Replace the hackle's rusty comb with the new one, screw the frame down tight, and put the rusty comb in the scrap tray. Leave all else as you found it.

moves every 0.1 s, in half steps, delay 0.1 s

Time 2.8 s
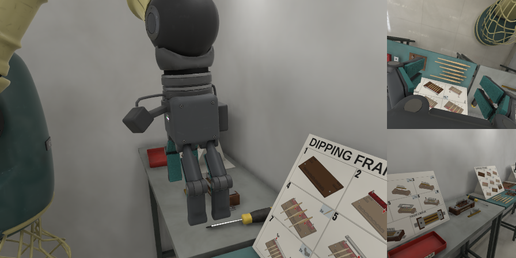C515 R500547332499600500472500596112e441421411

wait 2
R502504502
R505508505502498498500
R511514508503496494500
R515520510503496492500
R518524513503496492500
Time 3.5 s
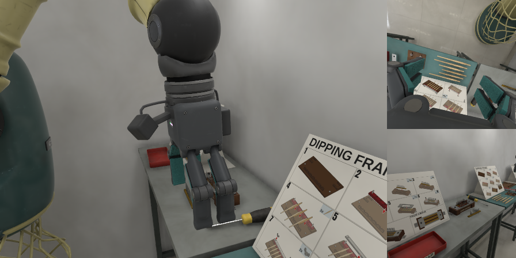C515 R502551333503600502470499595112e442420408

R524528518505494491500e503492464
R527532522506494489500e503488454
R529534522506494487500e503490454
R530536529506494485500e503492450
R533538535506494485500e502492444
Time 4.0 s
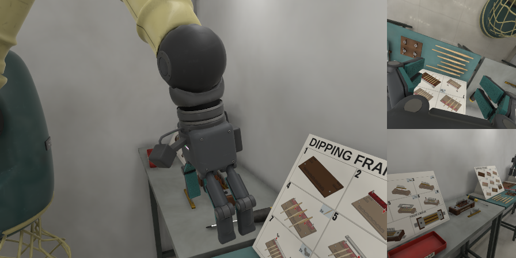C515 R510560339512599507465498593112e444419398

R535536539507494483500e503492438
R534536541509496483500e503492434
R534534545509496483500
R533532551507496481500
R532528555505498482500
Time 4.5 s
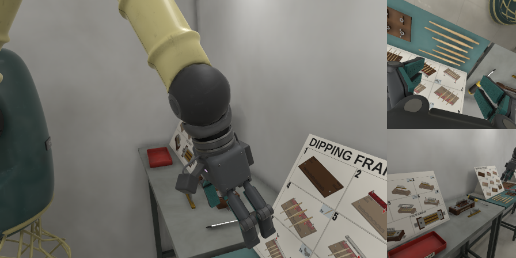C515 R520571351527595514460498592112e445417381

R530524557504500484500
R528520561506502485500e498502405
R521516562504502486500
R515510561504502488500
R511502562503504490500
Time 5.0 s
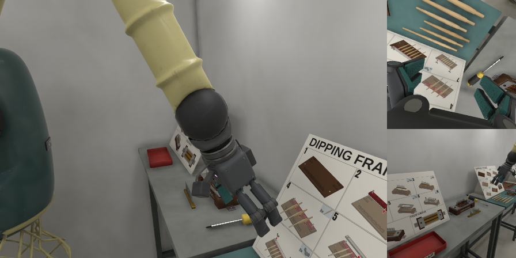C515 R527576367538591516461500592112e446419360

R505498563503504492500
R500496559501504496500e498522403
R493496551500506500500e502524419
R485498548499508504500e504530420
R478498541497510508500e506536418
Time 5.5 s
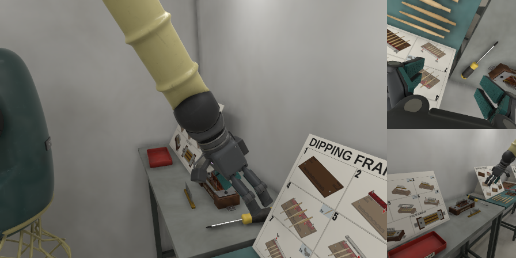C515 R526576383541590514466501594112e445425336

R473498532494510511500e509540424
R470496528494510513500e508542428
R466492525496510514500e508544430
R460488523496508514500e506544432
R457488518498508516500e505546436
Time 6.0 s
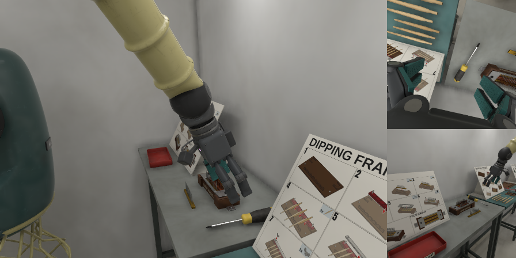C515 R517574390531595505475503597112e447436317

R456490514497508518500e507548440
R456488512497506518500e506546444
R456486508500506516500e503544448
R459486506500506516500e503544452
R461486504498504516500e502542458
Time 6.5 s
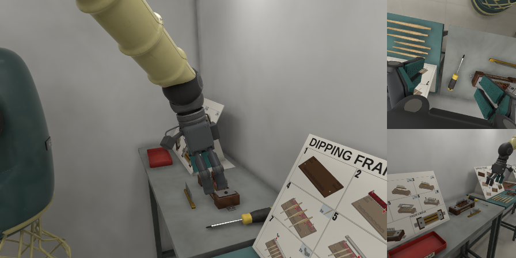C515 R505571393517599502481501598112e448448302

R463486503498504514500e501540462
R465484501498502514500e501534466
R468484497498502512500e498530469
R472486498501502510500e498528473
R478488499499502510500e499524478
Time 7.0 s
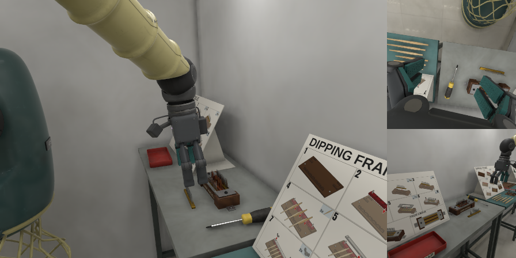C515 R496566393505600501483500599112e447457293

R482488499499500508500e500520484
R486492498499500506500e498516486
R488492498499500504500e497510490
R492496499e499506494
R498498502500500502500e500502498
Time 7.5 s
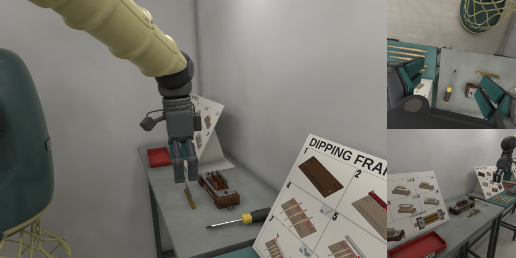C515 R492564392501600500484500599112e447461290

R500500502
hold
hold
R519510509500500500460
R542522516500500500460
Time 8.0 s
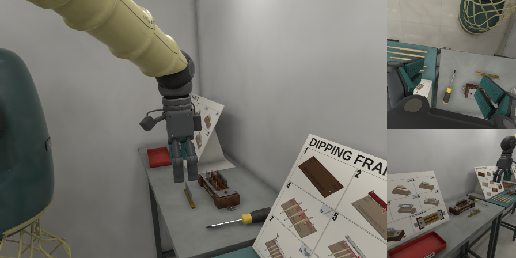C515 R494565393500600500484500599111e448461291

R563534523500500500460e548502543
R575542529500500500466e557508551
R583546530e562512558
R586548533e562516560
R588548533e560520561
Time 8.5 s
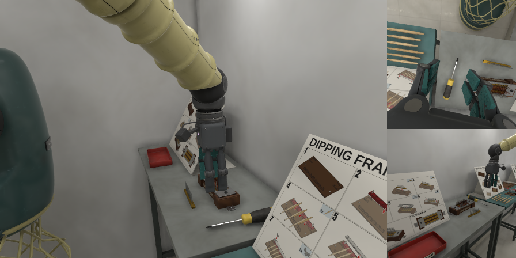C515 R512575399499600500484500599062e461462303

R588548533e556524559
R584546532e555528556
R581542530e549530554
R567536524e538526544
R548526519e528522530
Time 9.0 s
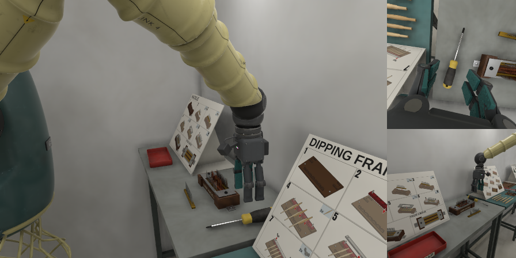C515 R535588407499600500484500599062e477469319

R531516512
R517508507
R510504503
hold
R502500502500500498500
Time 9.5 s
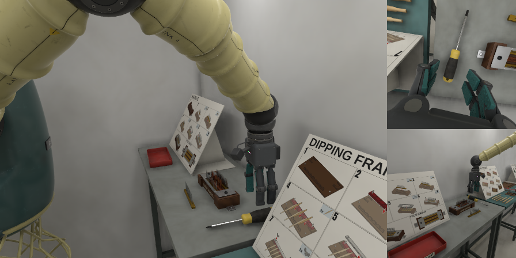C515 R542592410499600500484500599062e481472325

hold
hold
hold
R504520501
R508544501500498500500
R506562503e520532513
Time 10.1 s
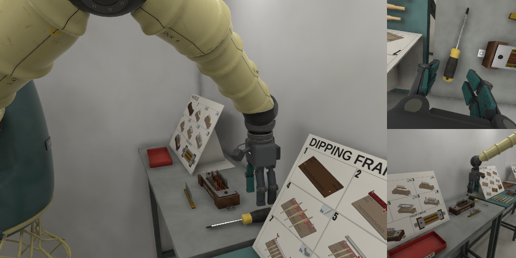C515 R542593410500600500483500599062e482473326

R502566502e521534511
R500554500e517528510
R500538500
R498520500
hold
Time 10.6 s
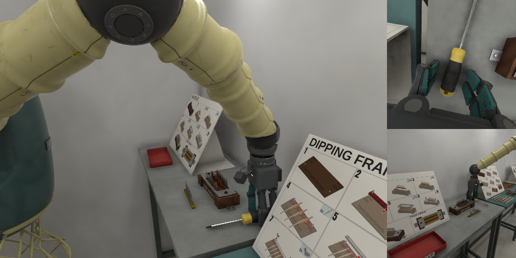C515 R543609410500600500483500598062e487481329

hold
R500498502500500500460
R500498502500500500460
R500500502500500500460
R500500500500500500474
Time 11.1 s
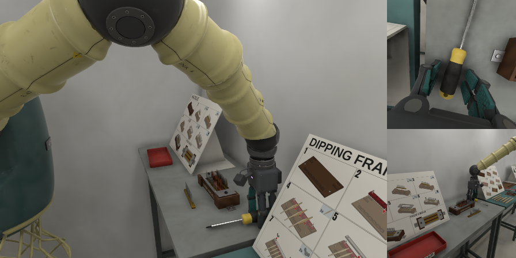C515 R543609410500600500483500598034e487481329

R500500500
hold
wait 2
R498476500
R498452500498504500500
R493444495494516497500e482464497
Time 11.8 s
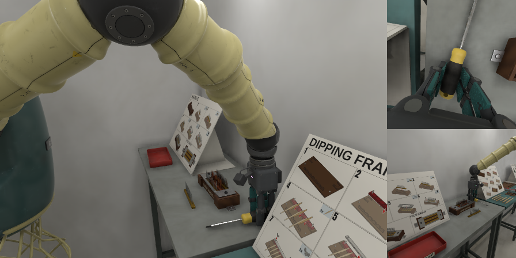C515 R543606410500600500483500599032e486477329

R487450490490528497500e483460504
R488460486488534496500
R488468486488534496500
R488474488489534494500
R488476486489534492500
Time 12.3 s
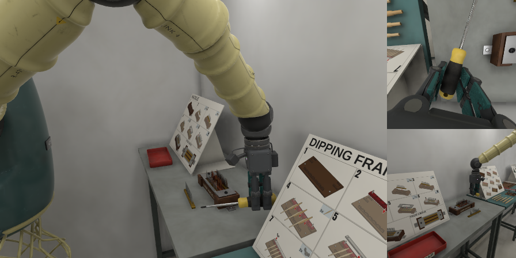C515 R540595406503600491511509599032e481466332

R486478486491534493500e487468518
R486482486491534493500e487470518
R488484484491534491500e488468525
R488484488491534491500e488468527
R486486488489534490500e490470529
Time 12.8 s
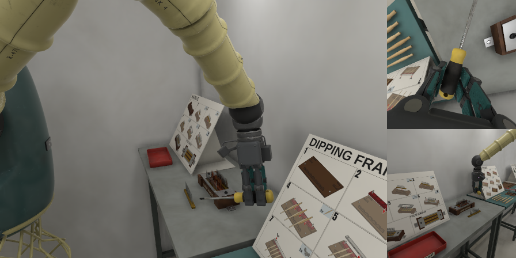C515 R537590402507598481543515589032e477456338

R488486486490534488500
R488488486492534489500
R486490488492534489500
R488490486492532487500e489474531
R488492486492532485500e490478529
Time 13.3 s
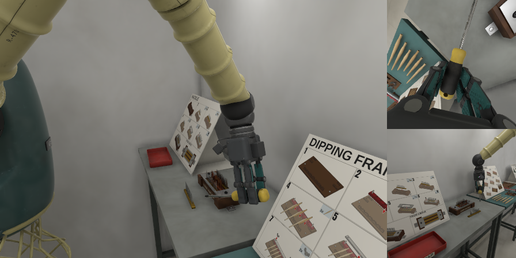C515 R534587398510595469571515569032e474448347

R488496486492532485500
R488498486494532485500
R488498488494530485500
R488500488494528485500e495484536
R489500490494524487500e498488530
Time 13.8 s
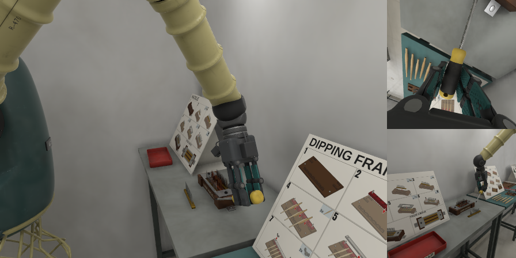C515 R531586394513591461589507546032e472443355

R493502493495518489500e497492524
R497500495497512493500
R496500497499506496500
hold
R498500500500502500500
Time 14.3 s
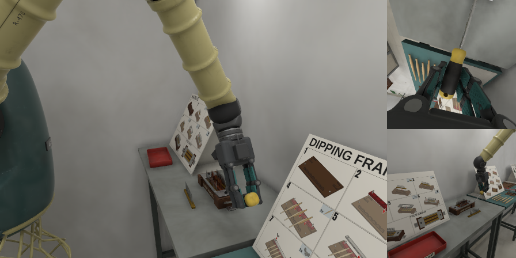C515 R529586392514588455595500532032e471441361

R500498500500502500500
hold
hold
hold
hold
R496508514
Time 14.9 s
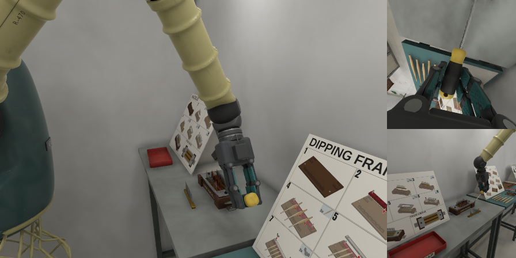C515 R529586392514588455595500531032e471441361

R490512525502500500500
R490498525506500501500
R491480523512498504500e492494469
R491468523516500504500e489494452
R490464525516500504500e485494451
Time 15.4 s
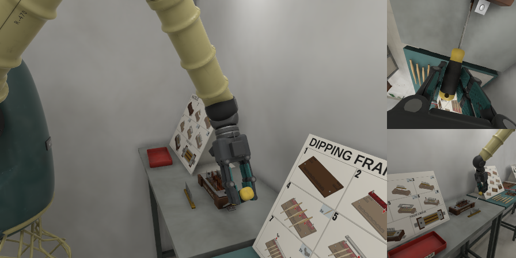C515 R527584398513591461595500531032e471440359

R489464531517500507500
R489464537519500507500
R486466538519500507500
R486468540519500507500e492502460
R486472542519500507500e496508461
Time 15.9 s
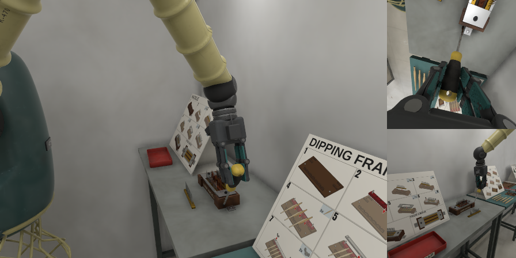C515 R524575408508597475595500531031e467439348

R486476544519500507500e499510465
R486480544519500507500e500510470
R486484542518500505500e502512474
R486488540518500505500e503514476
R486490538516500504500e507514481
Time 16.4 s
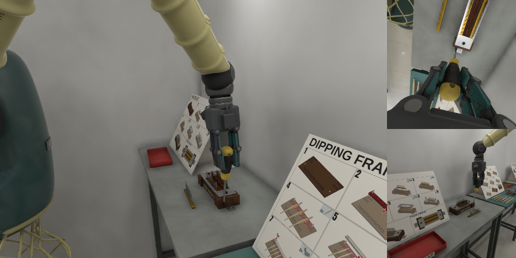C515 R520570419503599490595500531031e467441342

R489492535514500504500e506514485
R490496529512500504500e506514487
R493498521510500503500
R494498515508500503500
R497494510506500503500
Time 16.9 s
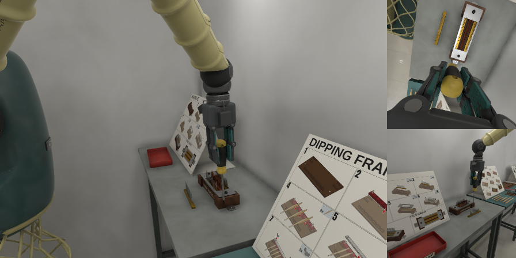C515 R518569426500600499595500531031e468444340

R497488504
R501470496502504500500
R501454494502508500500
R500444498500518500500e477476495
R499444506498526500500e477472507
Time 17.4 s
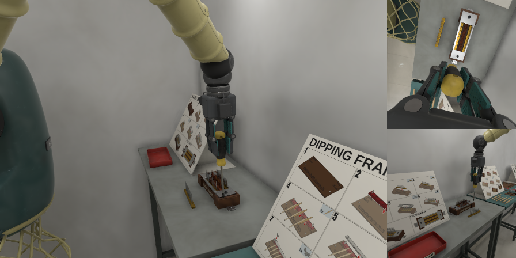C515 R518562426500600501596500526031e465442337

R497458524498530500500e484472526
R497474538500528500500e492476541
R496488540500524500500e498482544
R497494532500518500500e499490536
R497498520500512500500e501494522
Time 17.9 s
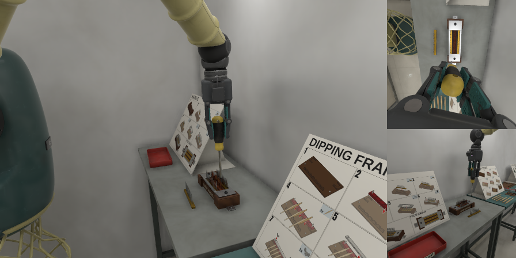C515 R518553434500600500600500500031e462434346

R498498512
R499498508502502500500
R499500506500502500500
hold
hold
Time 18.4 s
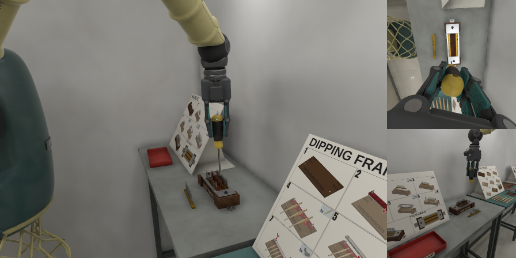C515 R517553436500600500600500497031e462434348

hold
hold
hold
hold
R507514497
R513530492
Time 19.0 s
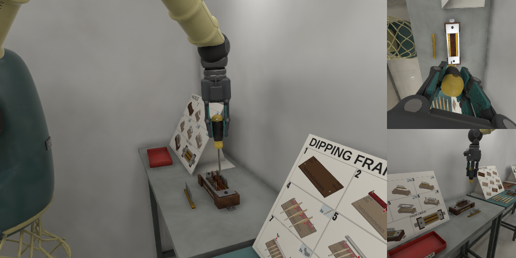C515 R518554436500600500600500497031e462434348

R515532492
R513524496e514516500
R507514497
R504506499
R502500500
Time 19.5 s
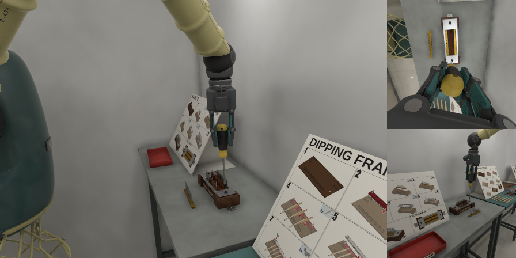C515 R521561434500600500600500497031e465438349

hold
hold
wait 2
R499504504
R499508504
R500512502
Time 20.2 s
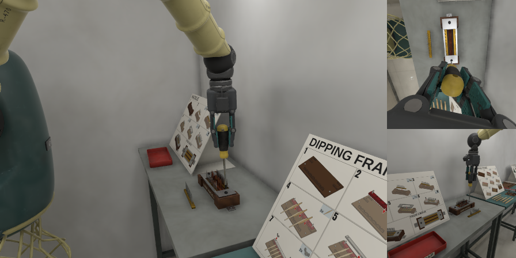C515 R521561435500600500600500497031e466438350

R500512500
R500512498
R498512498500494500500
R498510500500462500500e515524478
R498510498500426500500e524540459
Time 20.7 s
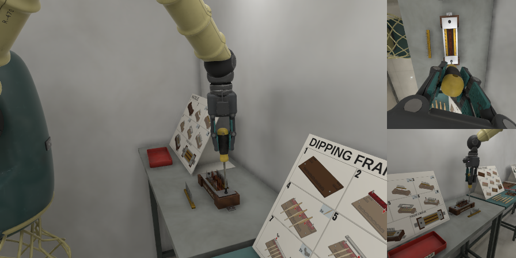C515 R521563435500600500600500503031e468440349

R501510496500408502500e527548453
R501508494500406500500e527548455
R499508496498406500500e524546459
R498508498498406500500e521544465
R500508498498406500500e519542468
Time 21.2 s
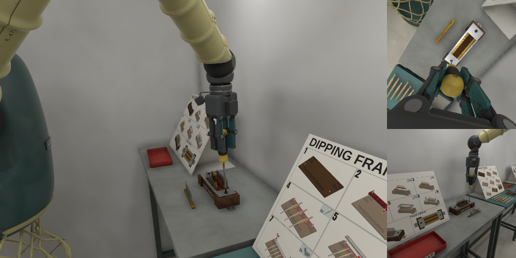C515 R520564434500600500563500577031e473451337

R501508496500406500500e519542468
R501508496500406500500e518542470
R501508496500406500500e516540476
R502508498498406500500e515540478
R502508498498406500500e515538482
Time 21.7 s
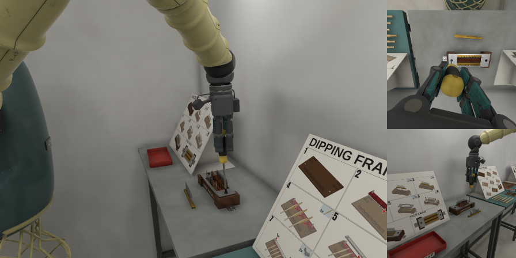C515 R521564433500600500480500598031e477462330

R502508498498406500500e514534484
R502508498498414500500e512530486
R502508498498446500500
hold
R500508500498496498500
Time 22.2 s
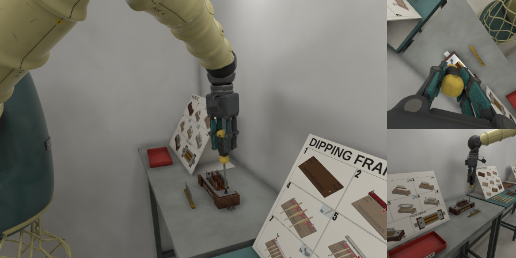C515 R521564433499600500423499563031e480468326

hold
R500508498500494500500
R502508498500460500500
R502508500498422498500e509526491
R502508500498404498500e512532490
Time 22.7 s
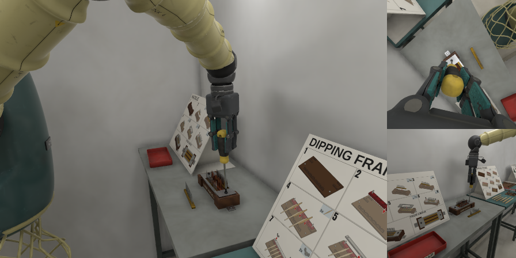C515 R521564433500600501411499545031e480470325

R502508500498402498500e510528489
R502508500500402498500e509530491
R502508500500402498500e509530491
R502508502498402500500e509528491
R500508502498402500500e509528491
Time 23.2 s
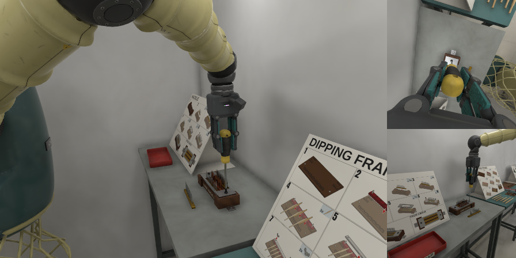C515 R522564433500600500411500455031e483477323

R500508502500402500500e507526491
R498508500500402500500e507526493
R498508500500400500500e507526493
R498508500498400502500e507524493
R498508500498402502500e508524497
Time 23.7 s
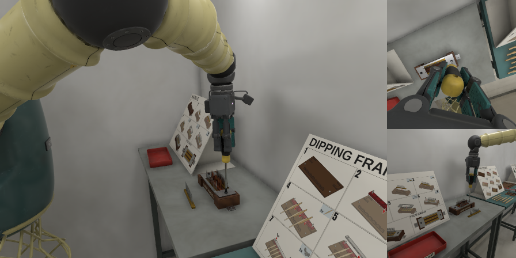C515 R522564434501600501483501401031e484483321

R498508500498402502500e507524495
R498508498498402502500e507522497
R498508498496402499500e506520499
R498508498496402499500e506520499
R499508496496408499500e506518501
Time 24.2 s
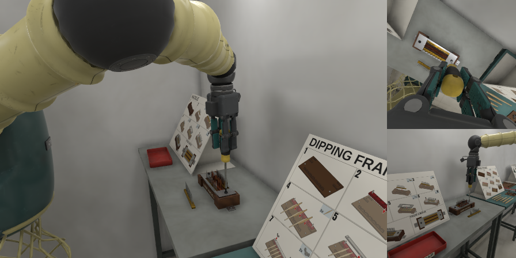C515 R521564434500600501569501428031e485489319

R501508496496442499500
hold
hold
hold
R500508500498500500500
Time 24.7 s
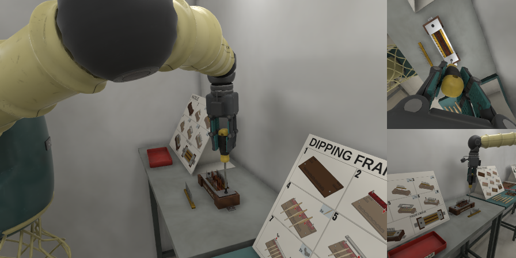C515 R521564434500600501589501455031e486490319

hold
hold
R500490500
R500476500498506500500
R498476500498544500500e495482503
R498488502500584500500e495482503
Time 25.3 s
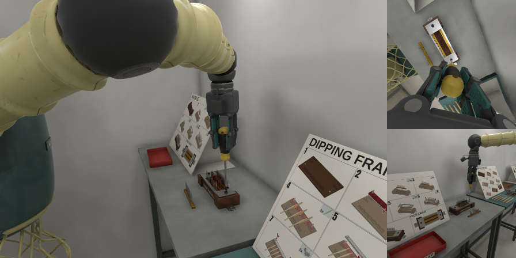C515 R521561434500600500586500450031e485487319

R500498502500600500500e495482503
R500500502502602500500
R500500502502602500500e493478503
R498498500500604500500
R500498500500604500500e495478507
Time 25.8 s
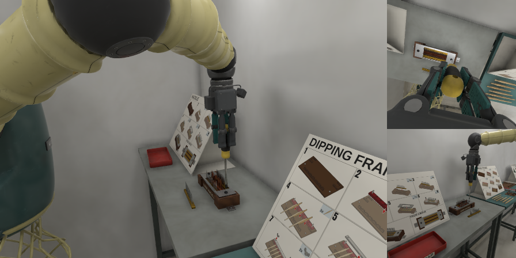C515 R521560434500600500519500402030e484483320

R500498502500602500500
R500498502500602500500e493478507
R500498502500604500500
R500498502502604500500e493476507
R500498500502604500500
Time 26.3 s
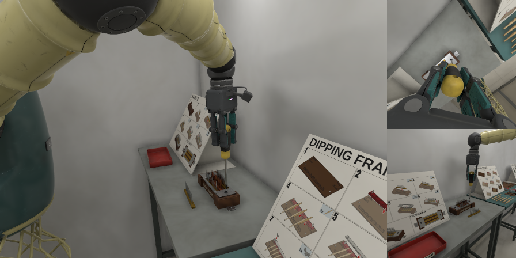C515 R521560434500600500422500438030e482475323

R498500500500602500500e493476509
R500498502500602500500
R500500502500604500500e490470513
R500498500500604500500
R498498500502604500500e488468514
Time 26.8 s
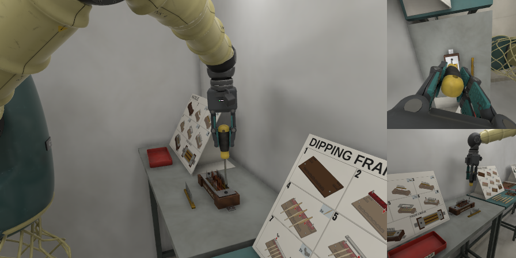C515 R521560434500600500405500532030e479467326

R498496502502604500500
R500500500500604500500e487466518
R500498500500604500500
R500498502502606500500e485462522
R498498502502608500500
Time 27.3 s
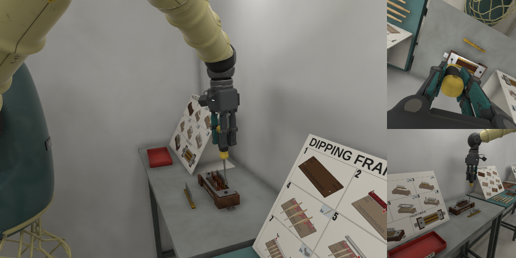C515 R521560434500600500475500597030e475457332

R498498500500602502500e482460528
R500498500500578500500
R500498502500552500500e492482515
R498498500500530500500
R500500500500516500500
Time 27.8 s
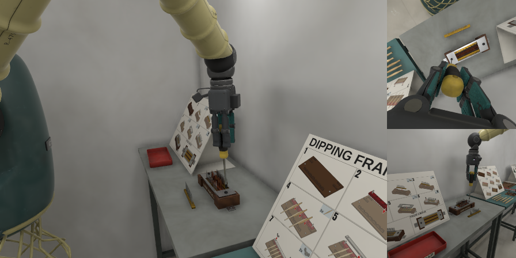C515 R521560434500600500547500588030e472449337

hold
hold
hold
hold
hold
hold
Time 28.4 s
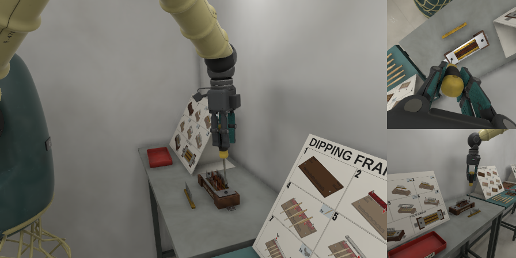C515 R521560434500600500551500586030e472449337

hold
R495502503
R493506505
R497508504
R502510500
R502514498
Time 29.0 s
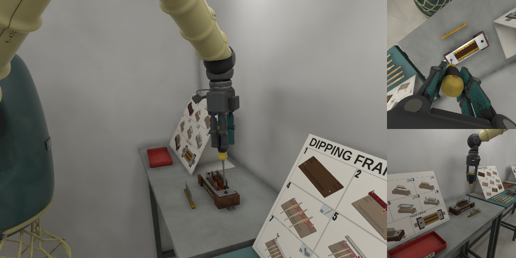C515 R521562434500600500551500586030e472449338

R500512500
R498506502
hold
hold
hold
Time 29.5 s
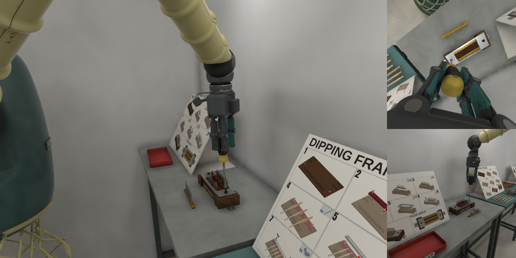C515 R521563434500600499551500586031e473449339

R500504500500456500500e513526480
R500506500500412500500
R500506500500398500500e521548467
R500506500500396500500
R500506500500394500500e518546472
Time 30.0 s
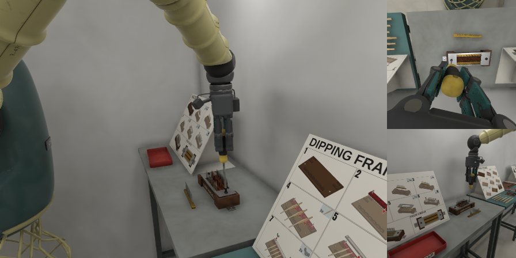C515 R521563434500600499482501598031e476458333

R500506500500394500500
R500506500500394500500e516542476
R500506500500396500500
R500506500500396500500e513540480
R500506500500394500500
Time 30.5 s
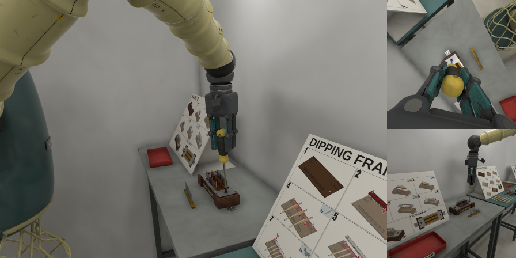C515 R521563434500600499407501538031e480468327

R500506498500394500500e511536481
R500506500500394500500
R500506500500394500500e510534487
R500506500500396500500
R500506500500396500500e508532487
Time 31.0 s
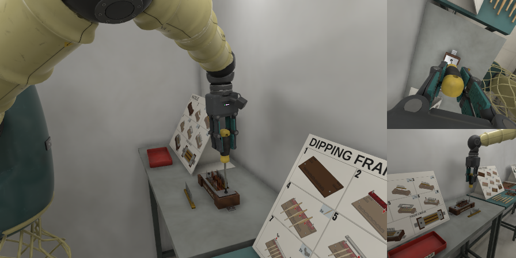C515 R521563434500600500418500443031e482476323

R500506500500394500500
R500506500500394500500e508530489
R500506500500394500500
R500506500498396500500e509530493
R500506500498398500500
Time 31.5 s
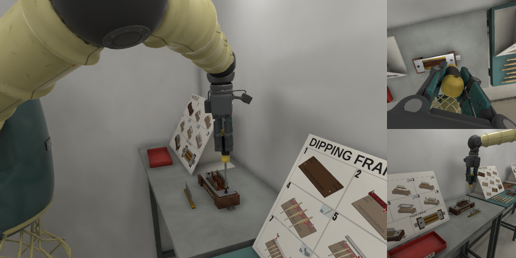C515 R521563434501600500503500400031e484483321

R500506498498398500500e507524495
R500506498498396500500
R500506498498398500500e507522497
R500506498498402500500
R500506500498434500500
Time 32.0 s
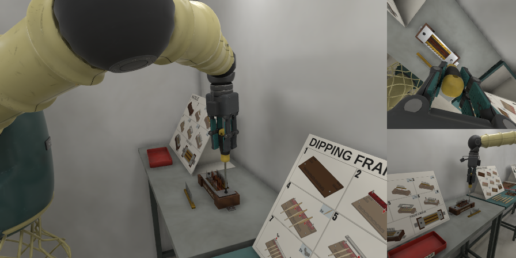C515 R521563434500600501584501445031e485488319

R500506500496474499500
R500506500496494499500
hold
hold
R500494500e500502500
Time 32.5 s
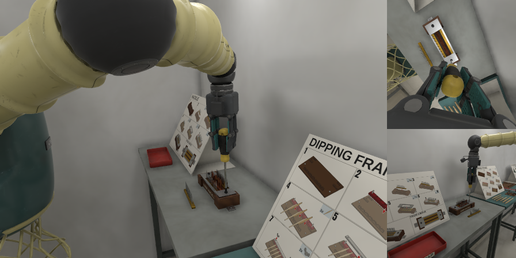C515 R521563434500600501590501456031e485488319

R498480500498502500500
R500478502500536500500
R500486502500578500500e495480503
R498496502500598500500e497484506
R500500502500602500500
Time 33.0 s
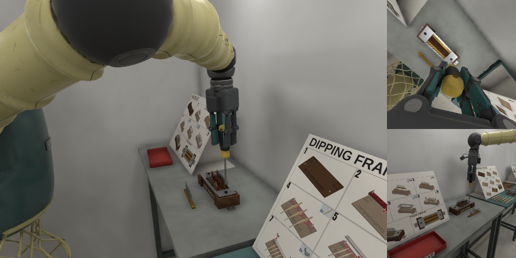C515 R521560434500600500558500419030e485485320

R500500500502602500500e493478505
R498498500502602500500
R498498500500604500500e493478505
R498498500500604500500
R500498502500602500500e493476505
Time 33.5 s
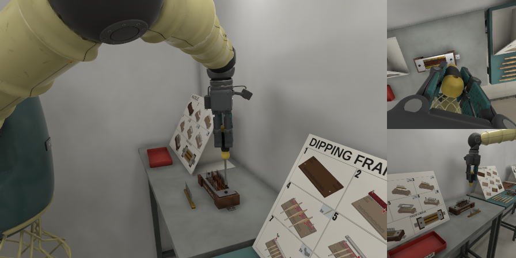C515 R521560434500600500464500407030e482478322

R500498502500602500500
R500500500502604500500e493476507
R498500500502604500500
R498500500500604500500e490472511
R498496502500604500500
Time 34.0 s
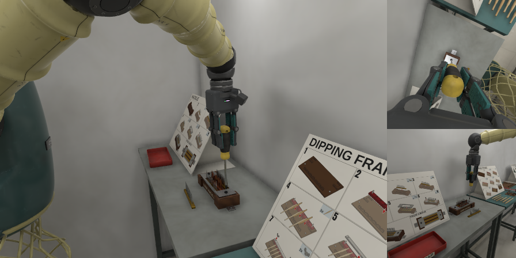C515 R521561433500600500402500479030e480471324

R497498504500602500500e490472513
R498498502502602500500
R498500500502604500500e488468514
R498498502500604500500
R498498502500604502500e487464520
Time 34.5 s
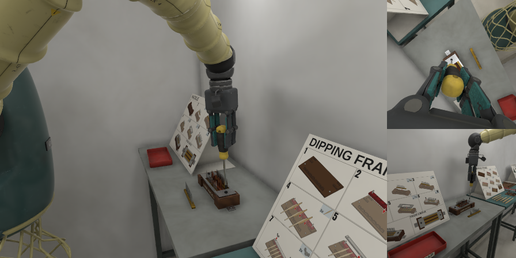C515 R521561434500600500429500570030e477462329

R497498504502606500500
R500498502502606500500e485462522
R500498502500608500500e484462526
R500500502500606502500
R500498502500582500500e484464526
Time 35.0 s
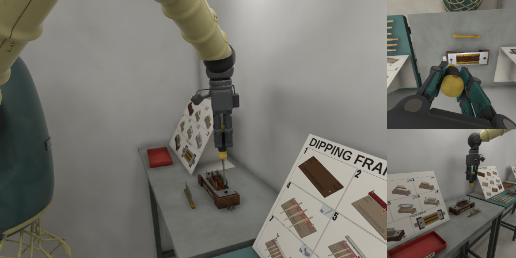C515 R521561434500600500522500597030e473451336

R498498502500556500500
R498498500500534500500
R500500500500518500500
hold
R500498502500502500500
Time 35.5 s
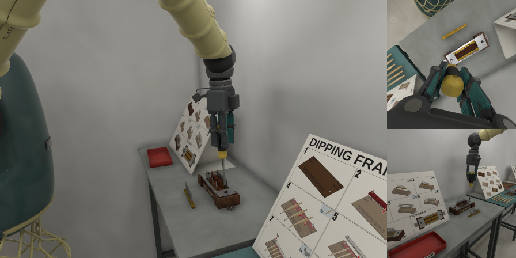C515 R521560434500600500551500586030e471447339

R500498500
hold
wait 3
R500504502
R502510502
R502516500
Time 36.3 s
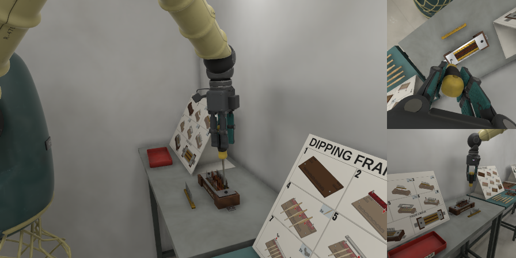C515 R521561434500600500551500586030e471447340

R502518500500494500500e510514497
R500512500500456500500e515530482
R498506500500416500500e519540468
R500506498500398500500
R500506498500396500500e519546468
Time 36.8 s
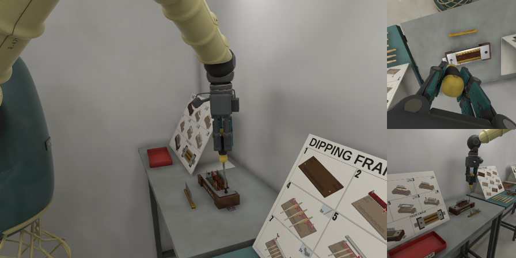C515 R521563434500600499501501600031e475454335

R500506500500396500500
R498506500500394500500e518544472
R500506500500394500500
R500506498500394500500e514542476
R500506498500396500500
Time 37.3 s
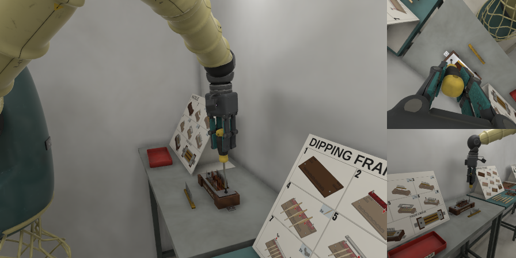C515 R521563434500600499417500555031e479465328

R500506498500396500500e513540480
R500506498500394500500
R500506500500394500500e512538484
R500506500500394500500
R500506500500394500500e508532485
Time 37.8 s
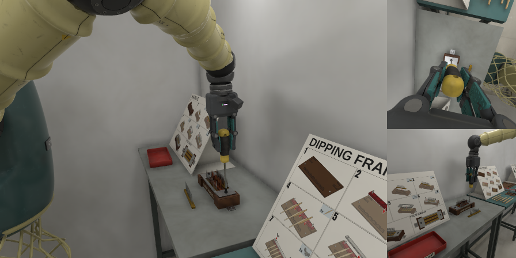C515 R521563434500600500408500460030e482474324

R500506500500396500500
R500506500500396500500e508530487
R500506500500394500500
R500506498500394500500e508530489
R500506498500396500500
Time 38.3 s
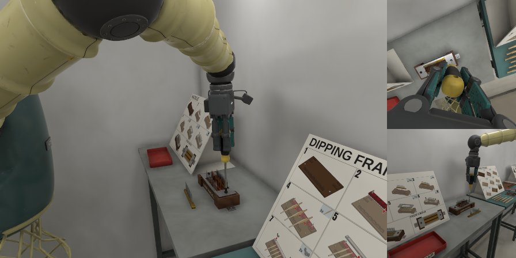C515 R521563434501600500484500401030e484481321

R500506500498398502500e507528491
R500506500498398500500
R500506500498396500500e507524495
R500506500498396500500
R500506498498402500500e507524497
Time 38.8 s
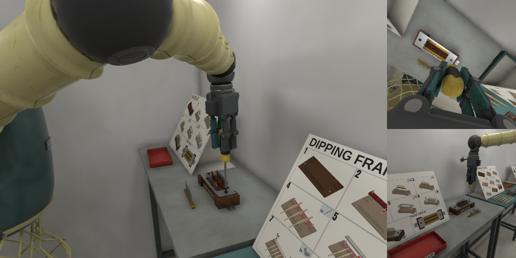C515 R521563434501600501573500431030e485486320

R500506498498434502500
R500506498498474502500
R498506500498494500500
hold
R500504500
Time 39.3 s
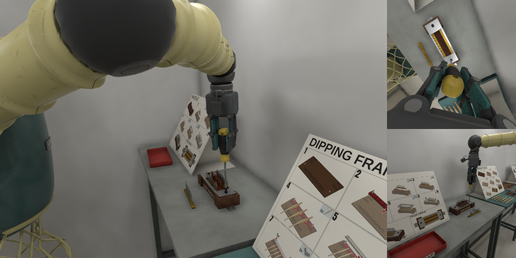C515 R521563434500600501590500456030e485488319

R500494500
R500480500498504500500
R498476500500536500500
R498486502500576500500e495482503
R500498500500598500500e495484503
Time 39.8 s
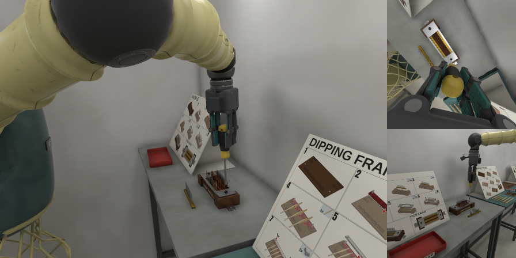C515 R521560434500600500573500432030e484485320

R500500500500602500500
R498498500502604500500e493478503
R498496500502604500500
R498500502502602500500e493480505
R498500502500602500500
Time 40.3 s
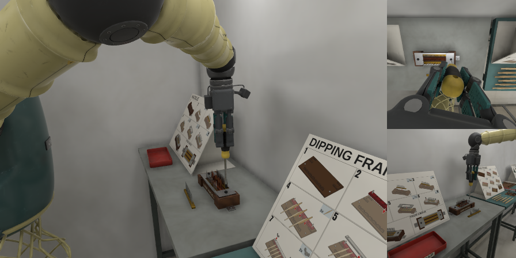C515 R521560433500600500484500401030e483479321

R500500502500604500500e493476507
R498498502500604500500
R498498500502604500500e493474509
R498498502502604500500
R498498502500602500500e492474511
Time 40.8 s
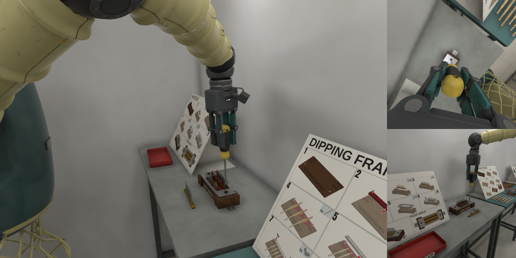C515 R521560433500600500408500460030e480472324

R498498502500602502500
R500498502502604500500e488468514
R500498502502604500500
R498498502500602500500e489468519
R500498502500602500500
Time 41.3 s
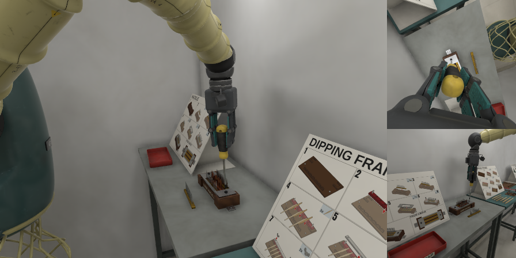C515 R521560434500600500416500555030e477463328

R500500502500604500500e487464522
R499498504502606500500
R500498502502608500500e484460526
R500498502500608500500
R500500502500604502500e481458534
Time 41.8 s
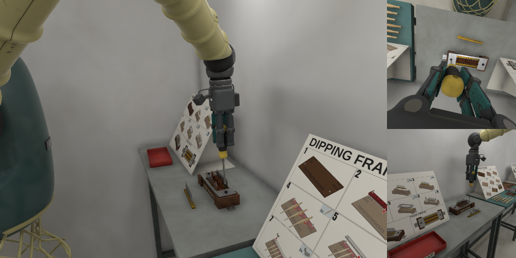C515 R521560434500600500503500600030e473452335

R500498502500584500500
R500498502500556500500e488478516
R500498500502532500500
R500500500500518500500
R500498500500508500500
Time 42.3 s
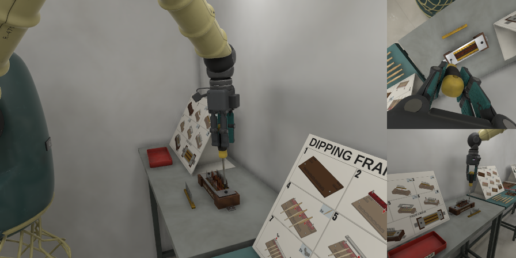C515 R521560434500600500550500586030e470446340

R500498502500502500500
hold
hold
hold
hold
hold
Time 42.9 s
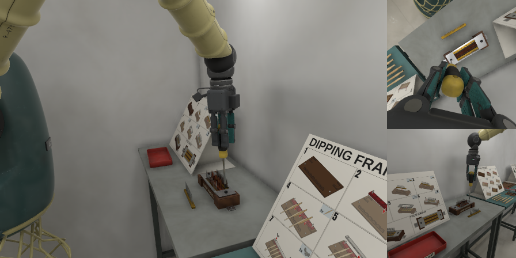C515 R521560434500600500551500586030e470446340

hold
R500506500
R500512500
R500516502
R500516502500494500500
R500510500500456500500e515526482
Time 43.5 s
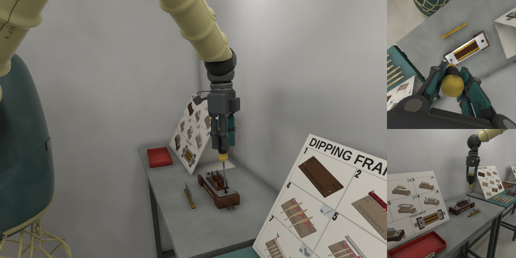C515 R521563434500600500549500587031e471447341

R498506500500416500500e521542465
R500506498500398500500
R500506498500396500500e520548462
R500506498500396500500
R500506498500394500500e518544470
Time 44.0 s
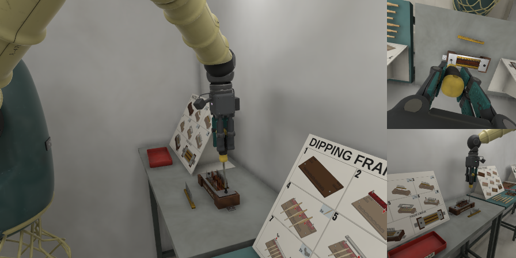C515 R521563434500600499462501593031e476458333

R500506498500394500500
R500506498500396500500e516542476
R500506500500396500500
R500506498500394500500e513540480
R500506498500394500500
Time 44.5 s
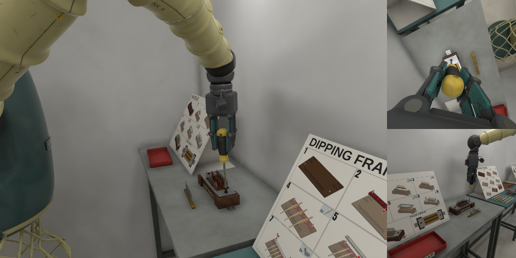C515 R521563434500600499402500518031e480468327

R500504498500394500500e511536481
R498504500500394500500
R500504500500396500500e510536485
R500504500500396500500
R500504500500394500500e508532487
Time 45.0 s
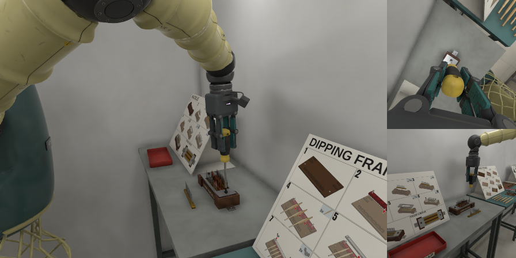C515 R521563434500600499424500435030e482474324

R498504500500394500500
R498504500500394502500e508530489
R500504500500394502500
R500504498500394502500e507528491
R498504500500394500500
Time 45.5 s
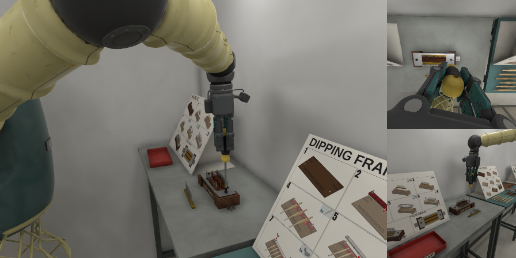C515 R521563434500600500524500403031e484483321

R498504500498396500500e507526493
R498504500498398502500
R500504500498402502500e507522497
R500504500498436502500
hold
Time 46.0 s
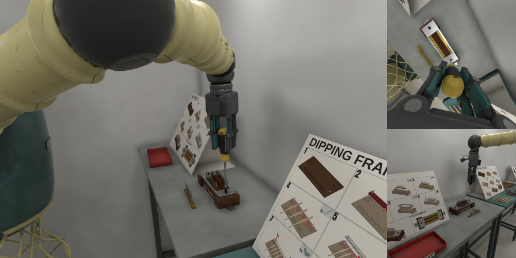C515 R521563434500600500588500452031e485487320

R498506498500496500500
hold
hold
R500490500
R498478500498508502500
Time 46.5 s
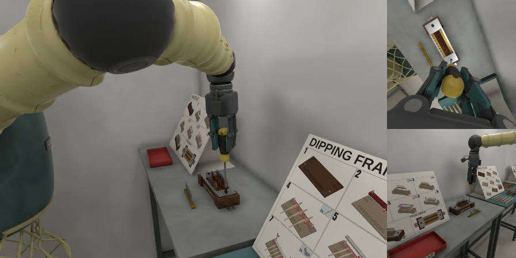C515 R521563434500600501590500456031e485487319

R498480502500544502500
R498490502500582500500e495484503
R500496500500600500500e495484503
R500500500500602500500
R498500500502602500500e493478505
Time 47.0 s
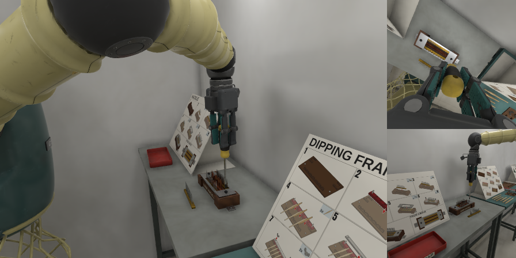C515 R521560434500600500547500412030e484483320

R496498501502604500500
R498498502500604500500e495480507
R499498504500604500500
R500500502500602500500
R500498502500602500500e491472507
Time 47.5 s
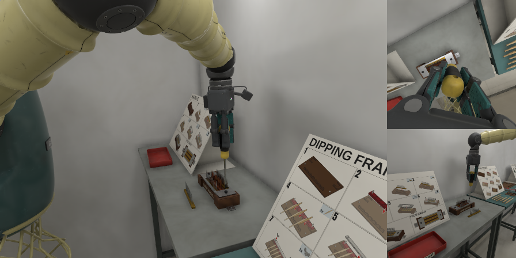C515 R521560434500600500443500418030e482475323

R498498502502604500500
R500498502502604500500e490472511
R500498502500604500500e492472513
R500498502500604500500
R500498502500602500500e490468515
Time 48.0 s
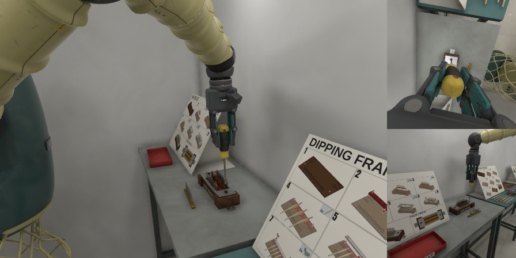C515 R521560434500600500400500503030e479467326

R500498502500602500500
R500500502502604500500e487466518
R500498502502604500500
R500498502500604500500e485464522
R500498502500606500500
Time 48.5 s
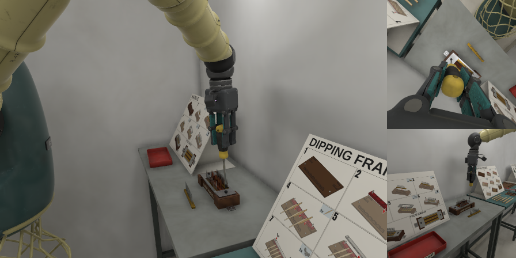C515 R521560434500600500448500585030e475457331

R500500500500606500500e482460528
R500498500502608500500
R500498500502602500500e481458532
R500496500500578500500
R500498502500552500500
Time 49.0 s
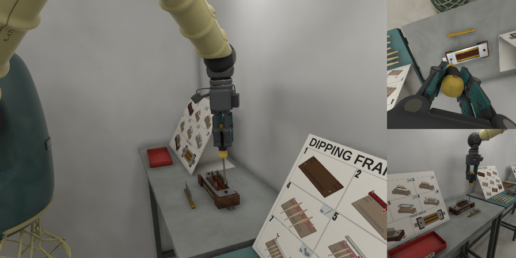C515 R521560434500600500532500595030e471448338

R500500502500530500500
R500500500500516500500e500500502
hold
hold
hold
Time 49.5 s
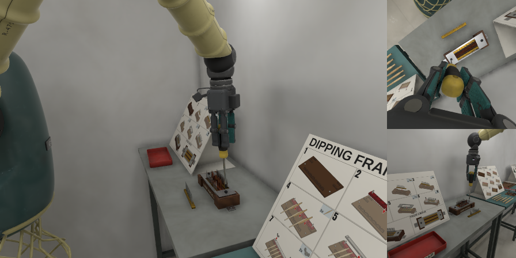C515 R521560434500600500551500586030e470445341

hold
hold
hold
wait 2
R498504502
R499510504
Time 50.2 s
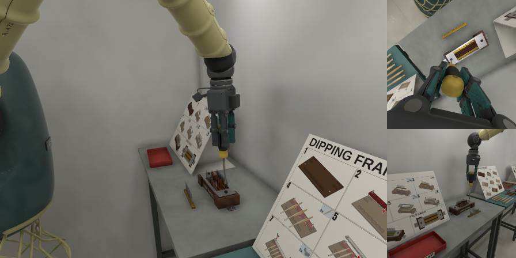C515 R521560434500600500551500586030e470445341

R500516502
R500518500500494500500
R500510500500456500500
R500506500500416500500e521542467
R500506500500398500500
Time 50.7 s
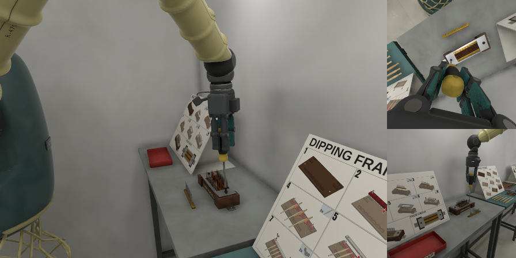C515 R521563434500600499530501595031e473449339

R498506498500396500500e522550461
R498506500500396500500
R498506500500394500500e519546468
R498506500500394500500
R500506498500396502500e516544472
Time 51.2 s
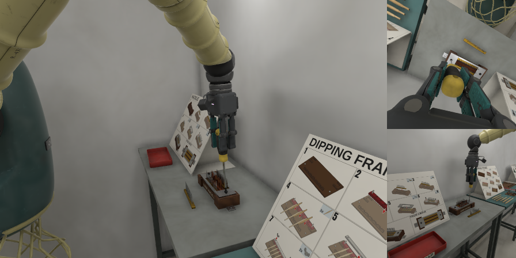C515 R521563434501600499437501577031e477460331

R500506498500394500500
R498506498500394500500e513540478
R498506498500394500500
R500506498500394500500e511538481
R500506500500394500500
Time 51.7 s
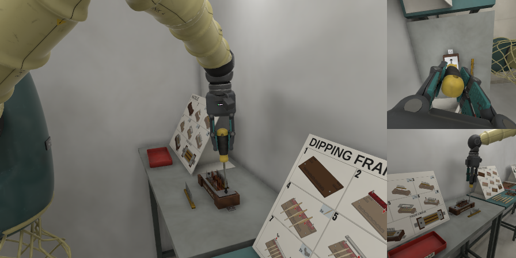C515 R520563434501600500401501488031e480470325

R500506500500396500500e512536488
R500506500500396500500
R500506500500394500500e510534487
R500506500500394500500
R500506500500394500500e509532491
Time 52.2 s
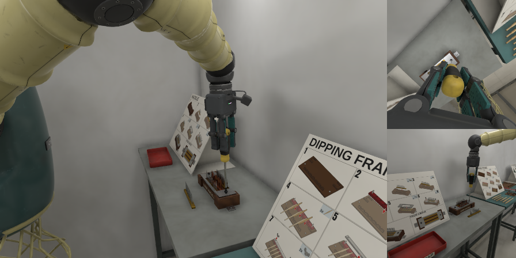C515 R521563434501600500456500410031e483477322

R500506500500394502500
R500506500500394502500e507530491
R498506500500396500500
R498506500498396500500e507526493
R500506500498396502500
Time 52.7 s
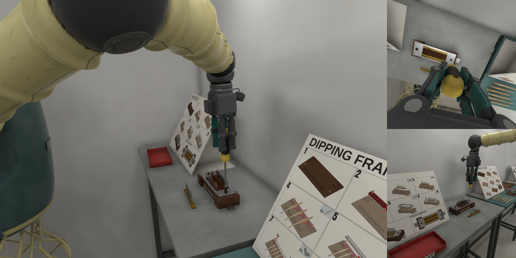C515 R521563434501600501551500414031e484484320

R500506500498402502500e508526497
R500506500498438502500
R498506500500476502500
hold
hold
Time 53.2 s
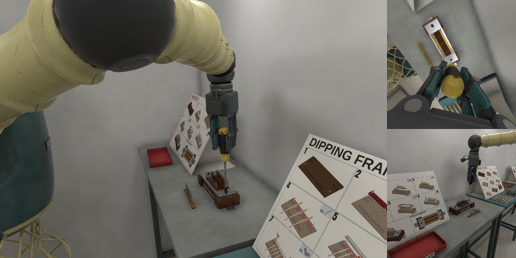C515 R521563434501600501590500456031e485487319

R498490500
R498478500500508502500
R498480500500544502500
R498490502500582500500e495480505
R500496502500600500500e495482503
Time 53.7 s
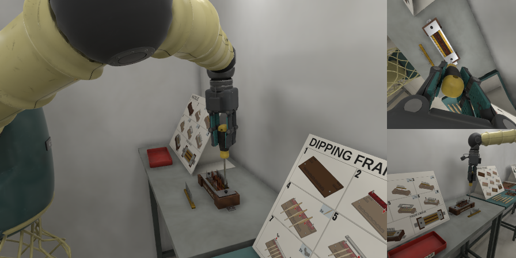C515 R521560433500600500577500436031e484484320

R500500500500604500500
R498500500500604500500e493476505
R496498501502602500500
R498498502502602500500e493478507
R500498502500604500500
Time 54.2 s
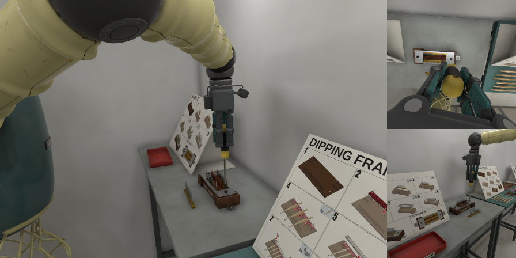C515 R521560433500600501489501401030e482478321

R500498502500604500500e492474511
R497498504500604500500
R498500502500602500500e492474511
R500498502500602500500
R500498502502604500500e490470513
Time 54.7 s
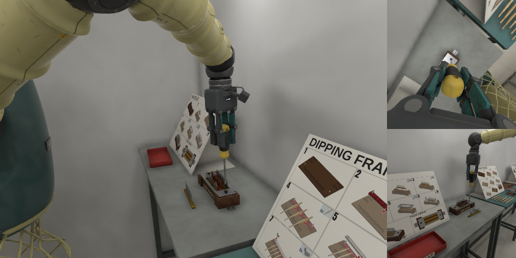C515 R520560434500600500411500454030e480470325

R500498502502604500500
R499498504500602500500e490470517
R499498504500602500500
R500500502500604500500e487464520
R500498502502606500500
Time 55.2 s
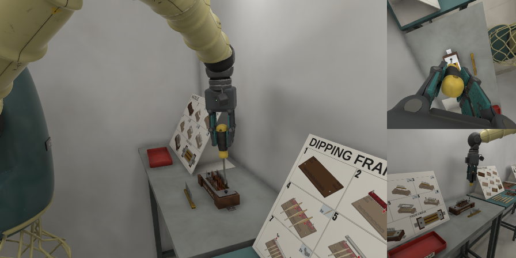C515 R521560434500600500409500540030e477463329

R502498502502608500500e484460524
R502498500500608500500
R500498500500608500500e482458530
R500498502502610500500
R500498500502600500500e479460533
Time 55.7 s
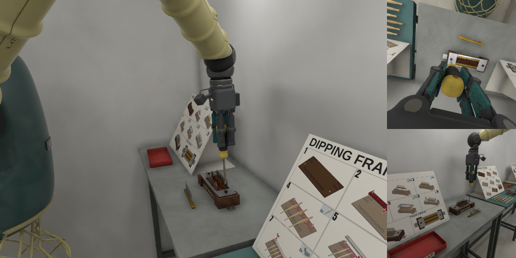C515 R521560434500600500498500600030e472449338

R500498500500574500500
R500498500500548500500
R500498502500528500500e495490509
R500500500500516500500
hold
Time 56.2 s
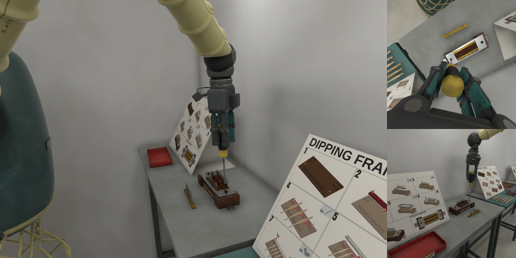C515 R521560434500600500550500587030e469443342

hold
hold
hold
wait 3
R500504500
R498510500
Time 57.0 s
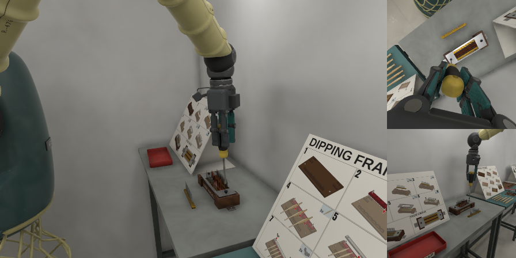C515 R521560434500600500551500586030e469443342

R500516500
R500518502500494500500
R500512502500458500500e516524484
R498506502500420500500e523540467
R500506498500404502500
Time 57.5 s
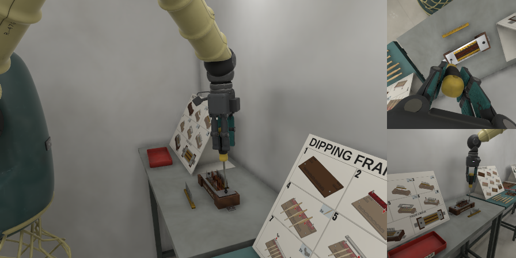C515 R521563434501600499531501595031e472448340

R500506498500400502500e522550461
R498506500500400500500
R498506500500398500500e519544468
R498506500500398500500
R498506498500400500500e516544472
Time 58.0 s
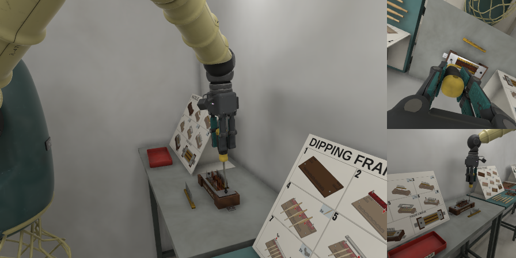C515 R521563434500600499441501580031e477459332

R498506498500400500500
R498506498500398500500e513540478
R500506500498400500500
R500506500498400500500e514538484
R500506498500400500500
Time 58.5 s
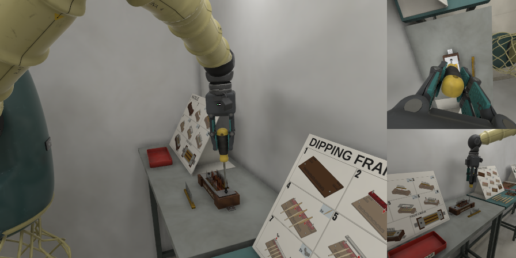C515 R521563434500600500400500498030e480468327

R500506498500398500500e510534483
R500506498500398500500
R500506500498400500500e510532487
R500506500498400500500
R500506500500400500500e508530489
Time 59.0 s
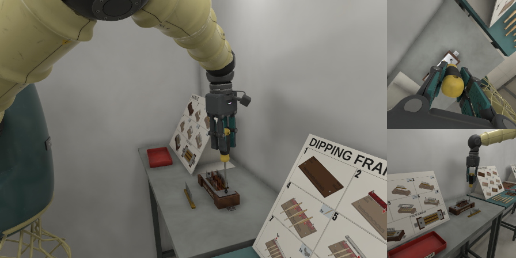C515 R521563434500600500444500417030e482476323

R500506498500400500500
R500506500500406500500e507526491
R500506500500440500500
hold
hold
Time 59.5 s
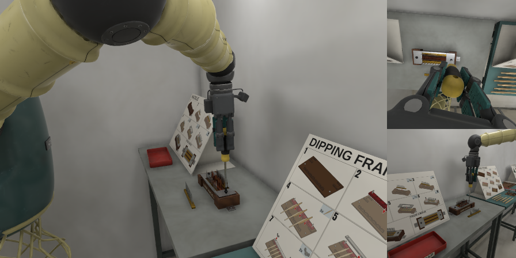C515 R521563434500600500514500401030e483481321

hold
R498482500
R498458502500502502500
R494442515500512500500e494476511
R489446531500524500500e499474524
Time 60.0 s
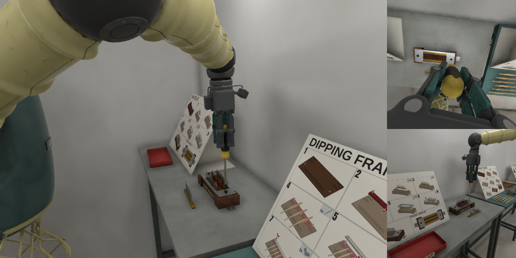C515 R521559434500600500513500401030e482478321

R490468541500532500500e503474535
R489490545500536500500e508478540
R487500545500536500500
R489502545500536500500
R489502545500538500500
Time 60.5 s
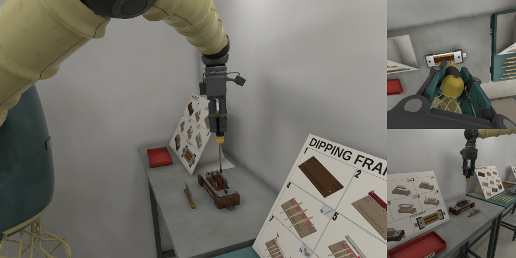C515 R518552445500600500480500402030e484471333

R487502545502538500500
R487502545502538500500e506488539
R488502545500538500500e506488541
R487502545500536500500e504484545
R487500545500536500500e502482543
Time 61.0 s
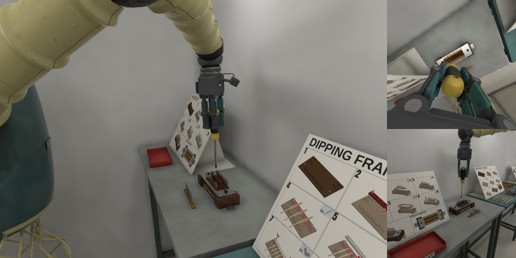C515 R515553457500600500446500416030e486466345

R487500545500536500500e502484543
R490502541502534500500
R491502533502528500500
R492500525500526500500
R496500514500546500500e493482521
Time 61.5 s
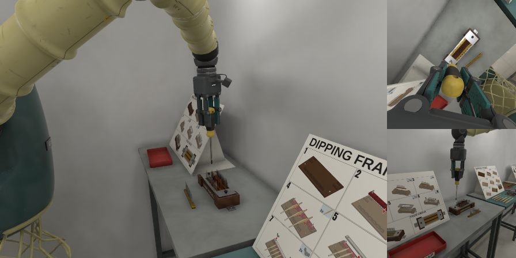C515 R512553468500600500423500436030e486462356

R499500506500570500500e488474514
R500498500502580500500
R498498500500580500500e482466514
R498498500500580500500
R500498502500582500500e479466519
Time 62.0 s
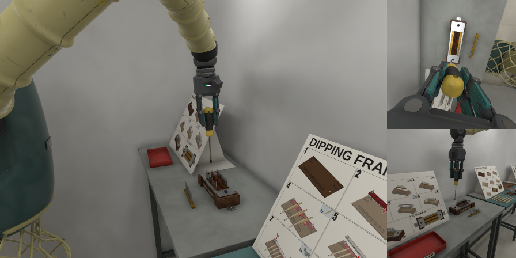C515 R512553469500600500400500491030e483456359

R498500502500582500500
R498500500500576500500
R500498500500546500500e486480512
hold
R502498500500502500500
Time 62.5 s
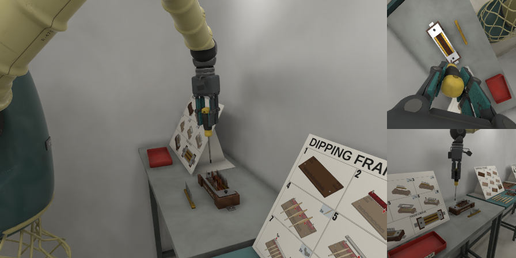C515 R512553469500600500416500555030e477447364

R500498500
hold
hold
hold
hold
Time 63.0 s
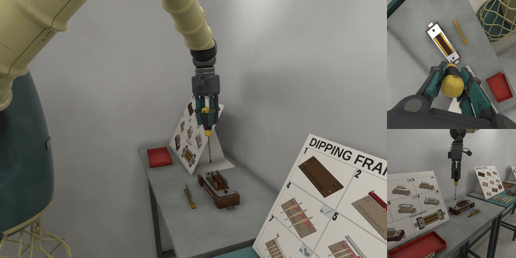C515 R512553469500600500417500556030e477447364

hold
hold
hold
R494514501
R490528503
R487530504
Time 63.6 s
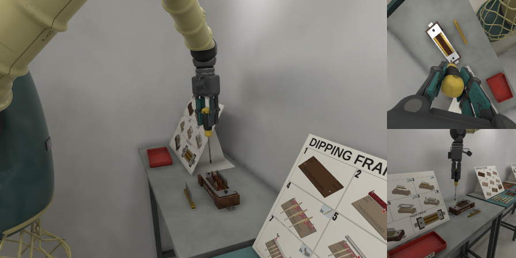C515 R511556469500600500417500556030e477448365

R489522505
R492514503
R496508501e506508499
hold
hold
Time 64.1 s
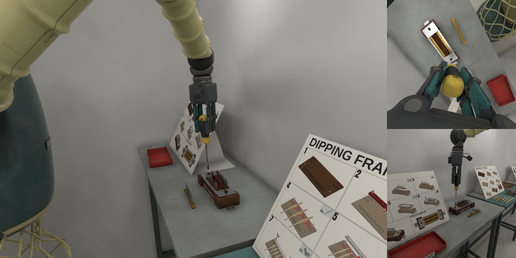C515 R509560470500600500417500556030e479449366

hold
hold
hold
R498504500
R498510498
R500512500
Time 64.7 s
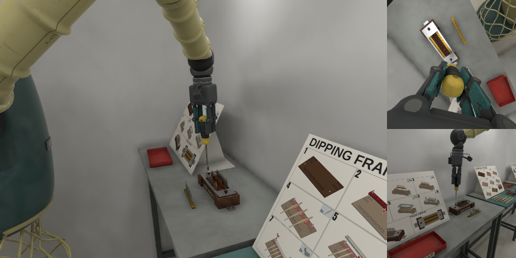C515 R509561470500600500417500556030e479449366

R500512502
R500512502
R500512502500492500500
R498508500500458500500
R498506498500420500500e526542473
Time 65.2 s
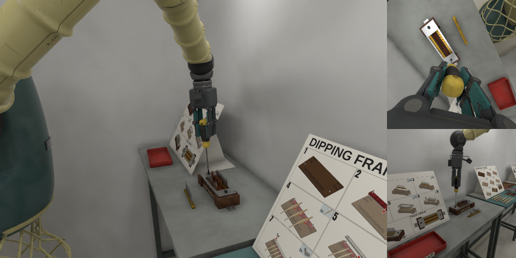C515 R509564470501600500410501544031e480451367

R500506498500402502500
R502506498500400502500e529552470
R500506498500400502500
R500506500500400500500e524546475
R500504500500398500500
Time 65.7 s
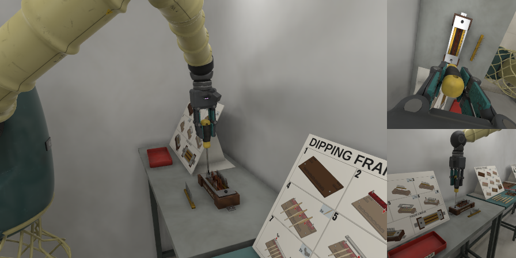C515 R509564470501600500408500462031e486461360

R500504498500400502500e521544479
R500504500500400502500
R500504500500398502500e518542484
R500504500500398502500
R500504498500400500500e514538486
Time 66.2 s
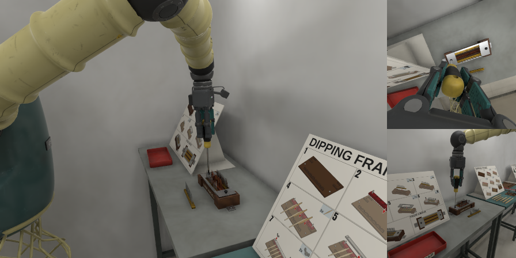C515 R509564470500600500488500401031e491472355

R500504500500400500500
R500504500500400502500e514538490
R500504500498400502500
R500504500500398500500e511532492
R500504500500398500500e513536494
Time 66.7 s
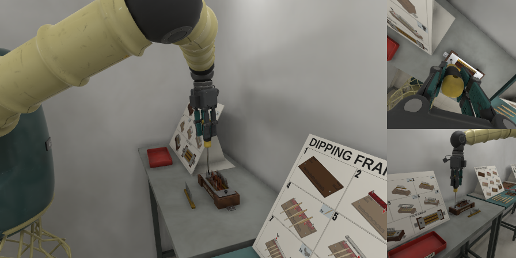C515 R509564470500600500568500426031e494479353

R500504500498406502500
R500504500500442502500
hold
hold
hold
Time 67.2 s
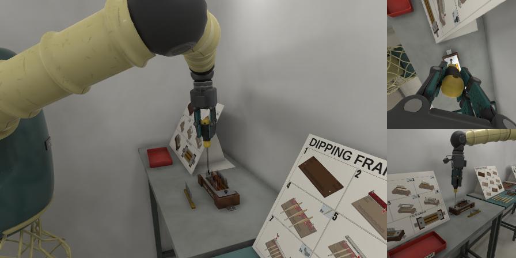C515 R509564470501600500596500472030e495484352

R500490500e500502500
R498478500500508502500e498496498
R498480500500544502500e494484501
R498490500500582500500e491474505
R498498500500598500500e491474505
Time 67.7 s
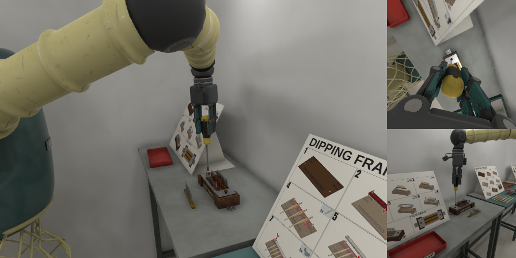C515 R509561470500600500587501451030e495482352

R498498500500600500500
R498498500500600500500e489468508
R498498502500602500500
R500500502502602500500e486468510
R500498502502602500500e487470508
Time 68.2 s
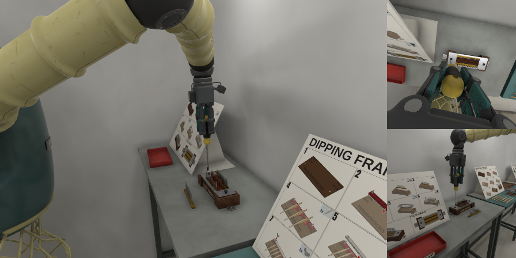C515 R509561470500600500499500400030e491472354

R498498500500602500500
R498498500500604500500e484462516
R497498504500606500500
R500498502500608500500e481460518
R500498502500608500500
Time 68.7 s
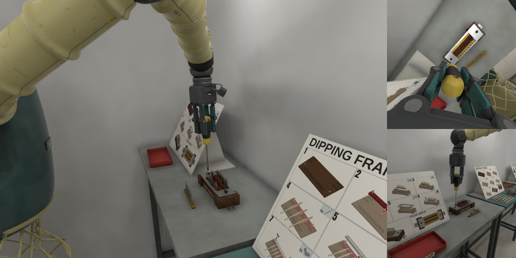C515 R509561470500600500421500439030e487464358

R500500502502606500500e477458521
R500498502502606500500
R500498502500606500500e474456527
R500498502500606500500
R500500502500608500500e469454534
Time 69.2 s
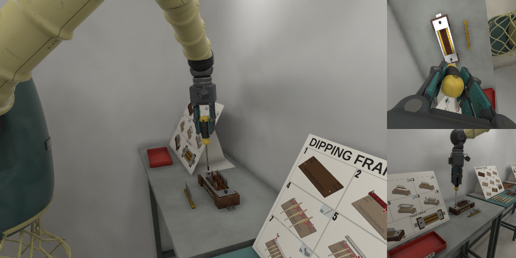C515 R509561470500600500411500545030e479449366

R500498500500608500500
R500498500502606500500
R500498502502606500500e461454543
R500498502500606502500
R502498500500606502500e456456552
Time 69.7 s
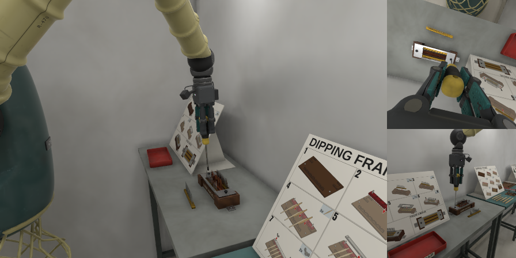C515 R510561470500600500493500600030e469436378

R500500500500606500500
R498500500500606500500e451460558
R500498500500606500500
R500498498500606500500e448468563
R500500500500606500500
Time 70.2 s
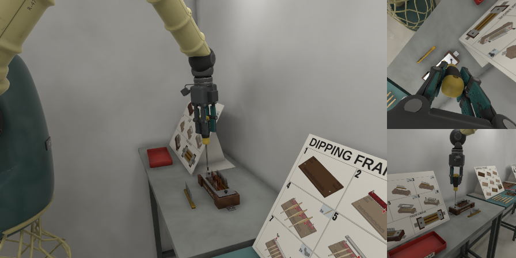C515 R510561470500600500581500558030e455426394

R498500500500606500500e446476569
R498498500500606500500
R500498498500590500500
R500498498500564500500e470492542
R498500500500538500500
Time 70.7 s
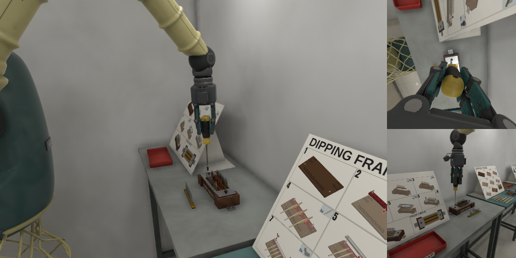C515 R510561469500600500597500475030e442421411

R500500500500520500500
R500500500500510500500
hold
hold
hold
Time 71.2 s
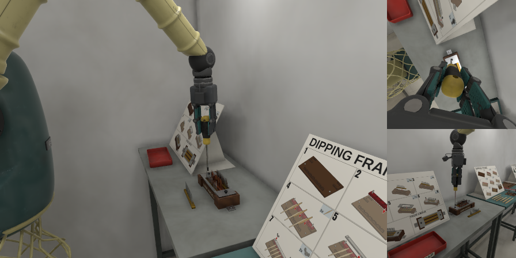C515 R510561469500600500594500465030e441421413

hold
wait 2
R502504500
R502512500
R502518500
R500518498500494500500
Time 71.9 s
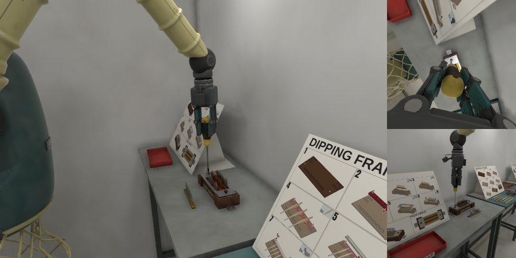C515 R511563469500600500594500465031e442422414

R498510498500456500500e529508470
R498508500500416500500e549514442
R502508500500400502500e559520430
R502508500500396502500e561526426
R500508500500396502500e561530426
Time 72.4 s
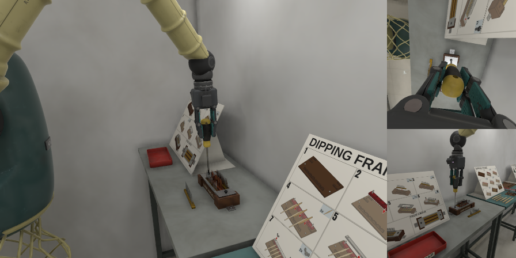C515 R510564470500600500594500535031e452425401

R500508500500396500500e559534430
R500506500500394500500e556538433
R500506500500394502500
R500506500500396502500e553544439
R498506500500396500500
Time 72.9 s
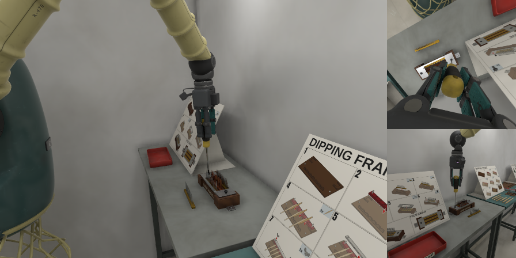C515 R510564470500600499521501598031e466434383

R498506500500396500500e551550443
R498506500500394500500
R500506498500394502500e546552450
R498506498500396500500
R498506498500396500500e539554457
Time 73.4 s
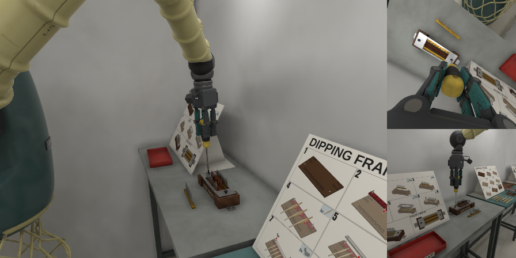C515 R510564470500600500437501578030e475444372

R500506498500394500500
R502506498500396502500e533554464
R500506500500396502500
R498506500500394500500e528550472
R498506500500394500500
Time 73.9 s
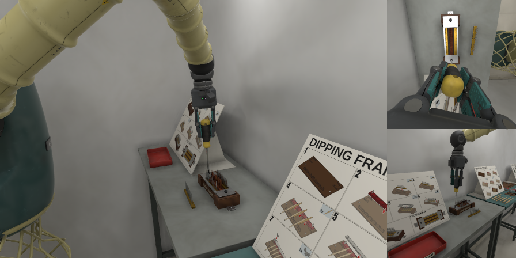C515 R509564470501600500402501480030e485459361

R500506498500396502500e526550475
R500506498500396502500
R500506500500396502500e521546481
R500506500498396502500
R500506500498394500500e518544484
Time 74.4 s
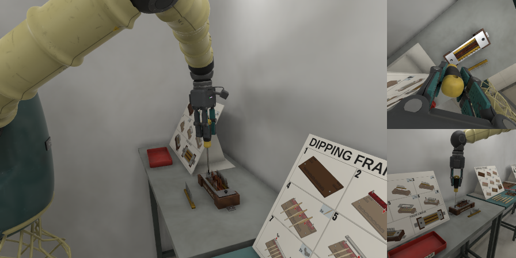C515 R509564470501600500463500407030e490469356

R500506500498394500500
R500506498500396502500e516540488
R500506498498396502500
R500506500498394502500e514536490
R498506500498394500500
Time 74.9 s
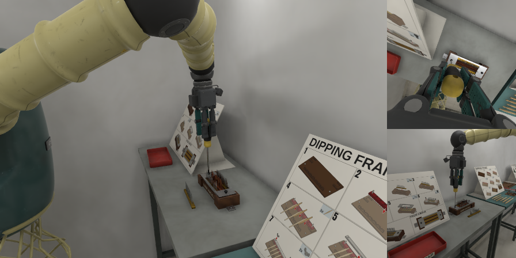C515 R509564470500600500558500419030e493479353

R500506500498396500500e513538494
R500506500498402502500
R500506500500438502500
R500506500
hold
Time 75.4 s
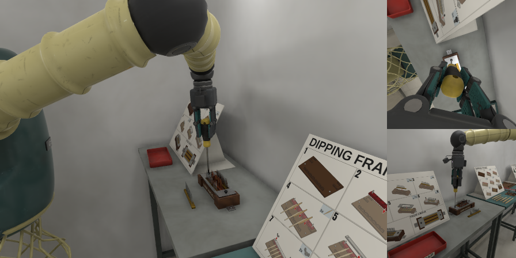C515 R509564470501600500596500472030e495484352

hold
R500490500
R498478500500506502500
R498480500500542500500e494484499
R498492500500582500500e493480503
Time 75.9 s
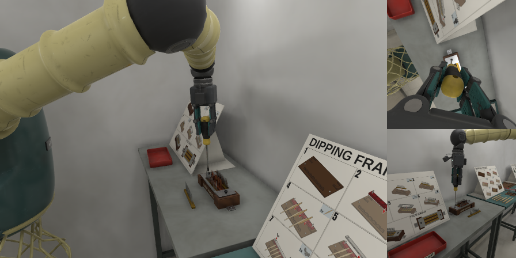C515 R509561470500600500594500466030e495483352

R500500500500600500500e491474507
R502498500500602500500
R500498502502600500500e489468508
R498496502502600500500
R498500500502602500500e489472508
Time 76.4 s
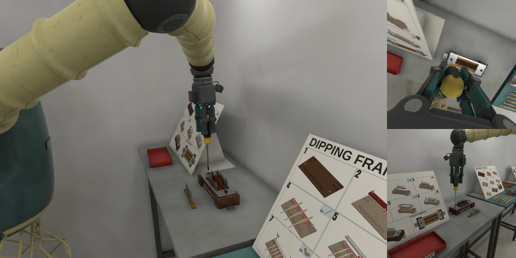C515 R509561470500600500528500404030e492475353

R500500500500602500500
R500500500500602500500e486466514
R500496502500604500500
R500498502502606500500e482462516
R500498502502608500500
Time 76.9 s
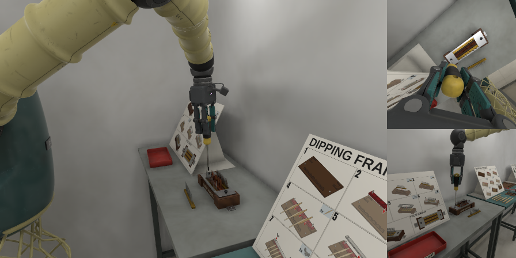C515 R509561470500600500428500431030e487464358

R500500500500608500500e479460519
R500498500500606500500
R500498502502606500500
R500498502502606500500e474456527
R500498500500608502500
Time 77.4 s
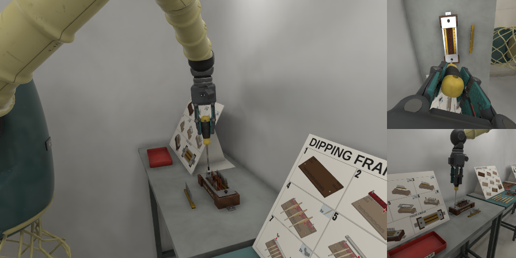C515 R510561470501600500403500526030e480452364

R500498500500608502500e469454534
R500498500500606500500
R498498500500606500500e462452541
R498498500500606500500
R500500500500606500500e457454548
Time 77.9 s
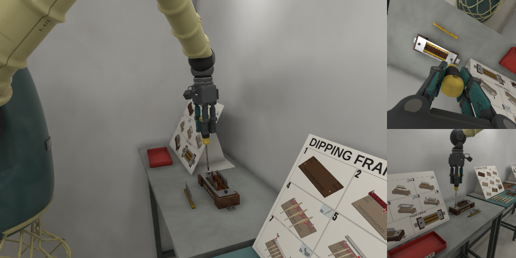C515 R510561470500600500473500596030e470438375

R500498502500606500500
R500498502502606500500e454458556
R500498500502606500500
R500500500500606500500e451464562
R500500500500606500500
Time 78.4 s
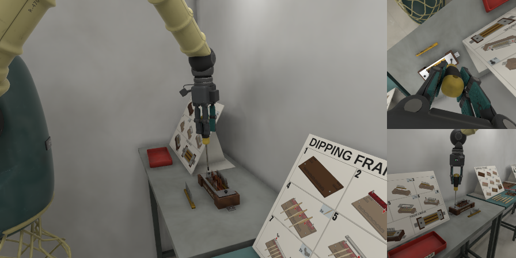C515 R510561469500600500560500580030e460429388

R500500500500606500500
R498498500500606500500e446478569
R498498500500606500500
R500500500500590500500
R500498500500564500500e470494542
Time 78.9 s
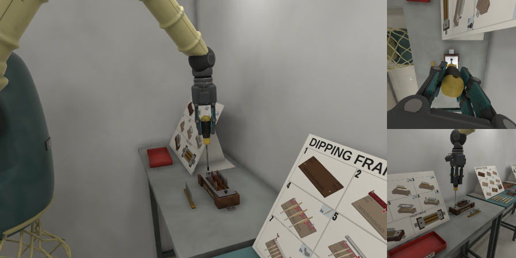C515 R510561469500600500600500492030e445422407

R500500500500538500500
R500500498500520500500
R500498500500510500500
R498498502
hold
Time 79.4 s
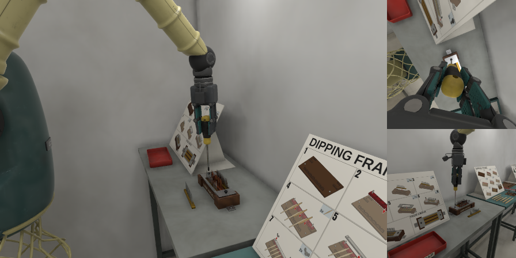C515 R510561469500600500594500465030e440421414

hold
hold
hold
hold
R500506502
R500512500
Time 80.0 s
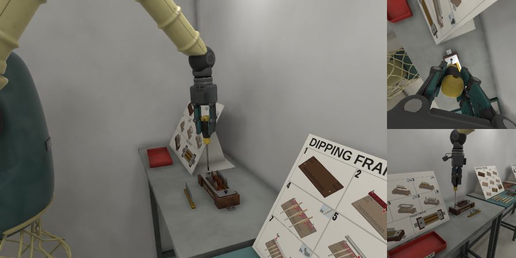C515 R510561469500600500594500465030e440421414

R500516500
R500516500500494500500
R498510500500456500500
R498508498500416500500e549512442
R500508498500400502500e561518424
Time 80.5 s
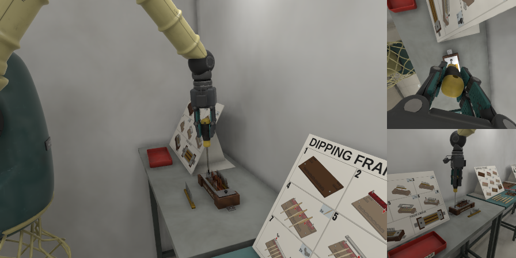C515 R510563470501600500599499487031e443422413

R502508498499396504500e566526423
R502508500500394502500e563530426
R500508500500394502500e561534430
R500508500500396502500e558538432
R500508498500396500500e556540435
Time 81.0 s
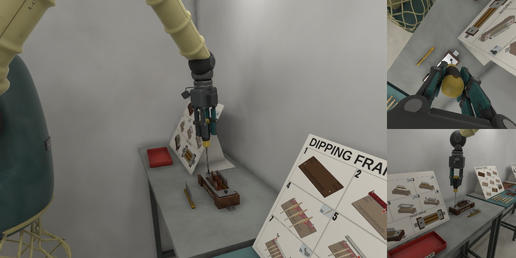C515 R510563470500600500558500582031e460430390

R500508498500396500500e554544437
R500508500500396500500e553548441
R500506500498394500500e550550447
R500506500500394500500
R500506498500396500500e543552452
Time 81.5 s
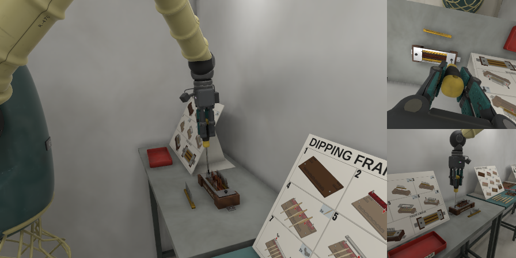C515 R510563470500600499463501593030e473441375

R500506498500396500500
R500506498500394500500e540554459
R500506500500394500500
R500506500500396500500e533552466
R500506500500396500500
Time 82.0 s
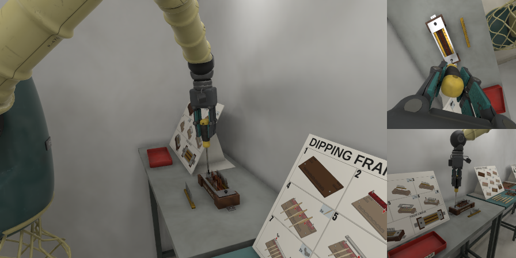C515 R509563470501600500402501519030e482454364

R500506498500396502500e530552472
R500506500500396502500
R500506500500394502500e526550475
R500506500500394500500
R500506500500396502500e521546479
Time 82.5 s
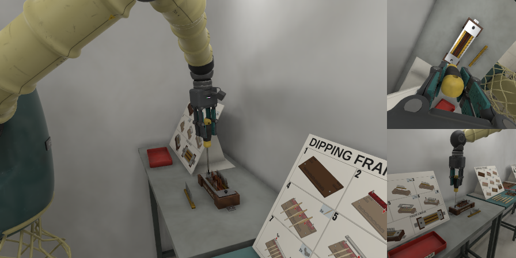C515 R509563470501600500430500428030e488465358

R500506500500396500500
R498506500500394500500e519544482
R498506500498394500500
R500506498498396500500e516540488
R500506498498396502500
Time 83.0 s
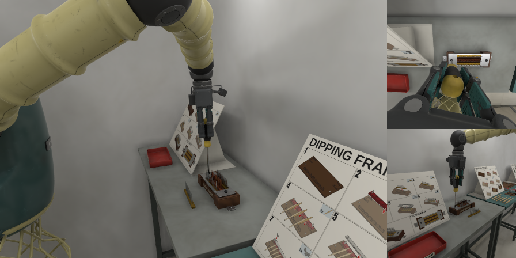C515 R509563470501600500522500402030e492475354

R500506498500396502500e514538490
R500506500498396502500e513536492
R500506500498394500500
R500506500498402502500e511532494
R500506500500440502500
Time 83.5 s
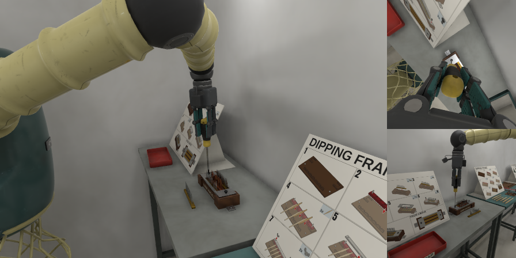C515 R509563470501600500593499463030e495483352

R500506500500478502500
hold
hold
R500492500
R500478500502506502500
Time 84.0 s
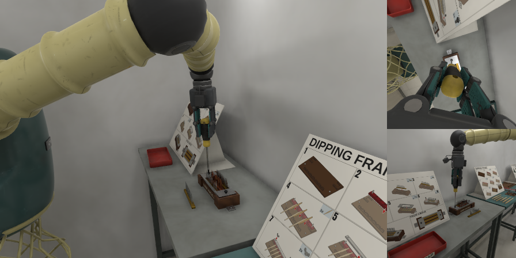C515 R509563470501600500596499472030e495484352

R498478500502544500500e494484497
R498490500500582500500e492476503
R500500500500598500500e491472509
R502500502500602500500
R498498502502602500500e489468508
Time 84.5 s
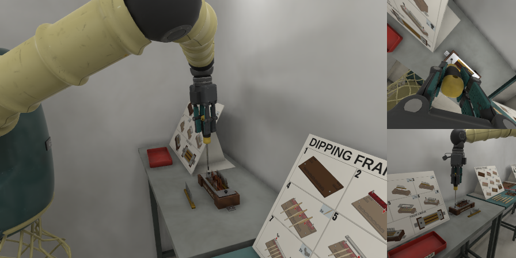C515 R509561470500600500554500416030e493477353

R498496502502602500500
R500498500500600500500e486468510
R502498500500602500500
R500500502500604500500e486466512
R500498502502604500500
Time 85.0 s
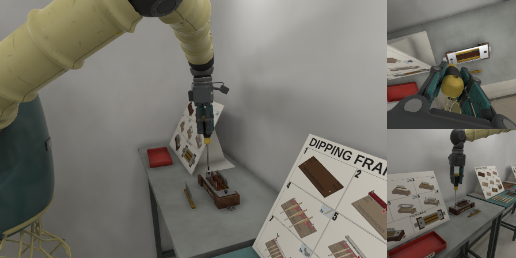C515 R509560470500600500460500408030e489467356

R502500500502606500500e482462516
R500498500500606500500
R500498500500606500500e478460523
R500498502500608500500
R500498500502608500500e474458525
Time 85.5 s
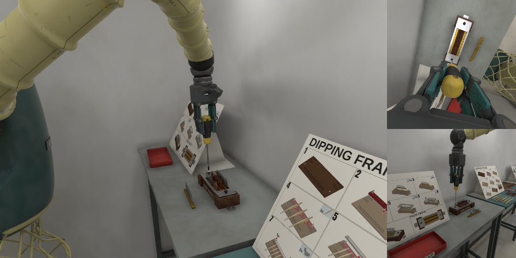C515 R510560470500600500403500476030e484458360

R500498500502606500500
R500498500502606500500e471454530
R500498500500606502500
R500500500500606502500e464454539
R500500500500606500500
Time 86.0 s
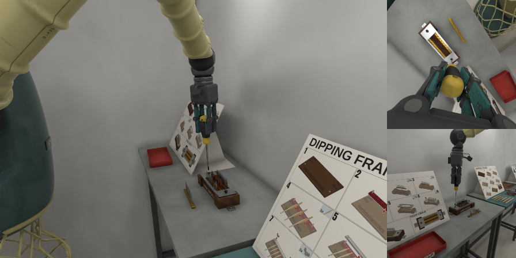C515 R510561470500600500436500577030e474443371

R500498500500606500500e459452545
R500496500500608500500
R498500498500608500500e454456552
R498500500500606500500
R498498500500606500500e451462560
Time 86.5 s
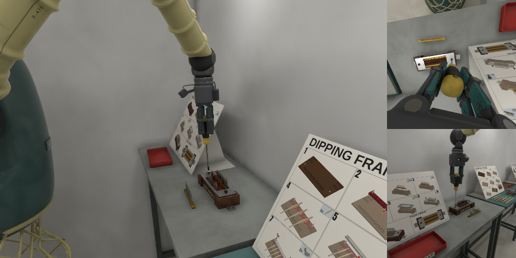C515 R510561469500600500524500597030e465433382

R500498500500606500500
R498500500500606500500
R498498500500606500500e446472567
R498498500500606500500
R500500500500606500500
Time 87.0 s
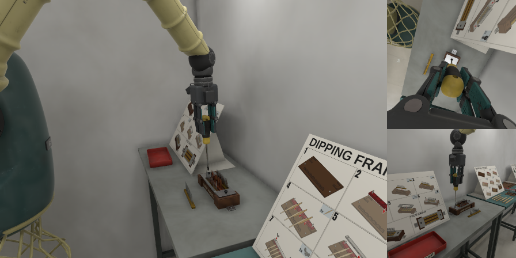C515 R510560469500600500595500530030e451424400

R500500502500588500500e455488560
R498498502500562500500
R500500498500538500500
R500500498500522500500
R500498502500510500500
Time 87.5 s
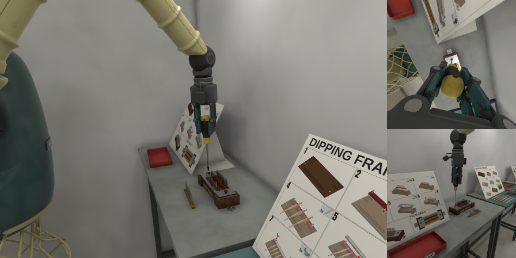C515 R510560469500600500594500466030e440421415

hold
hold
hold
hold
R498500500
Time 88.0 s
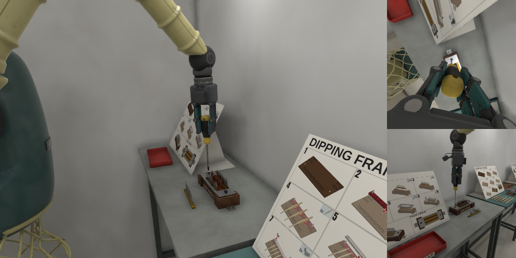C515 R510560469500600500594500465030e439421415

hold
hold
R500500500500502500500
R500504502
R500510502
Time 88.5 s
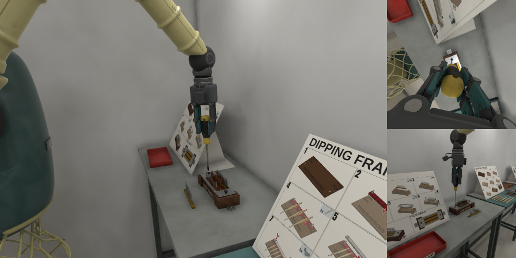C515 R510561469500600500593500464030e439421416

R500516500
R498518498500492500500
R498512498500456500500e531508466
R498508500500416500500e550512436
R502508498500398502500e561518426
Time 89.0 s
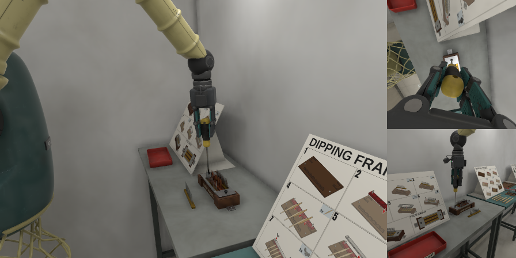C515 R510563469501600499600499497031e445422410

R504508499500396502500e563524424
R502508500500396502500e561528426
R500508502500394502500e558532432
R500508500500394500500e558536434
R500508500500396500500e556540433
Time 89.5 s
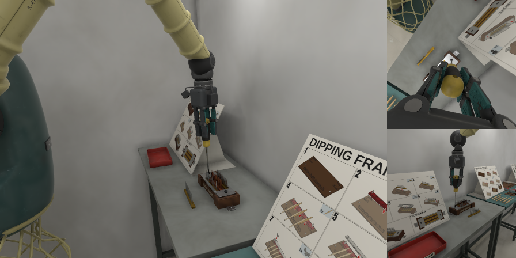C515 R510563469500600500557500582030e459429391

R502508500500396500500e555544439
R502506500500394500500e553546441
R500506500500394500500
R500506500500396500500e548550448
R500506500500396500500
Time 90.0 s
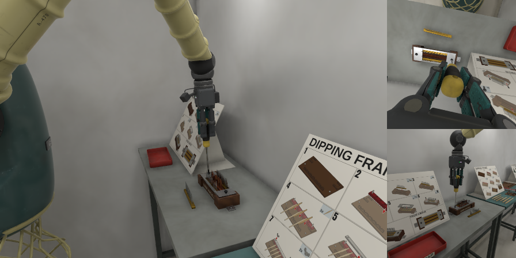C515 R510563470501600500472500596030e469437378

R500506500500394502500e543556454
R500506500500394500500
R500506500500396500500e538554461
R500506500500396500500
R500506500500394502500e533552468
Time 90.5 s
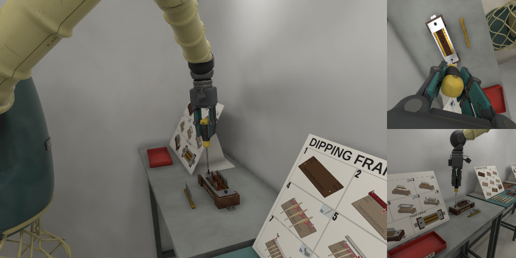C515 R510563470501600500402501520030e481453365

R500506500500394500500e531554470
R500506500500396500500
R500506500500396502500e526548475
R500506502500394500500
R500506500500394502500e523548479
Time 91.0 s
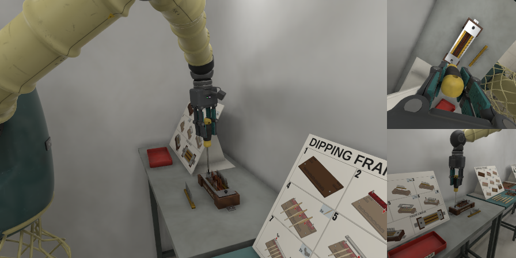C515 R510563470501600500430500428030e488464359

R498506500500396500500
R498506500500396500500e519544482
R500506500500394502500
R500506500498394502500e518544488
R498506500498396502500
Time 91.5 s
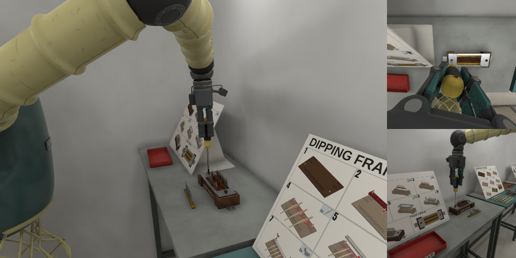C515 R509563470501600500522500402030e492475355

R498506500500396502500e514536490
R500506498500394502500
R500506500500394502500e511536492
R500506500498402500500
R500506500500440500500e507522493
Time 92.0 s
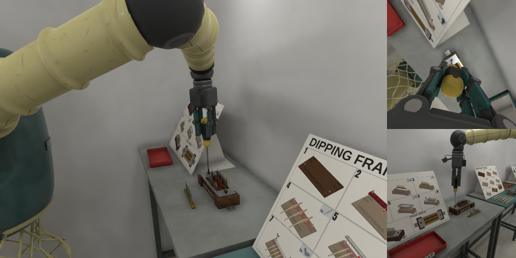C515 R509563470500600500593500463030e495482353

R500506500500478500500
hold
hold
R500490500
R500478500500508502500
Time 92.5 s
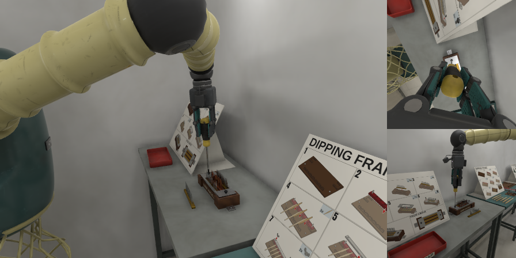C515 R509563470500600500596500472030e495483352

R500478500500544502500e494484501
R498492502500582500500e493478505
R500500502500598500500e491472507
R502498502502600500500
R500498500502602500500e487470506
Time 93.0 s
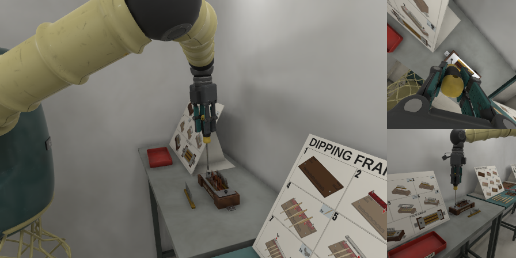C515 R509560470500600500562500422030e493478353

R500496500500602500500
R500498500500602500500e486468510
R502498500500604500500
R500500500500606500500e484462514
R500498500502608500500
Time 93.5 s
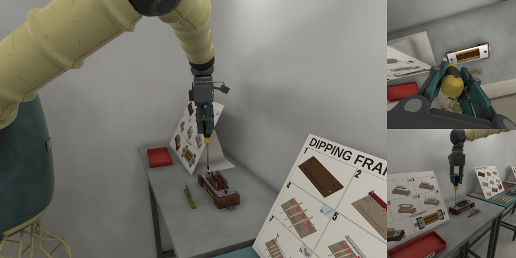C515 R510560470500600500459500409030e488467357

R500498500502608500500e482462514
R500498500500606500500
R500500500500606500500e479458521
R500498500500606500500
R500498500500606500500e474456525
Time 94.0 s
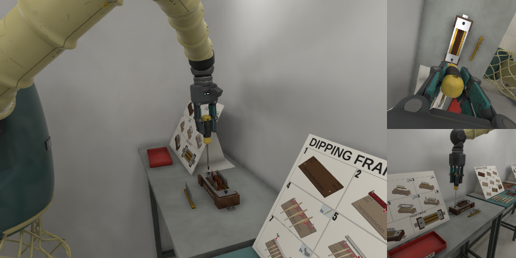C515 R510560470500600500401500488030e483455362

R500498500502608500500
R500500498502608500500e467454530
R498498498500606502500
R498498500500606502500e464454539
R500498502500606500500
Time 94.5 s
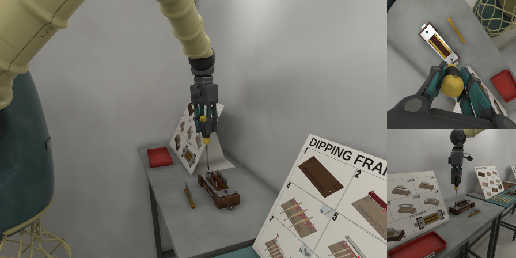C515 R510560469500600500438500579030e474442371

R498500500500606500500e459452547
R498498500500606500500
R498498500500606500500e454456554
R498498502500608500500
R498500502500606500500e449462561
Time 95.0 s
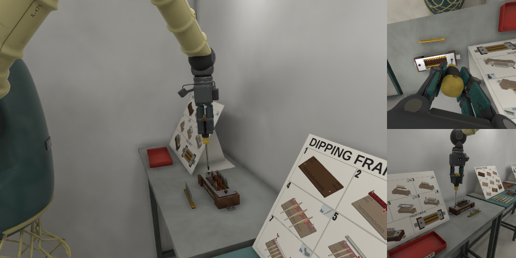C515 R510560469500600500535500594030e461430386

R498500502500606500500
R500500500500606500500
R500498500500606500500e448474567
R498498502500606500500
R500500502500606500500
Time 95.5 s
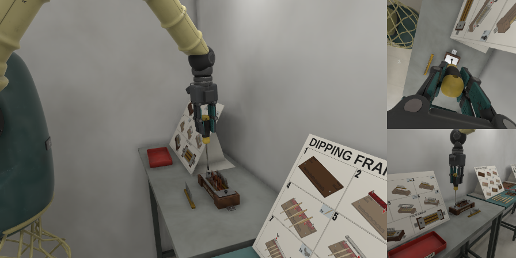C515 R510560469500600500598500518030e447422405

R500498502500586500500e457490558
R500498502500560500500
R500500498500536500500
R500500498500520500500
R500500500500508500500
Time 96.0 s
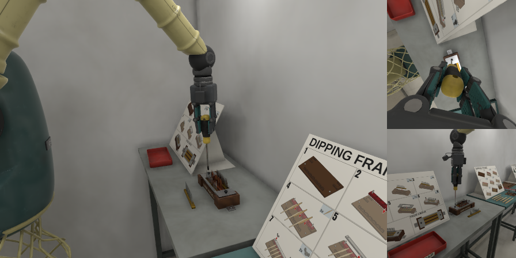C515 R510560469500600500594500466030e439421416

R500500502500502500500
hold
hold
R498498500
hold
hold
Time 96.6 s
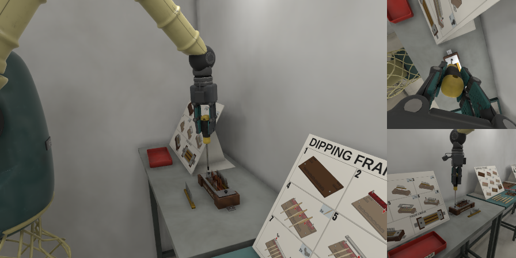C515 R510560470500600500594500465030e439421416

R500506500
R500512500
R500516500
R500516500500494500500
R498510498500456500500e529508468
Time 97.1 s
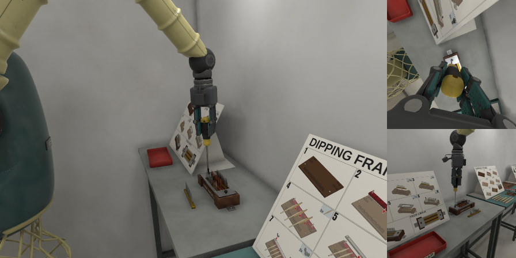C515 R510563470500600500594500466031e440422417

R498508498500414500500e548510436
R501508496500394502500e560516422
R502508498500390502500e564522420
R502508500500390502500e563528424
R500508500500390500500e561534426
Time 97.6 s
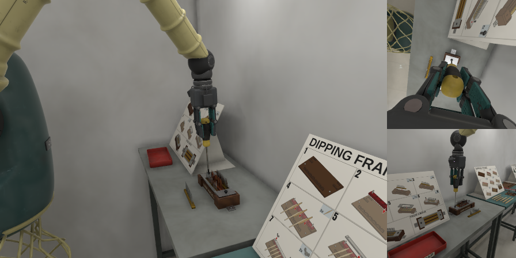C515 R510563469501600500592500538030e450424402

R500508500500390500500e559536428
R500506498500390500500e558542432
R502506500500392500500
R502506500500392500500e555550439
R500506500500390500500
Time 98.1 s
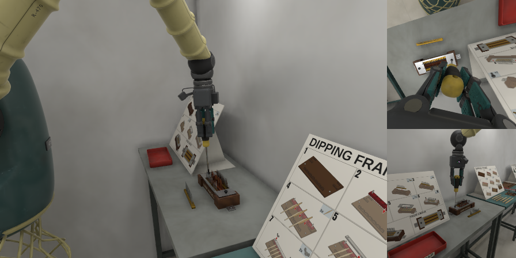C515 R510563469500600500504500600030e468436380

R502506500500390500500e550554445
R502506500500390500500
R502506500500390502500e545558454
R500506500500392500500e542558458
R500506500500392500500
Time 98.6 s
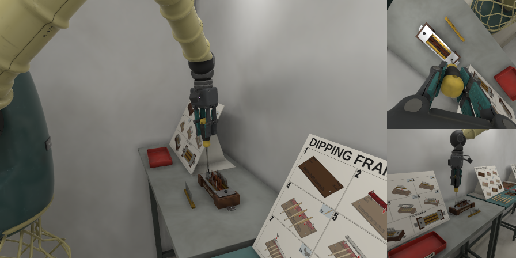C515 R510563470500600500416500554031e479449367

R500506500500390500500e535554467
R500506500498390500500
R500506500500390500500e528552474
R500506500500390500500
R500506502500392502500e525550479
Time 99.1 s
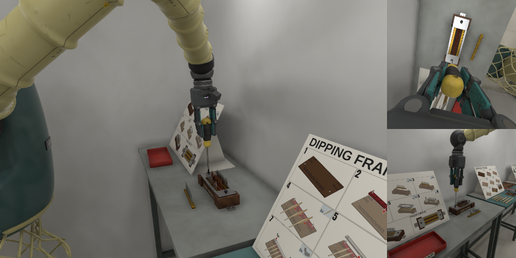C515 R510563470501600500411501455031e486461360

R500506502500396502500e525550481
R498506502500396500500
R498506500500396500500e518542484
R498506500500396500500
R500506500498396502500e518542486
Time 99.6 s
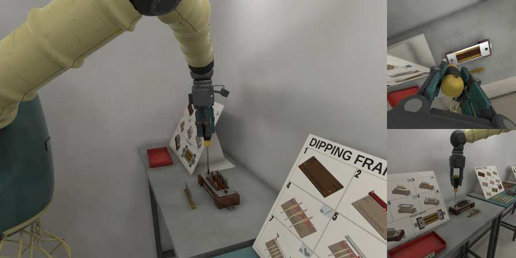C515 R509563470501600500489500401030e491472355

R500506500498396502500
R498506500498396500500e514538490
R498506500498394500500
R498506498498394502500e511534492
R500506500500420502500
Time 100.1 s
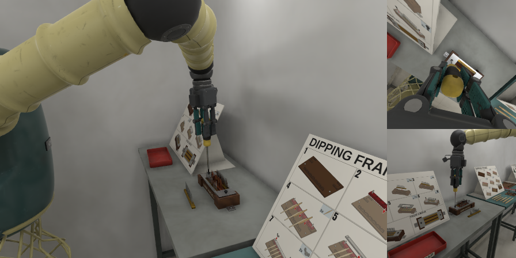C515 R509563470501600500571499430030e493479353

R500506500500462502500
hold
hold
R500482500
R499460494500502502500e493484493
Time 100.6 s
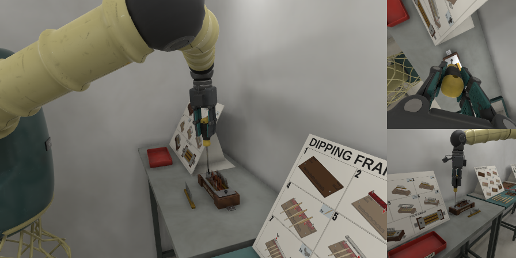C515 R509563470500600500591500460031e494481352

R502446472499512504500e488482472
R504450446497522508500e485486453
R506468428497530510500e482494441
R509486423496534512500e483502437
R509496421494534513500
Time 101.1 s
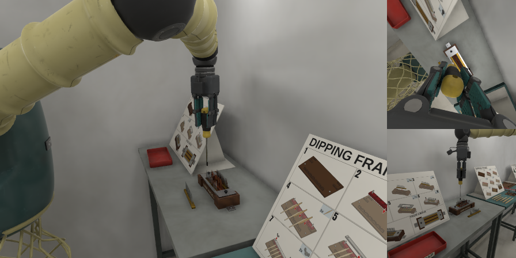C515 R510552458494600499582505444030e490479339

R507502420494534513500
R507508420492534511500
R509514421490534511500e482514443
R509522421490534511500e482518443
R509530421490534511500e482520445
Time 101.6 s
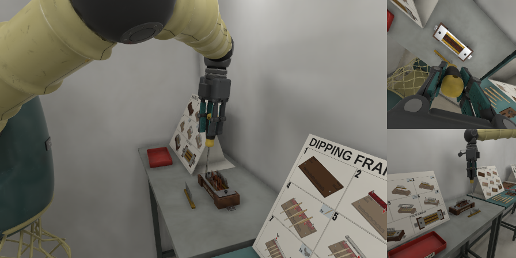C515 R513554436482598497559508420030e484482322

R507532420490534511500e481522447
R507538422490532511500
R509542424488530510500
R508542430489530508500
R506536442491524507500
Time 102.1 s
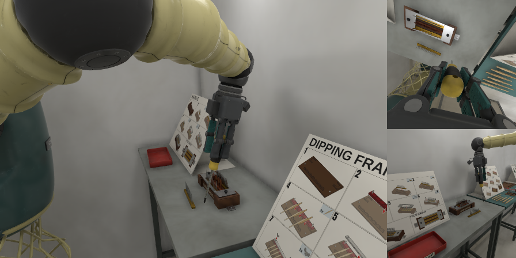C515 R515565414471596495531504405030e479487309

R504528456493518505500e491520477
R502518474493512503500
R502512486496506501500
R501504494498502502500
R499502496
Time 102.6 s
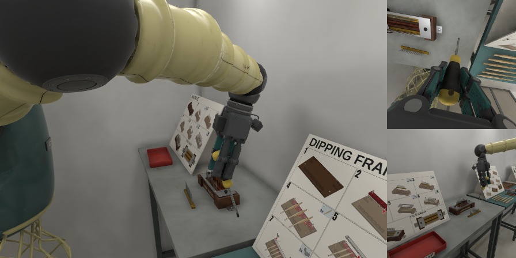C515 R516571405467594494518500402030e478490305

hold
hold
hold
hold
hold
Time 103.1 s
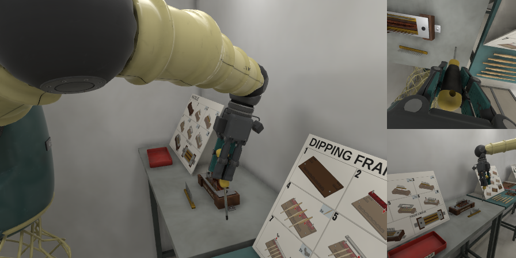C515 R516571404467594494518500402030e477491305

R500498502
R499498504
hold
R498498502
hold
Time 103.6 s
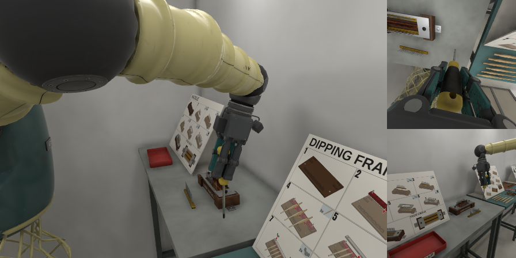C515 R516571405467594494518500402030e478490305

hold
R498504502499502506500
R496510501498502514500
R493516503495500521500
R492520503494498525500
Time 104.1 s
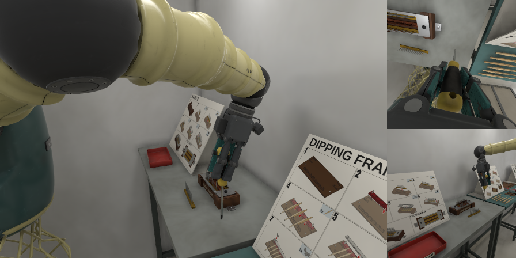C515 R515572405460591494517500401030e480492308

R492520503494498525500
R492520503494500525500
R493520503497500520500
R498522502498500512500
R512516502501500494500e504512501
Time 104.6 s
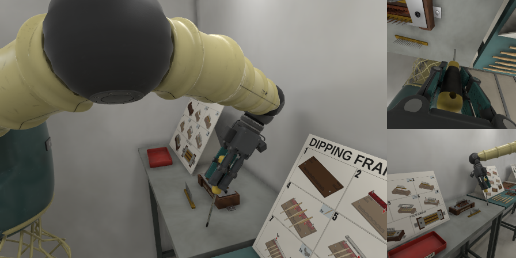C515 R513578405441580490518500402030e485496314

R525514506503500476500
R535520507507500467500
R541524508507500467500
R545532509507500467500
R549538509505500466500
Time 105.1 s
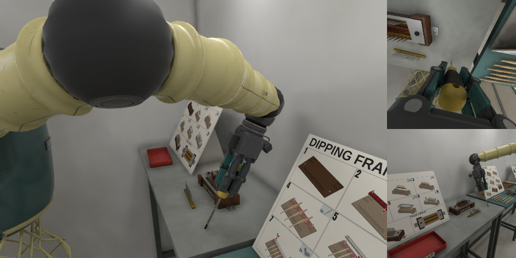C515 R522584407459591493518500402030e484496313

R547544509505502466500e499510494
R543548510507500469500e499516492
R535554507506500473500e501516494
R529558506506500475500e501516494
R523554505505500477500e501516494
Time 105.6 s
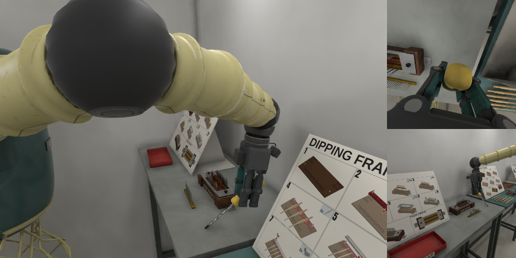C515 R533596409482598497518500402030e485499313

R516548504503500478500e501518494
R510540503503500482500e499516492
R506534503502500486500e499510494
R504520501e500506498
R500510500e499504496
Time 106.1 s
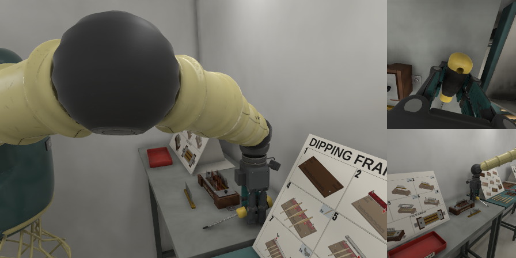C515 R537609409498600499518500402030e486503312

Re498498498
R500502502
hold
hold
R500500500500500498528
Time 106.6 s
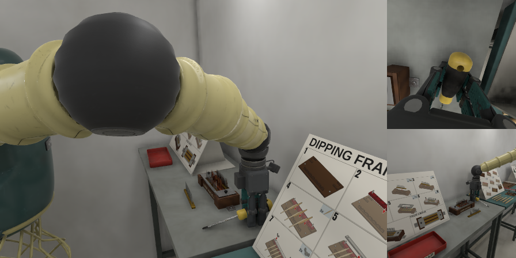C515 R537609410499600499518500402030e486503312

hold
hold
hold
hold
hold
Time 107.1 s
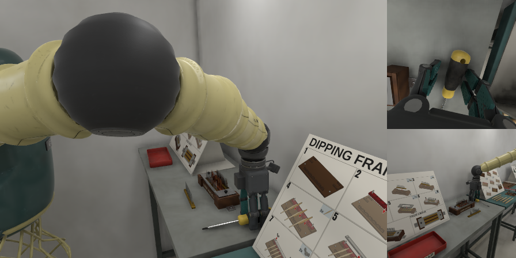C515 R537609409500600500518500402058e485503312

hold
R500476502
R497450504500502500500
R492432511500510500500
R487426520500518500514e492470499
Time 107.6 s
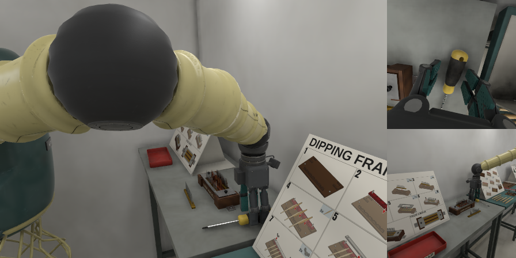C515 R537602410500600500516500401058e484498311

R484440530500526500500e497476506
R483462536500534500500
R482476540500536500500
R480482542500536502500
R478488539500536502500
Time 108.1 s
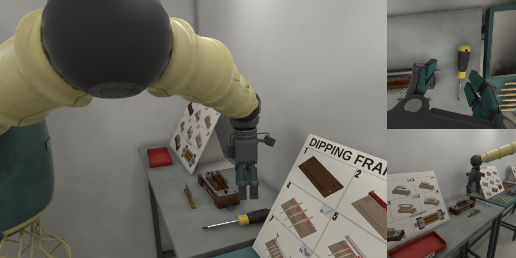C515 R533590419500600500487500401072e485492316

R478490537500536500500e509490523
R478494539502536500500
R480496540502536500500
R480496540500536500500
R478496539500536500500
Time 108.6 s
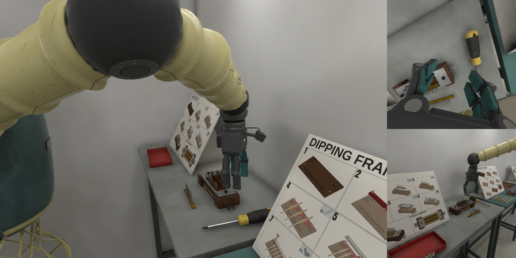C515 R527588429500600500454500411072e488488324

R478498539500536500500e510492530
R480500540500536500500
R480502538502536500500
R480498540502536500500
R478498537500536500500e509490536
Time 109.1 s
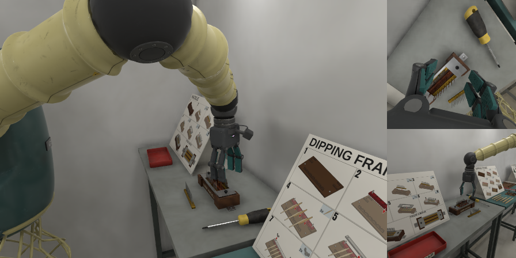C515 R521588440500600500426500433072e490484333

R478498539500536500500e509492534
R480500538500534500500
R483500536502532500500
R486500528502526500500
R487498520500520500500
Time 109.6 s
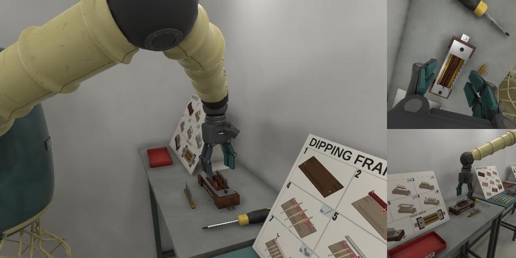C515 R516588450500600500408500460072e492481343

R492498513500512500500
R497500510500506500500
R497500506500504500500
hold
hold
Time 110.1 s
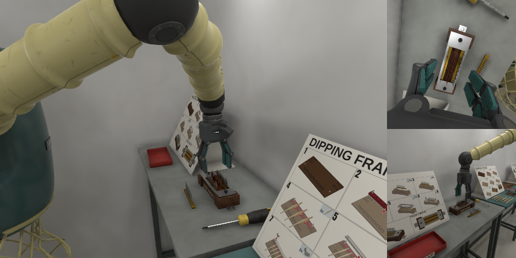C515 R515588453500600500405500469072e492480345

hold
hold
R500518498e504514499
R501536496500502500500e508522501
R502550498e511526506
R502554500
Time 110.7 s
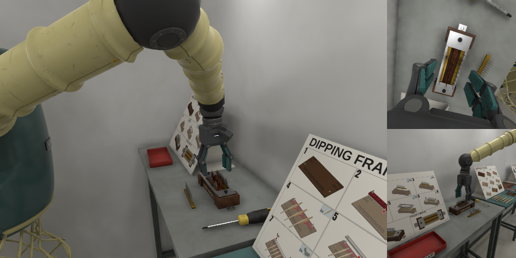C515 R515593452500600500405500470072e494484346

R500546502
R498532500
R498516500
hold
hold
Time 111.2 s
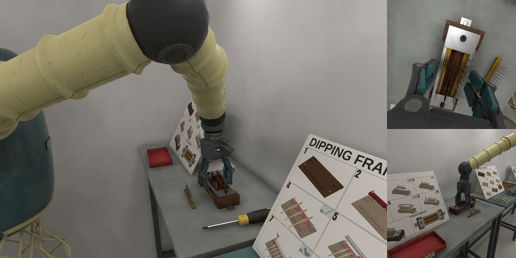C515 R515602452500600500405500470072e495487348

R498500500500500500473
R500500500
hold
hold
hold
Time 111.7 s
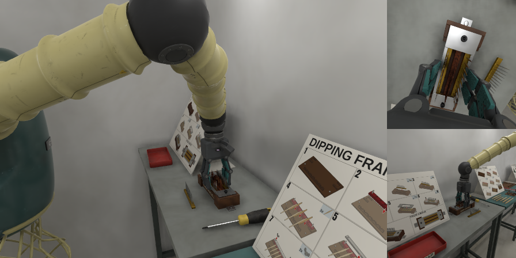C515 R515602452500600500405500470058e495487348

hold
R498494502
R498490502
R498488500
R498490500
R500492500
R500494500
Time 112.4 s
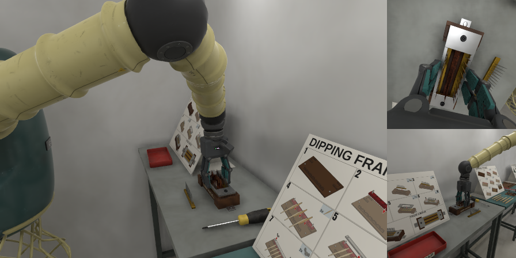C515 R515601452500600500405500470058e495486347

R500494502e501506494
R498494502e501504496
hold
hold
R500498500
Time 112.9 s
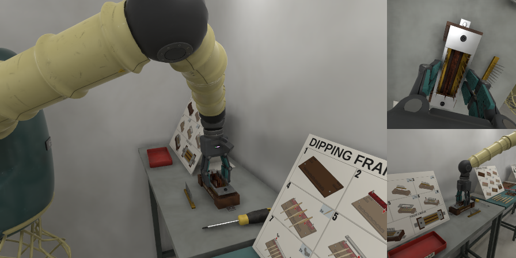C515 R515600452500600500405500470058e495486347

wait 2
R498476500
R500454500
R508432503e487474490
R523426509e489476494
R552444518e498488512
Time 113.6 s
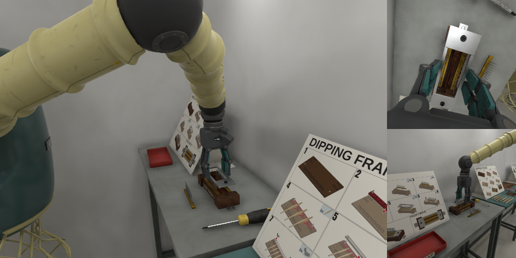C515 R516589453500600500405500470058e492481345

R577472527e510506530
R585504528e518524541
R579532528e520532543
R558560518e521542537
R537580511e520548529
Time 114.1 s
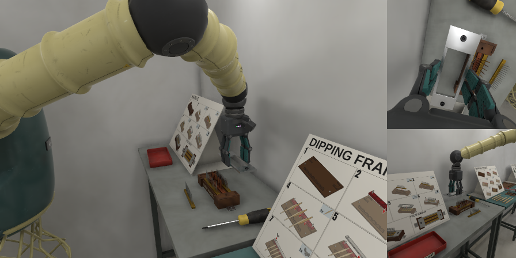C515 R536589459499600500405499470058e497488355

R519584507e517546523
R508576503e512538514
R498556502
R496538499
R498518500
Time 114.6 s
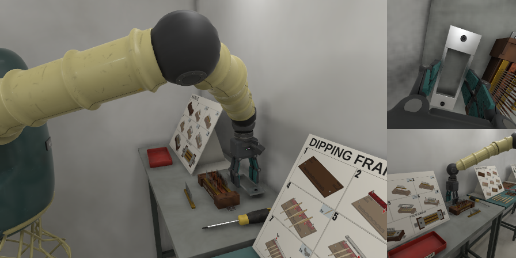C515 R540608460500600500405500470058e500497360

hold
hold
hold
hold
R500500500500500500516
hold
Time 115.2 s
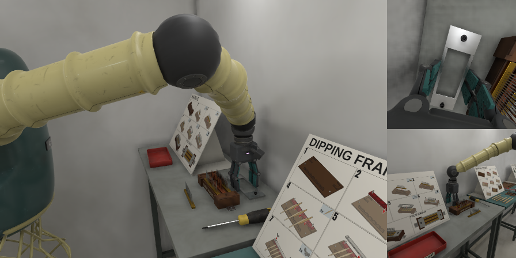C515 R540610460500600500405500470059e500497360

hold
hold
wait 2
R498478500
R496456499
R486434498e489468480
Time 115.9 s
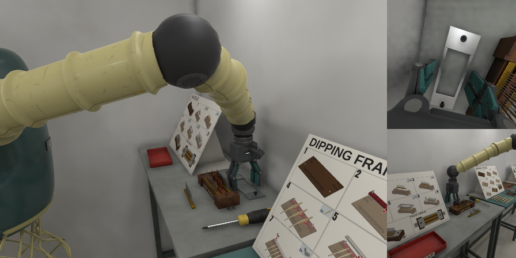C515 R540607460500600500405500470074e500494359

R473424494500500500460e486464472
R456428486500500500460
R438440479500500500460
R428456478500500502460e479462461
R426474479500500502470e483474465
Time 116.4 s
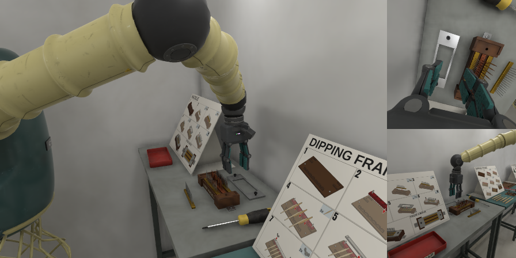C515 R528589456501600501405501470034e494483349

R440490481e488484474
R456496486e492492483
R473498492
R484500496
R490502499
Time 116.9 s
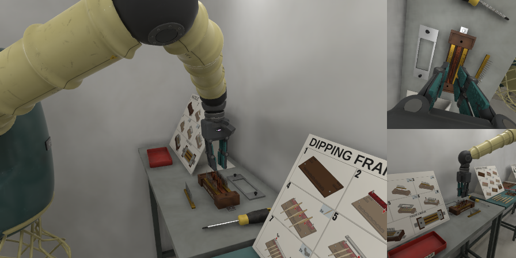C515 R516586452500600501405501470006e492480344

R494500499
hold
hold
hold
R500524500
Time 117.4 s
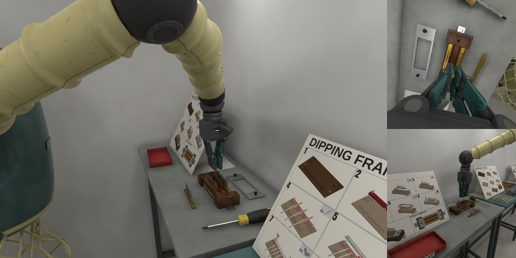C515 R515586452500600500405500470006e492480344

R498546500
R500550500e512528512
R500540502
R498522500
hold
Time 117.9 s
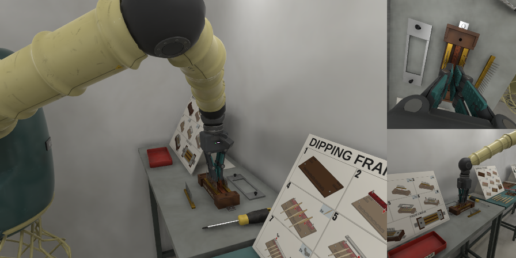C515 R515597452500600500405500470006e494485346

R500500500
R500500500500500500494
hold
hold
hold
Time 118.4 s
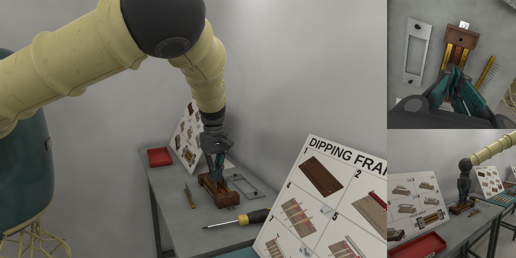C515 R515597452500600500405500469002e494485346

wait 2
R498476500
R498448502e489476492
R491424509e485466492
R479420519e486462502
R458440542e492464527
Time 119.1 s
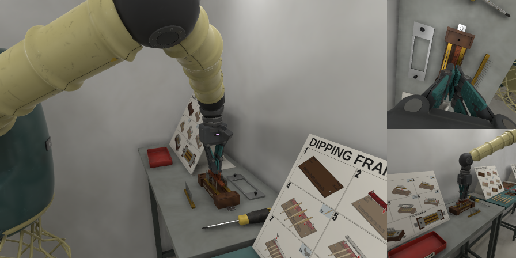C515 R514587453500600501405500470002e492480344

R434468565e500472555
R424488576e504478569
R422496578e506484574
R422504576e505488578
R425516572e505494579
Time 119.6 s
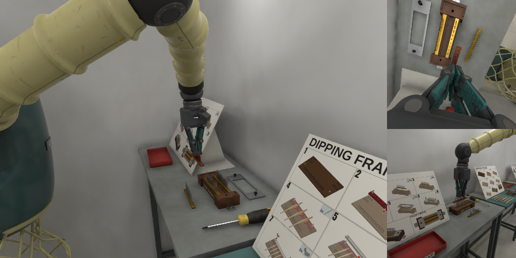C515 R495579471500600500405500470002e492471363

R432536567e507506578
R443552557e510518572
R465556535e511524552
R484552516e510524532
R495538505e508520513
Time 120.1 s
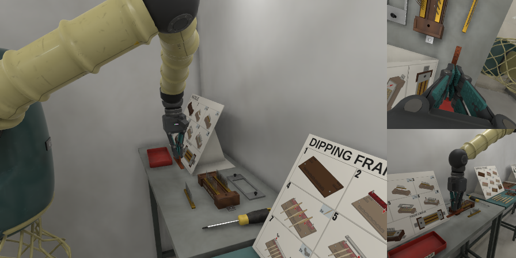C515 R481590485500600500405500470002e494476381

R498522502
R500512500
R500506500
hold
hold
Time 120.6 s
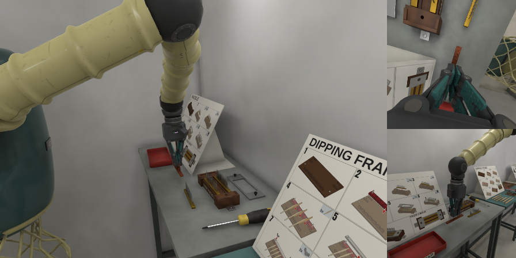C515 R480595486500600500405500470002e495478382

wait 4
R500498498
hold
hold
hold
R500518502
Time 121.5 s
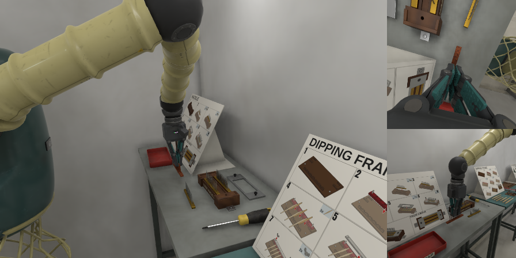C515 R481595485500600500405500470002e495477381

R500534502
R500536500
R500528500e508518503
R498516500
hold
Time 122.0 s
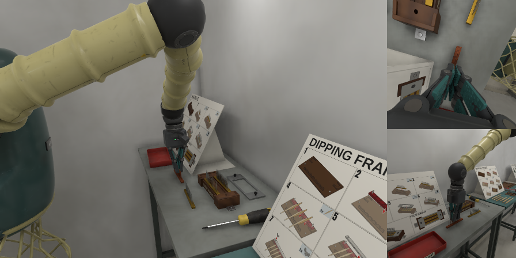C515 R480603486500600500405500470002e496482384

hold
R500502500500500500524
hold
R500500500
hold
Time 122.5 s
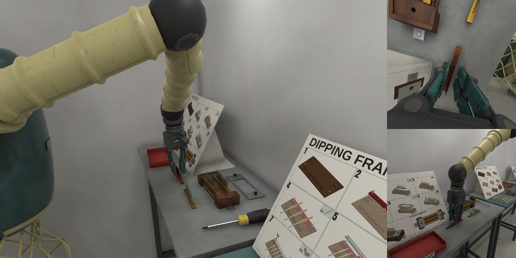C515 R480603486500600500405500470030e496482384

hold
hold
R500478500
R501456496
R503442478e490468460
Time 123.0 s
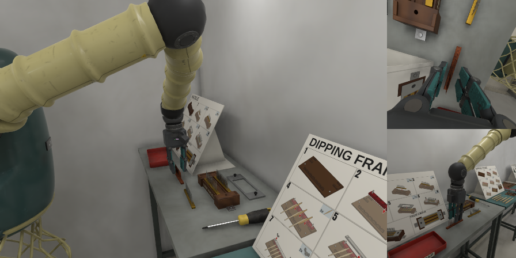C515 R481598485500600500405500470030e495479382

R511442455500502500514e491474434
R518456430500504500500e490476416
R523472412500504500500e487482405
R524486406e486490401
R524494406498504502500e485498405
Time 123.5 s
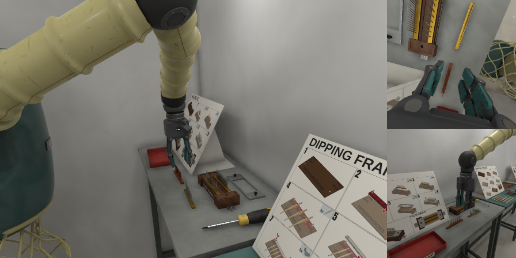C515 R485588466500600501404501472044e492473359

R523498410498506502500e485502411
R522500418498504500500e483502419
R515500436498502500500e485502437
R513500453498502500500e488502454
R508502471
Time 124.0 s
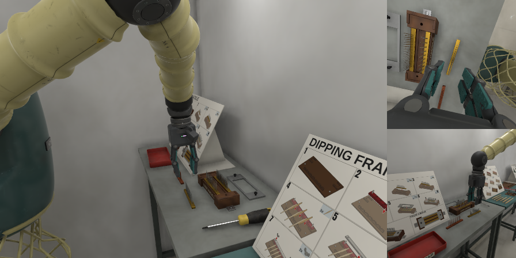C515 R491588446500600501403500475044e488474339

R504500484
R501500492
R501500496
R500500498500502500500
hold
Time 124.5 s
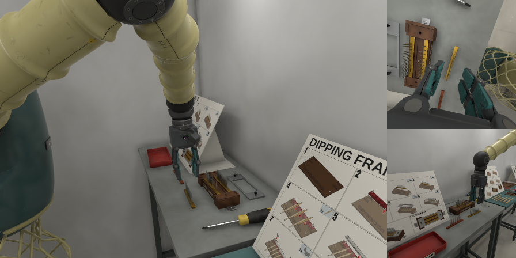C515 R491588443500600500403500476044e487474336

hold
hold
R500518502
R500538502
R502552502e516526514
R502556502e518532515
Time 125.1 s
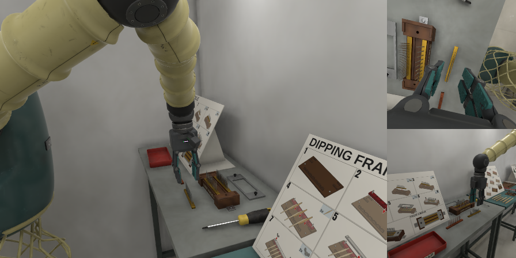C515 R491593443500600500403500476044e489477339

R500548502e514524512
R498534500e510520512
R498516500
hold
R500500500
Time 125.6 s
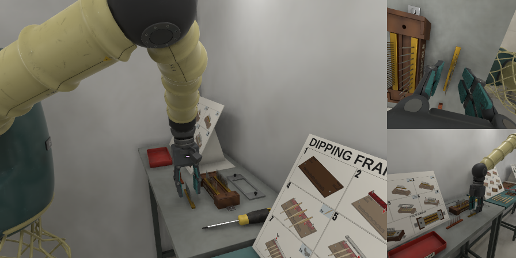C515 R491603444500600500403500476044e491481341

R500500502500500500460
R500500502500500500460
R500500500500500500460
hold
hold
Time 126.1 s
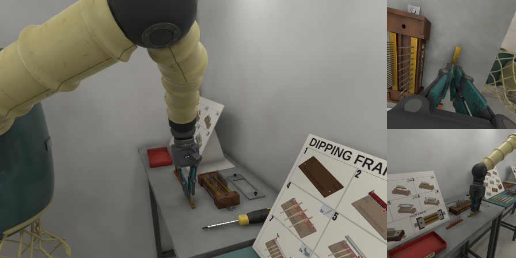C515 R491603444500600500403500476002e492481341

hold
hold
hold
R500478502
R500456502
R504434503e482470483
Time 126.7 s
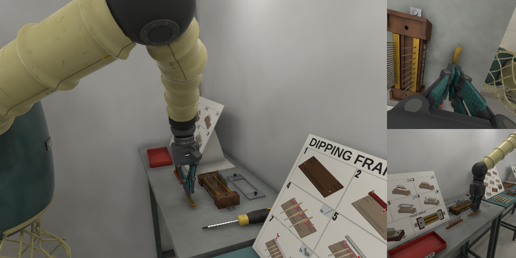C515 R491599444500600500403500476002e490479340

R510422503e481470481
R527420508500498500500e482472487
R546426515500496500500e486476496
R567452524498494500500e502496512
R581484528498494500500
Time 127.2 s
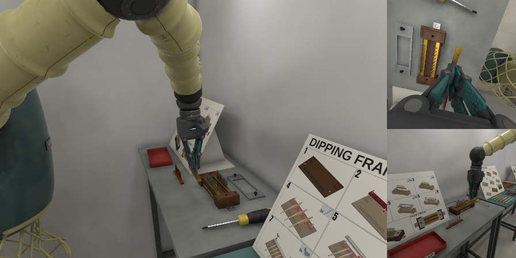C515 R502580447500600500404500473002e487473338

R577516525500494500500
R560534521502494500500
R534540513e518528519
R513536506e512524512
R504526503e507514505
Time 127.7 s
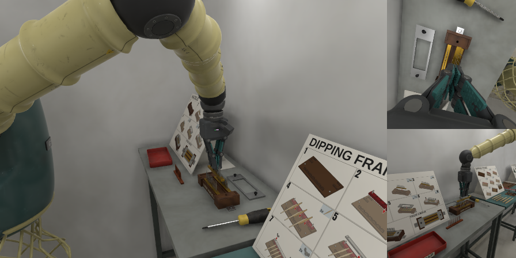C515 R515587451499600500405499470002e491479344

R500516500e504508503
R498510500e502504502
Re502504502
hold
hold
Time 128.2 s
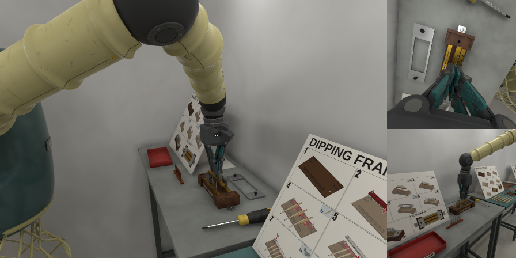C515 R515590451499600500405499470002e492480345

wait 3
R502510502504500501500
R503520505506498501500
R504524503
R502522500502500500500
R500512498
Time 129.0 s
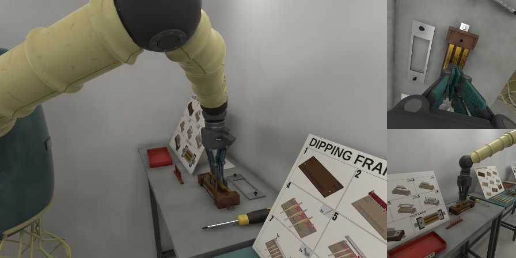C515 R516594452499600503405500469002e493483344

R501502494
R500502498496500497500
R500506500492500497500
R500508502492500499500
R498506500
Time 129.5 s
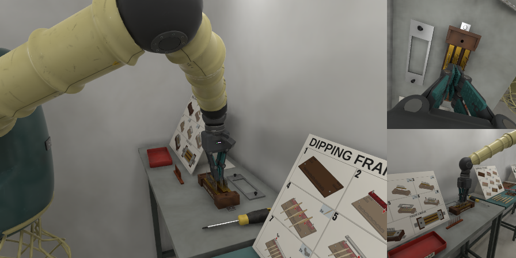C515 R516596452500600501405500469002e494483347

R496502497
R494502497e501506496
R492502497
R492500497
R494500497
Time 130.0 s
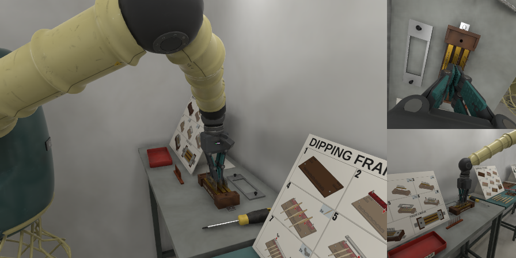C515 R515597452500600500405500469002e494483346

R494500497
R496502499
R498502500
R502504500
R504504501
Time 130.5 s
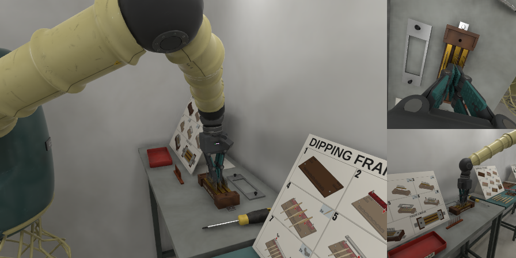C515 R515597452500600500405500469002e494483347

hold
R502500500
hold
R500500500
R500500500500500500510
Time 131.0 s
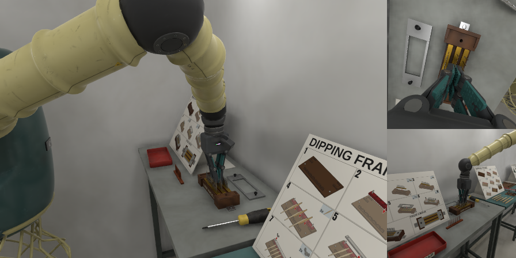C515 R515597452500600500405500469002e494483347

hold
hold
hold
hold
R498500502500500500492
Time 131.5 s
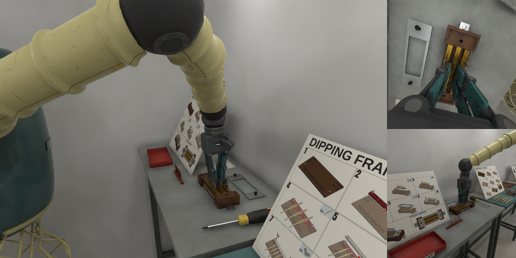C515 R515597452500600500405500469016e494483347

hold
R500500500
hold
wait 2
R498480502
R502460502500500500540e493484491
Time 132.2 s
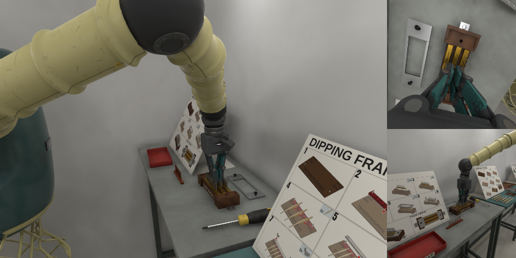C515 R515597452499600500405499469006e493482347

R521450507500500500540e495486495
R544454514500500500540e499492508
R567470524500500500540e506502525
R581488528500500500526e513514536
R577508527e516524541
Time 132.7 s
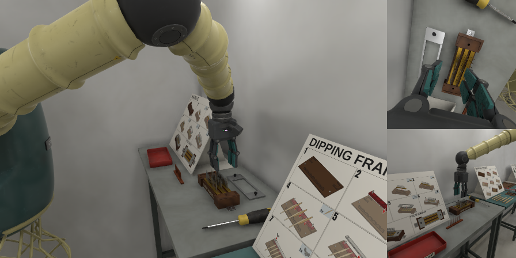C515 R527586456499600500405499469071e494482350

R566522522498502498500e517528539
R544526514
R525528510500500498500
R509522505
R502516502
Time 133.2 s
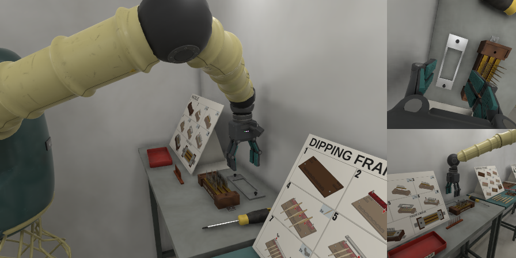C515 R540592460500600500405499470074e497488357

R500510500
hold
hold
hold
hold
R498520500
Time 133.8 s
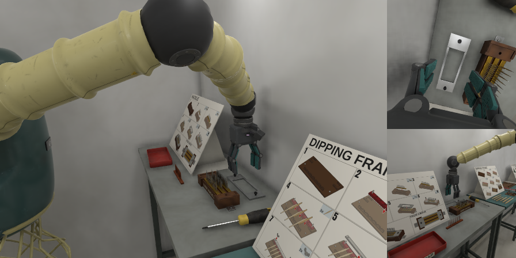C515 R540594460500600500405500470074e498488358

R498540500
R500556500e509530505
R500558500e511536506
R498550500
R500534502
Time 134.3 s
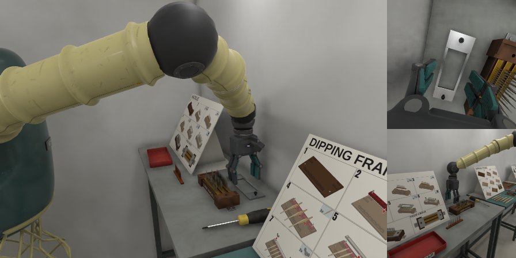C515 R540606460500600500405500469074e500495360

R500516500
R500504500
hold
R500500500500500500471
hold
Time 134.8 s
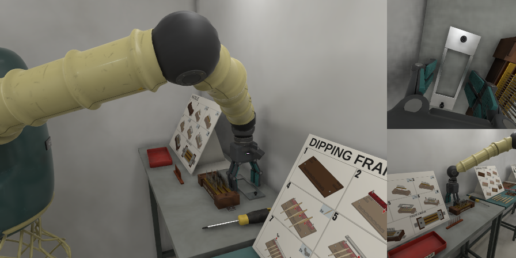C515 R540610460500600500405500470073e500496360

hold
hold
hold
hold
R498476500
R498450500
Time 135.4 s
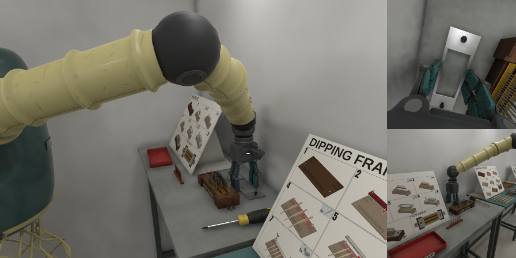C515 R540610460500600500405500470058e500495360

R492422499e487462480
R480410495e484458473
R461410488e479450467
R440424483e475450460
R423456475e478460458
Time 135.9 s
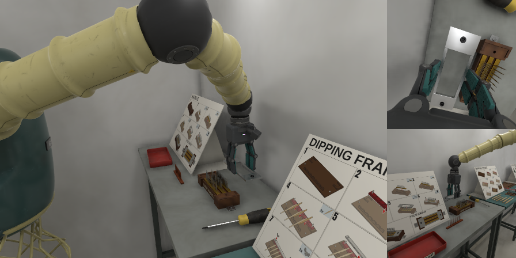C515 R534589458500600500405500470058e495483352

R417488474e481472461
R430510478e490488472
R450518485e494498483
R471518492
R486514496
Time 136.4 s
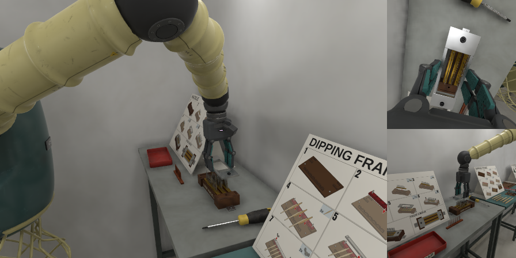C515 R516588452500600500405500470058e492479345

R494508499
R498504500
hold
hold
hold
hold
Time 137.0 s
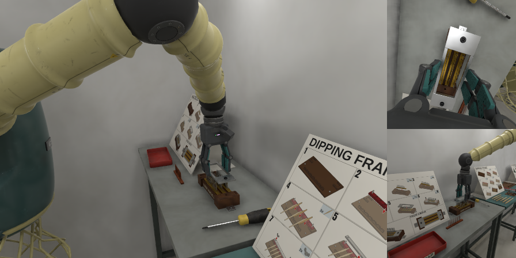C515 R515590452500600500405500470058e492480345

hold
R500506502503500494500
R500516502507500491500
R498530502
R498542500e511524508
R500542502500498498500e511524508
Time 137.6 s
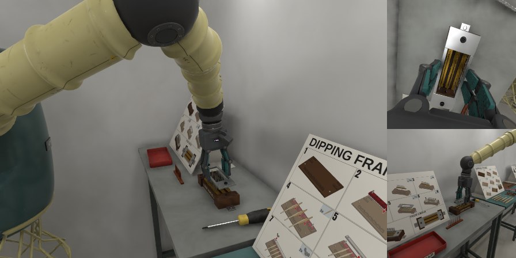C515 R515595452504600503405504470058e492481345

R500530500
R499514496
R501502494
R502500498498500500500
R500500498496502499500
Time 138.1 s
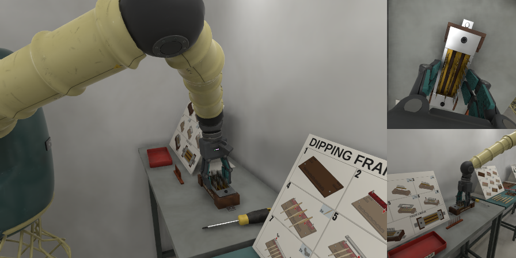C515 R515601452505600503405505469058e494484346

R498500500
R494498499498500500500
R496500499497500506500
R498502500497502510500
R500502500497502508500
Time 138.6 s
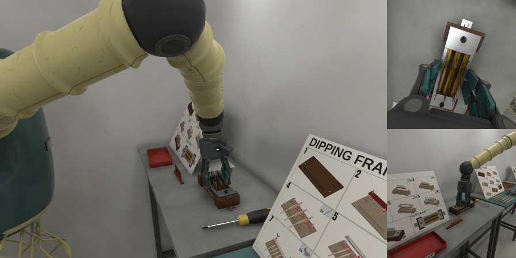C515 R515602452501600500405501469058e495485348

R500502500
R500502500
hold
hold
R500504500500500500514
hold
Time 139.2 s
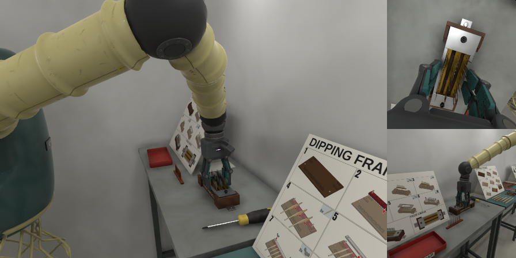C515 R515602452500600500405500469058e495485348

hold
hold
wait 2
R498476500
R500452498e490480486
R505440491498492500500e487480476
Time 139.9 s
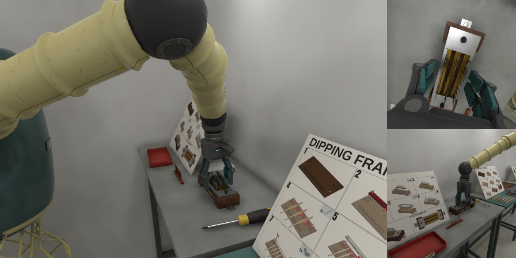C515 R515601452500600500405500469072e494484348

R511446481498482500490
R516464472500472500500
R519480464500466500500
R522490461500464500500e492512458
R524494461500462500500e494516461
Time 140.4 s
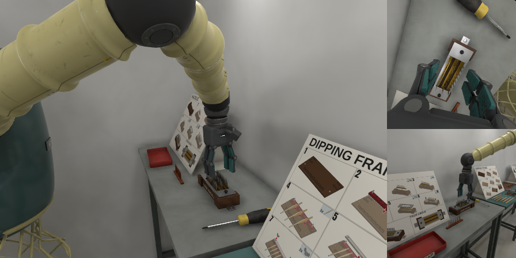C515 R519589444500600500414500448062e490482337

R524498461498464500500e493516463
R522496463498464500500
R520496462500464500500
R522498463500464500500
R522500461498464500500
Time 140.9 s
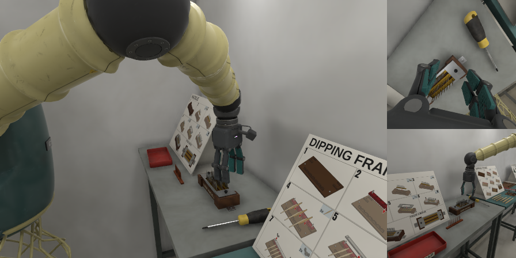C515 R525588434500600500438500422062e488485327

R522500463498464500500e492516469
R522500463500464500500
R522500461500464500500
R522502461500464500500
R522502463500464500500
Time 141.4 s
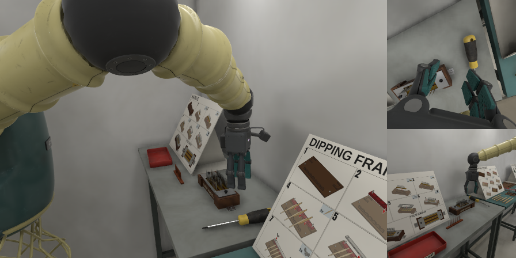C515 R532588423500600500469500405062e485489318

R522504463498464500500e492518473
R522506463498464498500
R522508463500466500500
R521510467500468500500
R516512474500474500500
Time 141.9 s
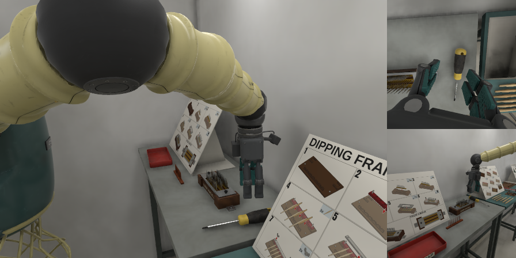C515 R538590412500600500503500400062e483493312

R511514479500480500500
R508512487498486498500
R503510494
R500508498500498500500
R500506500
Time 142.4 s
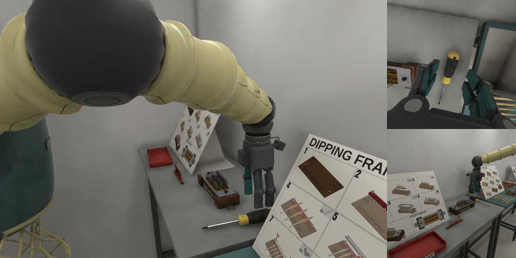C515 R540593408500600500517500401062e482495310

hold
hold
hold
hold
R499518504e506516503
R499538506500498500500
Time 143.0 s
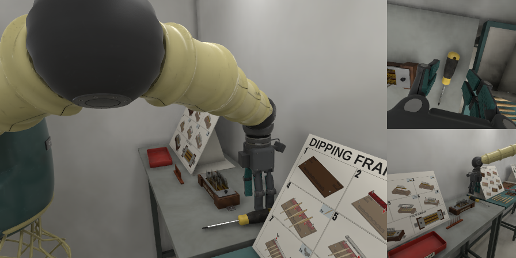C515 R540594408500600500517500401062e482495310

R499554506
R499556504
R500548502
R500534500e506518503
R500518500e502514498
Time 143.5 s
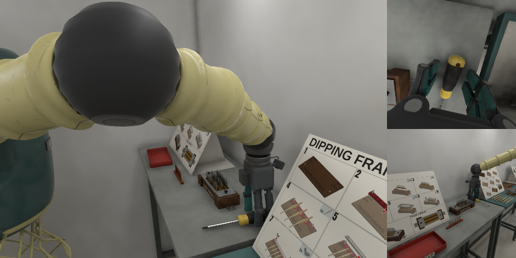C515 R540609409500600500518500402062e486502313

R500504500
hold
R498498500500500500460
R500498500500500500460
R500500500500500500461
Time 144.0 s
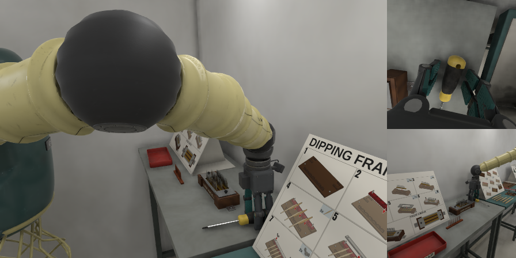C515 R540609409500600500518500402038e486502313

hold
hold
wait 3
R498476502498502500500
R496452499498504498500
R495442495494516497500
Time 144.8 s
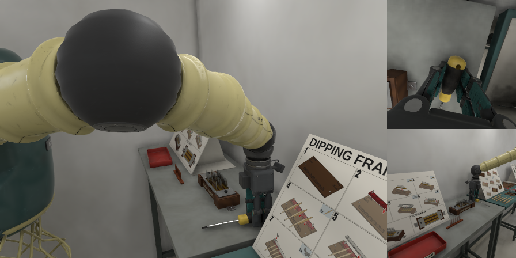C515 R540606409500600500517500401032e485499312

R489450490492528497500e490472497
R490460488490532497500e492476499
R492468487488534496500e495476503
R490472486489534494500
R490476488489534492500
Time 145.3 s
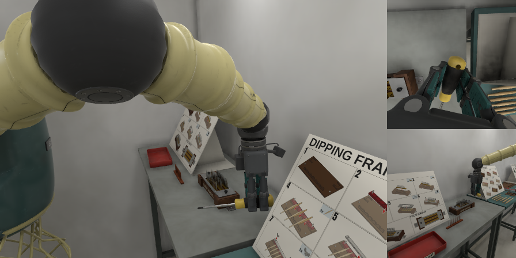C515 R538595406503600491489492401032e483492312

R488480488489536492500
R488482486491536493500
R490482486491534491500e495484503
R490484486489534490500e497486506
R490484486489534490500
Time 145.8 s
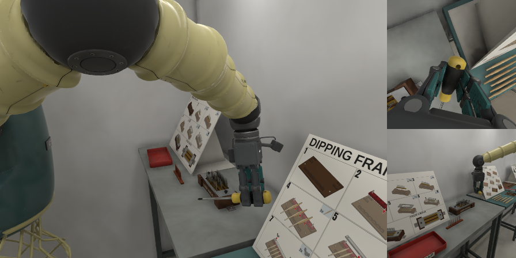C515 R535589401507598480456485411032e481486313

R490486488492532489500
R490488488492532487500
R490490486492534487500e499486508
R488492486492534489500e501490506
R490494486492532487500e501488508
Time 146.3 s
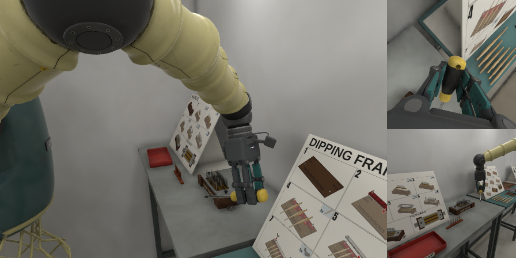C515 R532586398510595470429486431032e481482315

R490494486492532485500e501488510
R488496488492532485500
R490498488494532485500
R492500489494528485500
R491502491496524487500
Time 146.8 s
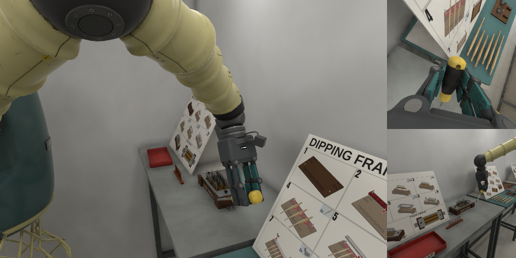C515 R530586394513591460410494457032e481478318

R493502493495518489500e501500504
R497500495497512493500
R498500498499506496500
hold
R498498502500502500500
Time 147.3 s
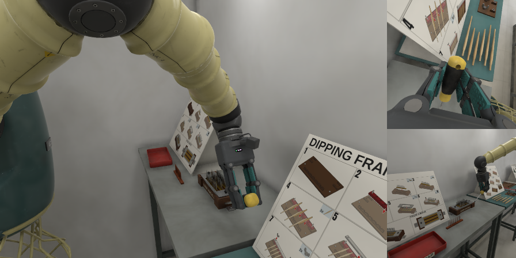C515 R529586392515588455405500469032e481478318

R498498502
hold
hold
R494506513
R491510523
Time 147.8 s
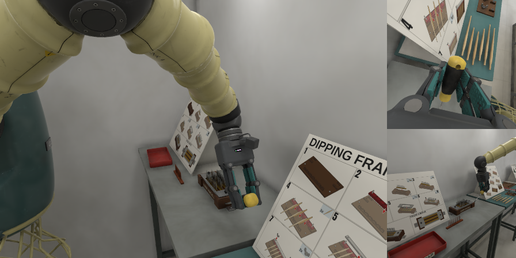C515 R528587393514588455405500469032e481478320

R492498525504500501500
R493480521510500501500
R491468523516498504500e489500478
R488464529517498507500e488502474
R487464533517500507500e489500478
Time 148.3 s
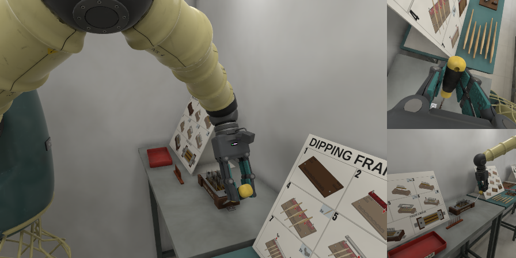C515 R526582399512592463405500469031e480477318

R489464537519500507500
R488464541521500507500
R486468542519500507500
R484472544520500505500
R484476544519500507500e497508490
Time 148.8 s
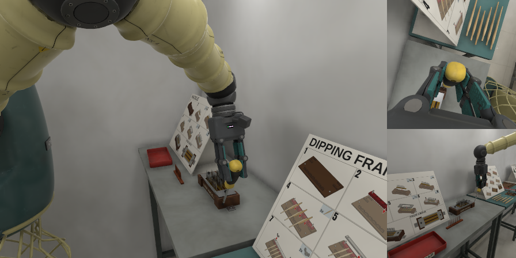C515 R523573410507597478405500469031e479476316

R486480544519500507500e501512492
R486484542519500507500e503510496
R486488542518500505500e502508498
R486490538516500504500e502510498
R489492535514500504500e504510501
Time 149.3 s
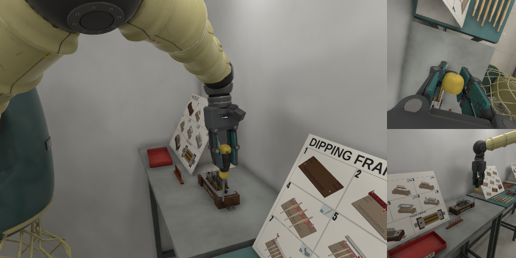C515 R519569421502600493405500469031e479478316

R492496529512500504500
R493498521510500503500
R494498515508500501500
R495494509
R497488504
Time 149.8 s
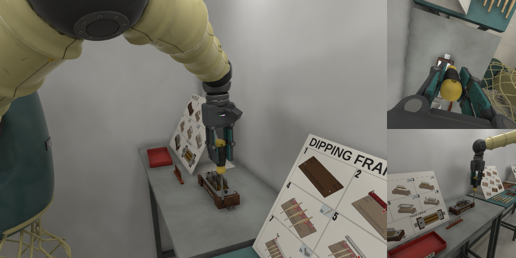C515 R517568427501600500405501469031e480479316

R500470498502496502500
R501454494500492502500e489490490
R500444498500482500500e491488495
R503442508500472498500e495486503
R504458529500468500500e507486523
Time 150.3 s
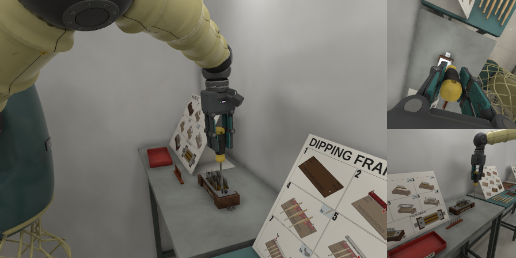C515 R518556427500600501410501457031e478476315

R504476545498470500500e517490539
R503490547498474500500e518494541
R502494539500472500500e515500533
R501498520500446498500e512512514
R501500506500416498500e510522499
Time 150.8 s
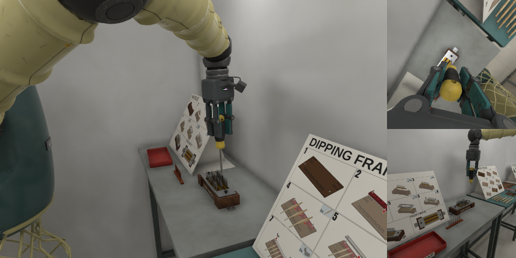C515 R519553436500600500431500428031e482475323

R500500500500402500500
R500498500500400500500e507524493
R498498500500400500500
R498500500498400500500e509526495
R500500502498430500500
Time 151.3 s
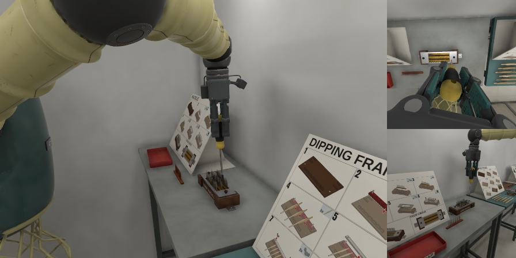C515 R519553436500600501509501400031e483480322

R500500502500472500500
R500498502500494500500
hold
hold
hold
R498500500
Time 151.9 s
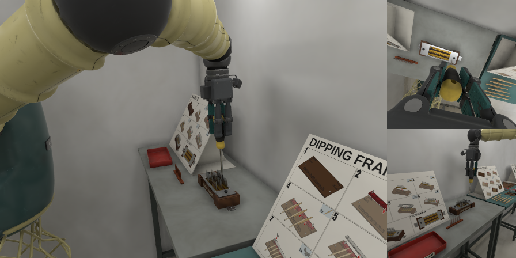C515 R519553437500600500531500405031e484483321

hold
hold
hold
R505512497
R507524491
R506528489
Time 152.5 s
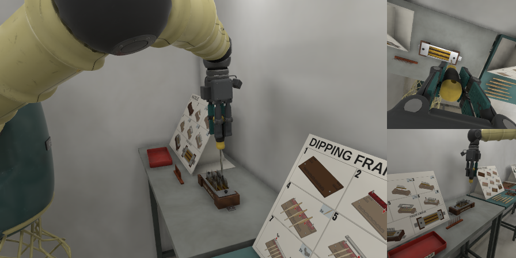C515 R519555436500600500531500405031e485484321

R505522491
R503512494
R500504498
R500502500
R500500500
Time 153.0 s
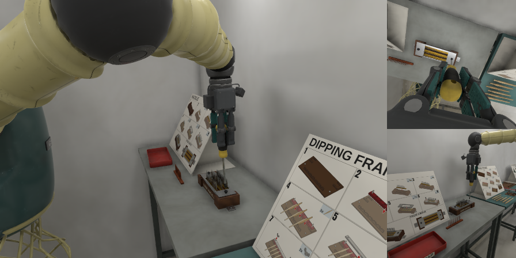C515 R520560434500600500531500405031e485485320

hold
hold
hold
R502504502
R504508503
R502512500e504514499
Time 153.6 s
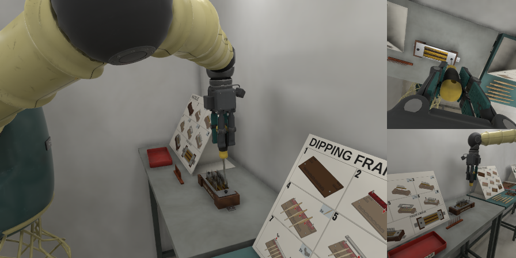C515 R521560434500600500531500405031e485485320

R498512500e503512496
R498514500
R498512500500506500500
R500512502500542500500
R500512502500582500500e499490506
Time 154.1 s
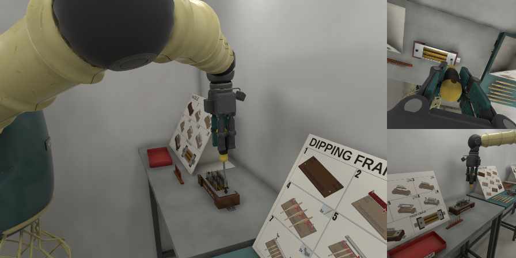C515 R521562434500600500525500403031e485487320

R502512502500602500500e499488508
R502510502500604500500e497484506
R502510500500604500500e497482508
R502510500500604500500e495480507
R502510500500604500500e495480507
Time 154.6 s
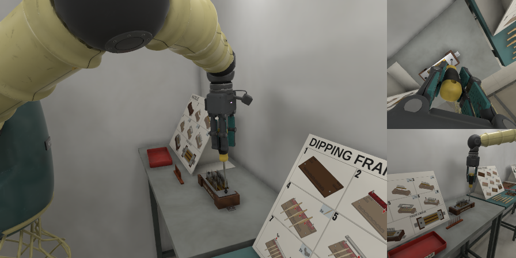C515 R521563434500600500428500430031e484481322

R502510502500604500500e495478509
R502510500500606500500e494476511
R500510500500606500500e495476509
R500510500500604500500e494476511
R500510498500604500500e492474511
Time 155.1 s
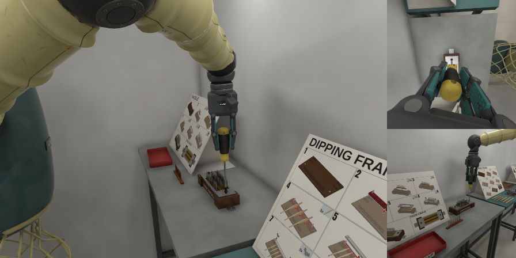C515 R521563434500600501401500512031e482476323

R500510500498584500500e494480511
R500510500498542502500e499488510
R500510500498512502500e503498507
hold
hold
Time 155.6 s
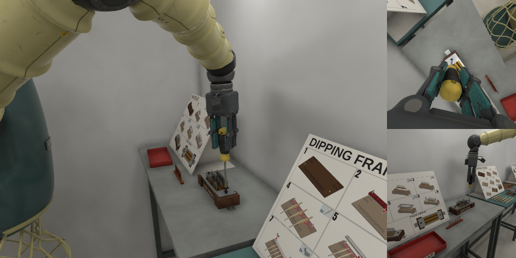C515 R521563434500600500418500557031e481471325

R500510498500544502500
R500510498500588502500e494478513
R498510500500602502500e493474517
R498510502500602502500e491470521
R498510502500602502500e491468523
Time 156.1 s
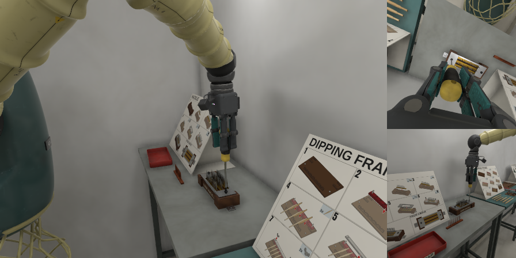C515 R521563434501600500466500594031e479467327

R498510502500604502500e491470521
R498510502502604502500e489468523
R498510500502604502500e487466522
R500510500502604502500e488466527
R500510502502602502500e486462530
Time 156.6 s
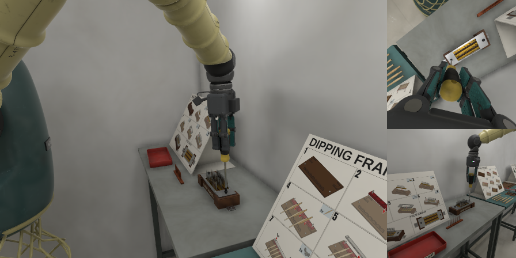C515 R521563434501600500559500580031e476457333

R500510502502602502500e483460534
R500510502502604502500e481460536
R498510502502604500500e480458540
R498510500502596500500e480460542
R500510500500560502500e488476529
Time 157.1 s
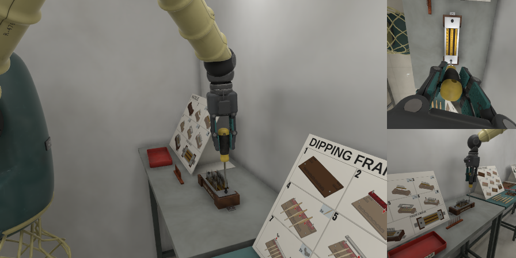C515 R521563434501600501599499488031e469443344

R500510500500522502500
hold
hold
hold
hold
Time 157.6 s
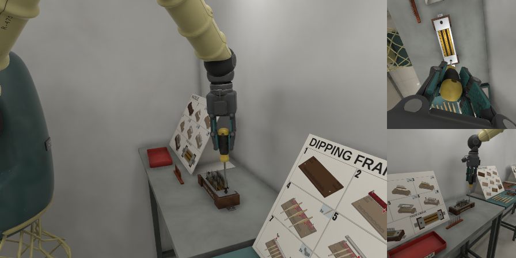C515 R521563434501600501598499478031e468441346

hold
R498492500e492486513
R500478502500492502500e481474518
R497476504498454500500e497498493
R495488503498412500500e517530464
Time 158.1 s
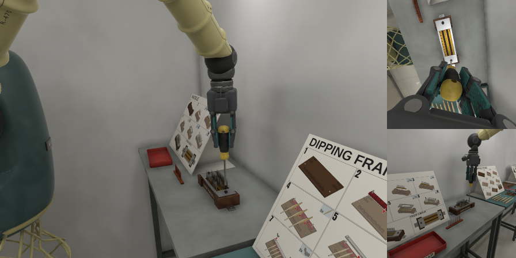C515 R521560435500600500600500494031e466439346

R498500498500394500500e527546455
R501502496500392500500e527550453
R498498500498392500500e524550457
R496498501498392500500
R496500499500392500500e521546467
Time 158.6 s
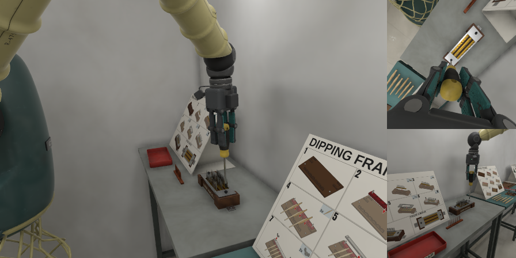C515 R521559434500600500557500582030e473452335

R498500498500392500500e519546466
R499502496500394500500
R498500498498396500500e516540476
R500498500498396498500
R500500498500398500500e513536480
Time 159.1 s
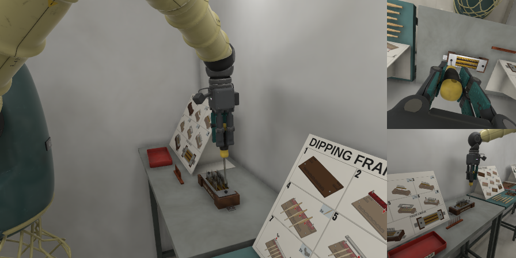C515 R520559434500600500460500592030e477463328

R500500498500398500500
R502500498500396500500e512534484
R500500500498396500500e512536486
R502500500498398500500
R502500498500398498500e510530489
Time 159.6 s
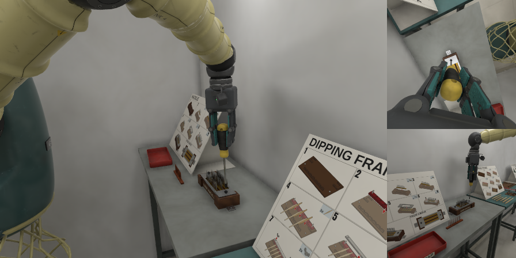C515 R521560433500600499402500517030e480472323

R502498500500396498500
R502500500500396500500e509528491
R504500503498398500500
R502502502498398500500e509528493
R502498502500396500500
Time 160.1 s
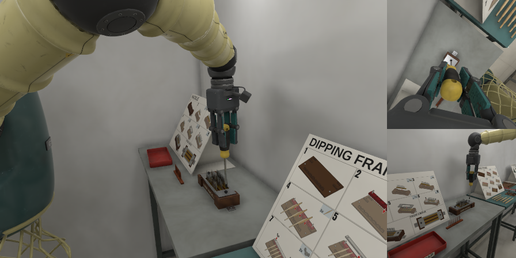C515 R522560433500600500424500435030e482478321

R502500502500406500500e507524495
R500498502500430498500
R500500502500454500500
R500498502500474500500
R500500502500486500500
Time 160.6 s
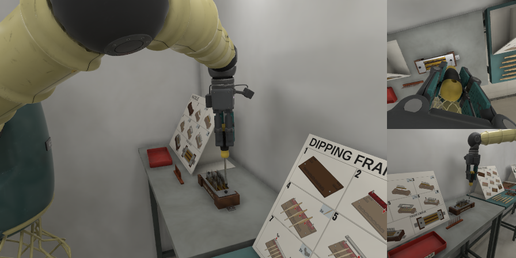C515 R522560434500600500484500401030e484483320

hold
hold
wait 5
R498504502
R498508502
R498512500
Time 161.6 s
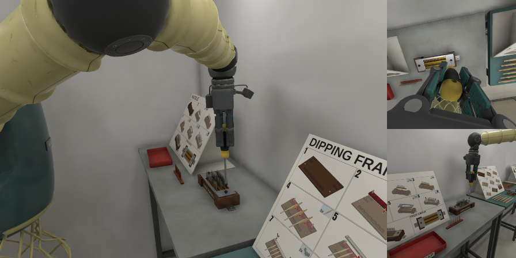C515 R522560434500600500486500401030e484483320

R498512500e504510499
R498512500e504512499
R498512502
R498510500
R500508500
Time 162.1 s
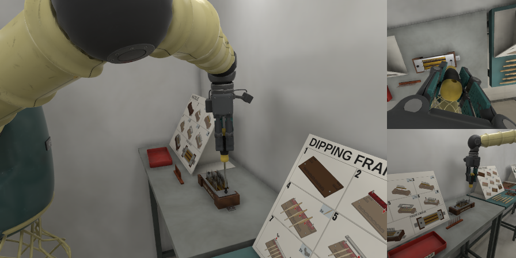C515 R522563434500600500486500401031e485485320

hold
hold
R498508500500542500500
R498506500500584500500e497486506
R498506500500598500500
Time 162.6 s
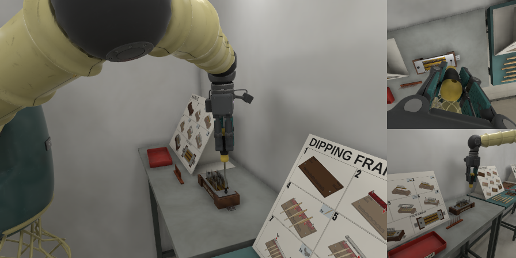C515 R521563433500600501465501406031e484483320

R498506500500600502500e497484508
R498506500500602500500
R496506501500604500500e495478509
R498506502500604500500
R498506502500604500500e494476511
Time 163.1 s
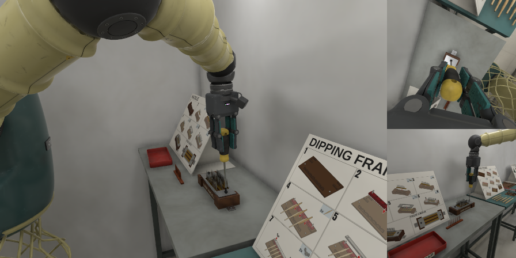C515 R521563433500600500403500475031e482477323

R498506502500606500500
R500506502500606500500e494474513
R500506502500606500500
R500506502500606500500e492472515
R500506502500606500500
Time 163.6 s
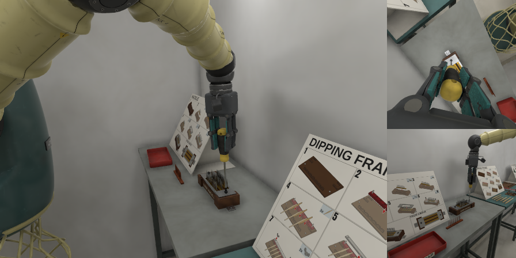C515 R521563434500600500427500568031e480469326

R500506502500604500500e491468519
R500506502500604500500
R500506500500606502500e489466521
R500506500500606502500
R500508500500606502500e486464524
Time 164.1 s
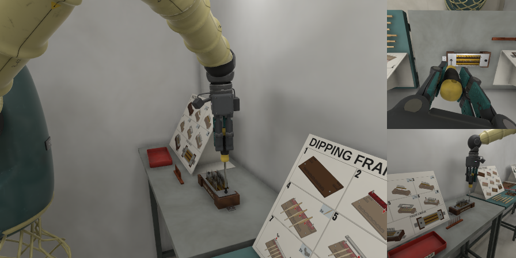C515 R521563434500600500517500598031e477459331

R500508500500606500500e488466527
R500508500500606500500e485460532
R502508500500606502500e482458538
R500508500500604502500e480456540
R500508498500604502500e480456544
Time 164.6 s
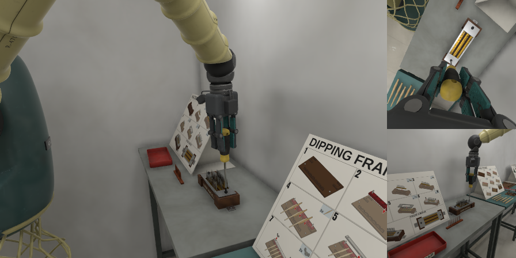C515 R521563434500600501592500539031e472448339

R500508498500602502500e479456546
R498508498500570502500e485470534
R498508500498528502500e495488518
Re501500506
R500508500500502502500
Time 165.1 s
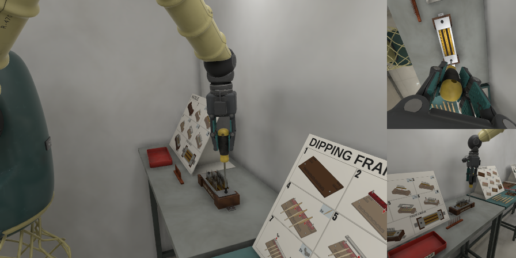C515 R521563434501600500598500479031e468441346

hold
R498506500
R498494500e493488509
R500480500500496502500e481474518
R500478502498462500500e494494499
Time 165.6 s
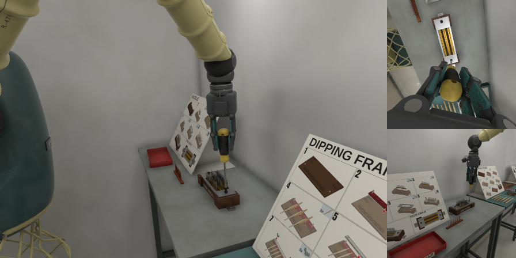C515 R521563433500600501598500479030e467440346

R497488504498420498500e515526468
R498498500500398500500e525544453
R500502498500392502500e527550453
R500500500500392500500e526550457
R497498504498392498500e524548463
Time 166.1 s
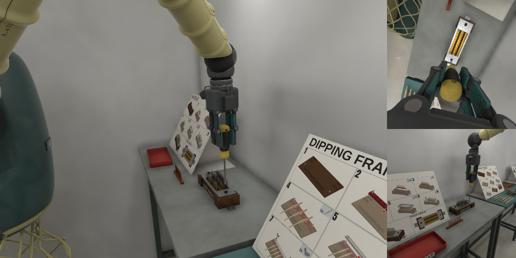C515 R521560434499600500582500557030e472449337

R496498501498392500500
R498500498500392500500e518544470
R500502498500394500500e518546470
R498502498498396500500
R498500502498396500500e515536480
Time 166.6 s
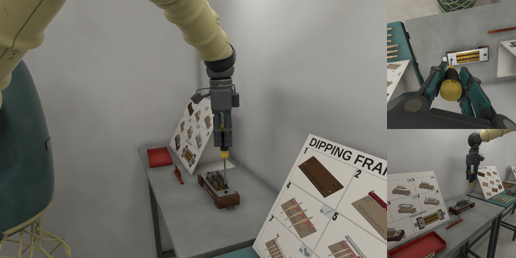C515 R521560433500600500493500600030e476461329

R498498502500396500500
R500500500500396500500e513536482
R500500498500396500500
R500500498498398500500e512534486
R500498502498398498500
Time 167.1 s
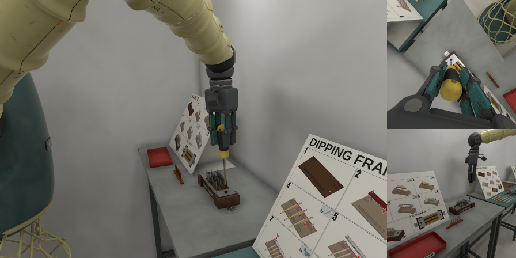C515 R521560433500600500413500549030e480470324

R502500500500396500500e510530487
R500500500500396500500
R500502500500398500500e509530491
R502498502498398498500
R502498502498396500500e509528493
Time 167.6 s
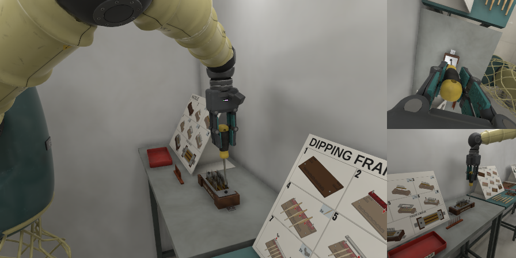C515 R521560433500600500411500454030e482477322

R500498502500396500500
R500502500500402500500e507524493
R500500500500424500500
R500500502500450500500
R499498504500472500500
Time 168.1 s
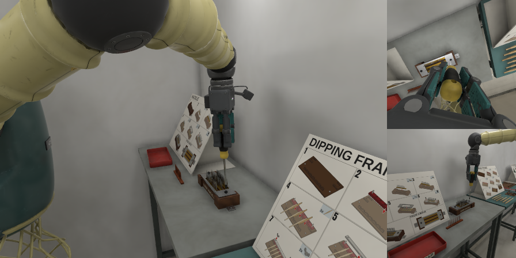C515 R521560433500600500472500404030e484482320

R500498502500484500500
hold
hold
hold
hold
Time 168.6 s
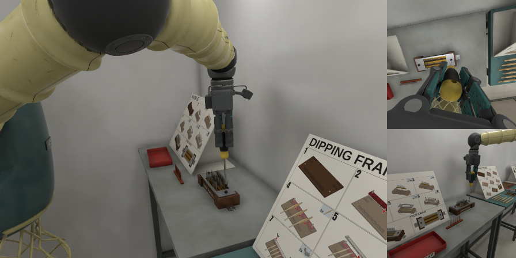C515 R521560434500600500486500401030e484483320

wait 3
R498504502
R498510502e504510501
R500516500e504514499
R500518500500506500500
R498512500500542500500
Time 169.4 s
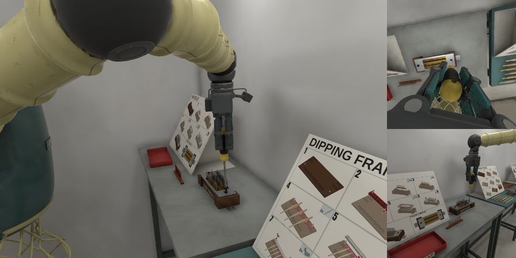C515 R521563434500600500484500401031e485485320

R498506500500580500500e495486503
R498506502500598500500
R498506502500604500500e495480507
R500506502500604500500
R500506500502604500500e495480507
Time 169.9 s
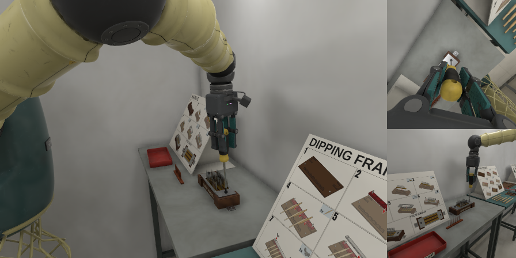C515 R521563434500600500414500449031e483479322

R500506500500606500500
R500506500500606500500e495476509
R500506500500606500500
R500506500500606500500e492474513
R500506500500606500500e492476513
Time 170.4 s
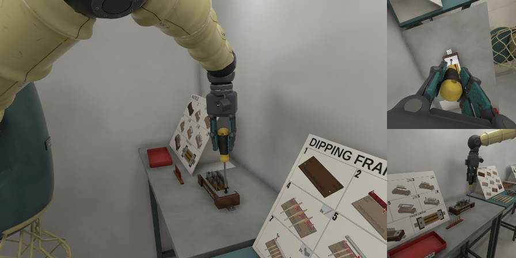C515 R521563434500600501411499545031e481472325

R500506500500606500500
R500506500500604500500e491468519
R500506502498604500500e493470519
R500506500498606502500
R500506500500606502500e489464523
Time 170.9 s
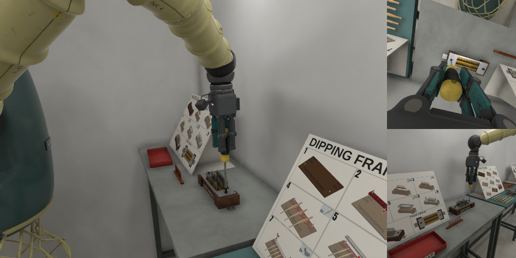C515 R521563434500600501489499599031e478463329

R498506500500606502500
R498506500500606502500e486462528
R500506500500606502500e486464528
R500506500500604502500e483460532
R500506500500604502500e482458538
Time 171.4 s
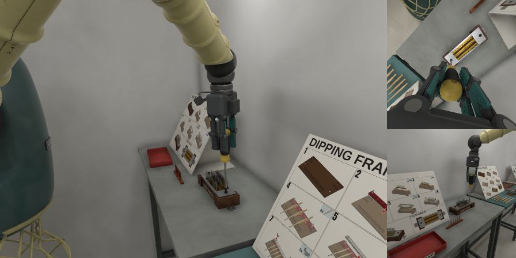C515 R521563434500600501571499570031e475455334

R498506500498606502500e480456542
R498506500498606502500
R498506500500600502500e477454547
R498506500500566502500
hold
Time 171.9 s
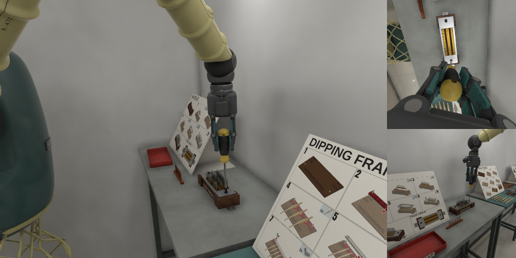C515 R521563434501600501598500481031e468441346

hold
hold
R498490500e492486511
R498478502498494500500e483474518
R497480504498454500500
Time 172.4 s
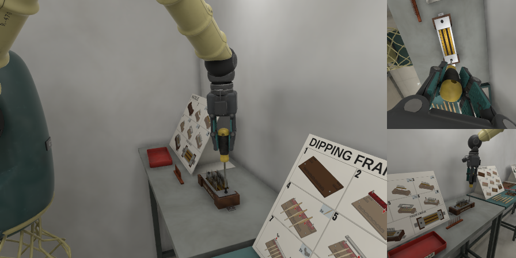C515 R521561433500600500598500481030e466438348

R498492502498412500500e517532464
R502500498500396500500e527550451
R502502498500394500500e527552453
R498498502500392500500
R495498503498390500500e524548463
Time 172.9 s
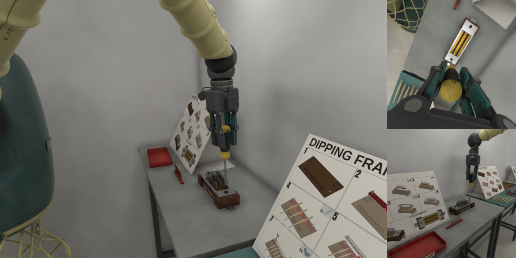C515 R521560434500600500573500568030e472449337

R498498502498390500500
R500502498500392500500e519544468
R498500500500394500500e518544470
R498500500498396500500
R500500500498398500500e515536480
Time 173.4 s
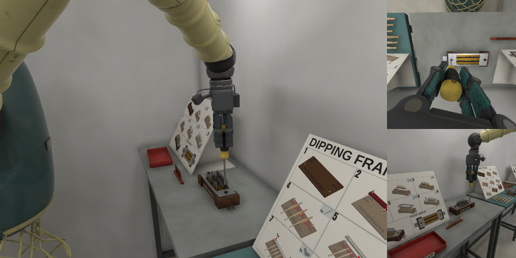C515 R521560434500600500479500598030e477461329

R500500500500398500500
R500500498500396500500e511536481
R498498500500396500500
R498500500498398500500e512534486
R500498502498398498500
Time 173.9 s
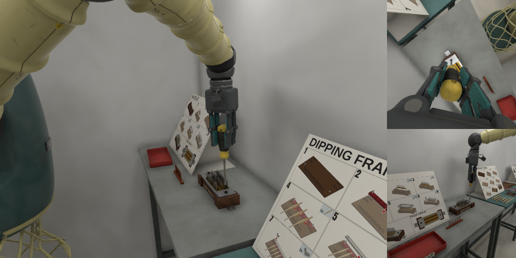C515 R521560433500600500411500545030e479468325

R502502500500396500500e510530487
R500500500500396500500
R500500500500398500500e508530487
R500498502498398500500
R502500500498396500500e509528493
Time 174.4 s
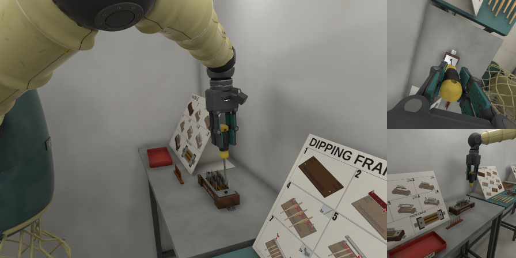C515 R521560433500600500418500442030e482478322

R502500502500396500500
R500500500500406500500e507526493
R500498502500430498500
R500500502500454500500
R500498502500474500500
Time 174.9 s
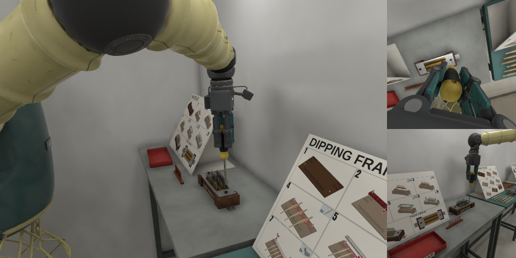C515 R521560434500600500480500402030e484483320

R500498502500488500500
R500500500500494500500
hold
hold
R498498502
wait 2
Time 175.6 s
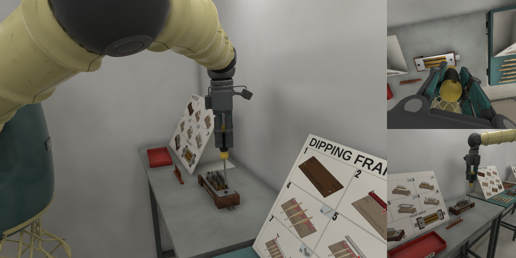C515 R521560434500600500487500401030e484483320

hold
R500504502
R497512504
R498516502
R498518502500508500500
R498510502500542500500e502500502
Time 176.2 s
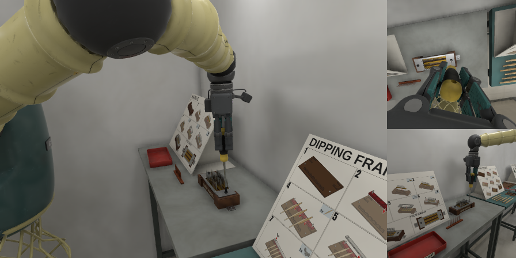C515 R521563434500600500484500401031e484484321

R498506502500580500500e499494504
R500506500500598500500
R500506500502604500500e493478507
R500506500500606500500
R500506500500604500500e495478507
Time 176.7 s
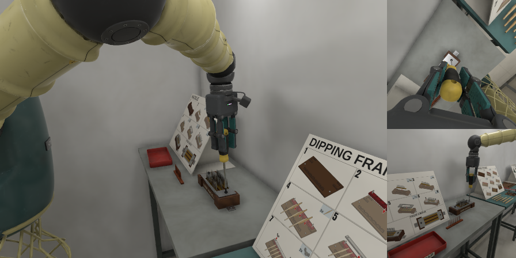C515 R521563434500600500414500450030e483478323

R500506500500604500500
R500506500500606500500e495476509
R500506500500606500500
R500506500500606500500e492474513
R500506500500606502500
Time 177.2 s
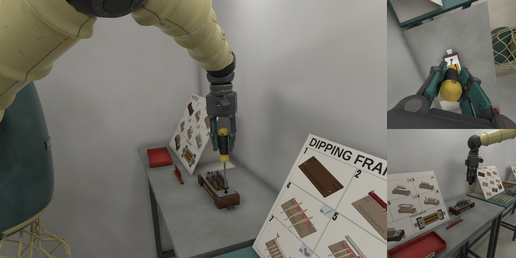C515 R521563434500600500411500545030e481472325

R500506498500606502500e492472515
R498506498500604500500
R498506500500604500500e491470519
R498506500500606502500
R500506500500606502500e489466523
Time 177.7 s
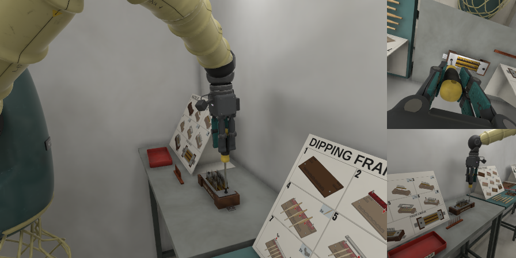C515 R521564434500600501490499599030e478463329

R500506500500604502500
R498506500500604502500e486464526
R498506500500606502500
R498506500500606502500e483460532
R500506500500606502500
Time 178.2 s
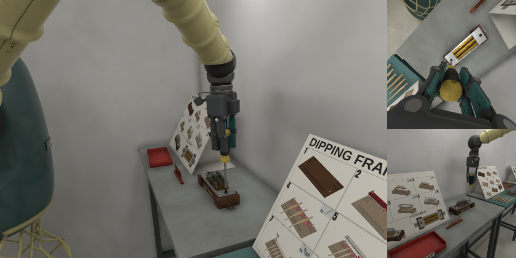C515 R521564434500600501571499570031e474454334

R500506500500604502500e482456540
R498506500500604502500e480456542
R498506500500600502500e477456545
R498506500500566502500
R498506500498526502500
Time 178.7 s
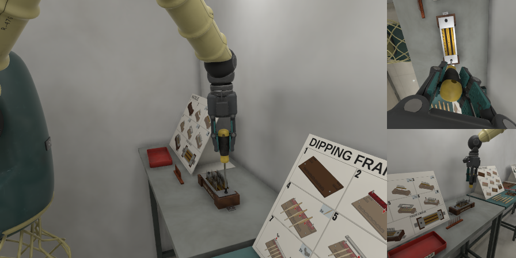C515 R521564433500600501598500481030e468441346

hold
hold
R498490500e491488507
R498478502500492500500e482476514
R497480504500452500500e497498492
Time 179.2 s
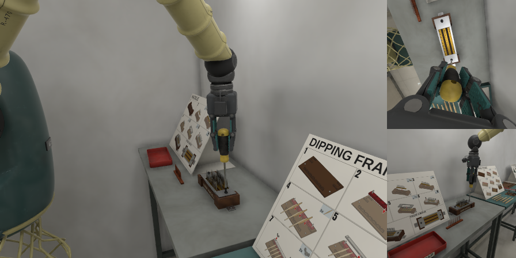C515 R521562433500600500598500479030e467439347

R498490502498412500500e520532462
R502500498498396500500e527548451
R502502498500392500500
R500500502500392500500e524550457
R497498504500392500500e526552459
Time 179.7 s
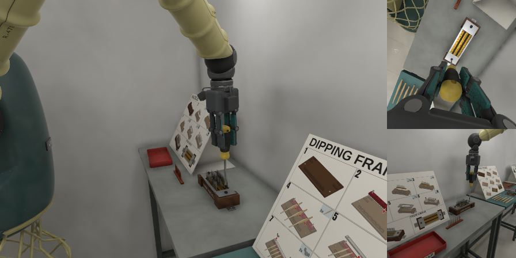C515 R521560434500600500573500569030e472449337

R498500500500392500500e523548465
R500500498500392500500e519544468
R500500500498394500500e518542474
R498500502498396500500
R498500502500396500500e515536480
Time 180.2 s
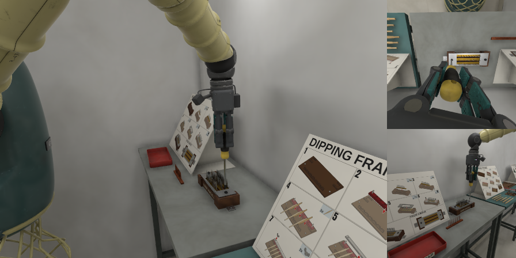C515 R521560434500600500479500598030e477461330

R500500500500398500500e513540478
R502500498500398498500
R500500500500396500500e510530485
R498498502498396500500e514534486
R500500502498398498500
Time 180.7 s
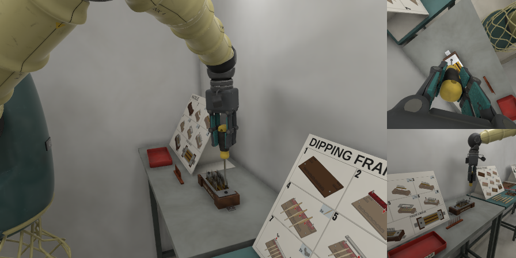C515 R521560434500600500407500536030e480470325

R500500500500398500500e510530489
R500498502500396500500
R500500502498396500500e509528491
R500500502498396498500
R500500502500398500500e507528491
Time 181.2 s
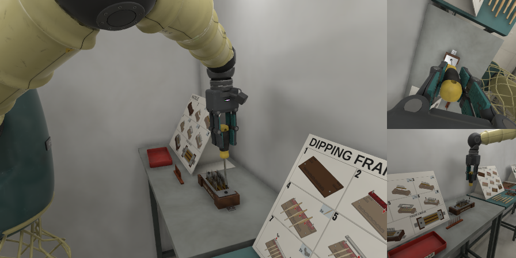C515 R521561434500600500419500442030e483478322

R500498500500398500500
R500500500500406500500e505520493
R500500502500430500500
R498500502500454500500e504514499
R498500502500474500500
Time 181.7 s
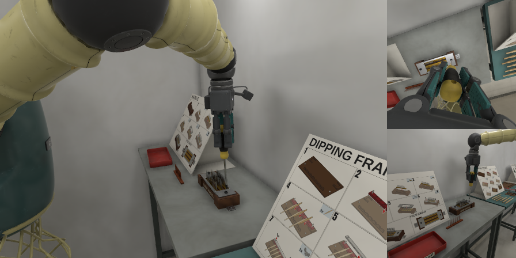C515 R521561434500600500480500402030e484483321

R500498502500486500500
hold
hold
hold
hold
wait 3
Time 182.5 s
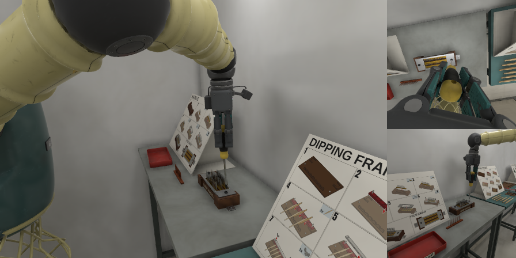C515 R521561434500600500486500401030e484483321

R498506500
R498512500
R498516500
R498516502500506500500
R498510502500544500500e501498504
R498506502500584500500e499488506
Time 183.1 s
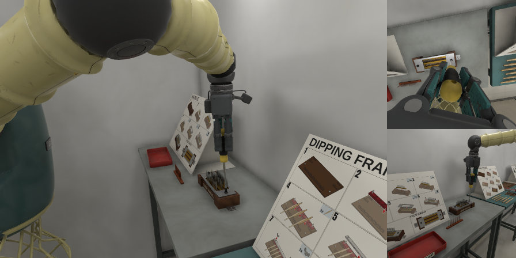C515 R521564434500600500480500402031e484483321

R500506502500602500500
R500506500500604500500e495480509
R502506500500604500500
R502506500500606500500e495478507
R502506500500606500500
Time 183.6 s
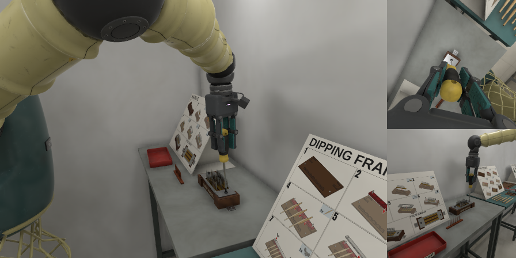C515 R521564434500600500408500460030e483477323

R500506500500606500500e493476509
R500506498500606500500
R500506498500606500500e492474511
R500506498500604500500
R500506498500604500500e492470515
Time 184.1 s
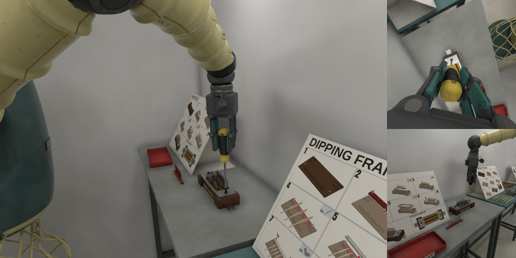C515 R521564434500600501417500555030e480470326

R500506500500606502500
R500506500498606502500e491468521
R498506500498606502500
R498506498500606502500e487464522
R498506498500606502500e486464524
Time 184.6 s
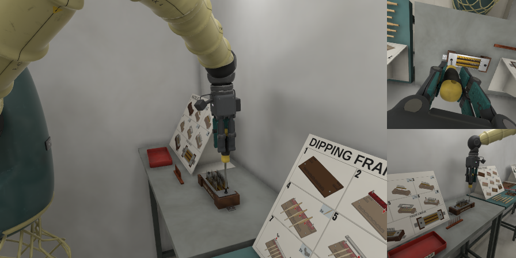C515 R521564434500600501502499600030e477460330

R498506500500604502500e486464526
R498506502498604502500e485460532
R498506502500606502500
R498506500500606502500e482456538
R500506500500606502500
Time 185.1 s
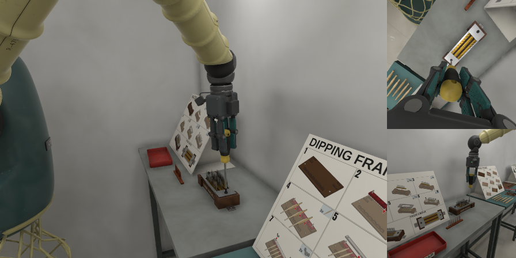C515 R521564434500600501585499553030e472449338

R500506500500604502500e479454546
R498506500500598502500e480460544
R498506500500562502500
hold
hold
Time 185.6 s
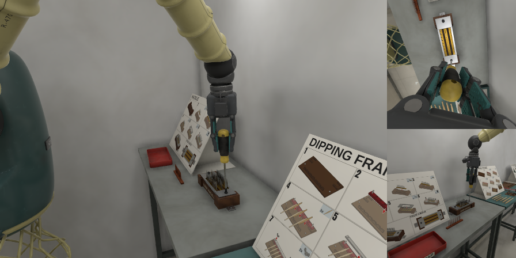C515 R521564433500600501598500479030e468440347

hold
R498490502498500500500e490484515
R498478502498492500500e479474519
R498480502498454500500e495498493
R498492502498414500500e520532462
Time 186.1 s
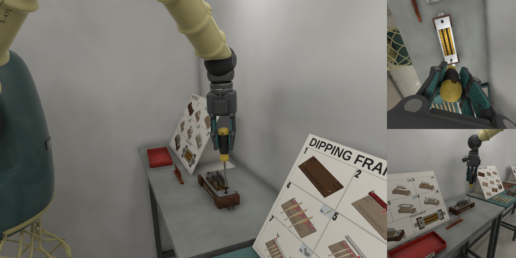C515 R521561434500600500599500486030e466438348

R502500498500396500500e529548452
R502502498500392502500e527552451
R498498502500392500500
R498498502500392500500e524548461
R498498502498392500500e526550463
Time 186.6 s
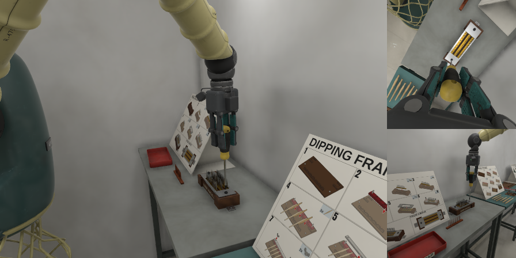C515 R521560434500600500565500576030e473451335

R500502498498392500500
R500502498500394500500e516542472
R498498502500396500500
R498498502500396500500e515538478
R500500500498396500500
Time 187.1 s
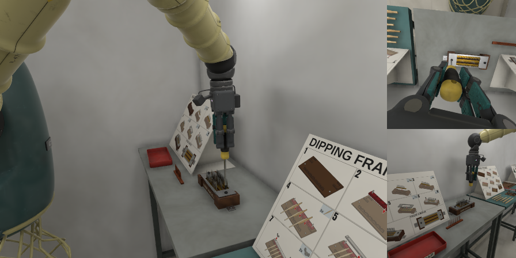C515 R521560434500600500470500595030e477463328

R502502500500398500500e513536482
R500500500500398500500
R498500500500396498500e510534483
R498498502500396498500
R500500500498398500500e510532487
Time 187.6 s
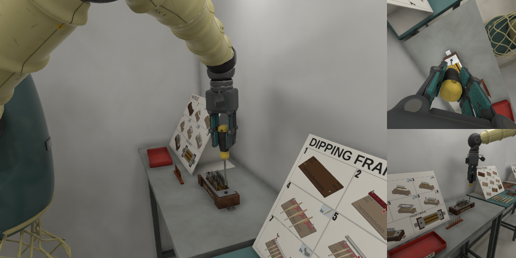C515 R521561433500600500404500527030e480471324

R502498500498398500500
R502500502500396500500e509528491
R500498502500396500500
R500502500498396500500e509528491
R500500500498396498500
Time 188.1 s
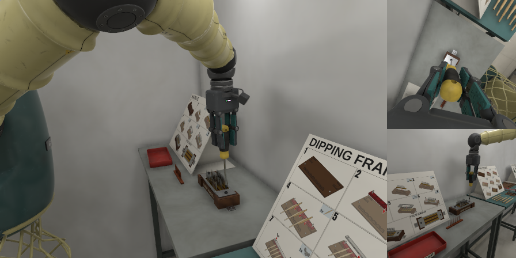C515 R521561434500600500419500442030e482477322

R500500502500406500500e507524493
R499498504500430500500
R500500502500456500500
R500498502500474500500
R500498502500486500500
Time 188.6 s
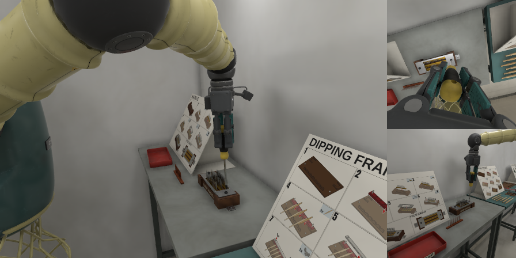C515 R521561434500600500482500402030e484482321

hold
hold
R498498500
hold
hold
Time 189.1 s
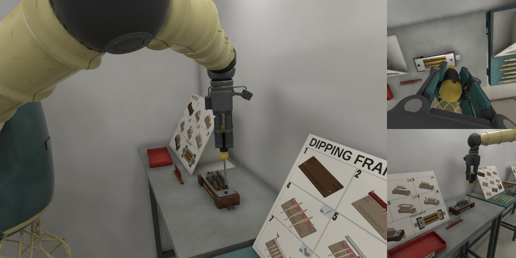C515 R521561434500600500486500401030e484482321

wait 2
R500506502
R498512502
R498516502
R498516502500506500500e504512501
R498512500500542500500e502502502
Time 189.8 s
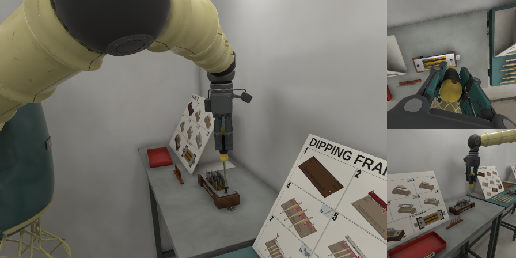C515 R521564434500600500485500401030e485484321

R500506500500582500500e497488504
R500506500500600500500
R500506500500604500500e495478509
R500506500500606500500
R500506500500606500500e495478509
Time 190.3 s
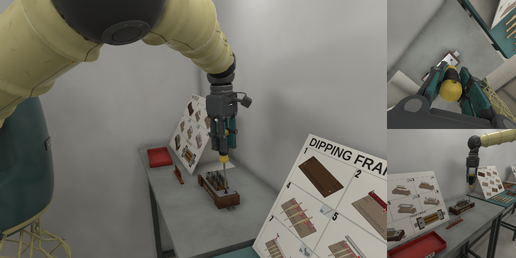C515 R521564434500600500425500434030e484480322

R500506500500604500500
R500506500500604500500e493476509
R500506500500604500500
R500506500500604500500e492474513
R500504498500604500500
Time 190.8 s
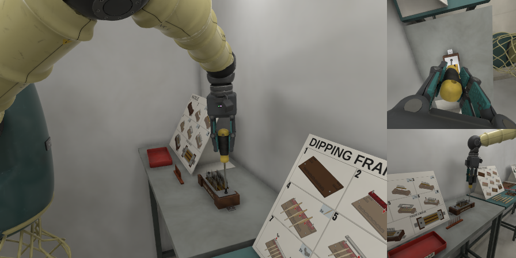C515 R521564434500600500404500527030e481473325

R500504498500604500500e492472515
R500504500500604502500
R500504500498604502500e491466521
R498504500498606502500
R498504500500608500500e487464522
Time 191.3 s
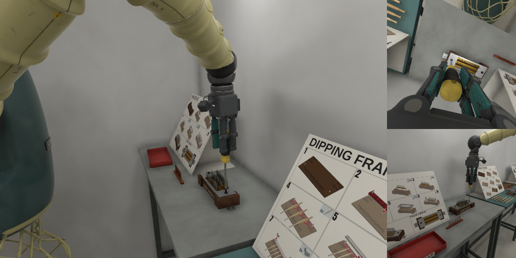C515 R521564434500600501479499598030e478462329

R498504500500608500500
R500504500500608502500e486460530
R500504500498592502500
R500504500498552502500e493480517
hold
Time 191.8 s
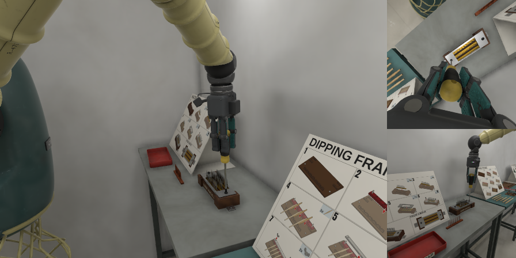C515 R521564434500600501564499577030e474453335

hold
R500504498500520502500
R498506500498536502500
R498506502498528500500
Re501500504
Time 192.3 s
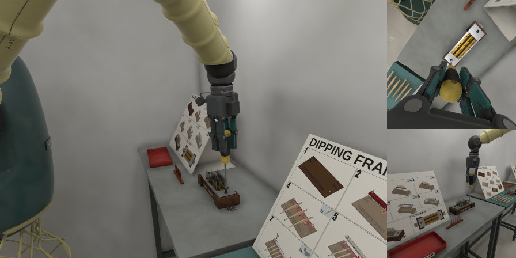C515 R521564433500600501577499564030e473451337

hold
R500506498500502502500
R500506500500504502500
R498506500500520502500
R498506500500536502500
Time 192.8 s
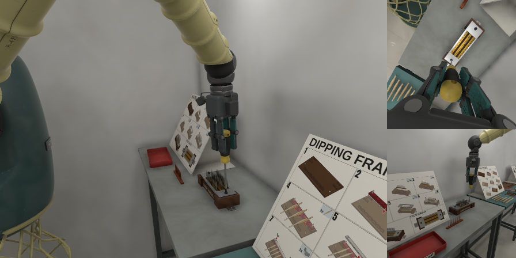C515 R521564433500600501579499562030e473451337

R498506500500528502500
hold
hold
hold
R500506500500522502500e501498506
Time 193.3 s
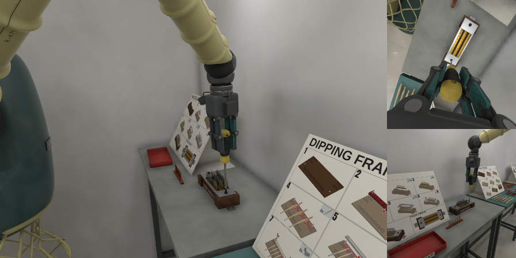C515 R521564433500600501588499548030e472449339

R500506500500536502500
R498506500500528502500
hold
hold
R500506500
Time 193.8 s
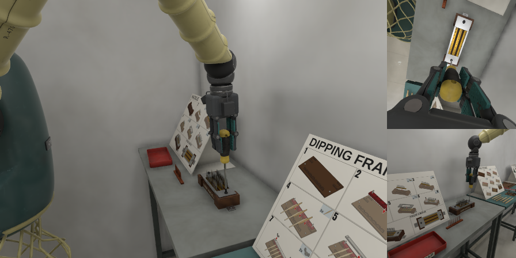C515 R521564433500600501595499532030e471447340

R500506500498506502500
R500506502498522500500e499494510
R498506502500536500500
R500506500502528500500
hold
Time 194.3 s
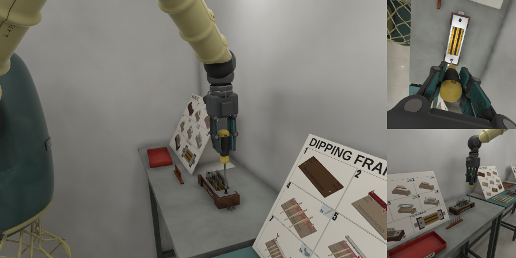C515 R521564433500600500598500519031e470445342

hold
hold
R500506502500518500500
R500506502500530502500
R500506500500524502500
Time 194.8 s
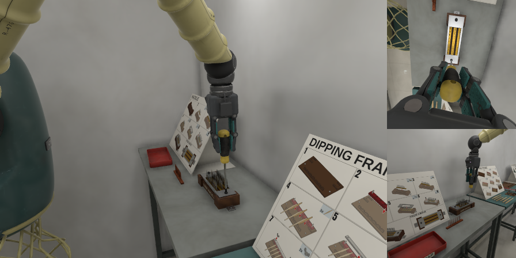C515 R521564433500600501600500508031e469443344

R498506500500512500500
hold
R500506500
R500506500500502500500
R500506500498490500500e507510495
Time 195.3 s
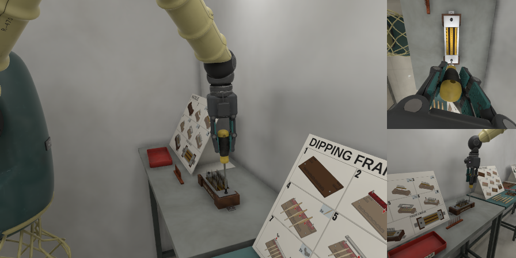C515 R521564433500600501600500502031e469443344

R500502500498478500500
R500484500500482500500
R500462502500492500500
R494442511500490500500e485486492
R491438521500482500500e489490492
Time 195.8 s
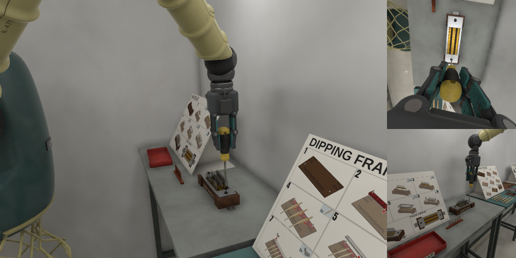C515 R521559433500600500599500513031e467442341

R490458529498474500500e499496504
R487484536498468500500
R486500540500466502500
R484502542500466500500
R484500540500466500500e516514516
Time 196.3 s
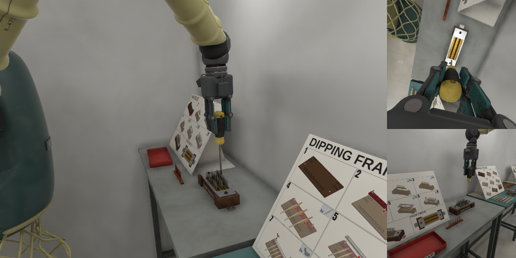C515 R518552443500600500592500540031e469442346

R484502538500466500500e518516515
R486504538502466500500e518514519
R486502540500466500500e517512521
R486502540500466500500
R486502540500466500500
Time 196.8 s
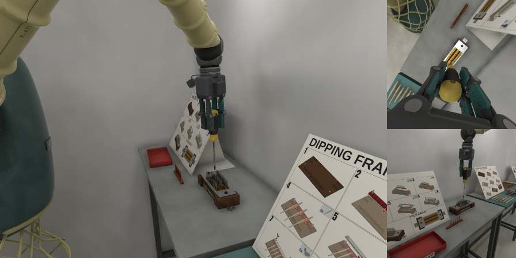C515 R514552453500600500574500567031e474446351

R484502538500468500500
R484502540500468500500e515514522
R486502538500468500500
R487502534502470500500
R490500529502474500500
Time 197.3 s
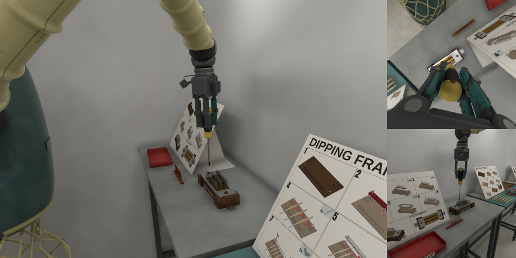C515 R510553464500600500550501587031e478449358

R491500521500474500500
R496500512500446500500e519526497
R499500504500412500500e527544480
R502500498500398498500e527546478
R500500498500396498500e525544479
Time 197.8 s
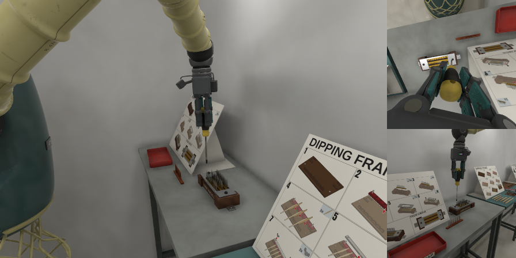C515 R509553468499600500506500600031e481455358

R498500502498394500500
R498500502498394500500e520542487
R500500500500394500500
R500502498500396500500e518540486
R500498500500396498500e518540488
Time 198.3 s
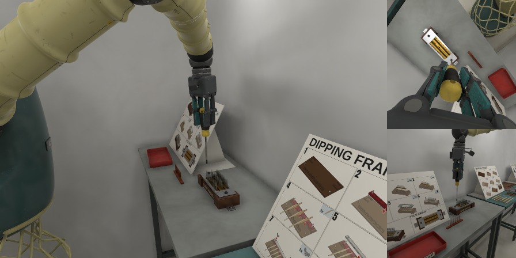C515 R509553468500600500413500550031e488468352

R498500500498394498500
R500500500498394500500e515534494
R500498500498396500500
R500500500500398500500e513534492
R498500502500398500500
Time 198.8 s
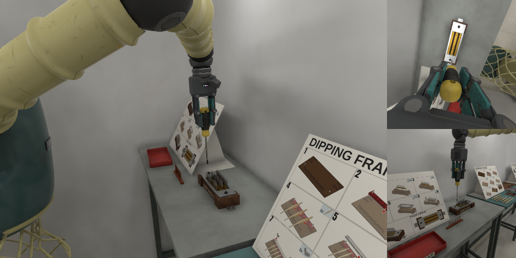C515 R509553468500600500411500454031e492477350

R500500500498400500500e511530495
R500500502500400498500
R500502500500400500500e509528493
R498498500498400500500e511530495
R500500500498400500500
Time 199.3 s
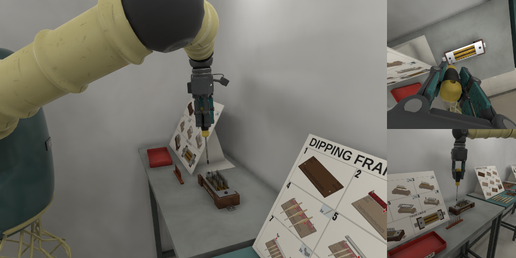C515 R509553468500600500488500401031e495485348

R500500500500400500500e507524497
R500500502500426500500
R500500500500468500500
hold
hold
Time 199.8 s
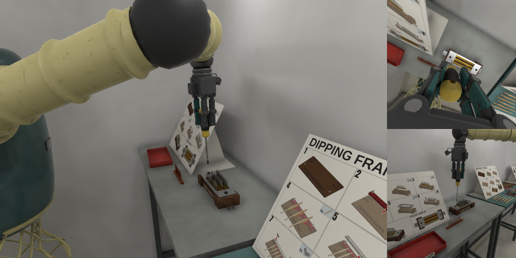C515 R509554468500600500548500412031e496488348

hold
hold
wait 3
R499510506
R499522510e507516509
R501526510
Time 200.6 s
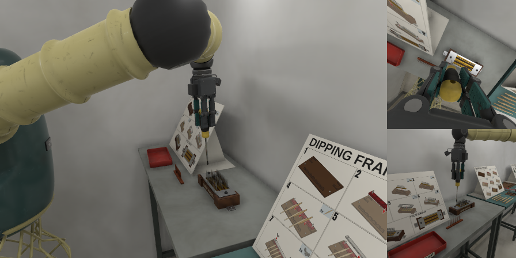C515 R509556469500600500548500412031e497490349

R501522508500498498500
R499512506
R497504504500500500500
hold
hold
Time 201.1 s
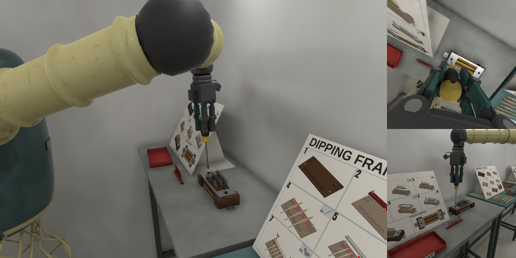C515 R509559470500600500548500412031e497491350

R500500500
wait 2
R500504502
R501510504
R500512502
R498512500
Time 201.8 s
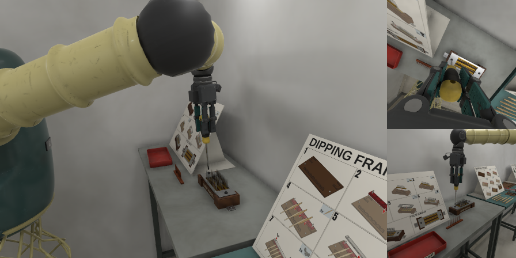C515 R509561471500600500548500412031e497492351

R498512500
R498512500500508500500
R500508502500542500500e500498500
R500506502502580500500e499496504
R502506502502598500500
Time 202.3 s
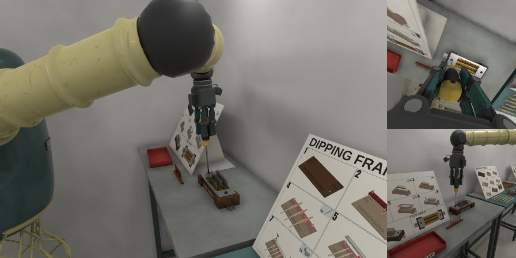C515 R509563470500600500528500404031e497491351

R502506502502604500500e495482503
R502506502502604500500
R502506502502602500500e493480503
R502506500502602500500
R502504500500604500500e493478503
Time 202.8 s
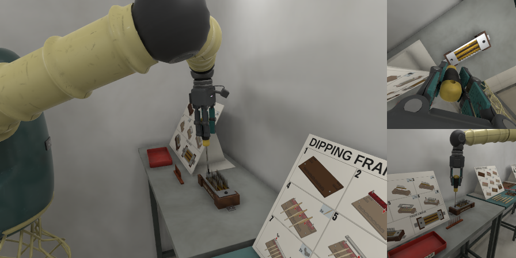C515 R509563471500600500436500423031e495485352

R502504498500606500500
R500504498500606500500e491472507
R500504498500606500500e491474507
R500504500500604500500e491472509
R500504500500604500500e490470513
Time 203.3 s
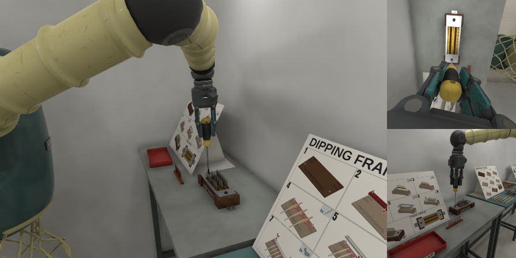C515 R510563470500600501400500502031e494479353

R498504500500606500500
R498504498500606502500e486468512
R500504498500606502500e488472512
R500504500500606502500
R498504500500604502500e485464518
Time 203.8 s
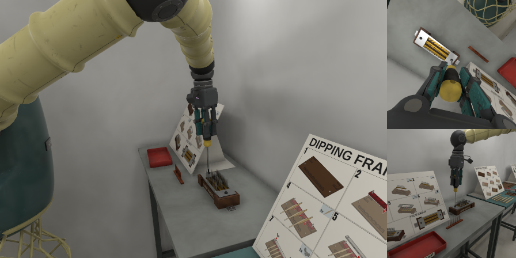C515 R510563470500600501457499590031e489468357

R496504499500604500500e483466518
R498504500500606502500e481462519
R500504500500606502500e480460523
R500504502500606502500
R498504502500604502500e476458529
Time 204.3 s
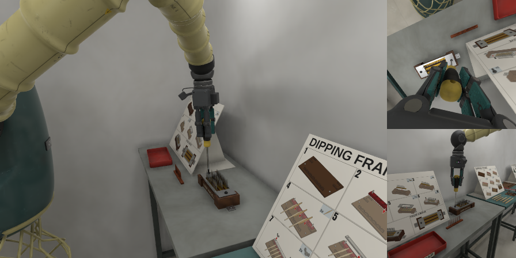C515 R510563470500600501553499585031e483457362

R498504500500604500500e476460529
R498504500500604502500
R500504500500602502500e470454538
R498504500498570502500
R498504500498528500500
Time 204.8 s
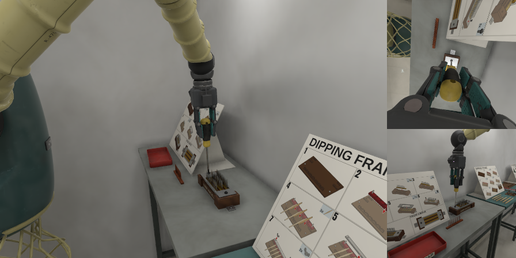C515 R509563470500600501600500506031e476445370

hold
hold
R500490500e489488508
R498478502498492502500e480476513
R496478501498452500500e499498494
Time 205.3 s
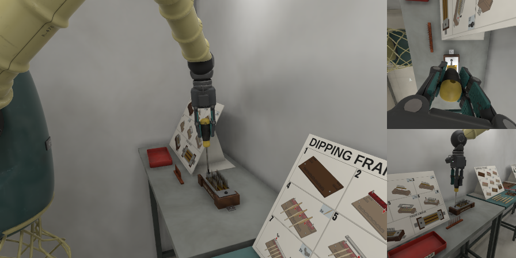C515 R509562469500600500600500501031e474442371

R498490500500412500500e525530469
R502502498500394500500e536548463
R504502499500392500500e536552463
R500498500498392500500e531550466
R498498500498392500500
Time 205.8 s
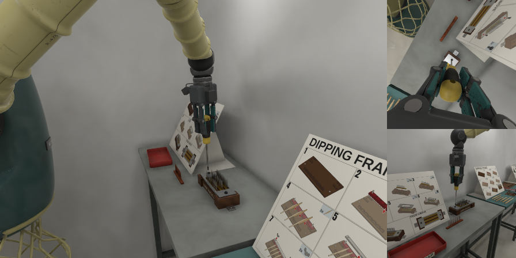C515 R509560469500600500564500577031e481454362

R498500500500392500500e526546473
R502500500500392500500e528550474
R502500498498394500500
R500500500498396500500e519540482
R498500502500396500500
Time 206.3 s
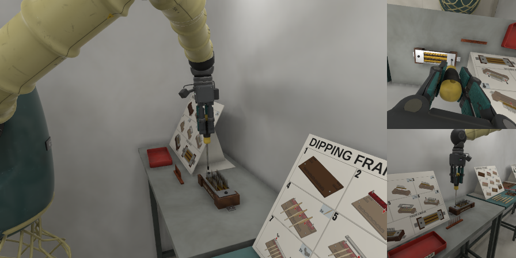C515 R509560469500600500468500595031e488465357

R502500500500396500500e518540484
R502500500500396500500
R502502502498398500500e516536490
R500500502498398498500
R500500502500396498500e512532490
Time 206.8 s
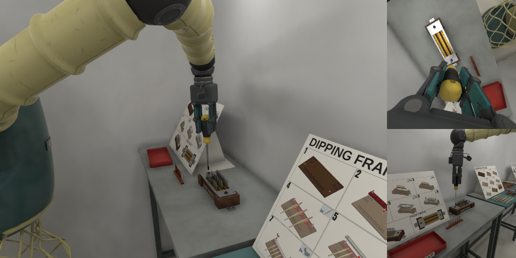C515 R510560470500600499403500525031e492475354

R500498502500396500500e514534490
R500500500498398500500
R502500502498398500500e511530495
R499500504500396500500
R500500502500396500500e509528495
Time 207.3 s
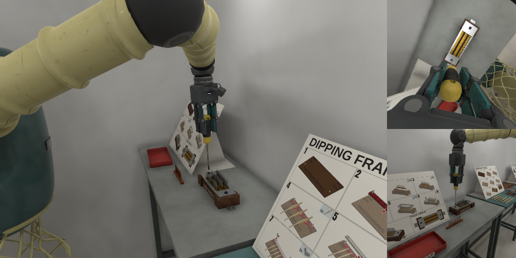C515 R510560470500600500426500432031e495483352

R500500500500398500500e509528495
R498500502500406500500
R497500504500430500500e504516499
R498498502498454498500
R500500500500474500500
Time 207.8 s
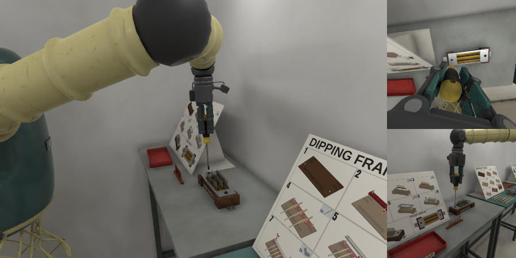C515 R510560471500600500495500400031e496488351

R500500500500486500500
R500500500
hold
hold
hold
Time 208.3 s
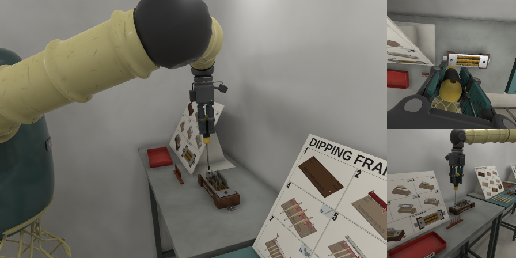C515 R510560470500600500508500400031e497489351

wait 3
R498504502
R496512499
R496516499e504514499
R498516500500508500500
R500512500500544500500
R500506500500584500500e496484501
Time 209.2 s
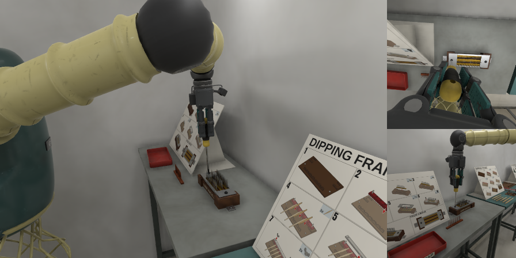C515 R509563470500600500501500400031e497489351

R500506500500602500500
R500506500500604502500e495482505
R500506500500604502500
R500506500500606500500e493476505
R500506498500606500500
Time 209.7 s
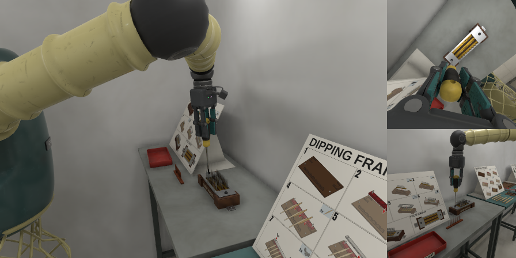C515 R509563470500600500419500441031e495483352

R500506498500604502500e491474507
R500506500500606502500e493478509
R500506500500606502500
R500506500500604502500e488468512
R498506500500606502500e488470512
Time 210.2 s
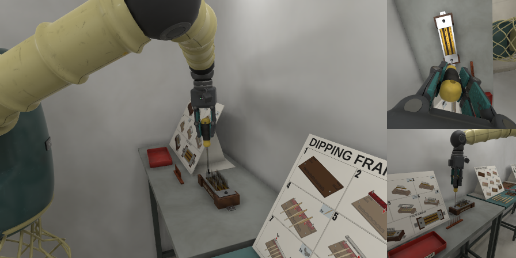C515 R510563470500600501407500536031e492475354

R498506500500606502500e488470512
R498506500500606502500e488468514
R498506500500604502500
R498506500500604502500e486466516
R498506500500606502500
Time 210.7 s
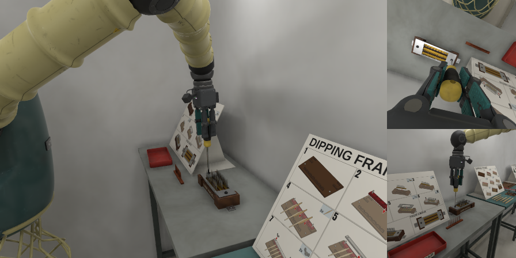C515 R509563470500600500470500595031e489467357

R500506500500606502500e481462521
R500506500500606502500
R500506500500606502500e478460525
R498506500500604502500e478462525
R498506500500604502500e475458531
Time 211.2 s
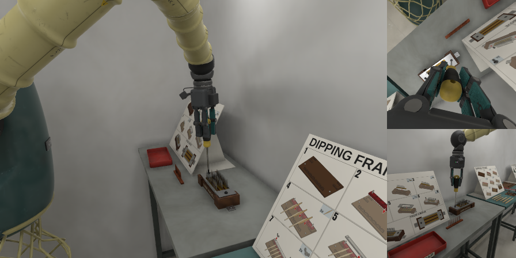C515 R509563470500600501571499570031e482454364

R500506500500606502500e471454536
R498506500500600502500
R498506500498562502500e470460538
hold
hold
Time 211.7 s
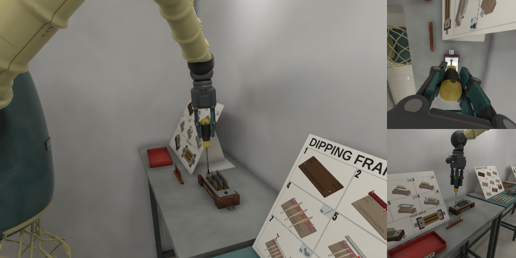C515 R509563470501600501600499501031e474443372

hold
R500490500e488484510
R498478502500494502500e478472515
R495480503500454500500e497498493
R498492502498412498500e525532469
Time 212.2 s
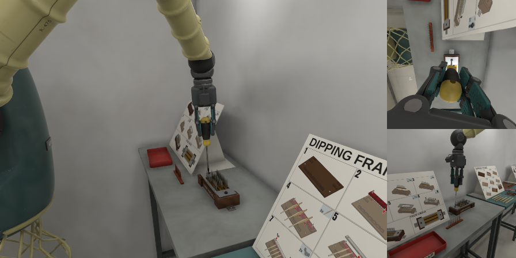C515 R509561470500600500600500503031e472440373

R503500496498396500500e538548459
R503500496500394502500
R500500500500392500500e533550464
R498498502500390498500e533552466
R500500500498392500500
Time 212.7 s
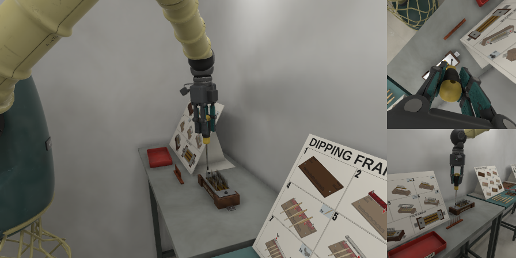C515 R509560470500600500547500588031e482454362

R502500498498392500500e526546475
R500500500500392500500
R500500500500392500500e521544479
R500500500498394500500e521542481
R500502500498396500500
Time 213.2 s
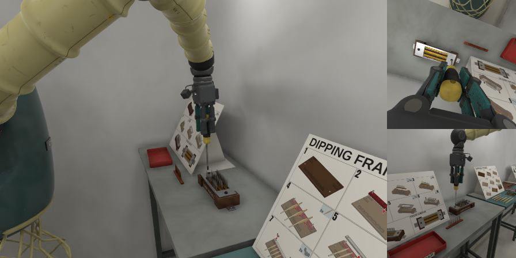C515 R509560469500600500448500585031e488467356

R502500500500396500500e516536486
R500498500500396500500e516540486
R500500500498396500500
R502502502500396498500e513532492
R499500504500398498500e514536490
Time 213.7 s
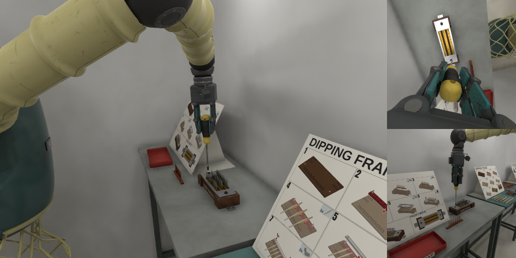C515 R510560470500600499400500503031e492476353

R500500502500398500500
R500500500498396500500e511530495
R500500502498396500500
R499500504500398500500e511530495
R499500504500398500500
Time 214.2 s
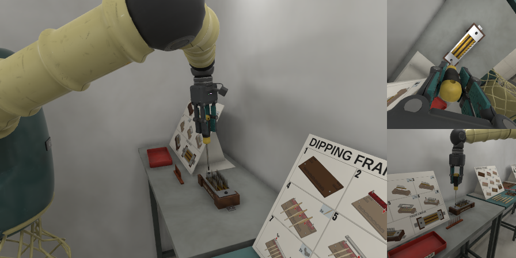C515 R510560470500600500443500418031e495484352

R500500500500408498500e507524497
R498498502500432500500
R498500502500456500500
R500498502500476500500
R498500500500488500500e502506498
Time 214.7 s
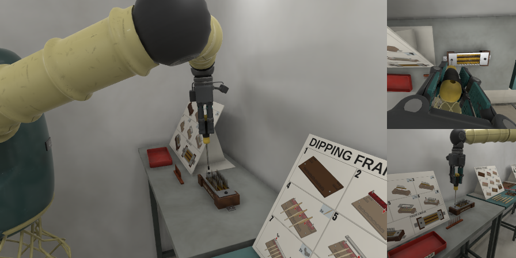C515 R510560470500600500503500400031e496487351

hold
R500500500
hold
hold
hold
hold
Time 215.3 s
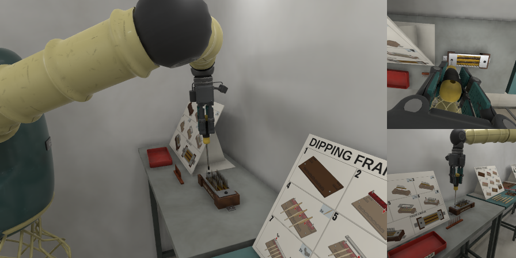C515 R510561470500600500508500400031e496488351

hold
R498504502
R496510501
R496516499
R498518500500506500500
R500512500500544500500e500500502
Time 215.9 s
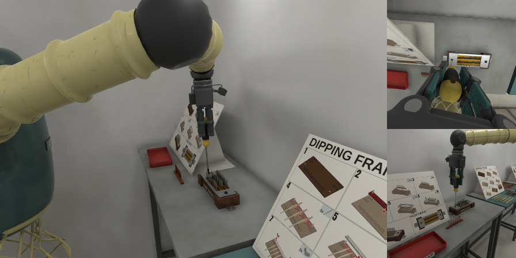C515 R509563470500600500506500400031e497489351

R500506500500584500500e497490504
R502506500500602500500
R502506500500604502500e493476507
R502506500500604500500e493480505
R500506498500606500500
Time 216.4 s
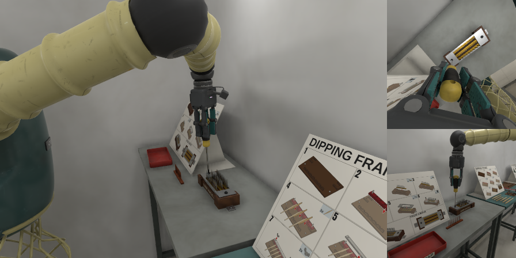C515 R509564470500600500426500433031e495484352

R500506498500606500500e491472507
R500506498500606500500
R500506498500606502500e491472507
R500506498500606502500e492476511
R500506500498604502500
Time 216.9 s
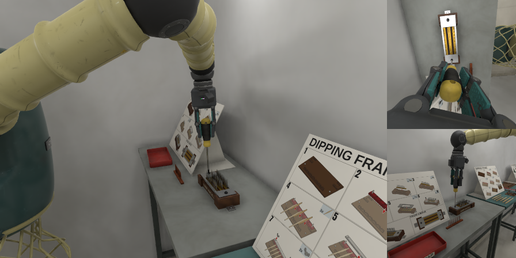C515 R510564470500600501401500517031e493477353

R500506500500604502500e488468514
R498506498500606502500e488470512
R498506498500606502500e486468514
R498506500500606502500
R498506500500606502500e483462522
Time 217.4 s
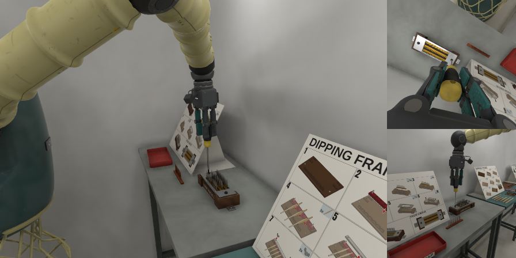C515 R510564470500600501461499592031e489468356

R498506500500606502500e485466520
R498506500500604502500
R498506500500604502500e478460527
R498506502500606502500
R498506500500606502500e475458533
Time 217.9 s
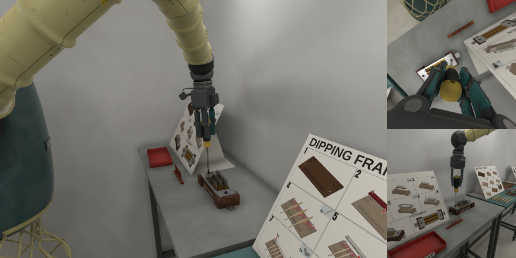C515 R509564470500600501564499577031e482454363

R500506500500606502500
R500506500500606502500e470456538
R498506500500598502500
R498506500498560502500e482476526
R498506500498522502500
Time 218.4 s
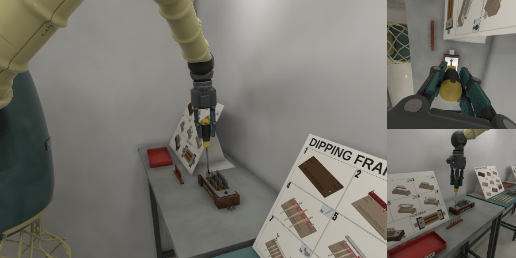C515 R509564470501600501600499505031e475444371

hold
R500506498
R500502500
R498490502e486484512
R498478502500492502500e478472515
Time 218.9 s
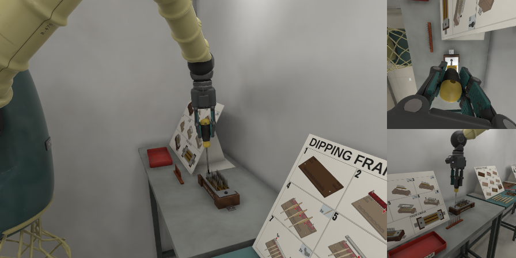C515 R510563470500600501600500500031e473442373

R496478501498452500500e499498492
R498490500498412498500e527532469
R502502498500396500500e536548461
R502502498500394502500e538552461
R498500500500392500500e535552465
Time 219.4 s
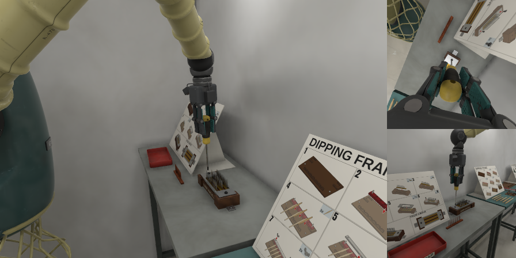C515 R509561470500600500572500569030e479449366

R498498502500392498500e531548468
R500500500498392500500e528548472
R500500498498392500500
R500500498500392500500e524544477
R500500500500392500500e524546477
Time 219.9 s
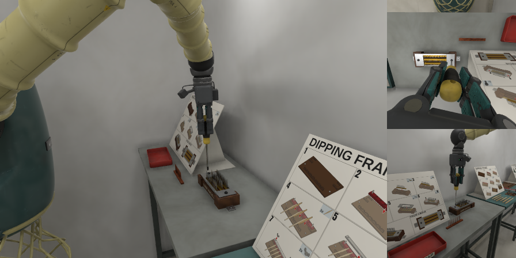C515 R509560470500600500477500597030e486462358

R500500498498394500500e521544483
R502502498498396498500
R502500500500396498500e516536486
R500498502500396500500
R500500500498396500500e515536492
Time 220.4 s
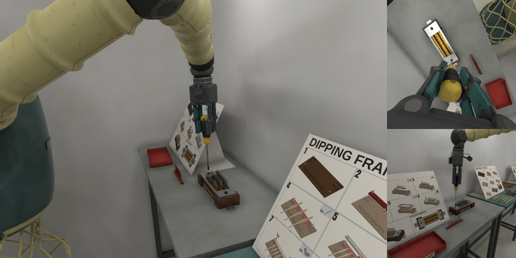C515 R509560469500600500405500532030e491472354

R502500502498396500500
R500502502500398500500e513534492
R500500502500398500500e513534492
R500500500498396500500e511532494
R502500502500396498500
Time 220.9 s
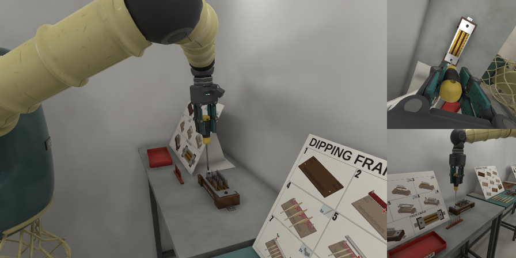C515 R510561470500600500421500438030e494481352

R499500504500398498500e509528495
R498500502498398500500
R500500502498408500500e508524497
R500498502500432500500
R500500502500456500500
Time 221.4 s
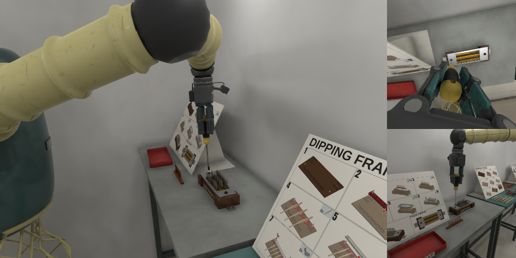C515 R510561470500600500496500400030e496487351

R500500500500476500500
R498500502500488500500
hold
R500498500
R500498500500500500500
hold
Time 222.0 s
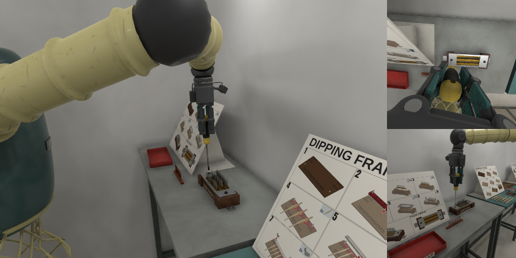C515 R510561470500600500508500400030e496488351

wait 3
R498504502
R498512502e504512503
R498518502
R500518500500506500500
R500510500500544500500e500496502
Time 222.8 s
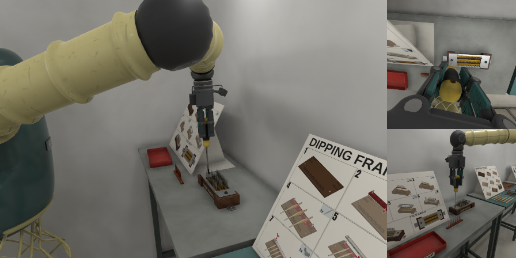C515 R509564470500600500506500400031e497489352

R500506500502584500500e496486501
R500506500502602500500e493480503
R500506500500604500500
R500506500500604500500e493476505
R500506498500606500500
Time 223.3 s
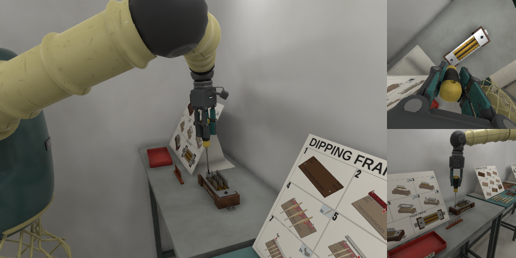C515 R509564470500600500426500433031e495483352

R502506498502606500500e491476505
R500506498500606502500
R500506498500606500500e491472509
R498506500500606500500
R500506500500606502500e488470512
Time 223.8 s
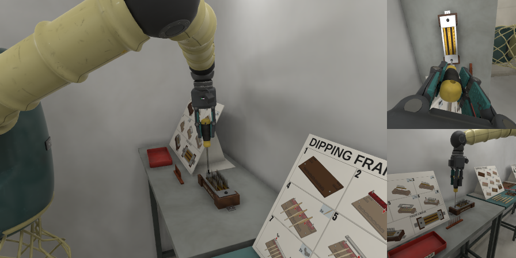C515 R509564470500600501404500527031e492475354

R500506498500604502500e488472514
R498506498500604502500e488470514
R498506500498606502500e487466518
R498506500498606502500
R498506500500604502500e483462520
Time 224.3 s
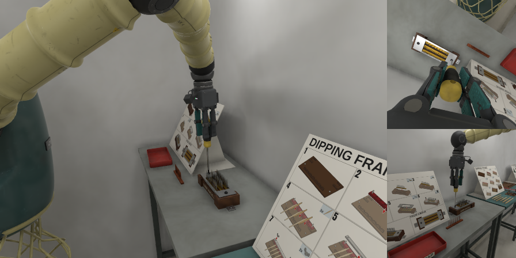C515 R509564470500600501461500592031e489468356

R498506500500606502500e483464520
R498506500500606502500e480462523
R498506500500606502500
R498506500500604502500e475458531
R498506500498604502500e477460533
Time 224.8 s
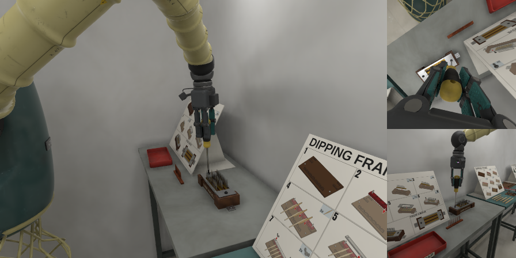C515 R509564470500600501564499577031e482454363

R500506500498606502500
R500506500500606502500e470454542
R498506500500598502500
R498506500500562502500e482476528
R498506500498522502500
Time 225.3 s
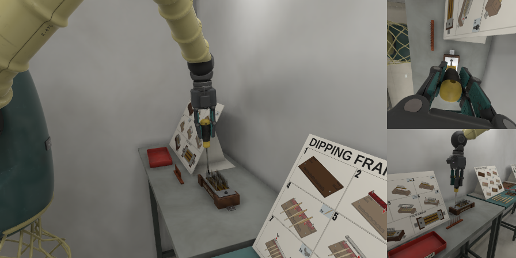C515 R509564470501600501600499505031e475444371

hold
hold
R498490500e488486510
R498478502500492502500e478474513
R497480504498454502500e499500494
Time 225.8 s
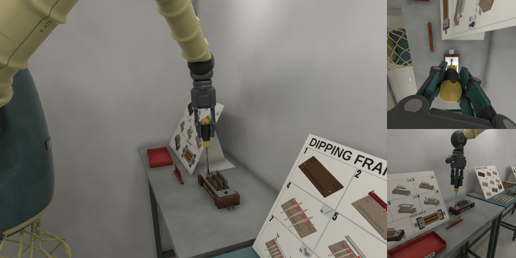C515 R509563469500600501600500501031e473442373

R498490500498414500500e527532469
R502500498500394500500e537548457
R502502498500392500500e536550459
R498500500500392500500e535550465
R498498502500392500500e531548468
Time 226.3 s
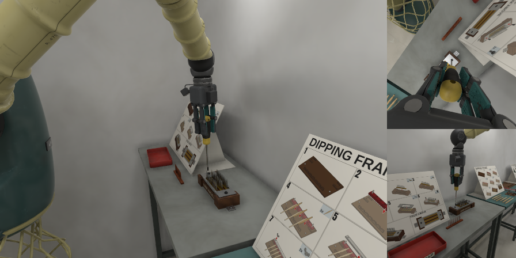C515 R509561470500600500556500583030e480452364

R500500498498392498500e528548472
R502502498498392498500
R500500500500392500500e524544477
R500498500500392500500e524548477
R502500498498394500500
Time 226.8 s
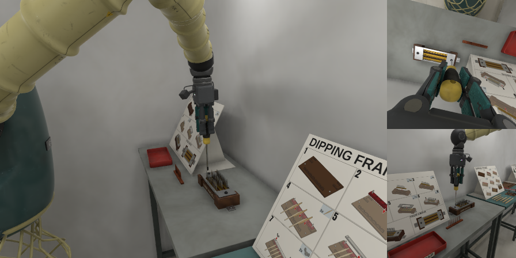C515 R509561470500600500457500590030e487464357

R500502500498396500500e518538486
R500500502500396500500
R500500500500396500500e516538488
R500500500498396500500e516538490
R502500500498398498500
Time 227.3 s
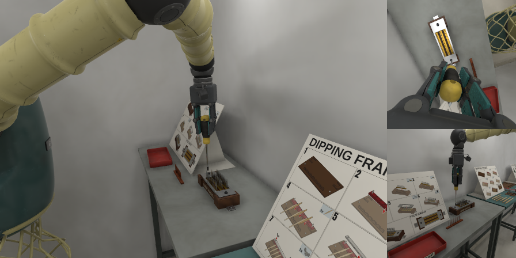C515 R509561469500600500401500513030e492474354

R502500502500398500500e511530492
R499498504500396500500e513534492
R500500502500396500500e513534494
R500500502500398500500
R500500502498398498500e509528495
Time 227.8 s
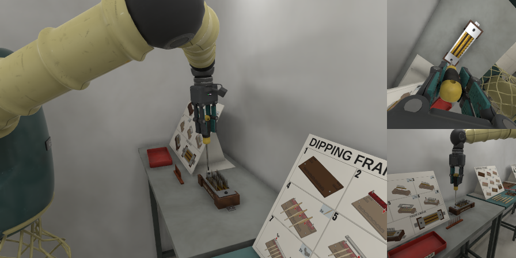C515 R510561470500600500435500424030e495482352

R498500502498396498500
R500500502500408500500e507524495
R500500500500432500500
R500500500500456500500
R498498502500476500500
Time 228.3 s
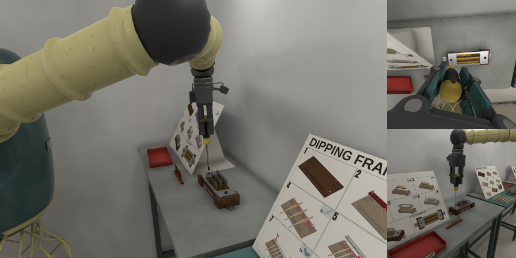C515 R510561470500600500503500400030e496487351

R498498502500488500500
hold
hold
hold
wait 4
R500506502e504510501
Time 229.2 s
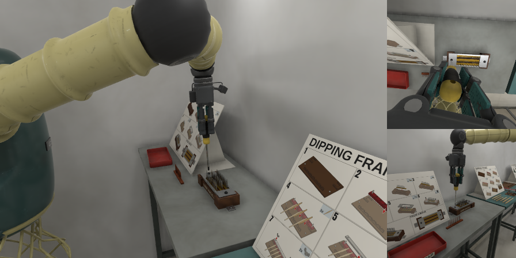C515 R510561470500600500508500400030e496487351

R498512502
R498518502
R498518502500506500500
R498510500500544500500e500496502
R500506500500584500500e496486501
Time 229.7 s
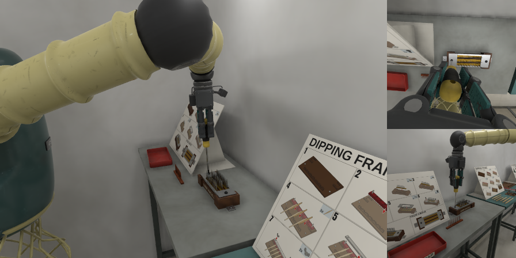C515 R509564470500600500502500400031e497489352

R502506500502600502500
R502506500502604502500e493478505
R500506498500606500500e493478503
R500506498500606500500
R500506498500606500500e491474507
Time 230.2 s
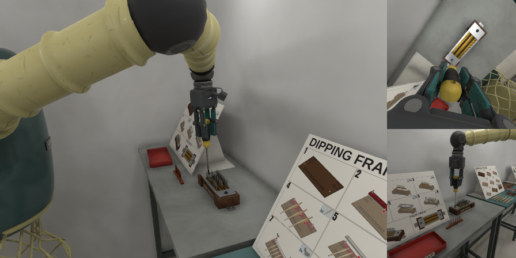C515 R509564470500600501419501441031e495483352

R500506498500606502500
R500506498500606502500e490472511
R500506500498606502500e492474513
R498506500498606502500
R498506498500604502500e488468514
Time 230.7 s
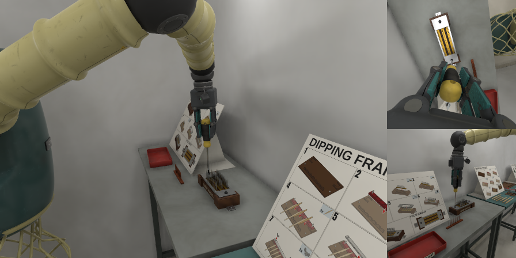C515 R510564470500600501411500545031e491473355

R498506498500604502500e488470512
R498506498500606502500e488468516
R498506500500606502500
R498506500498606502500e483462522
R498506500500606502500
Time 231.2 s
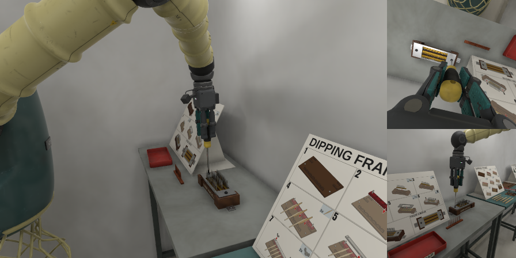C515 R509564470500600501479499598030e488465357

R498506500500606502500e480462523
R498506500500606502500
R498506500500604502500e475458531
R498506500500604502500e475458533
R498506500500606502500e473456536
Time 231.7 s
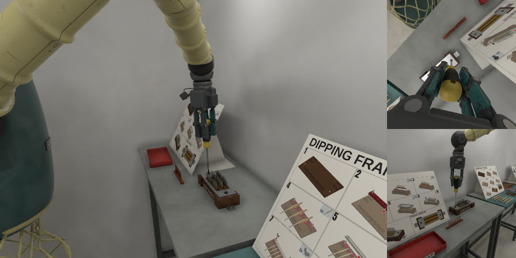C515 R509564470500600501578499563030e480452365

R500506500498606502500e470456542
R498506500497598504500
R498506500500562502500
hold
R500506498498504502500
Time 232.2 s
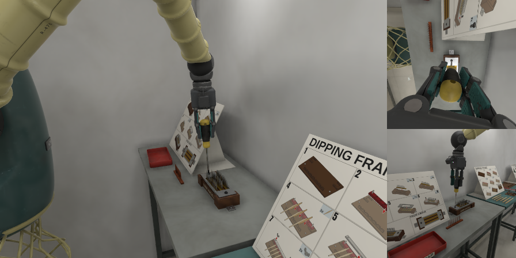C515 R509564470501600501600499501030e474443372

hold
hold
R498490500e491488507
R498478500500494502500e480476509
R498476502500454502500e499498492
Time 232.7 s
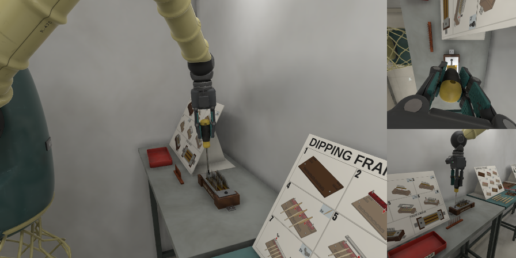C515 R509563469500600500600500502030e473442373

R498490502498412498500e525530469
R502500498498396498500e536548459
R503502496500394500500
R498500500500392500500e536550463
R498498502498390500500e535552467
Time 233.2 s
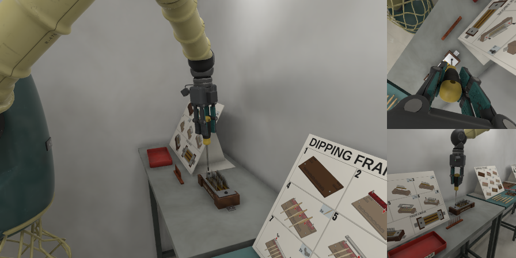C515 R509561469500600500556500583030e480451364

R500500500498392500500
R502502498500392500500e526546475
R500500500500392500500e526550475
R500500500498392500500
R502500500498394500500e520540485
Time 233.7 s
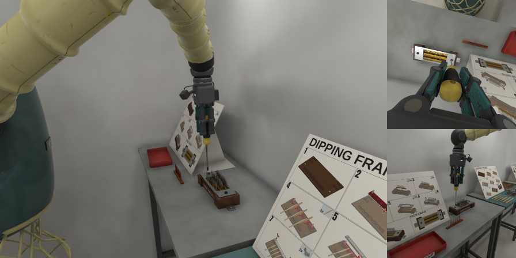C515 R509561469500600500457500590030e487464357

R500500502500396500500e521542483
R500500500500396500500e516540484
R500500500500396498500
R502500502500396498500e514534490
R502498502498398500500e515536492
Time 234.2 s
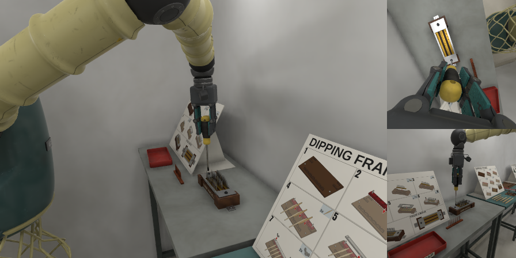C515 R510561470500600500401500512030e491474353

R500500502498398500500
R500500502500396500500e511530494
R498500502500396500500e513534494
R500500502500398498500e511530495
R500500502498398498500e509526495
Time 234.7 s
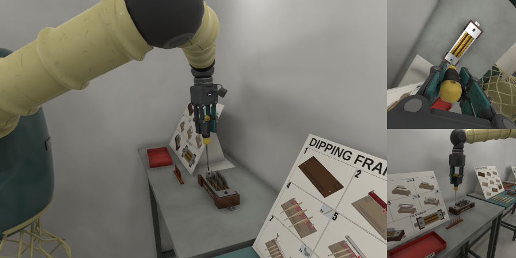C515 R510561470500600500435500424030e495482352

R498500502498396500500
R499498504500408500500e507522495
R500500502500432500500
R500502500500456500500
R498500502500476500500e502508500
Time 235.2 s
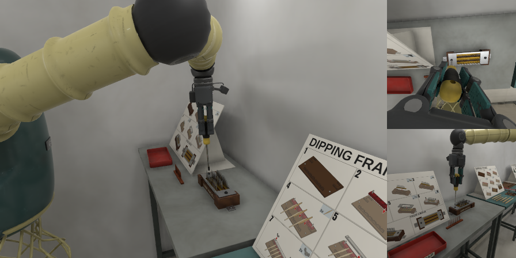C515 R510561470500600500500500400030e496487351

R498498502500488500500
hold
hold
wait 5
R498504502
R496512501
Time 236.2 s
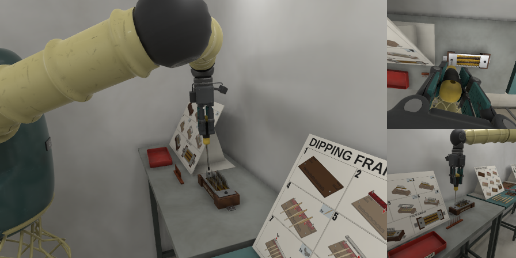C515 R510561470500600500508500400030e496488351

R498518502
R500518500500506500500
R500510500500544500500e500498500
R500506500500584500500e498490502
R500506498500600500500
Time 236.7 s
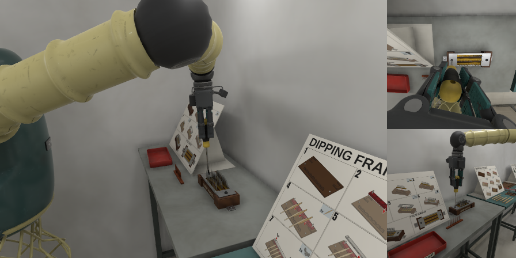C515 R509564470500600500485500401031e496488352

R502506498500604500500e493478503
R502506498500606502500
R500506498500598502500e493478507
R500506498500560500500
R498506498498522500500
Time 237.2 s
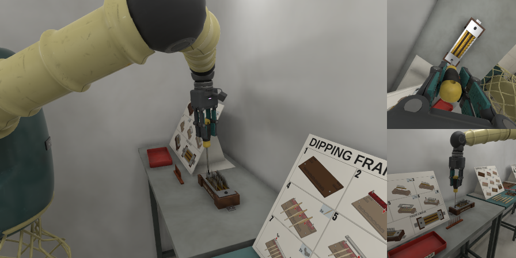C515 R509564470500600501413501451030e494482352

hold
hold
R500506498498546502500e497490506
R500506498500582502500
R498506500498560502500
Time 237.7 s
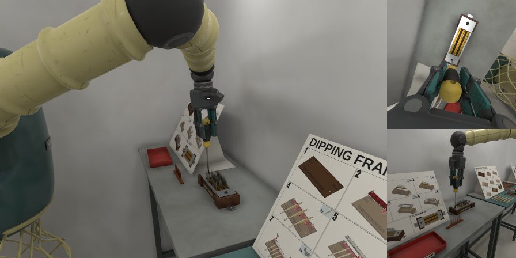C515 R510564470500600501405501467031e494480353

R498506500498522500500e501498506
hold
hold
R500506498500546502500
R500506500500582502500e492478511
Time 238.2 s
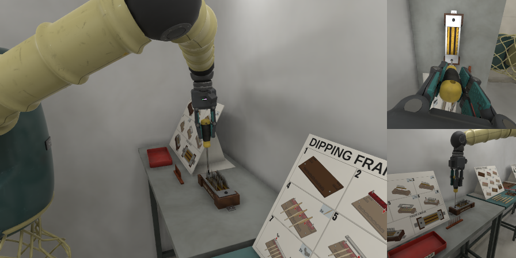C515 R509564470501600501400501498030e493477353

R498506502498560502500
R500506500498522502500
hold
hold
R498506500500546500500e495490505
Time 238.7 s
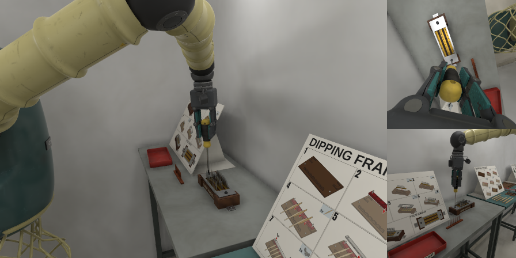C515 R510564470500600500405500532030e492475354

R498506500500584502500
R498506500500560502500
R500506500
R502506500500508500500
hold
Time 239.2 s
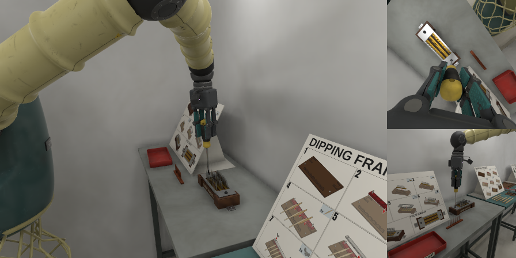C515 R509564470500600500425500566031e490470356

R500504500
R500504500500506500500e504506499
R500506500500522502500e502502502
R500506500500536502500
R500504500500528500500
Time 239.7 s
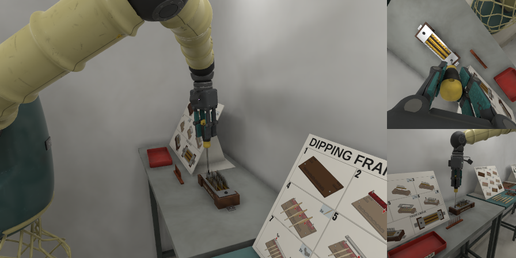C515 R510564470500600500432500573030e490470356

hold
R500504500
hold
R500504500500502500500
R500504500500490500500
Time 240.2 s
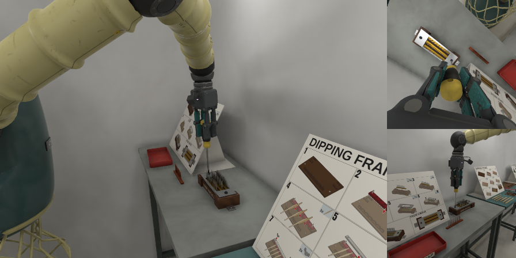C515 R509564470500600500438500578030e490469356

R500500500498480500500e507512497
R500482500500484500500
R501460494500494502500
R500444472499506506500
R502444446497514508500e481486447
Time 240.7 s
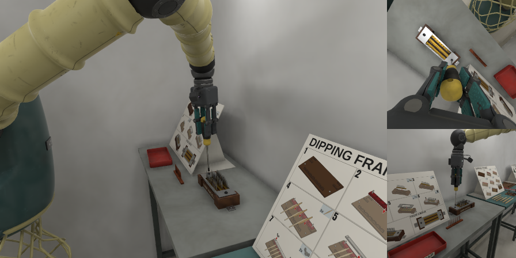C515 R510559468499600500430499572030e488468353

R508462418496520512500e482498429
R512482403496526516500e481506421
R513498399493528517500e481514420
R510510400491526517500e483518425
R510520402492526515500e484522429
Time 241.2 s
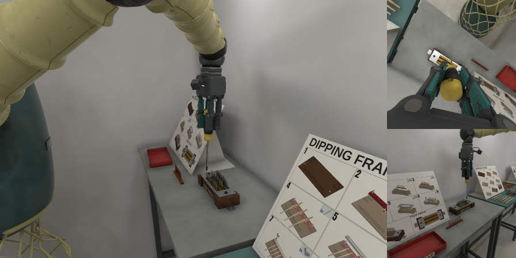C515 R512553445486599498448495585030e483470332

R510530402492526515500e483524433
R510538404492524515500e485528439
R509542408490524513500e486530443
R508546414490522513500e487530452
R507546424490520511500e490528460
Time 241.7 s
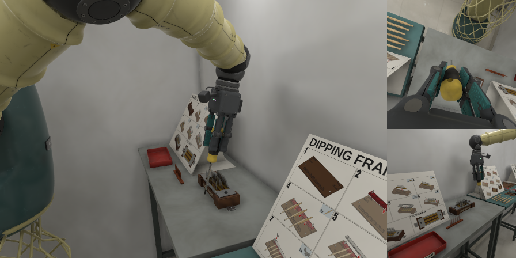C515 R515562419473596496470496595030e479477315

R507540440493516509500
R504530456493510507500
R502520474495506503500
R502510486498504502500
R501504494
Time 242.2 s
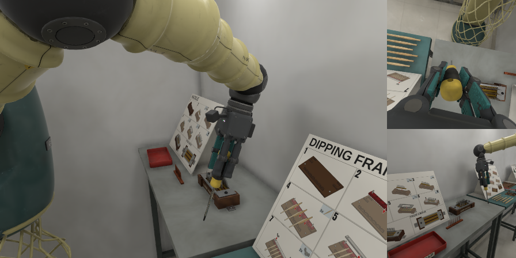C515 R516571406466594494481499598030e477481309

R500502498
hold
hold
hold
hold
R498510500
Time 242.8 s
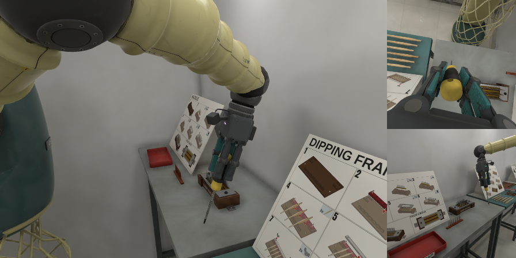C515 R516571405465594494482500598030e477482309

R498522500
R500526500
R502522502e506514501
R512516504501500496500
R523516505501502494500
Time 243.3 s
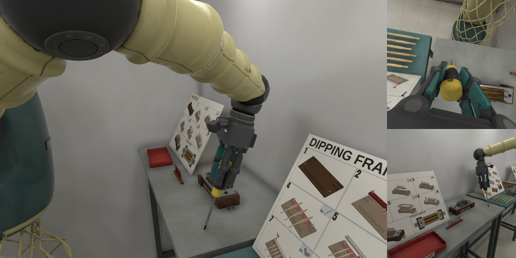C515 R517576405466594494482500598030e478484310

R533522509504502488500
R543530510505500480500
R551540509505500477500e508514503
R557552508504500474500e510518503
R553560508504500472500e509518505
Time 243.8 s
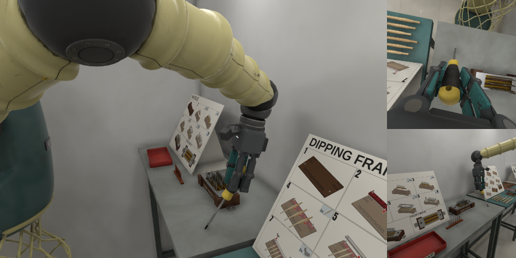C515 R529584407477597496482500598033e482486314

R545562509506500475500e509518505
R537562507505500479500e511520508
R531564507503500480500e511520508
R525562506503500482500e509520505
R518554505504500484500e506518501
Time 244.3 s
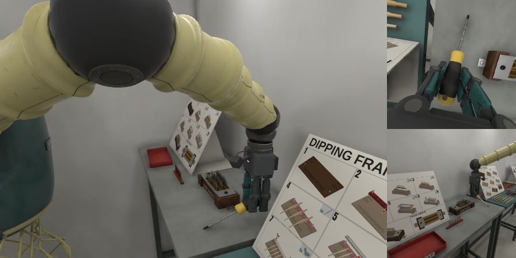C515 R539601409493600498482500598033e485492317

R510542501504502486500e504516499
R504532501501500490500
R502522502
R502512502
hold
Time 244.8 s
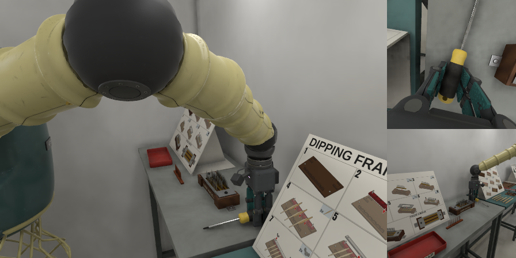C515 R541609409498600500482500598032e487495318

hold
R500500500500500498526
hold
hold
hold
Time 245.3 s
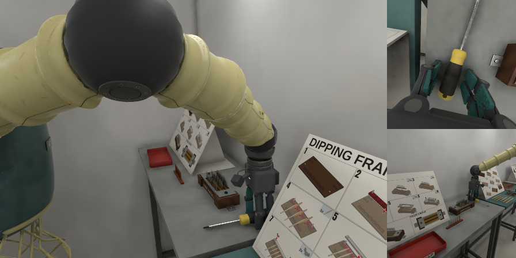C515 R541609409499600500482500598058e487495318

hold
R500500502
hold
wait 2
R498476500
R498450502
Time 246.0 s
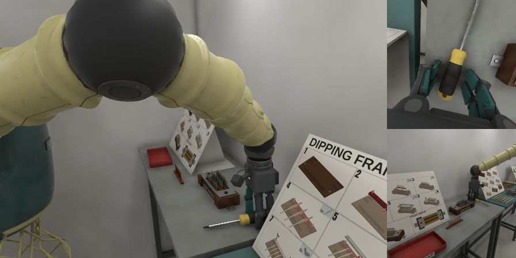C515 R541609409499600500482500598058e486494317

R490428513500494500500e485470490
R478420525500484500486e487472494
R468434540500474500500e493472505
R458456553500468500500e503478521
R453474558498464500500e508484527
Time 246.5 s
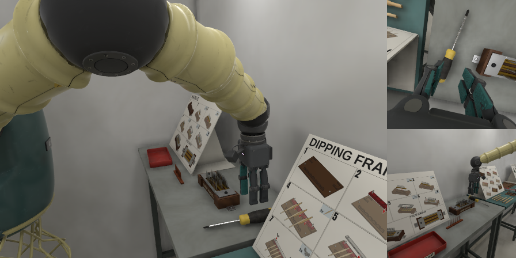C515 R537592414500600500471500596044e484487317

R455484558498464500500e512488532
R455490558500464502500e514492532
R455496558500462502500e514494532
R453500558500464500500e515496538
R453500558500464500500e515496538
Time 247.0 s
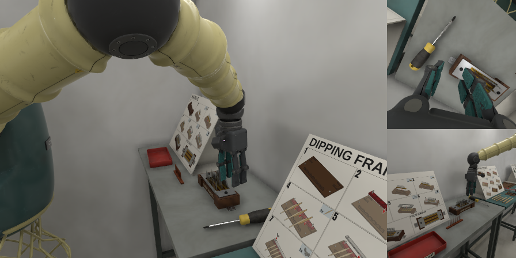C515 R523588432500600499437500578044e488484328

R453500558500464500500e515496538
R455500558502464500500e514498540
R456500556502464500500e514500544
R454500556500464500500e514498544
R453498558500462500500e513500548
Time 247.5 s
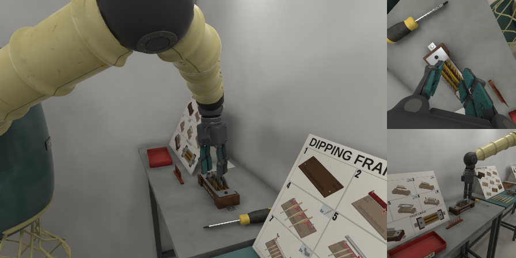C515 R511588447500600500414500551044e492483340

R455498558500462500500e513500548
R456502556500464500500e513502550
R456500556500464500500e512502554
R454500556500464502500e511502552
R453498558500464502500e510502554
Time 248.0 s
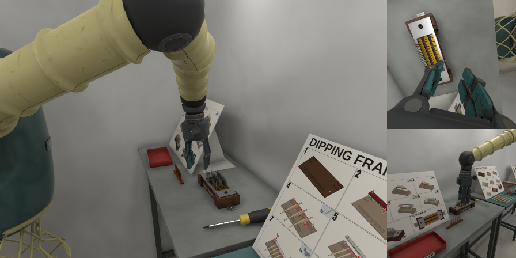C515 R498588463500600499402500518044e495482354

R453500558500464500500e508500554
R456500556502464500500e506500553
R456500554502464500500e506506553
R458500551500468500500e507508551
R465500544500474500500
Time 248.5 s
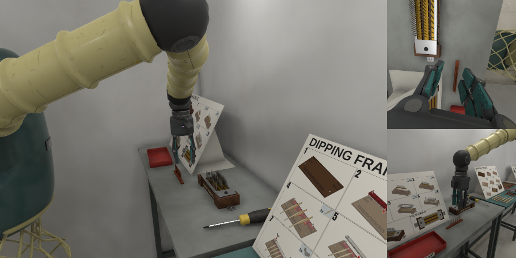C515 R486588478500600500401500484044e497483369

R475498533500480500500
R483500520500486500500
R490500511502492500500
R495500507502496500500
R497500504500498500500
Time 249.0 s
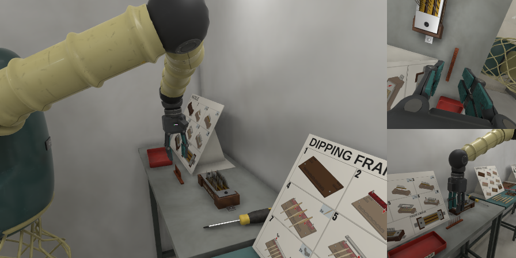C515 R481588485500600500405500469044e497483375

hold
hold
hold
R498518500e504512503
R496538501500502500500e509526507
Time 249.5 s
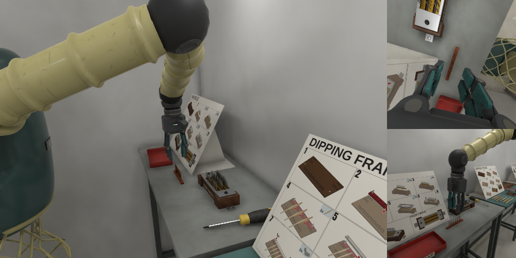C515 R481588485500600500405500469044e498484376

R498554502
R500556502
R498548502
R500532500e505520507
R500516500e504516499
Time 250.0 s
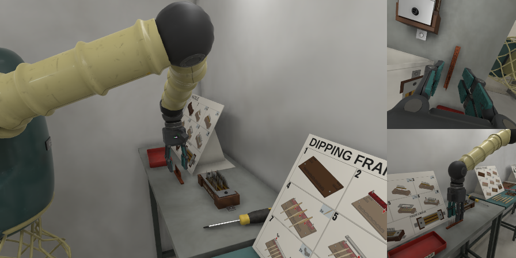C515 R480602486500600499405500470044e500491379

R500506500e502506498
hold
R498500500500500500460
R498500500500500500460
R500498500500500500460
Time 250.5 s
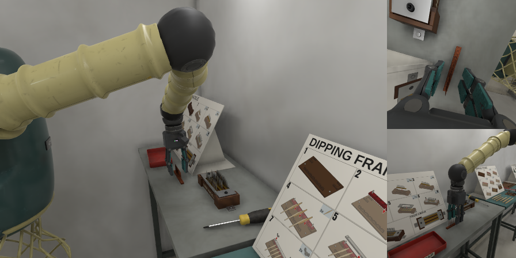C515 R480603486500600500405500470034e500492379

R500498502500500500477
hold
R500500500
hold
hold
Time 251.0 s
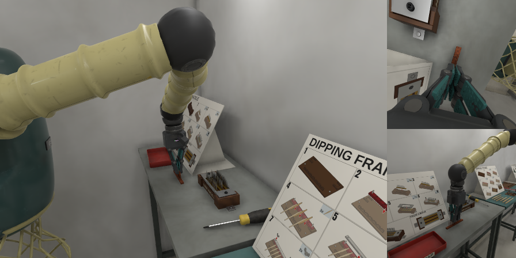C515 R480603486500600500405500470002e500492379

hold
R498478502
R497456508
R486442526e492476511
R477440547500502500500
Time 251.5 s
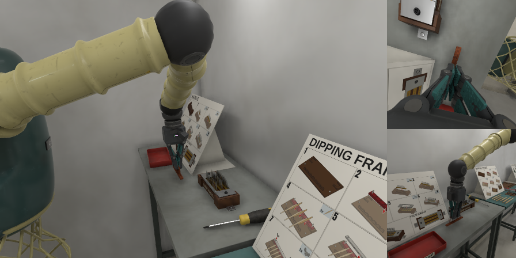C515 R479595488500600500405500470002e499487380

R468454568
R460470583500502500500e489488579
R457484589500504500500e487500587
R459492589e485504591
R457496589500502500500e483508590
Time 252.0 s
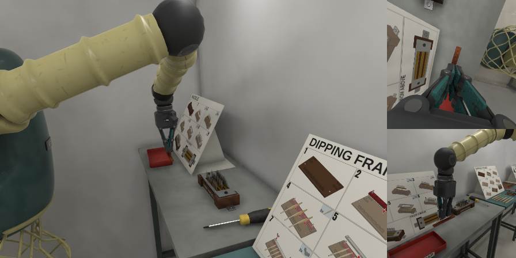C515 R469588510500600499404500472002e495485401

R457500589502504500500e479508588
R459504585e478512584
R465504576502502500500e477510575
R471504559e482510558
R480504544e486510542
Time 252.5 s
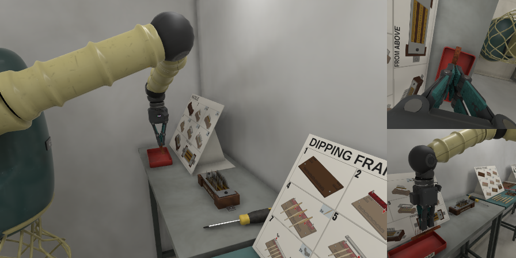C515 R459589532500600499403499475002e489487423

R488506527e490506527
R492506513500502500500e496506514
R497504506
R500502502
hold
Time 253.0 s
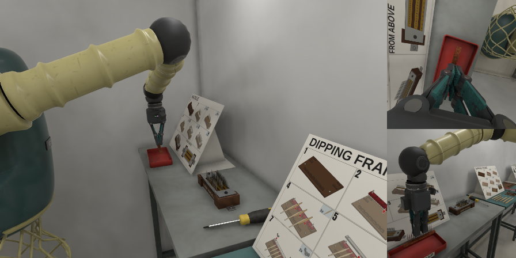C515 R457590536500600499403499475002e488489427

R498500500
hold
hold
hold
R494514501
R490530503
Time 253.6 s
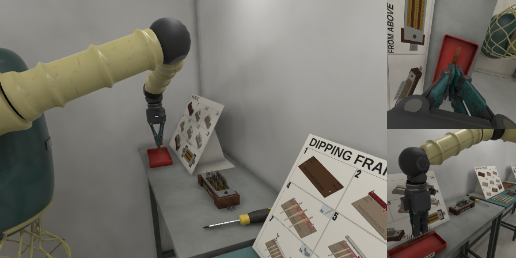C515 R456591536500600500403499475002e488489428

R490542503
R496544501e503526510
R498538502e503522507
R500526500e501514506
R498512500e502508502
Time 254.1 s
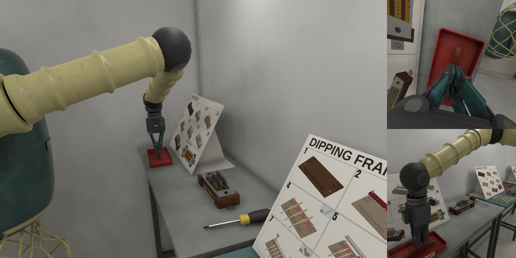C515 R455602536500600499403499475002e488495431

R498504500
hold
hold
R500500500500502500528
hold
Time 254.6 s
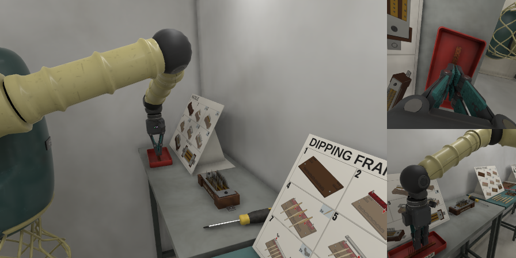C515 R455602536500600499403499476003e488495431

hold
hold
hold
hold
R500490500
R500472500
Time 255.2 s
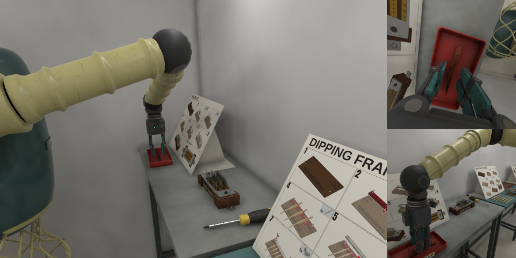C515 R455602536500600499403499476034e488495431

R498450500500500498536e498474488
R498432498e496466483
R500422500e495458481
R500418500e494460483
R500428500
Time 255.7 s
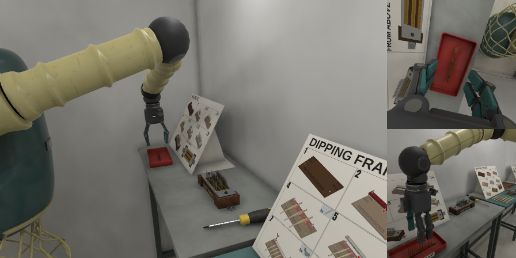C515 R455585536501600500403501476070e487485427

R500444500
R500464502
R498486500500500502500
R500498500
hold
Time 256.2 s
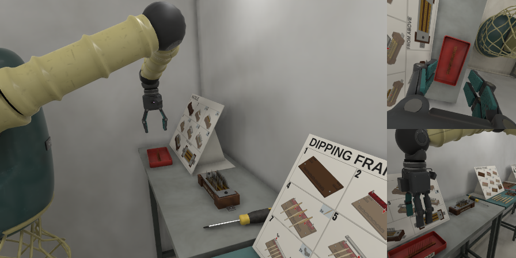C515 R455575536500600500403500476070e486480425

hold
R498500500
hold
hold
hold
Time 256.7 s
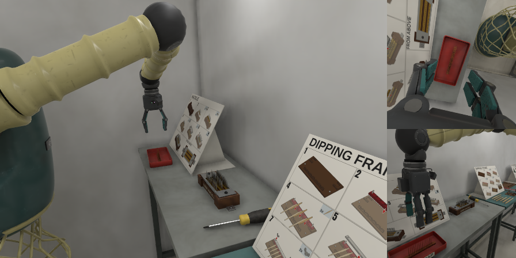C515 R455575536500600500403500476070e486480425

hold
hold
hold
hold
hold
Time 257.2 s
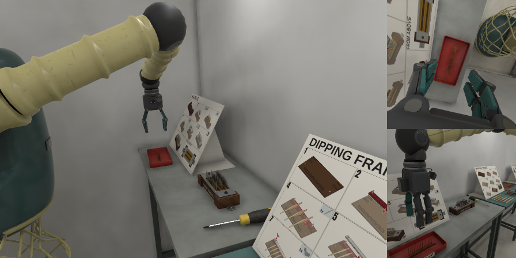C515 R455575536500600500403500476070e486480425

done
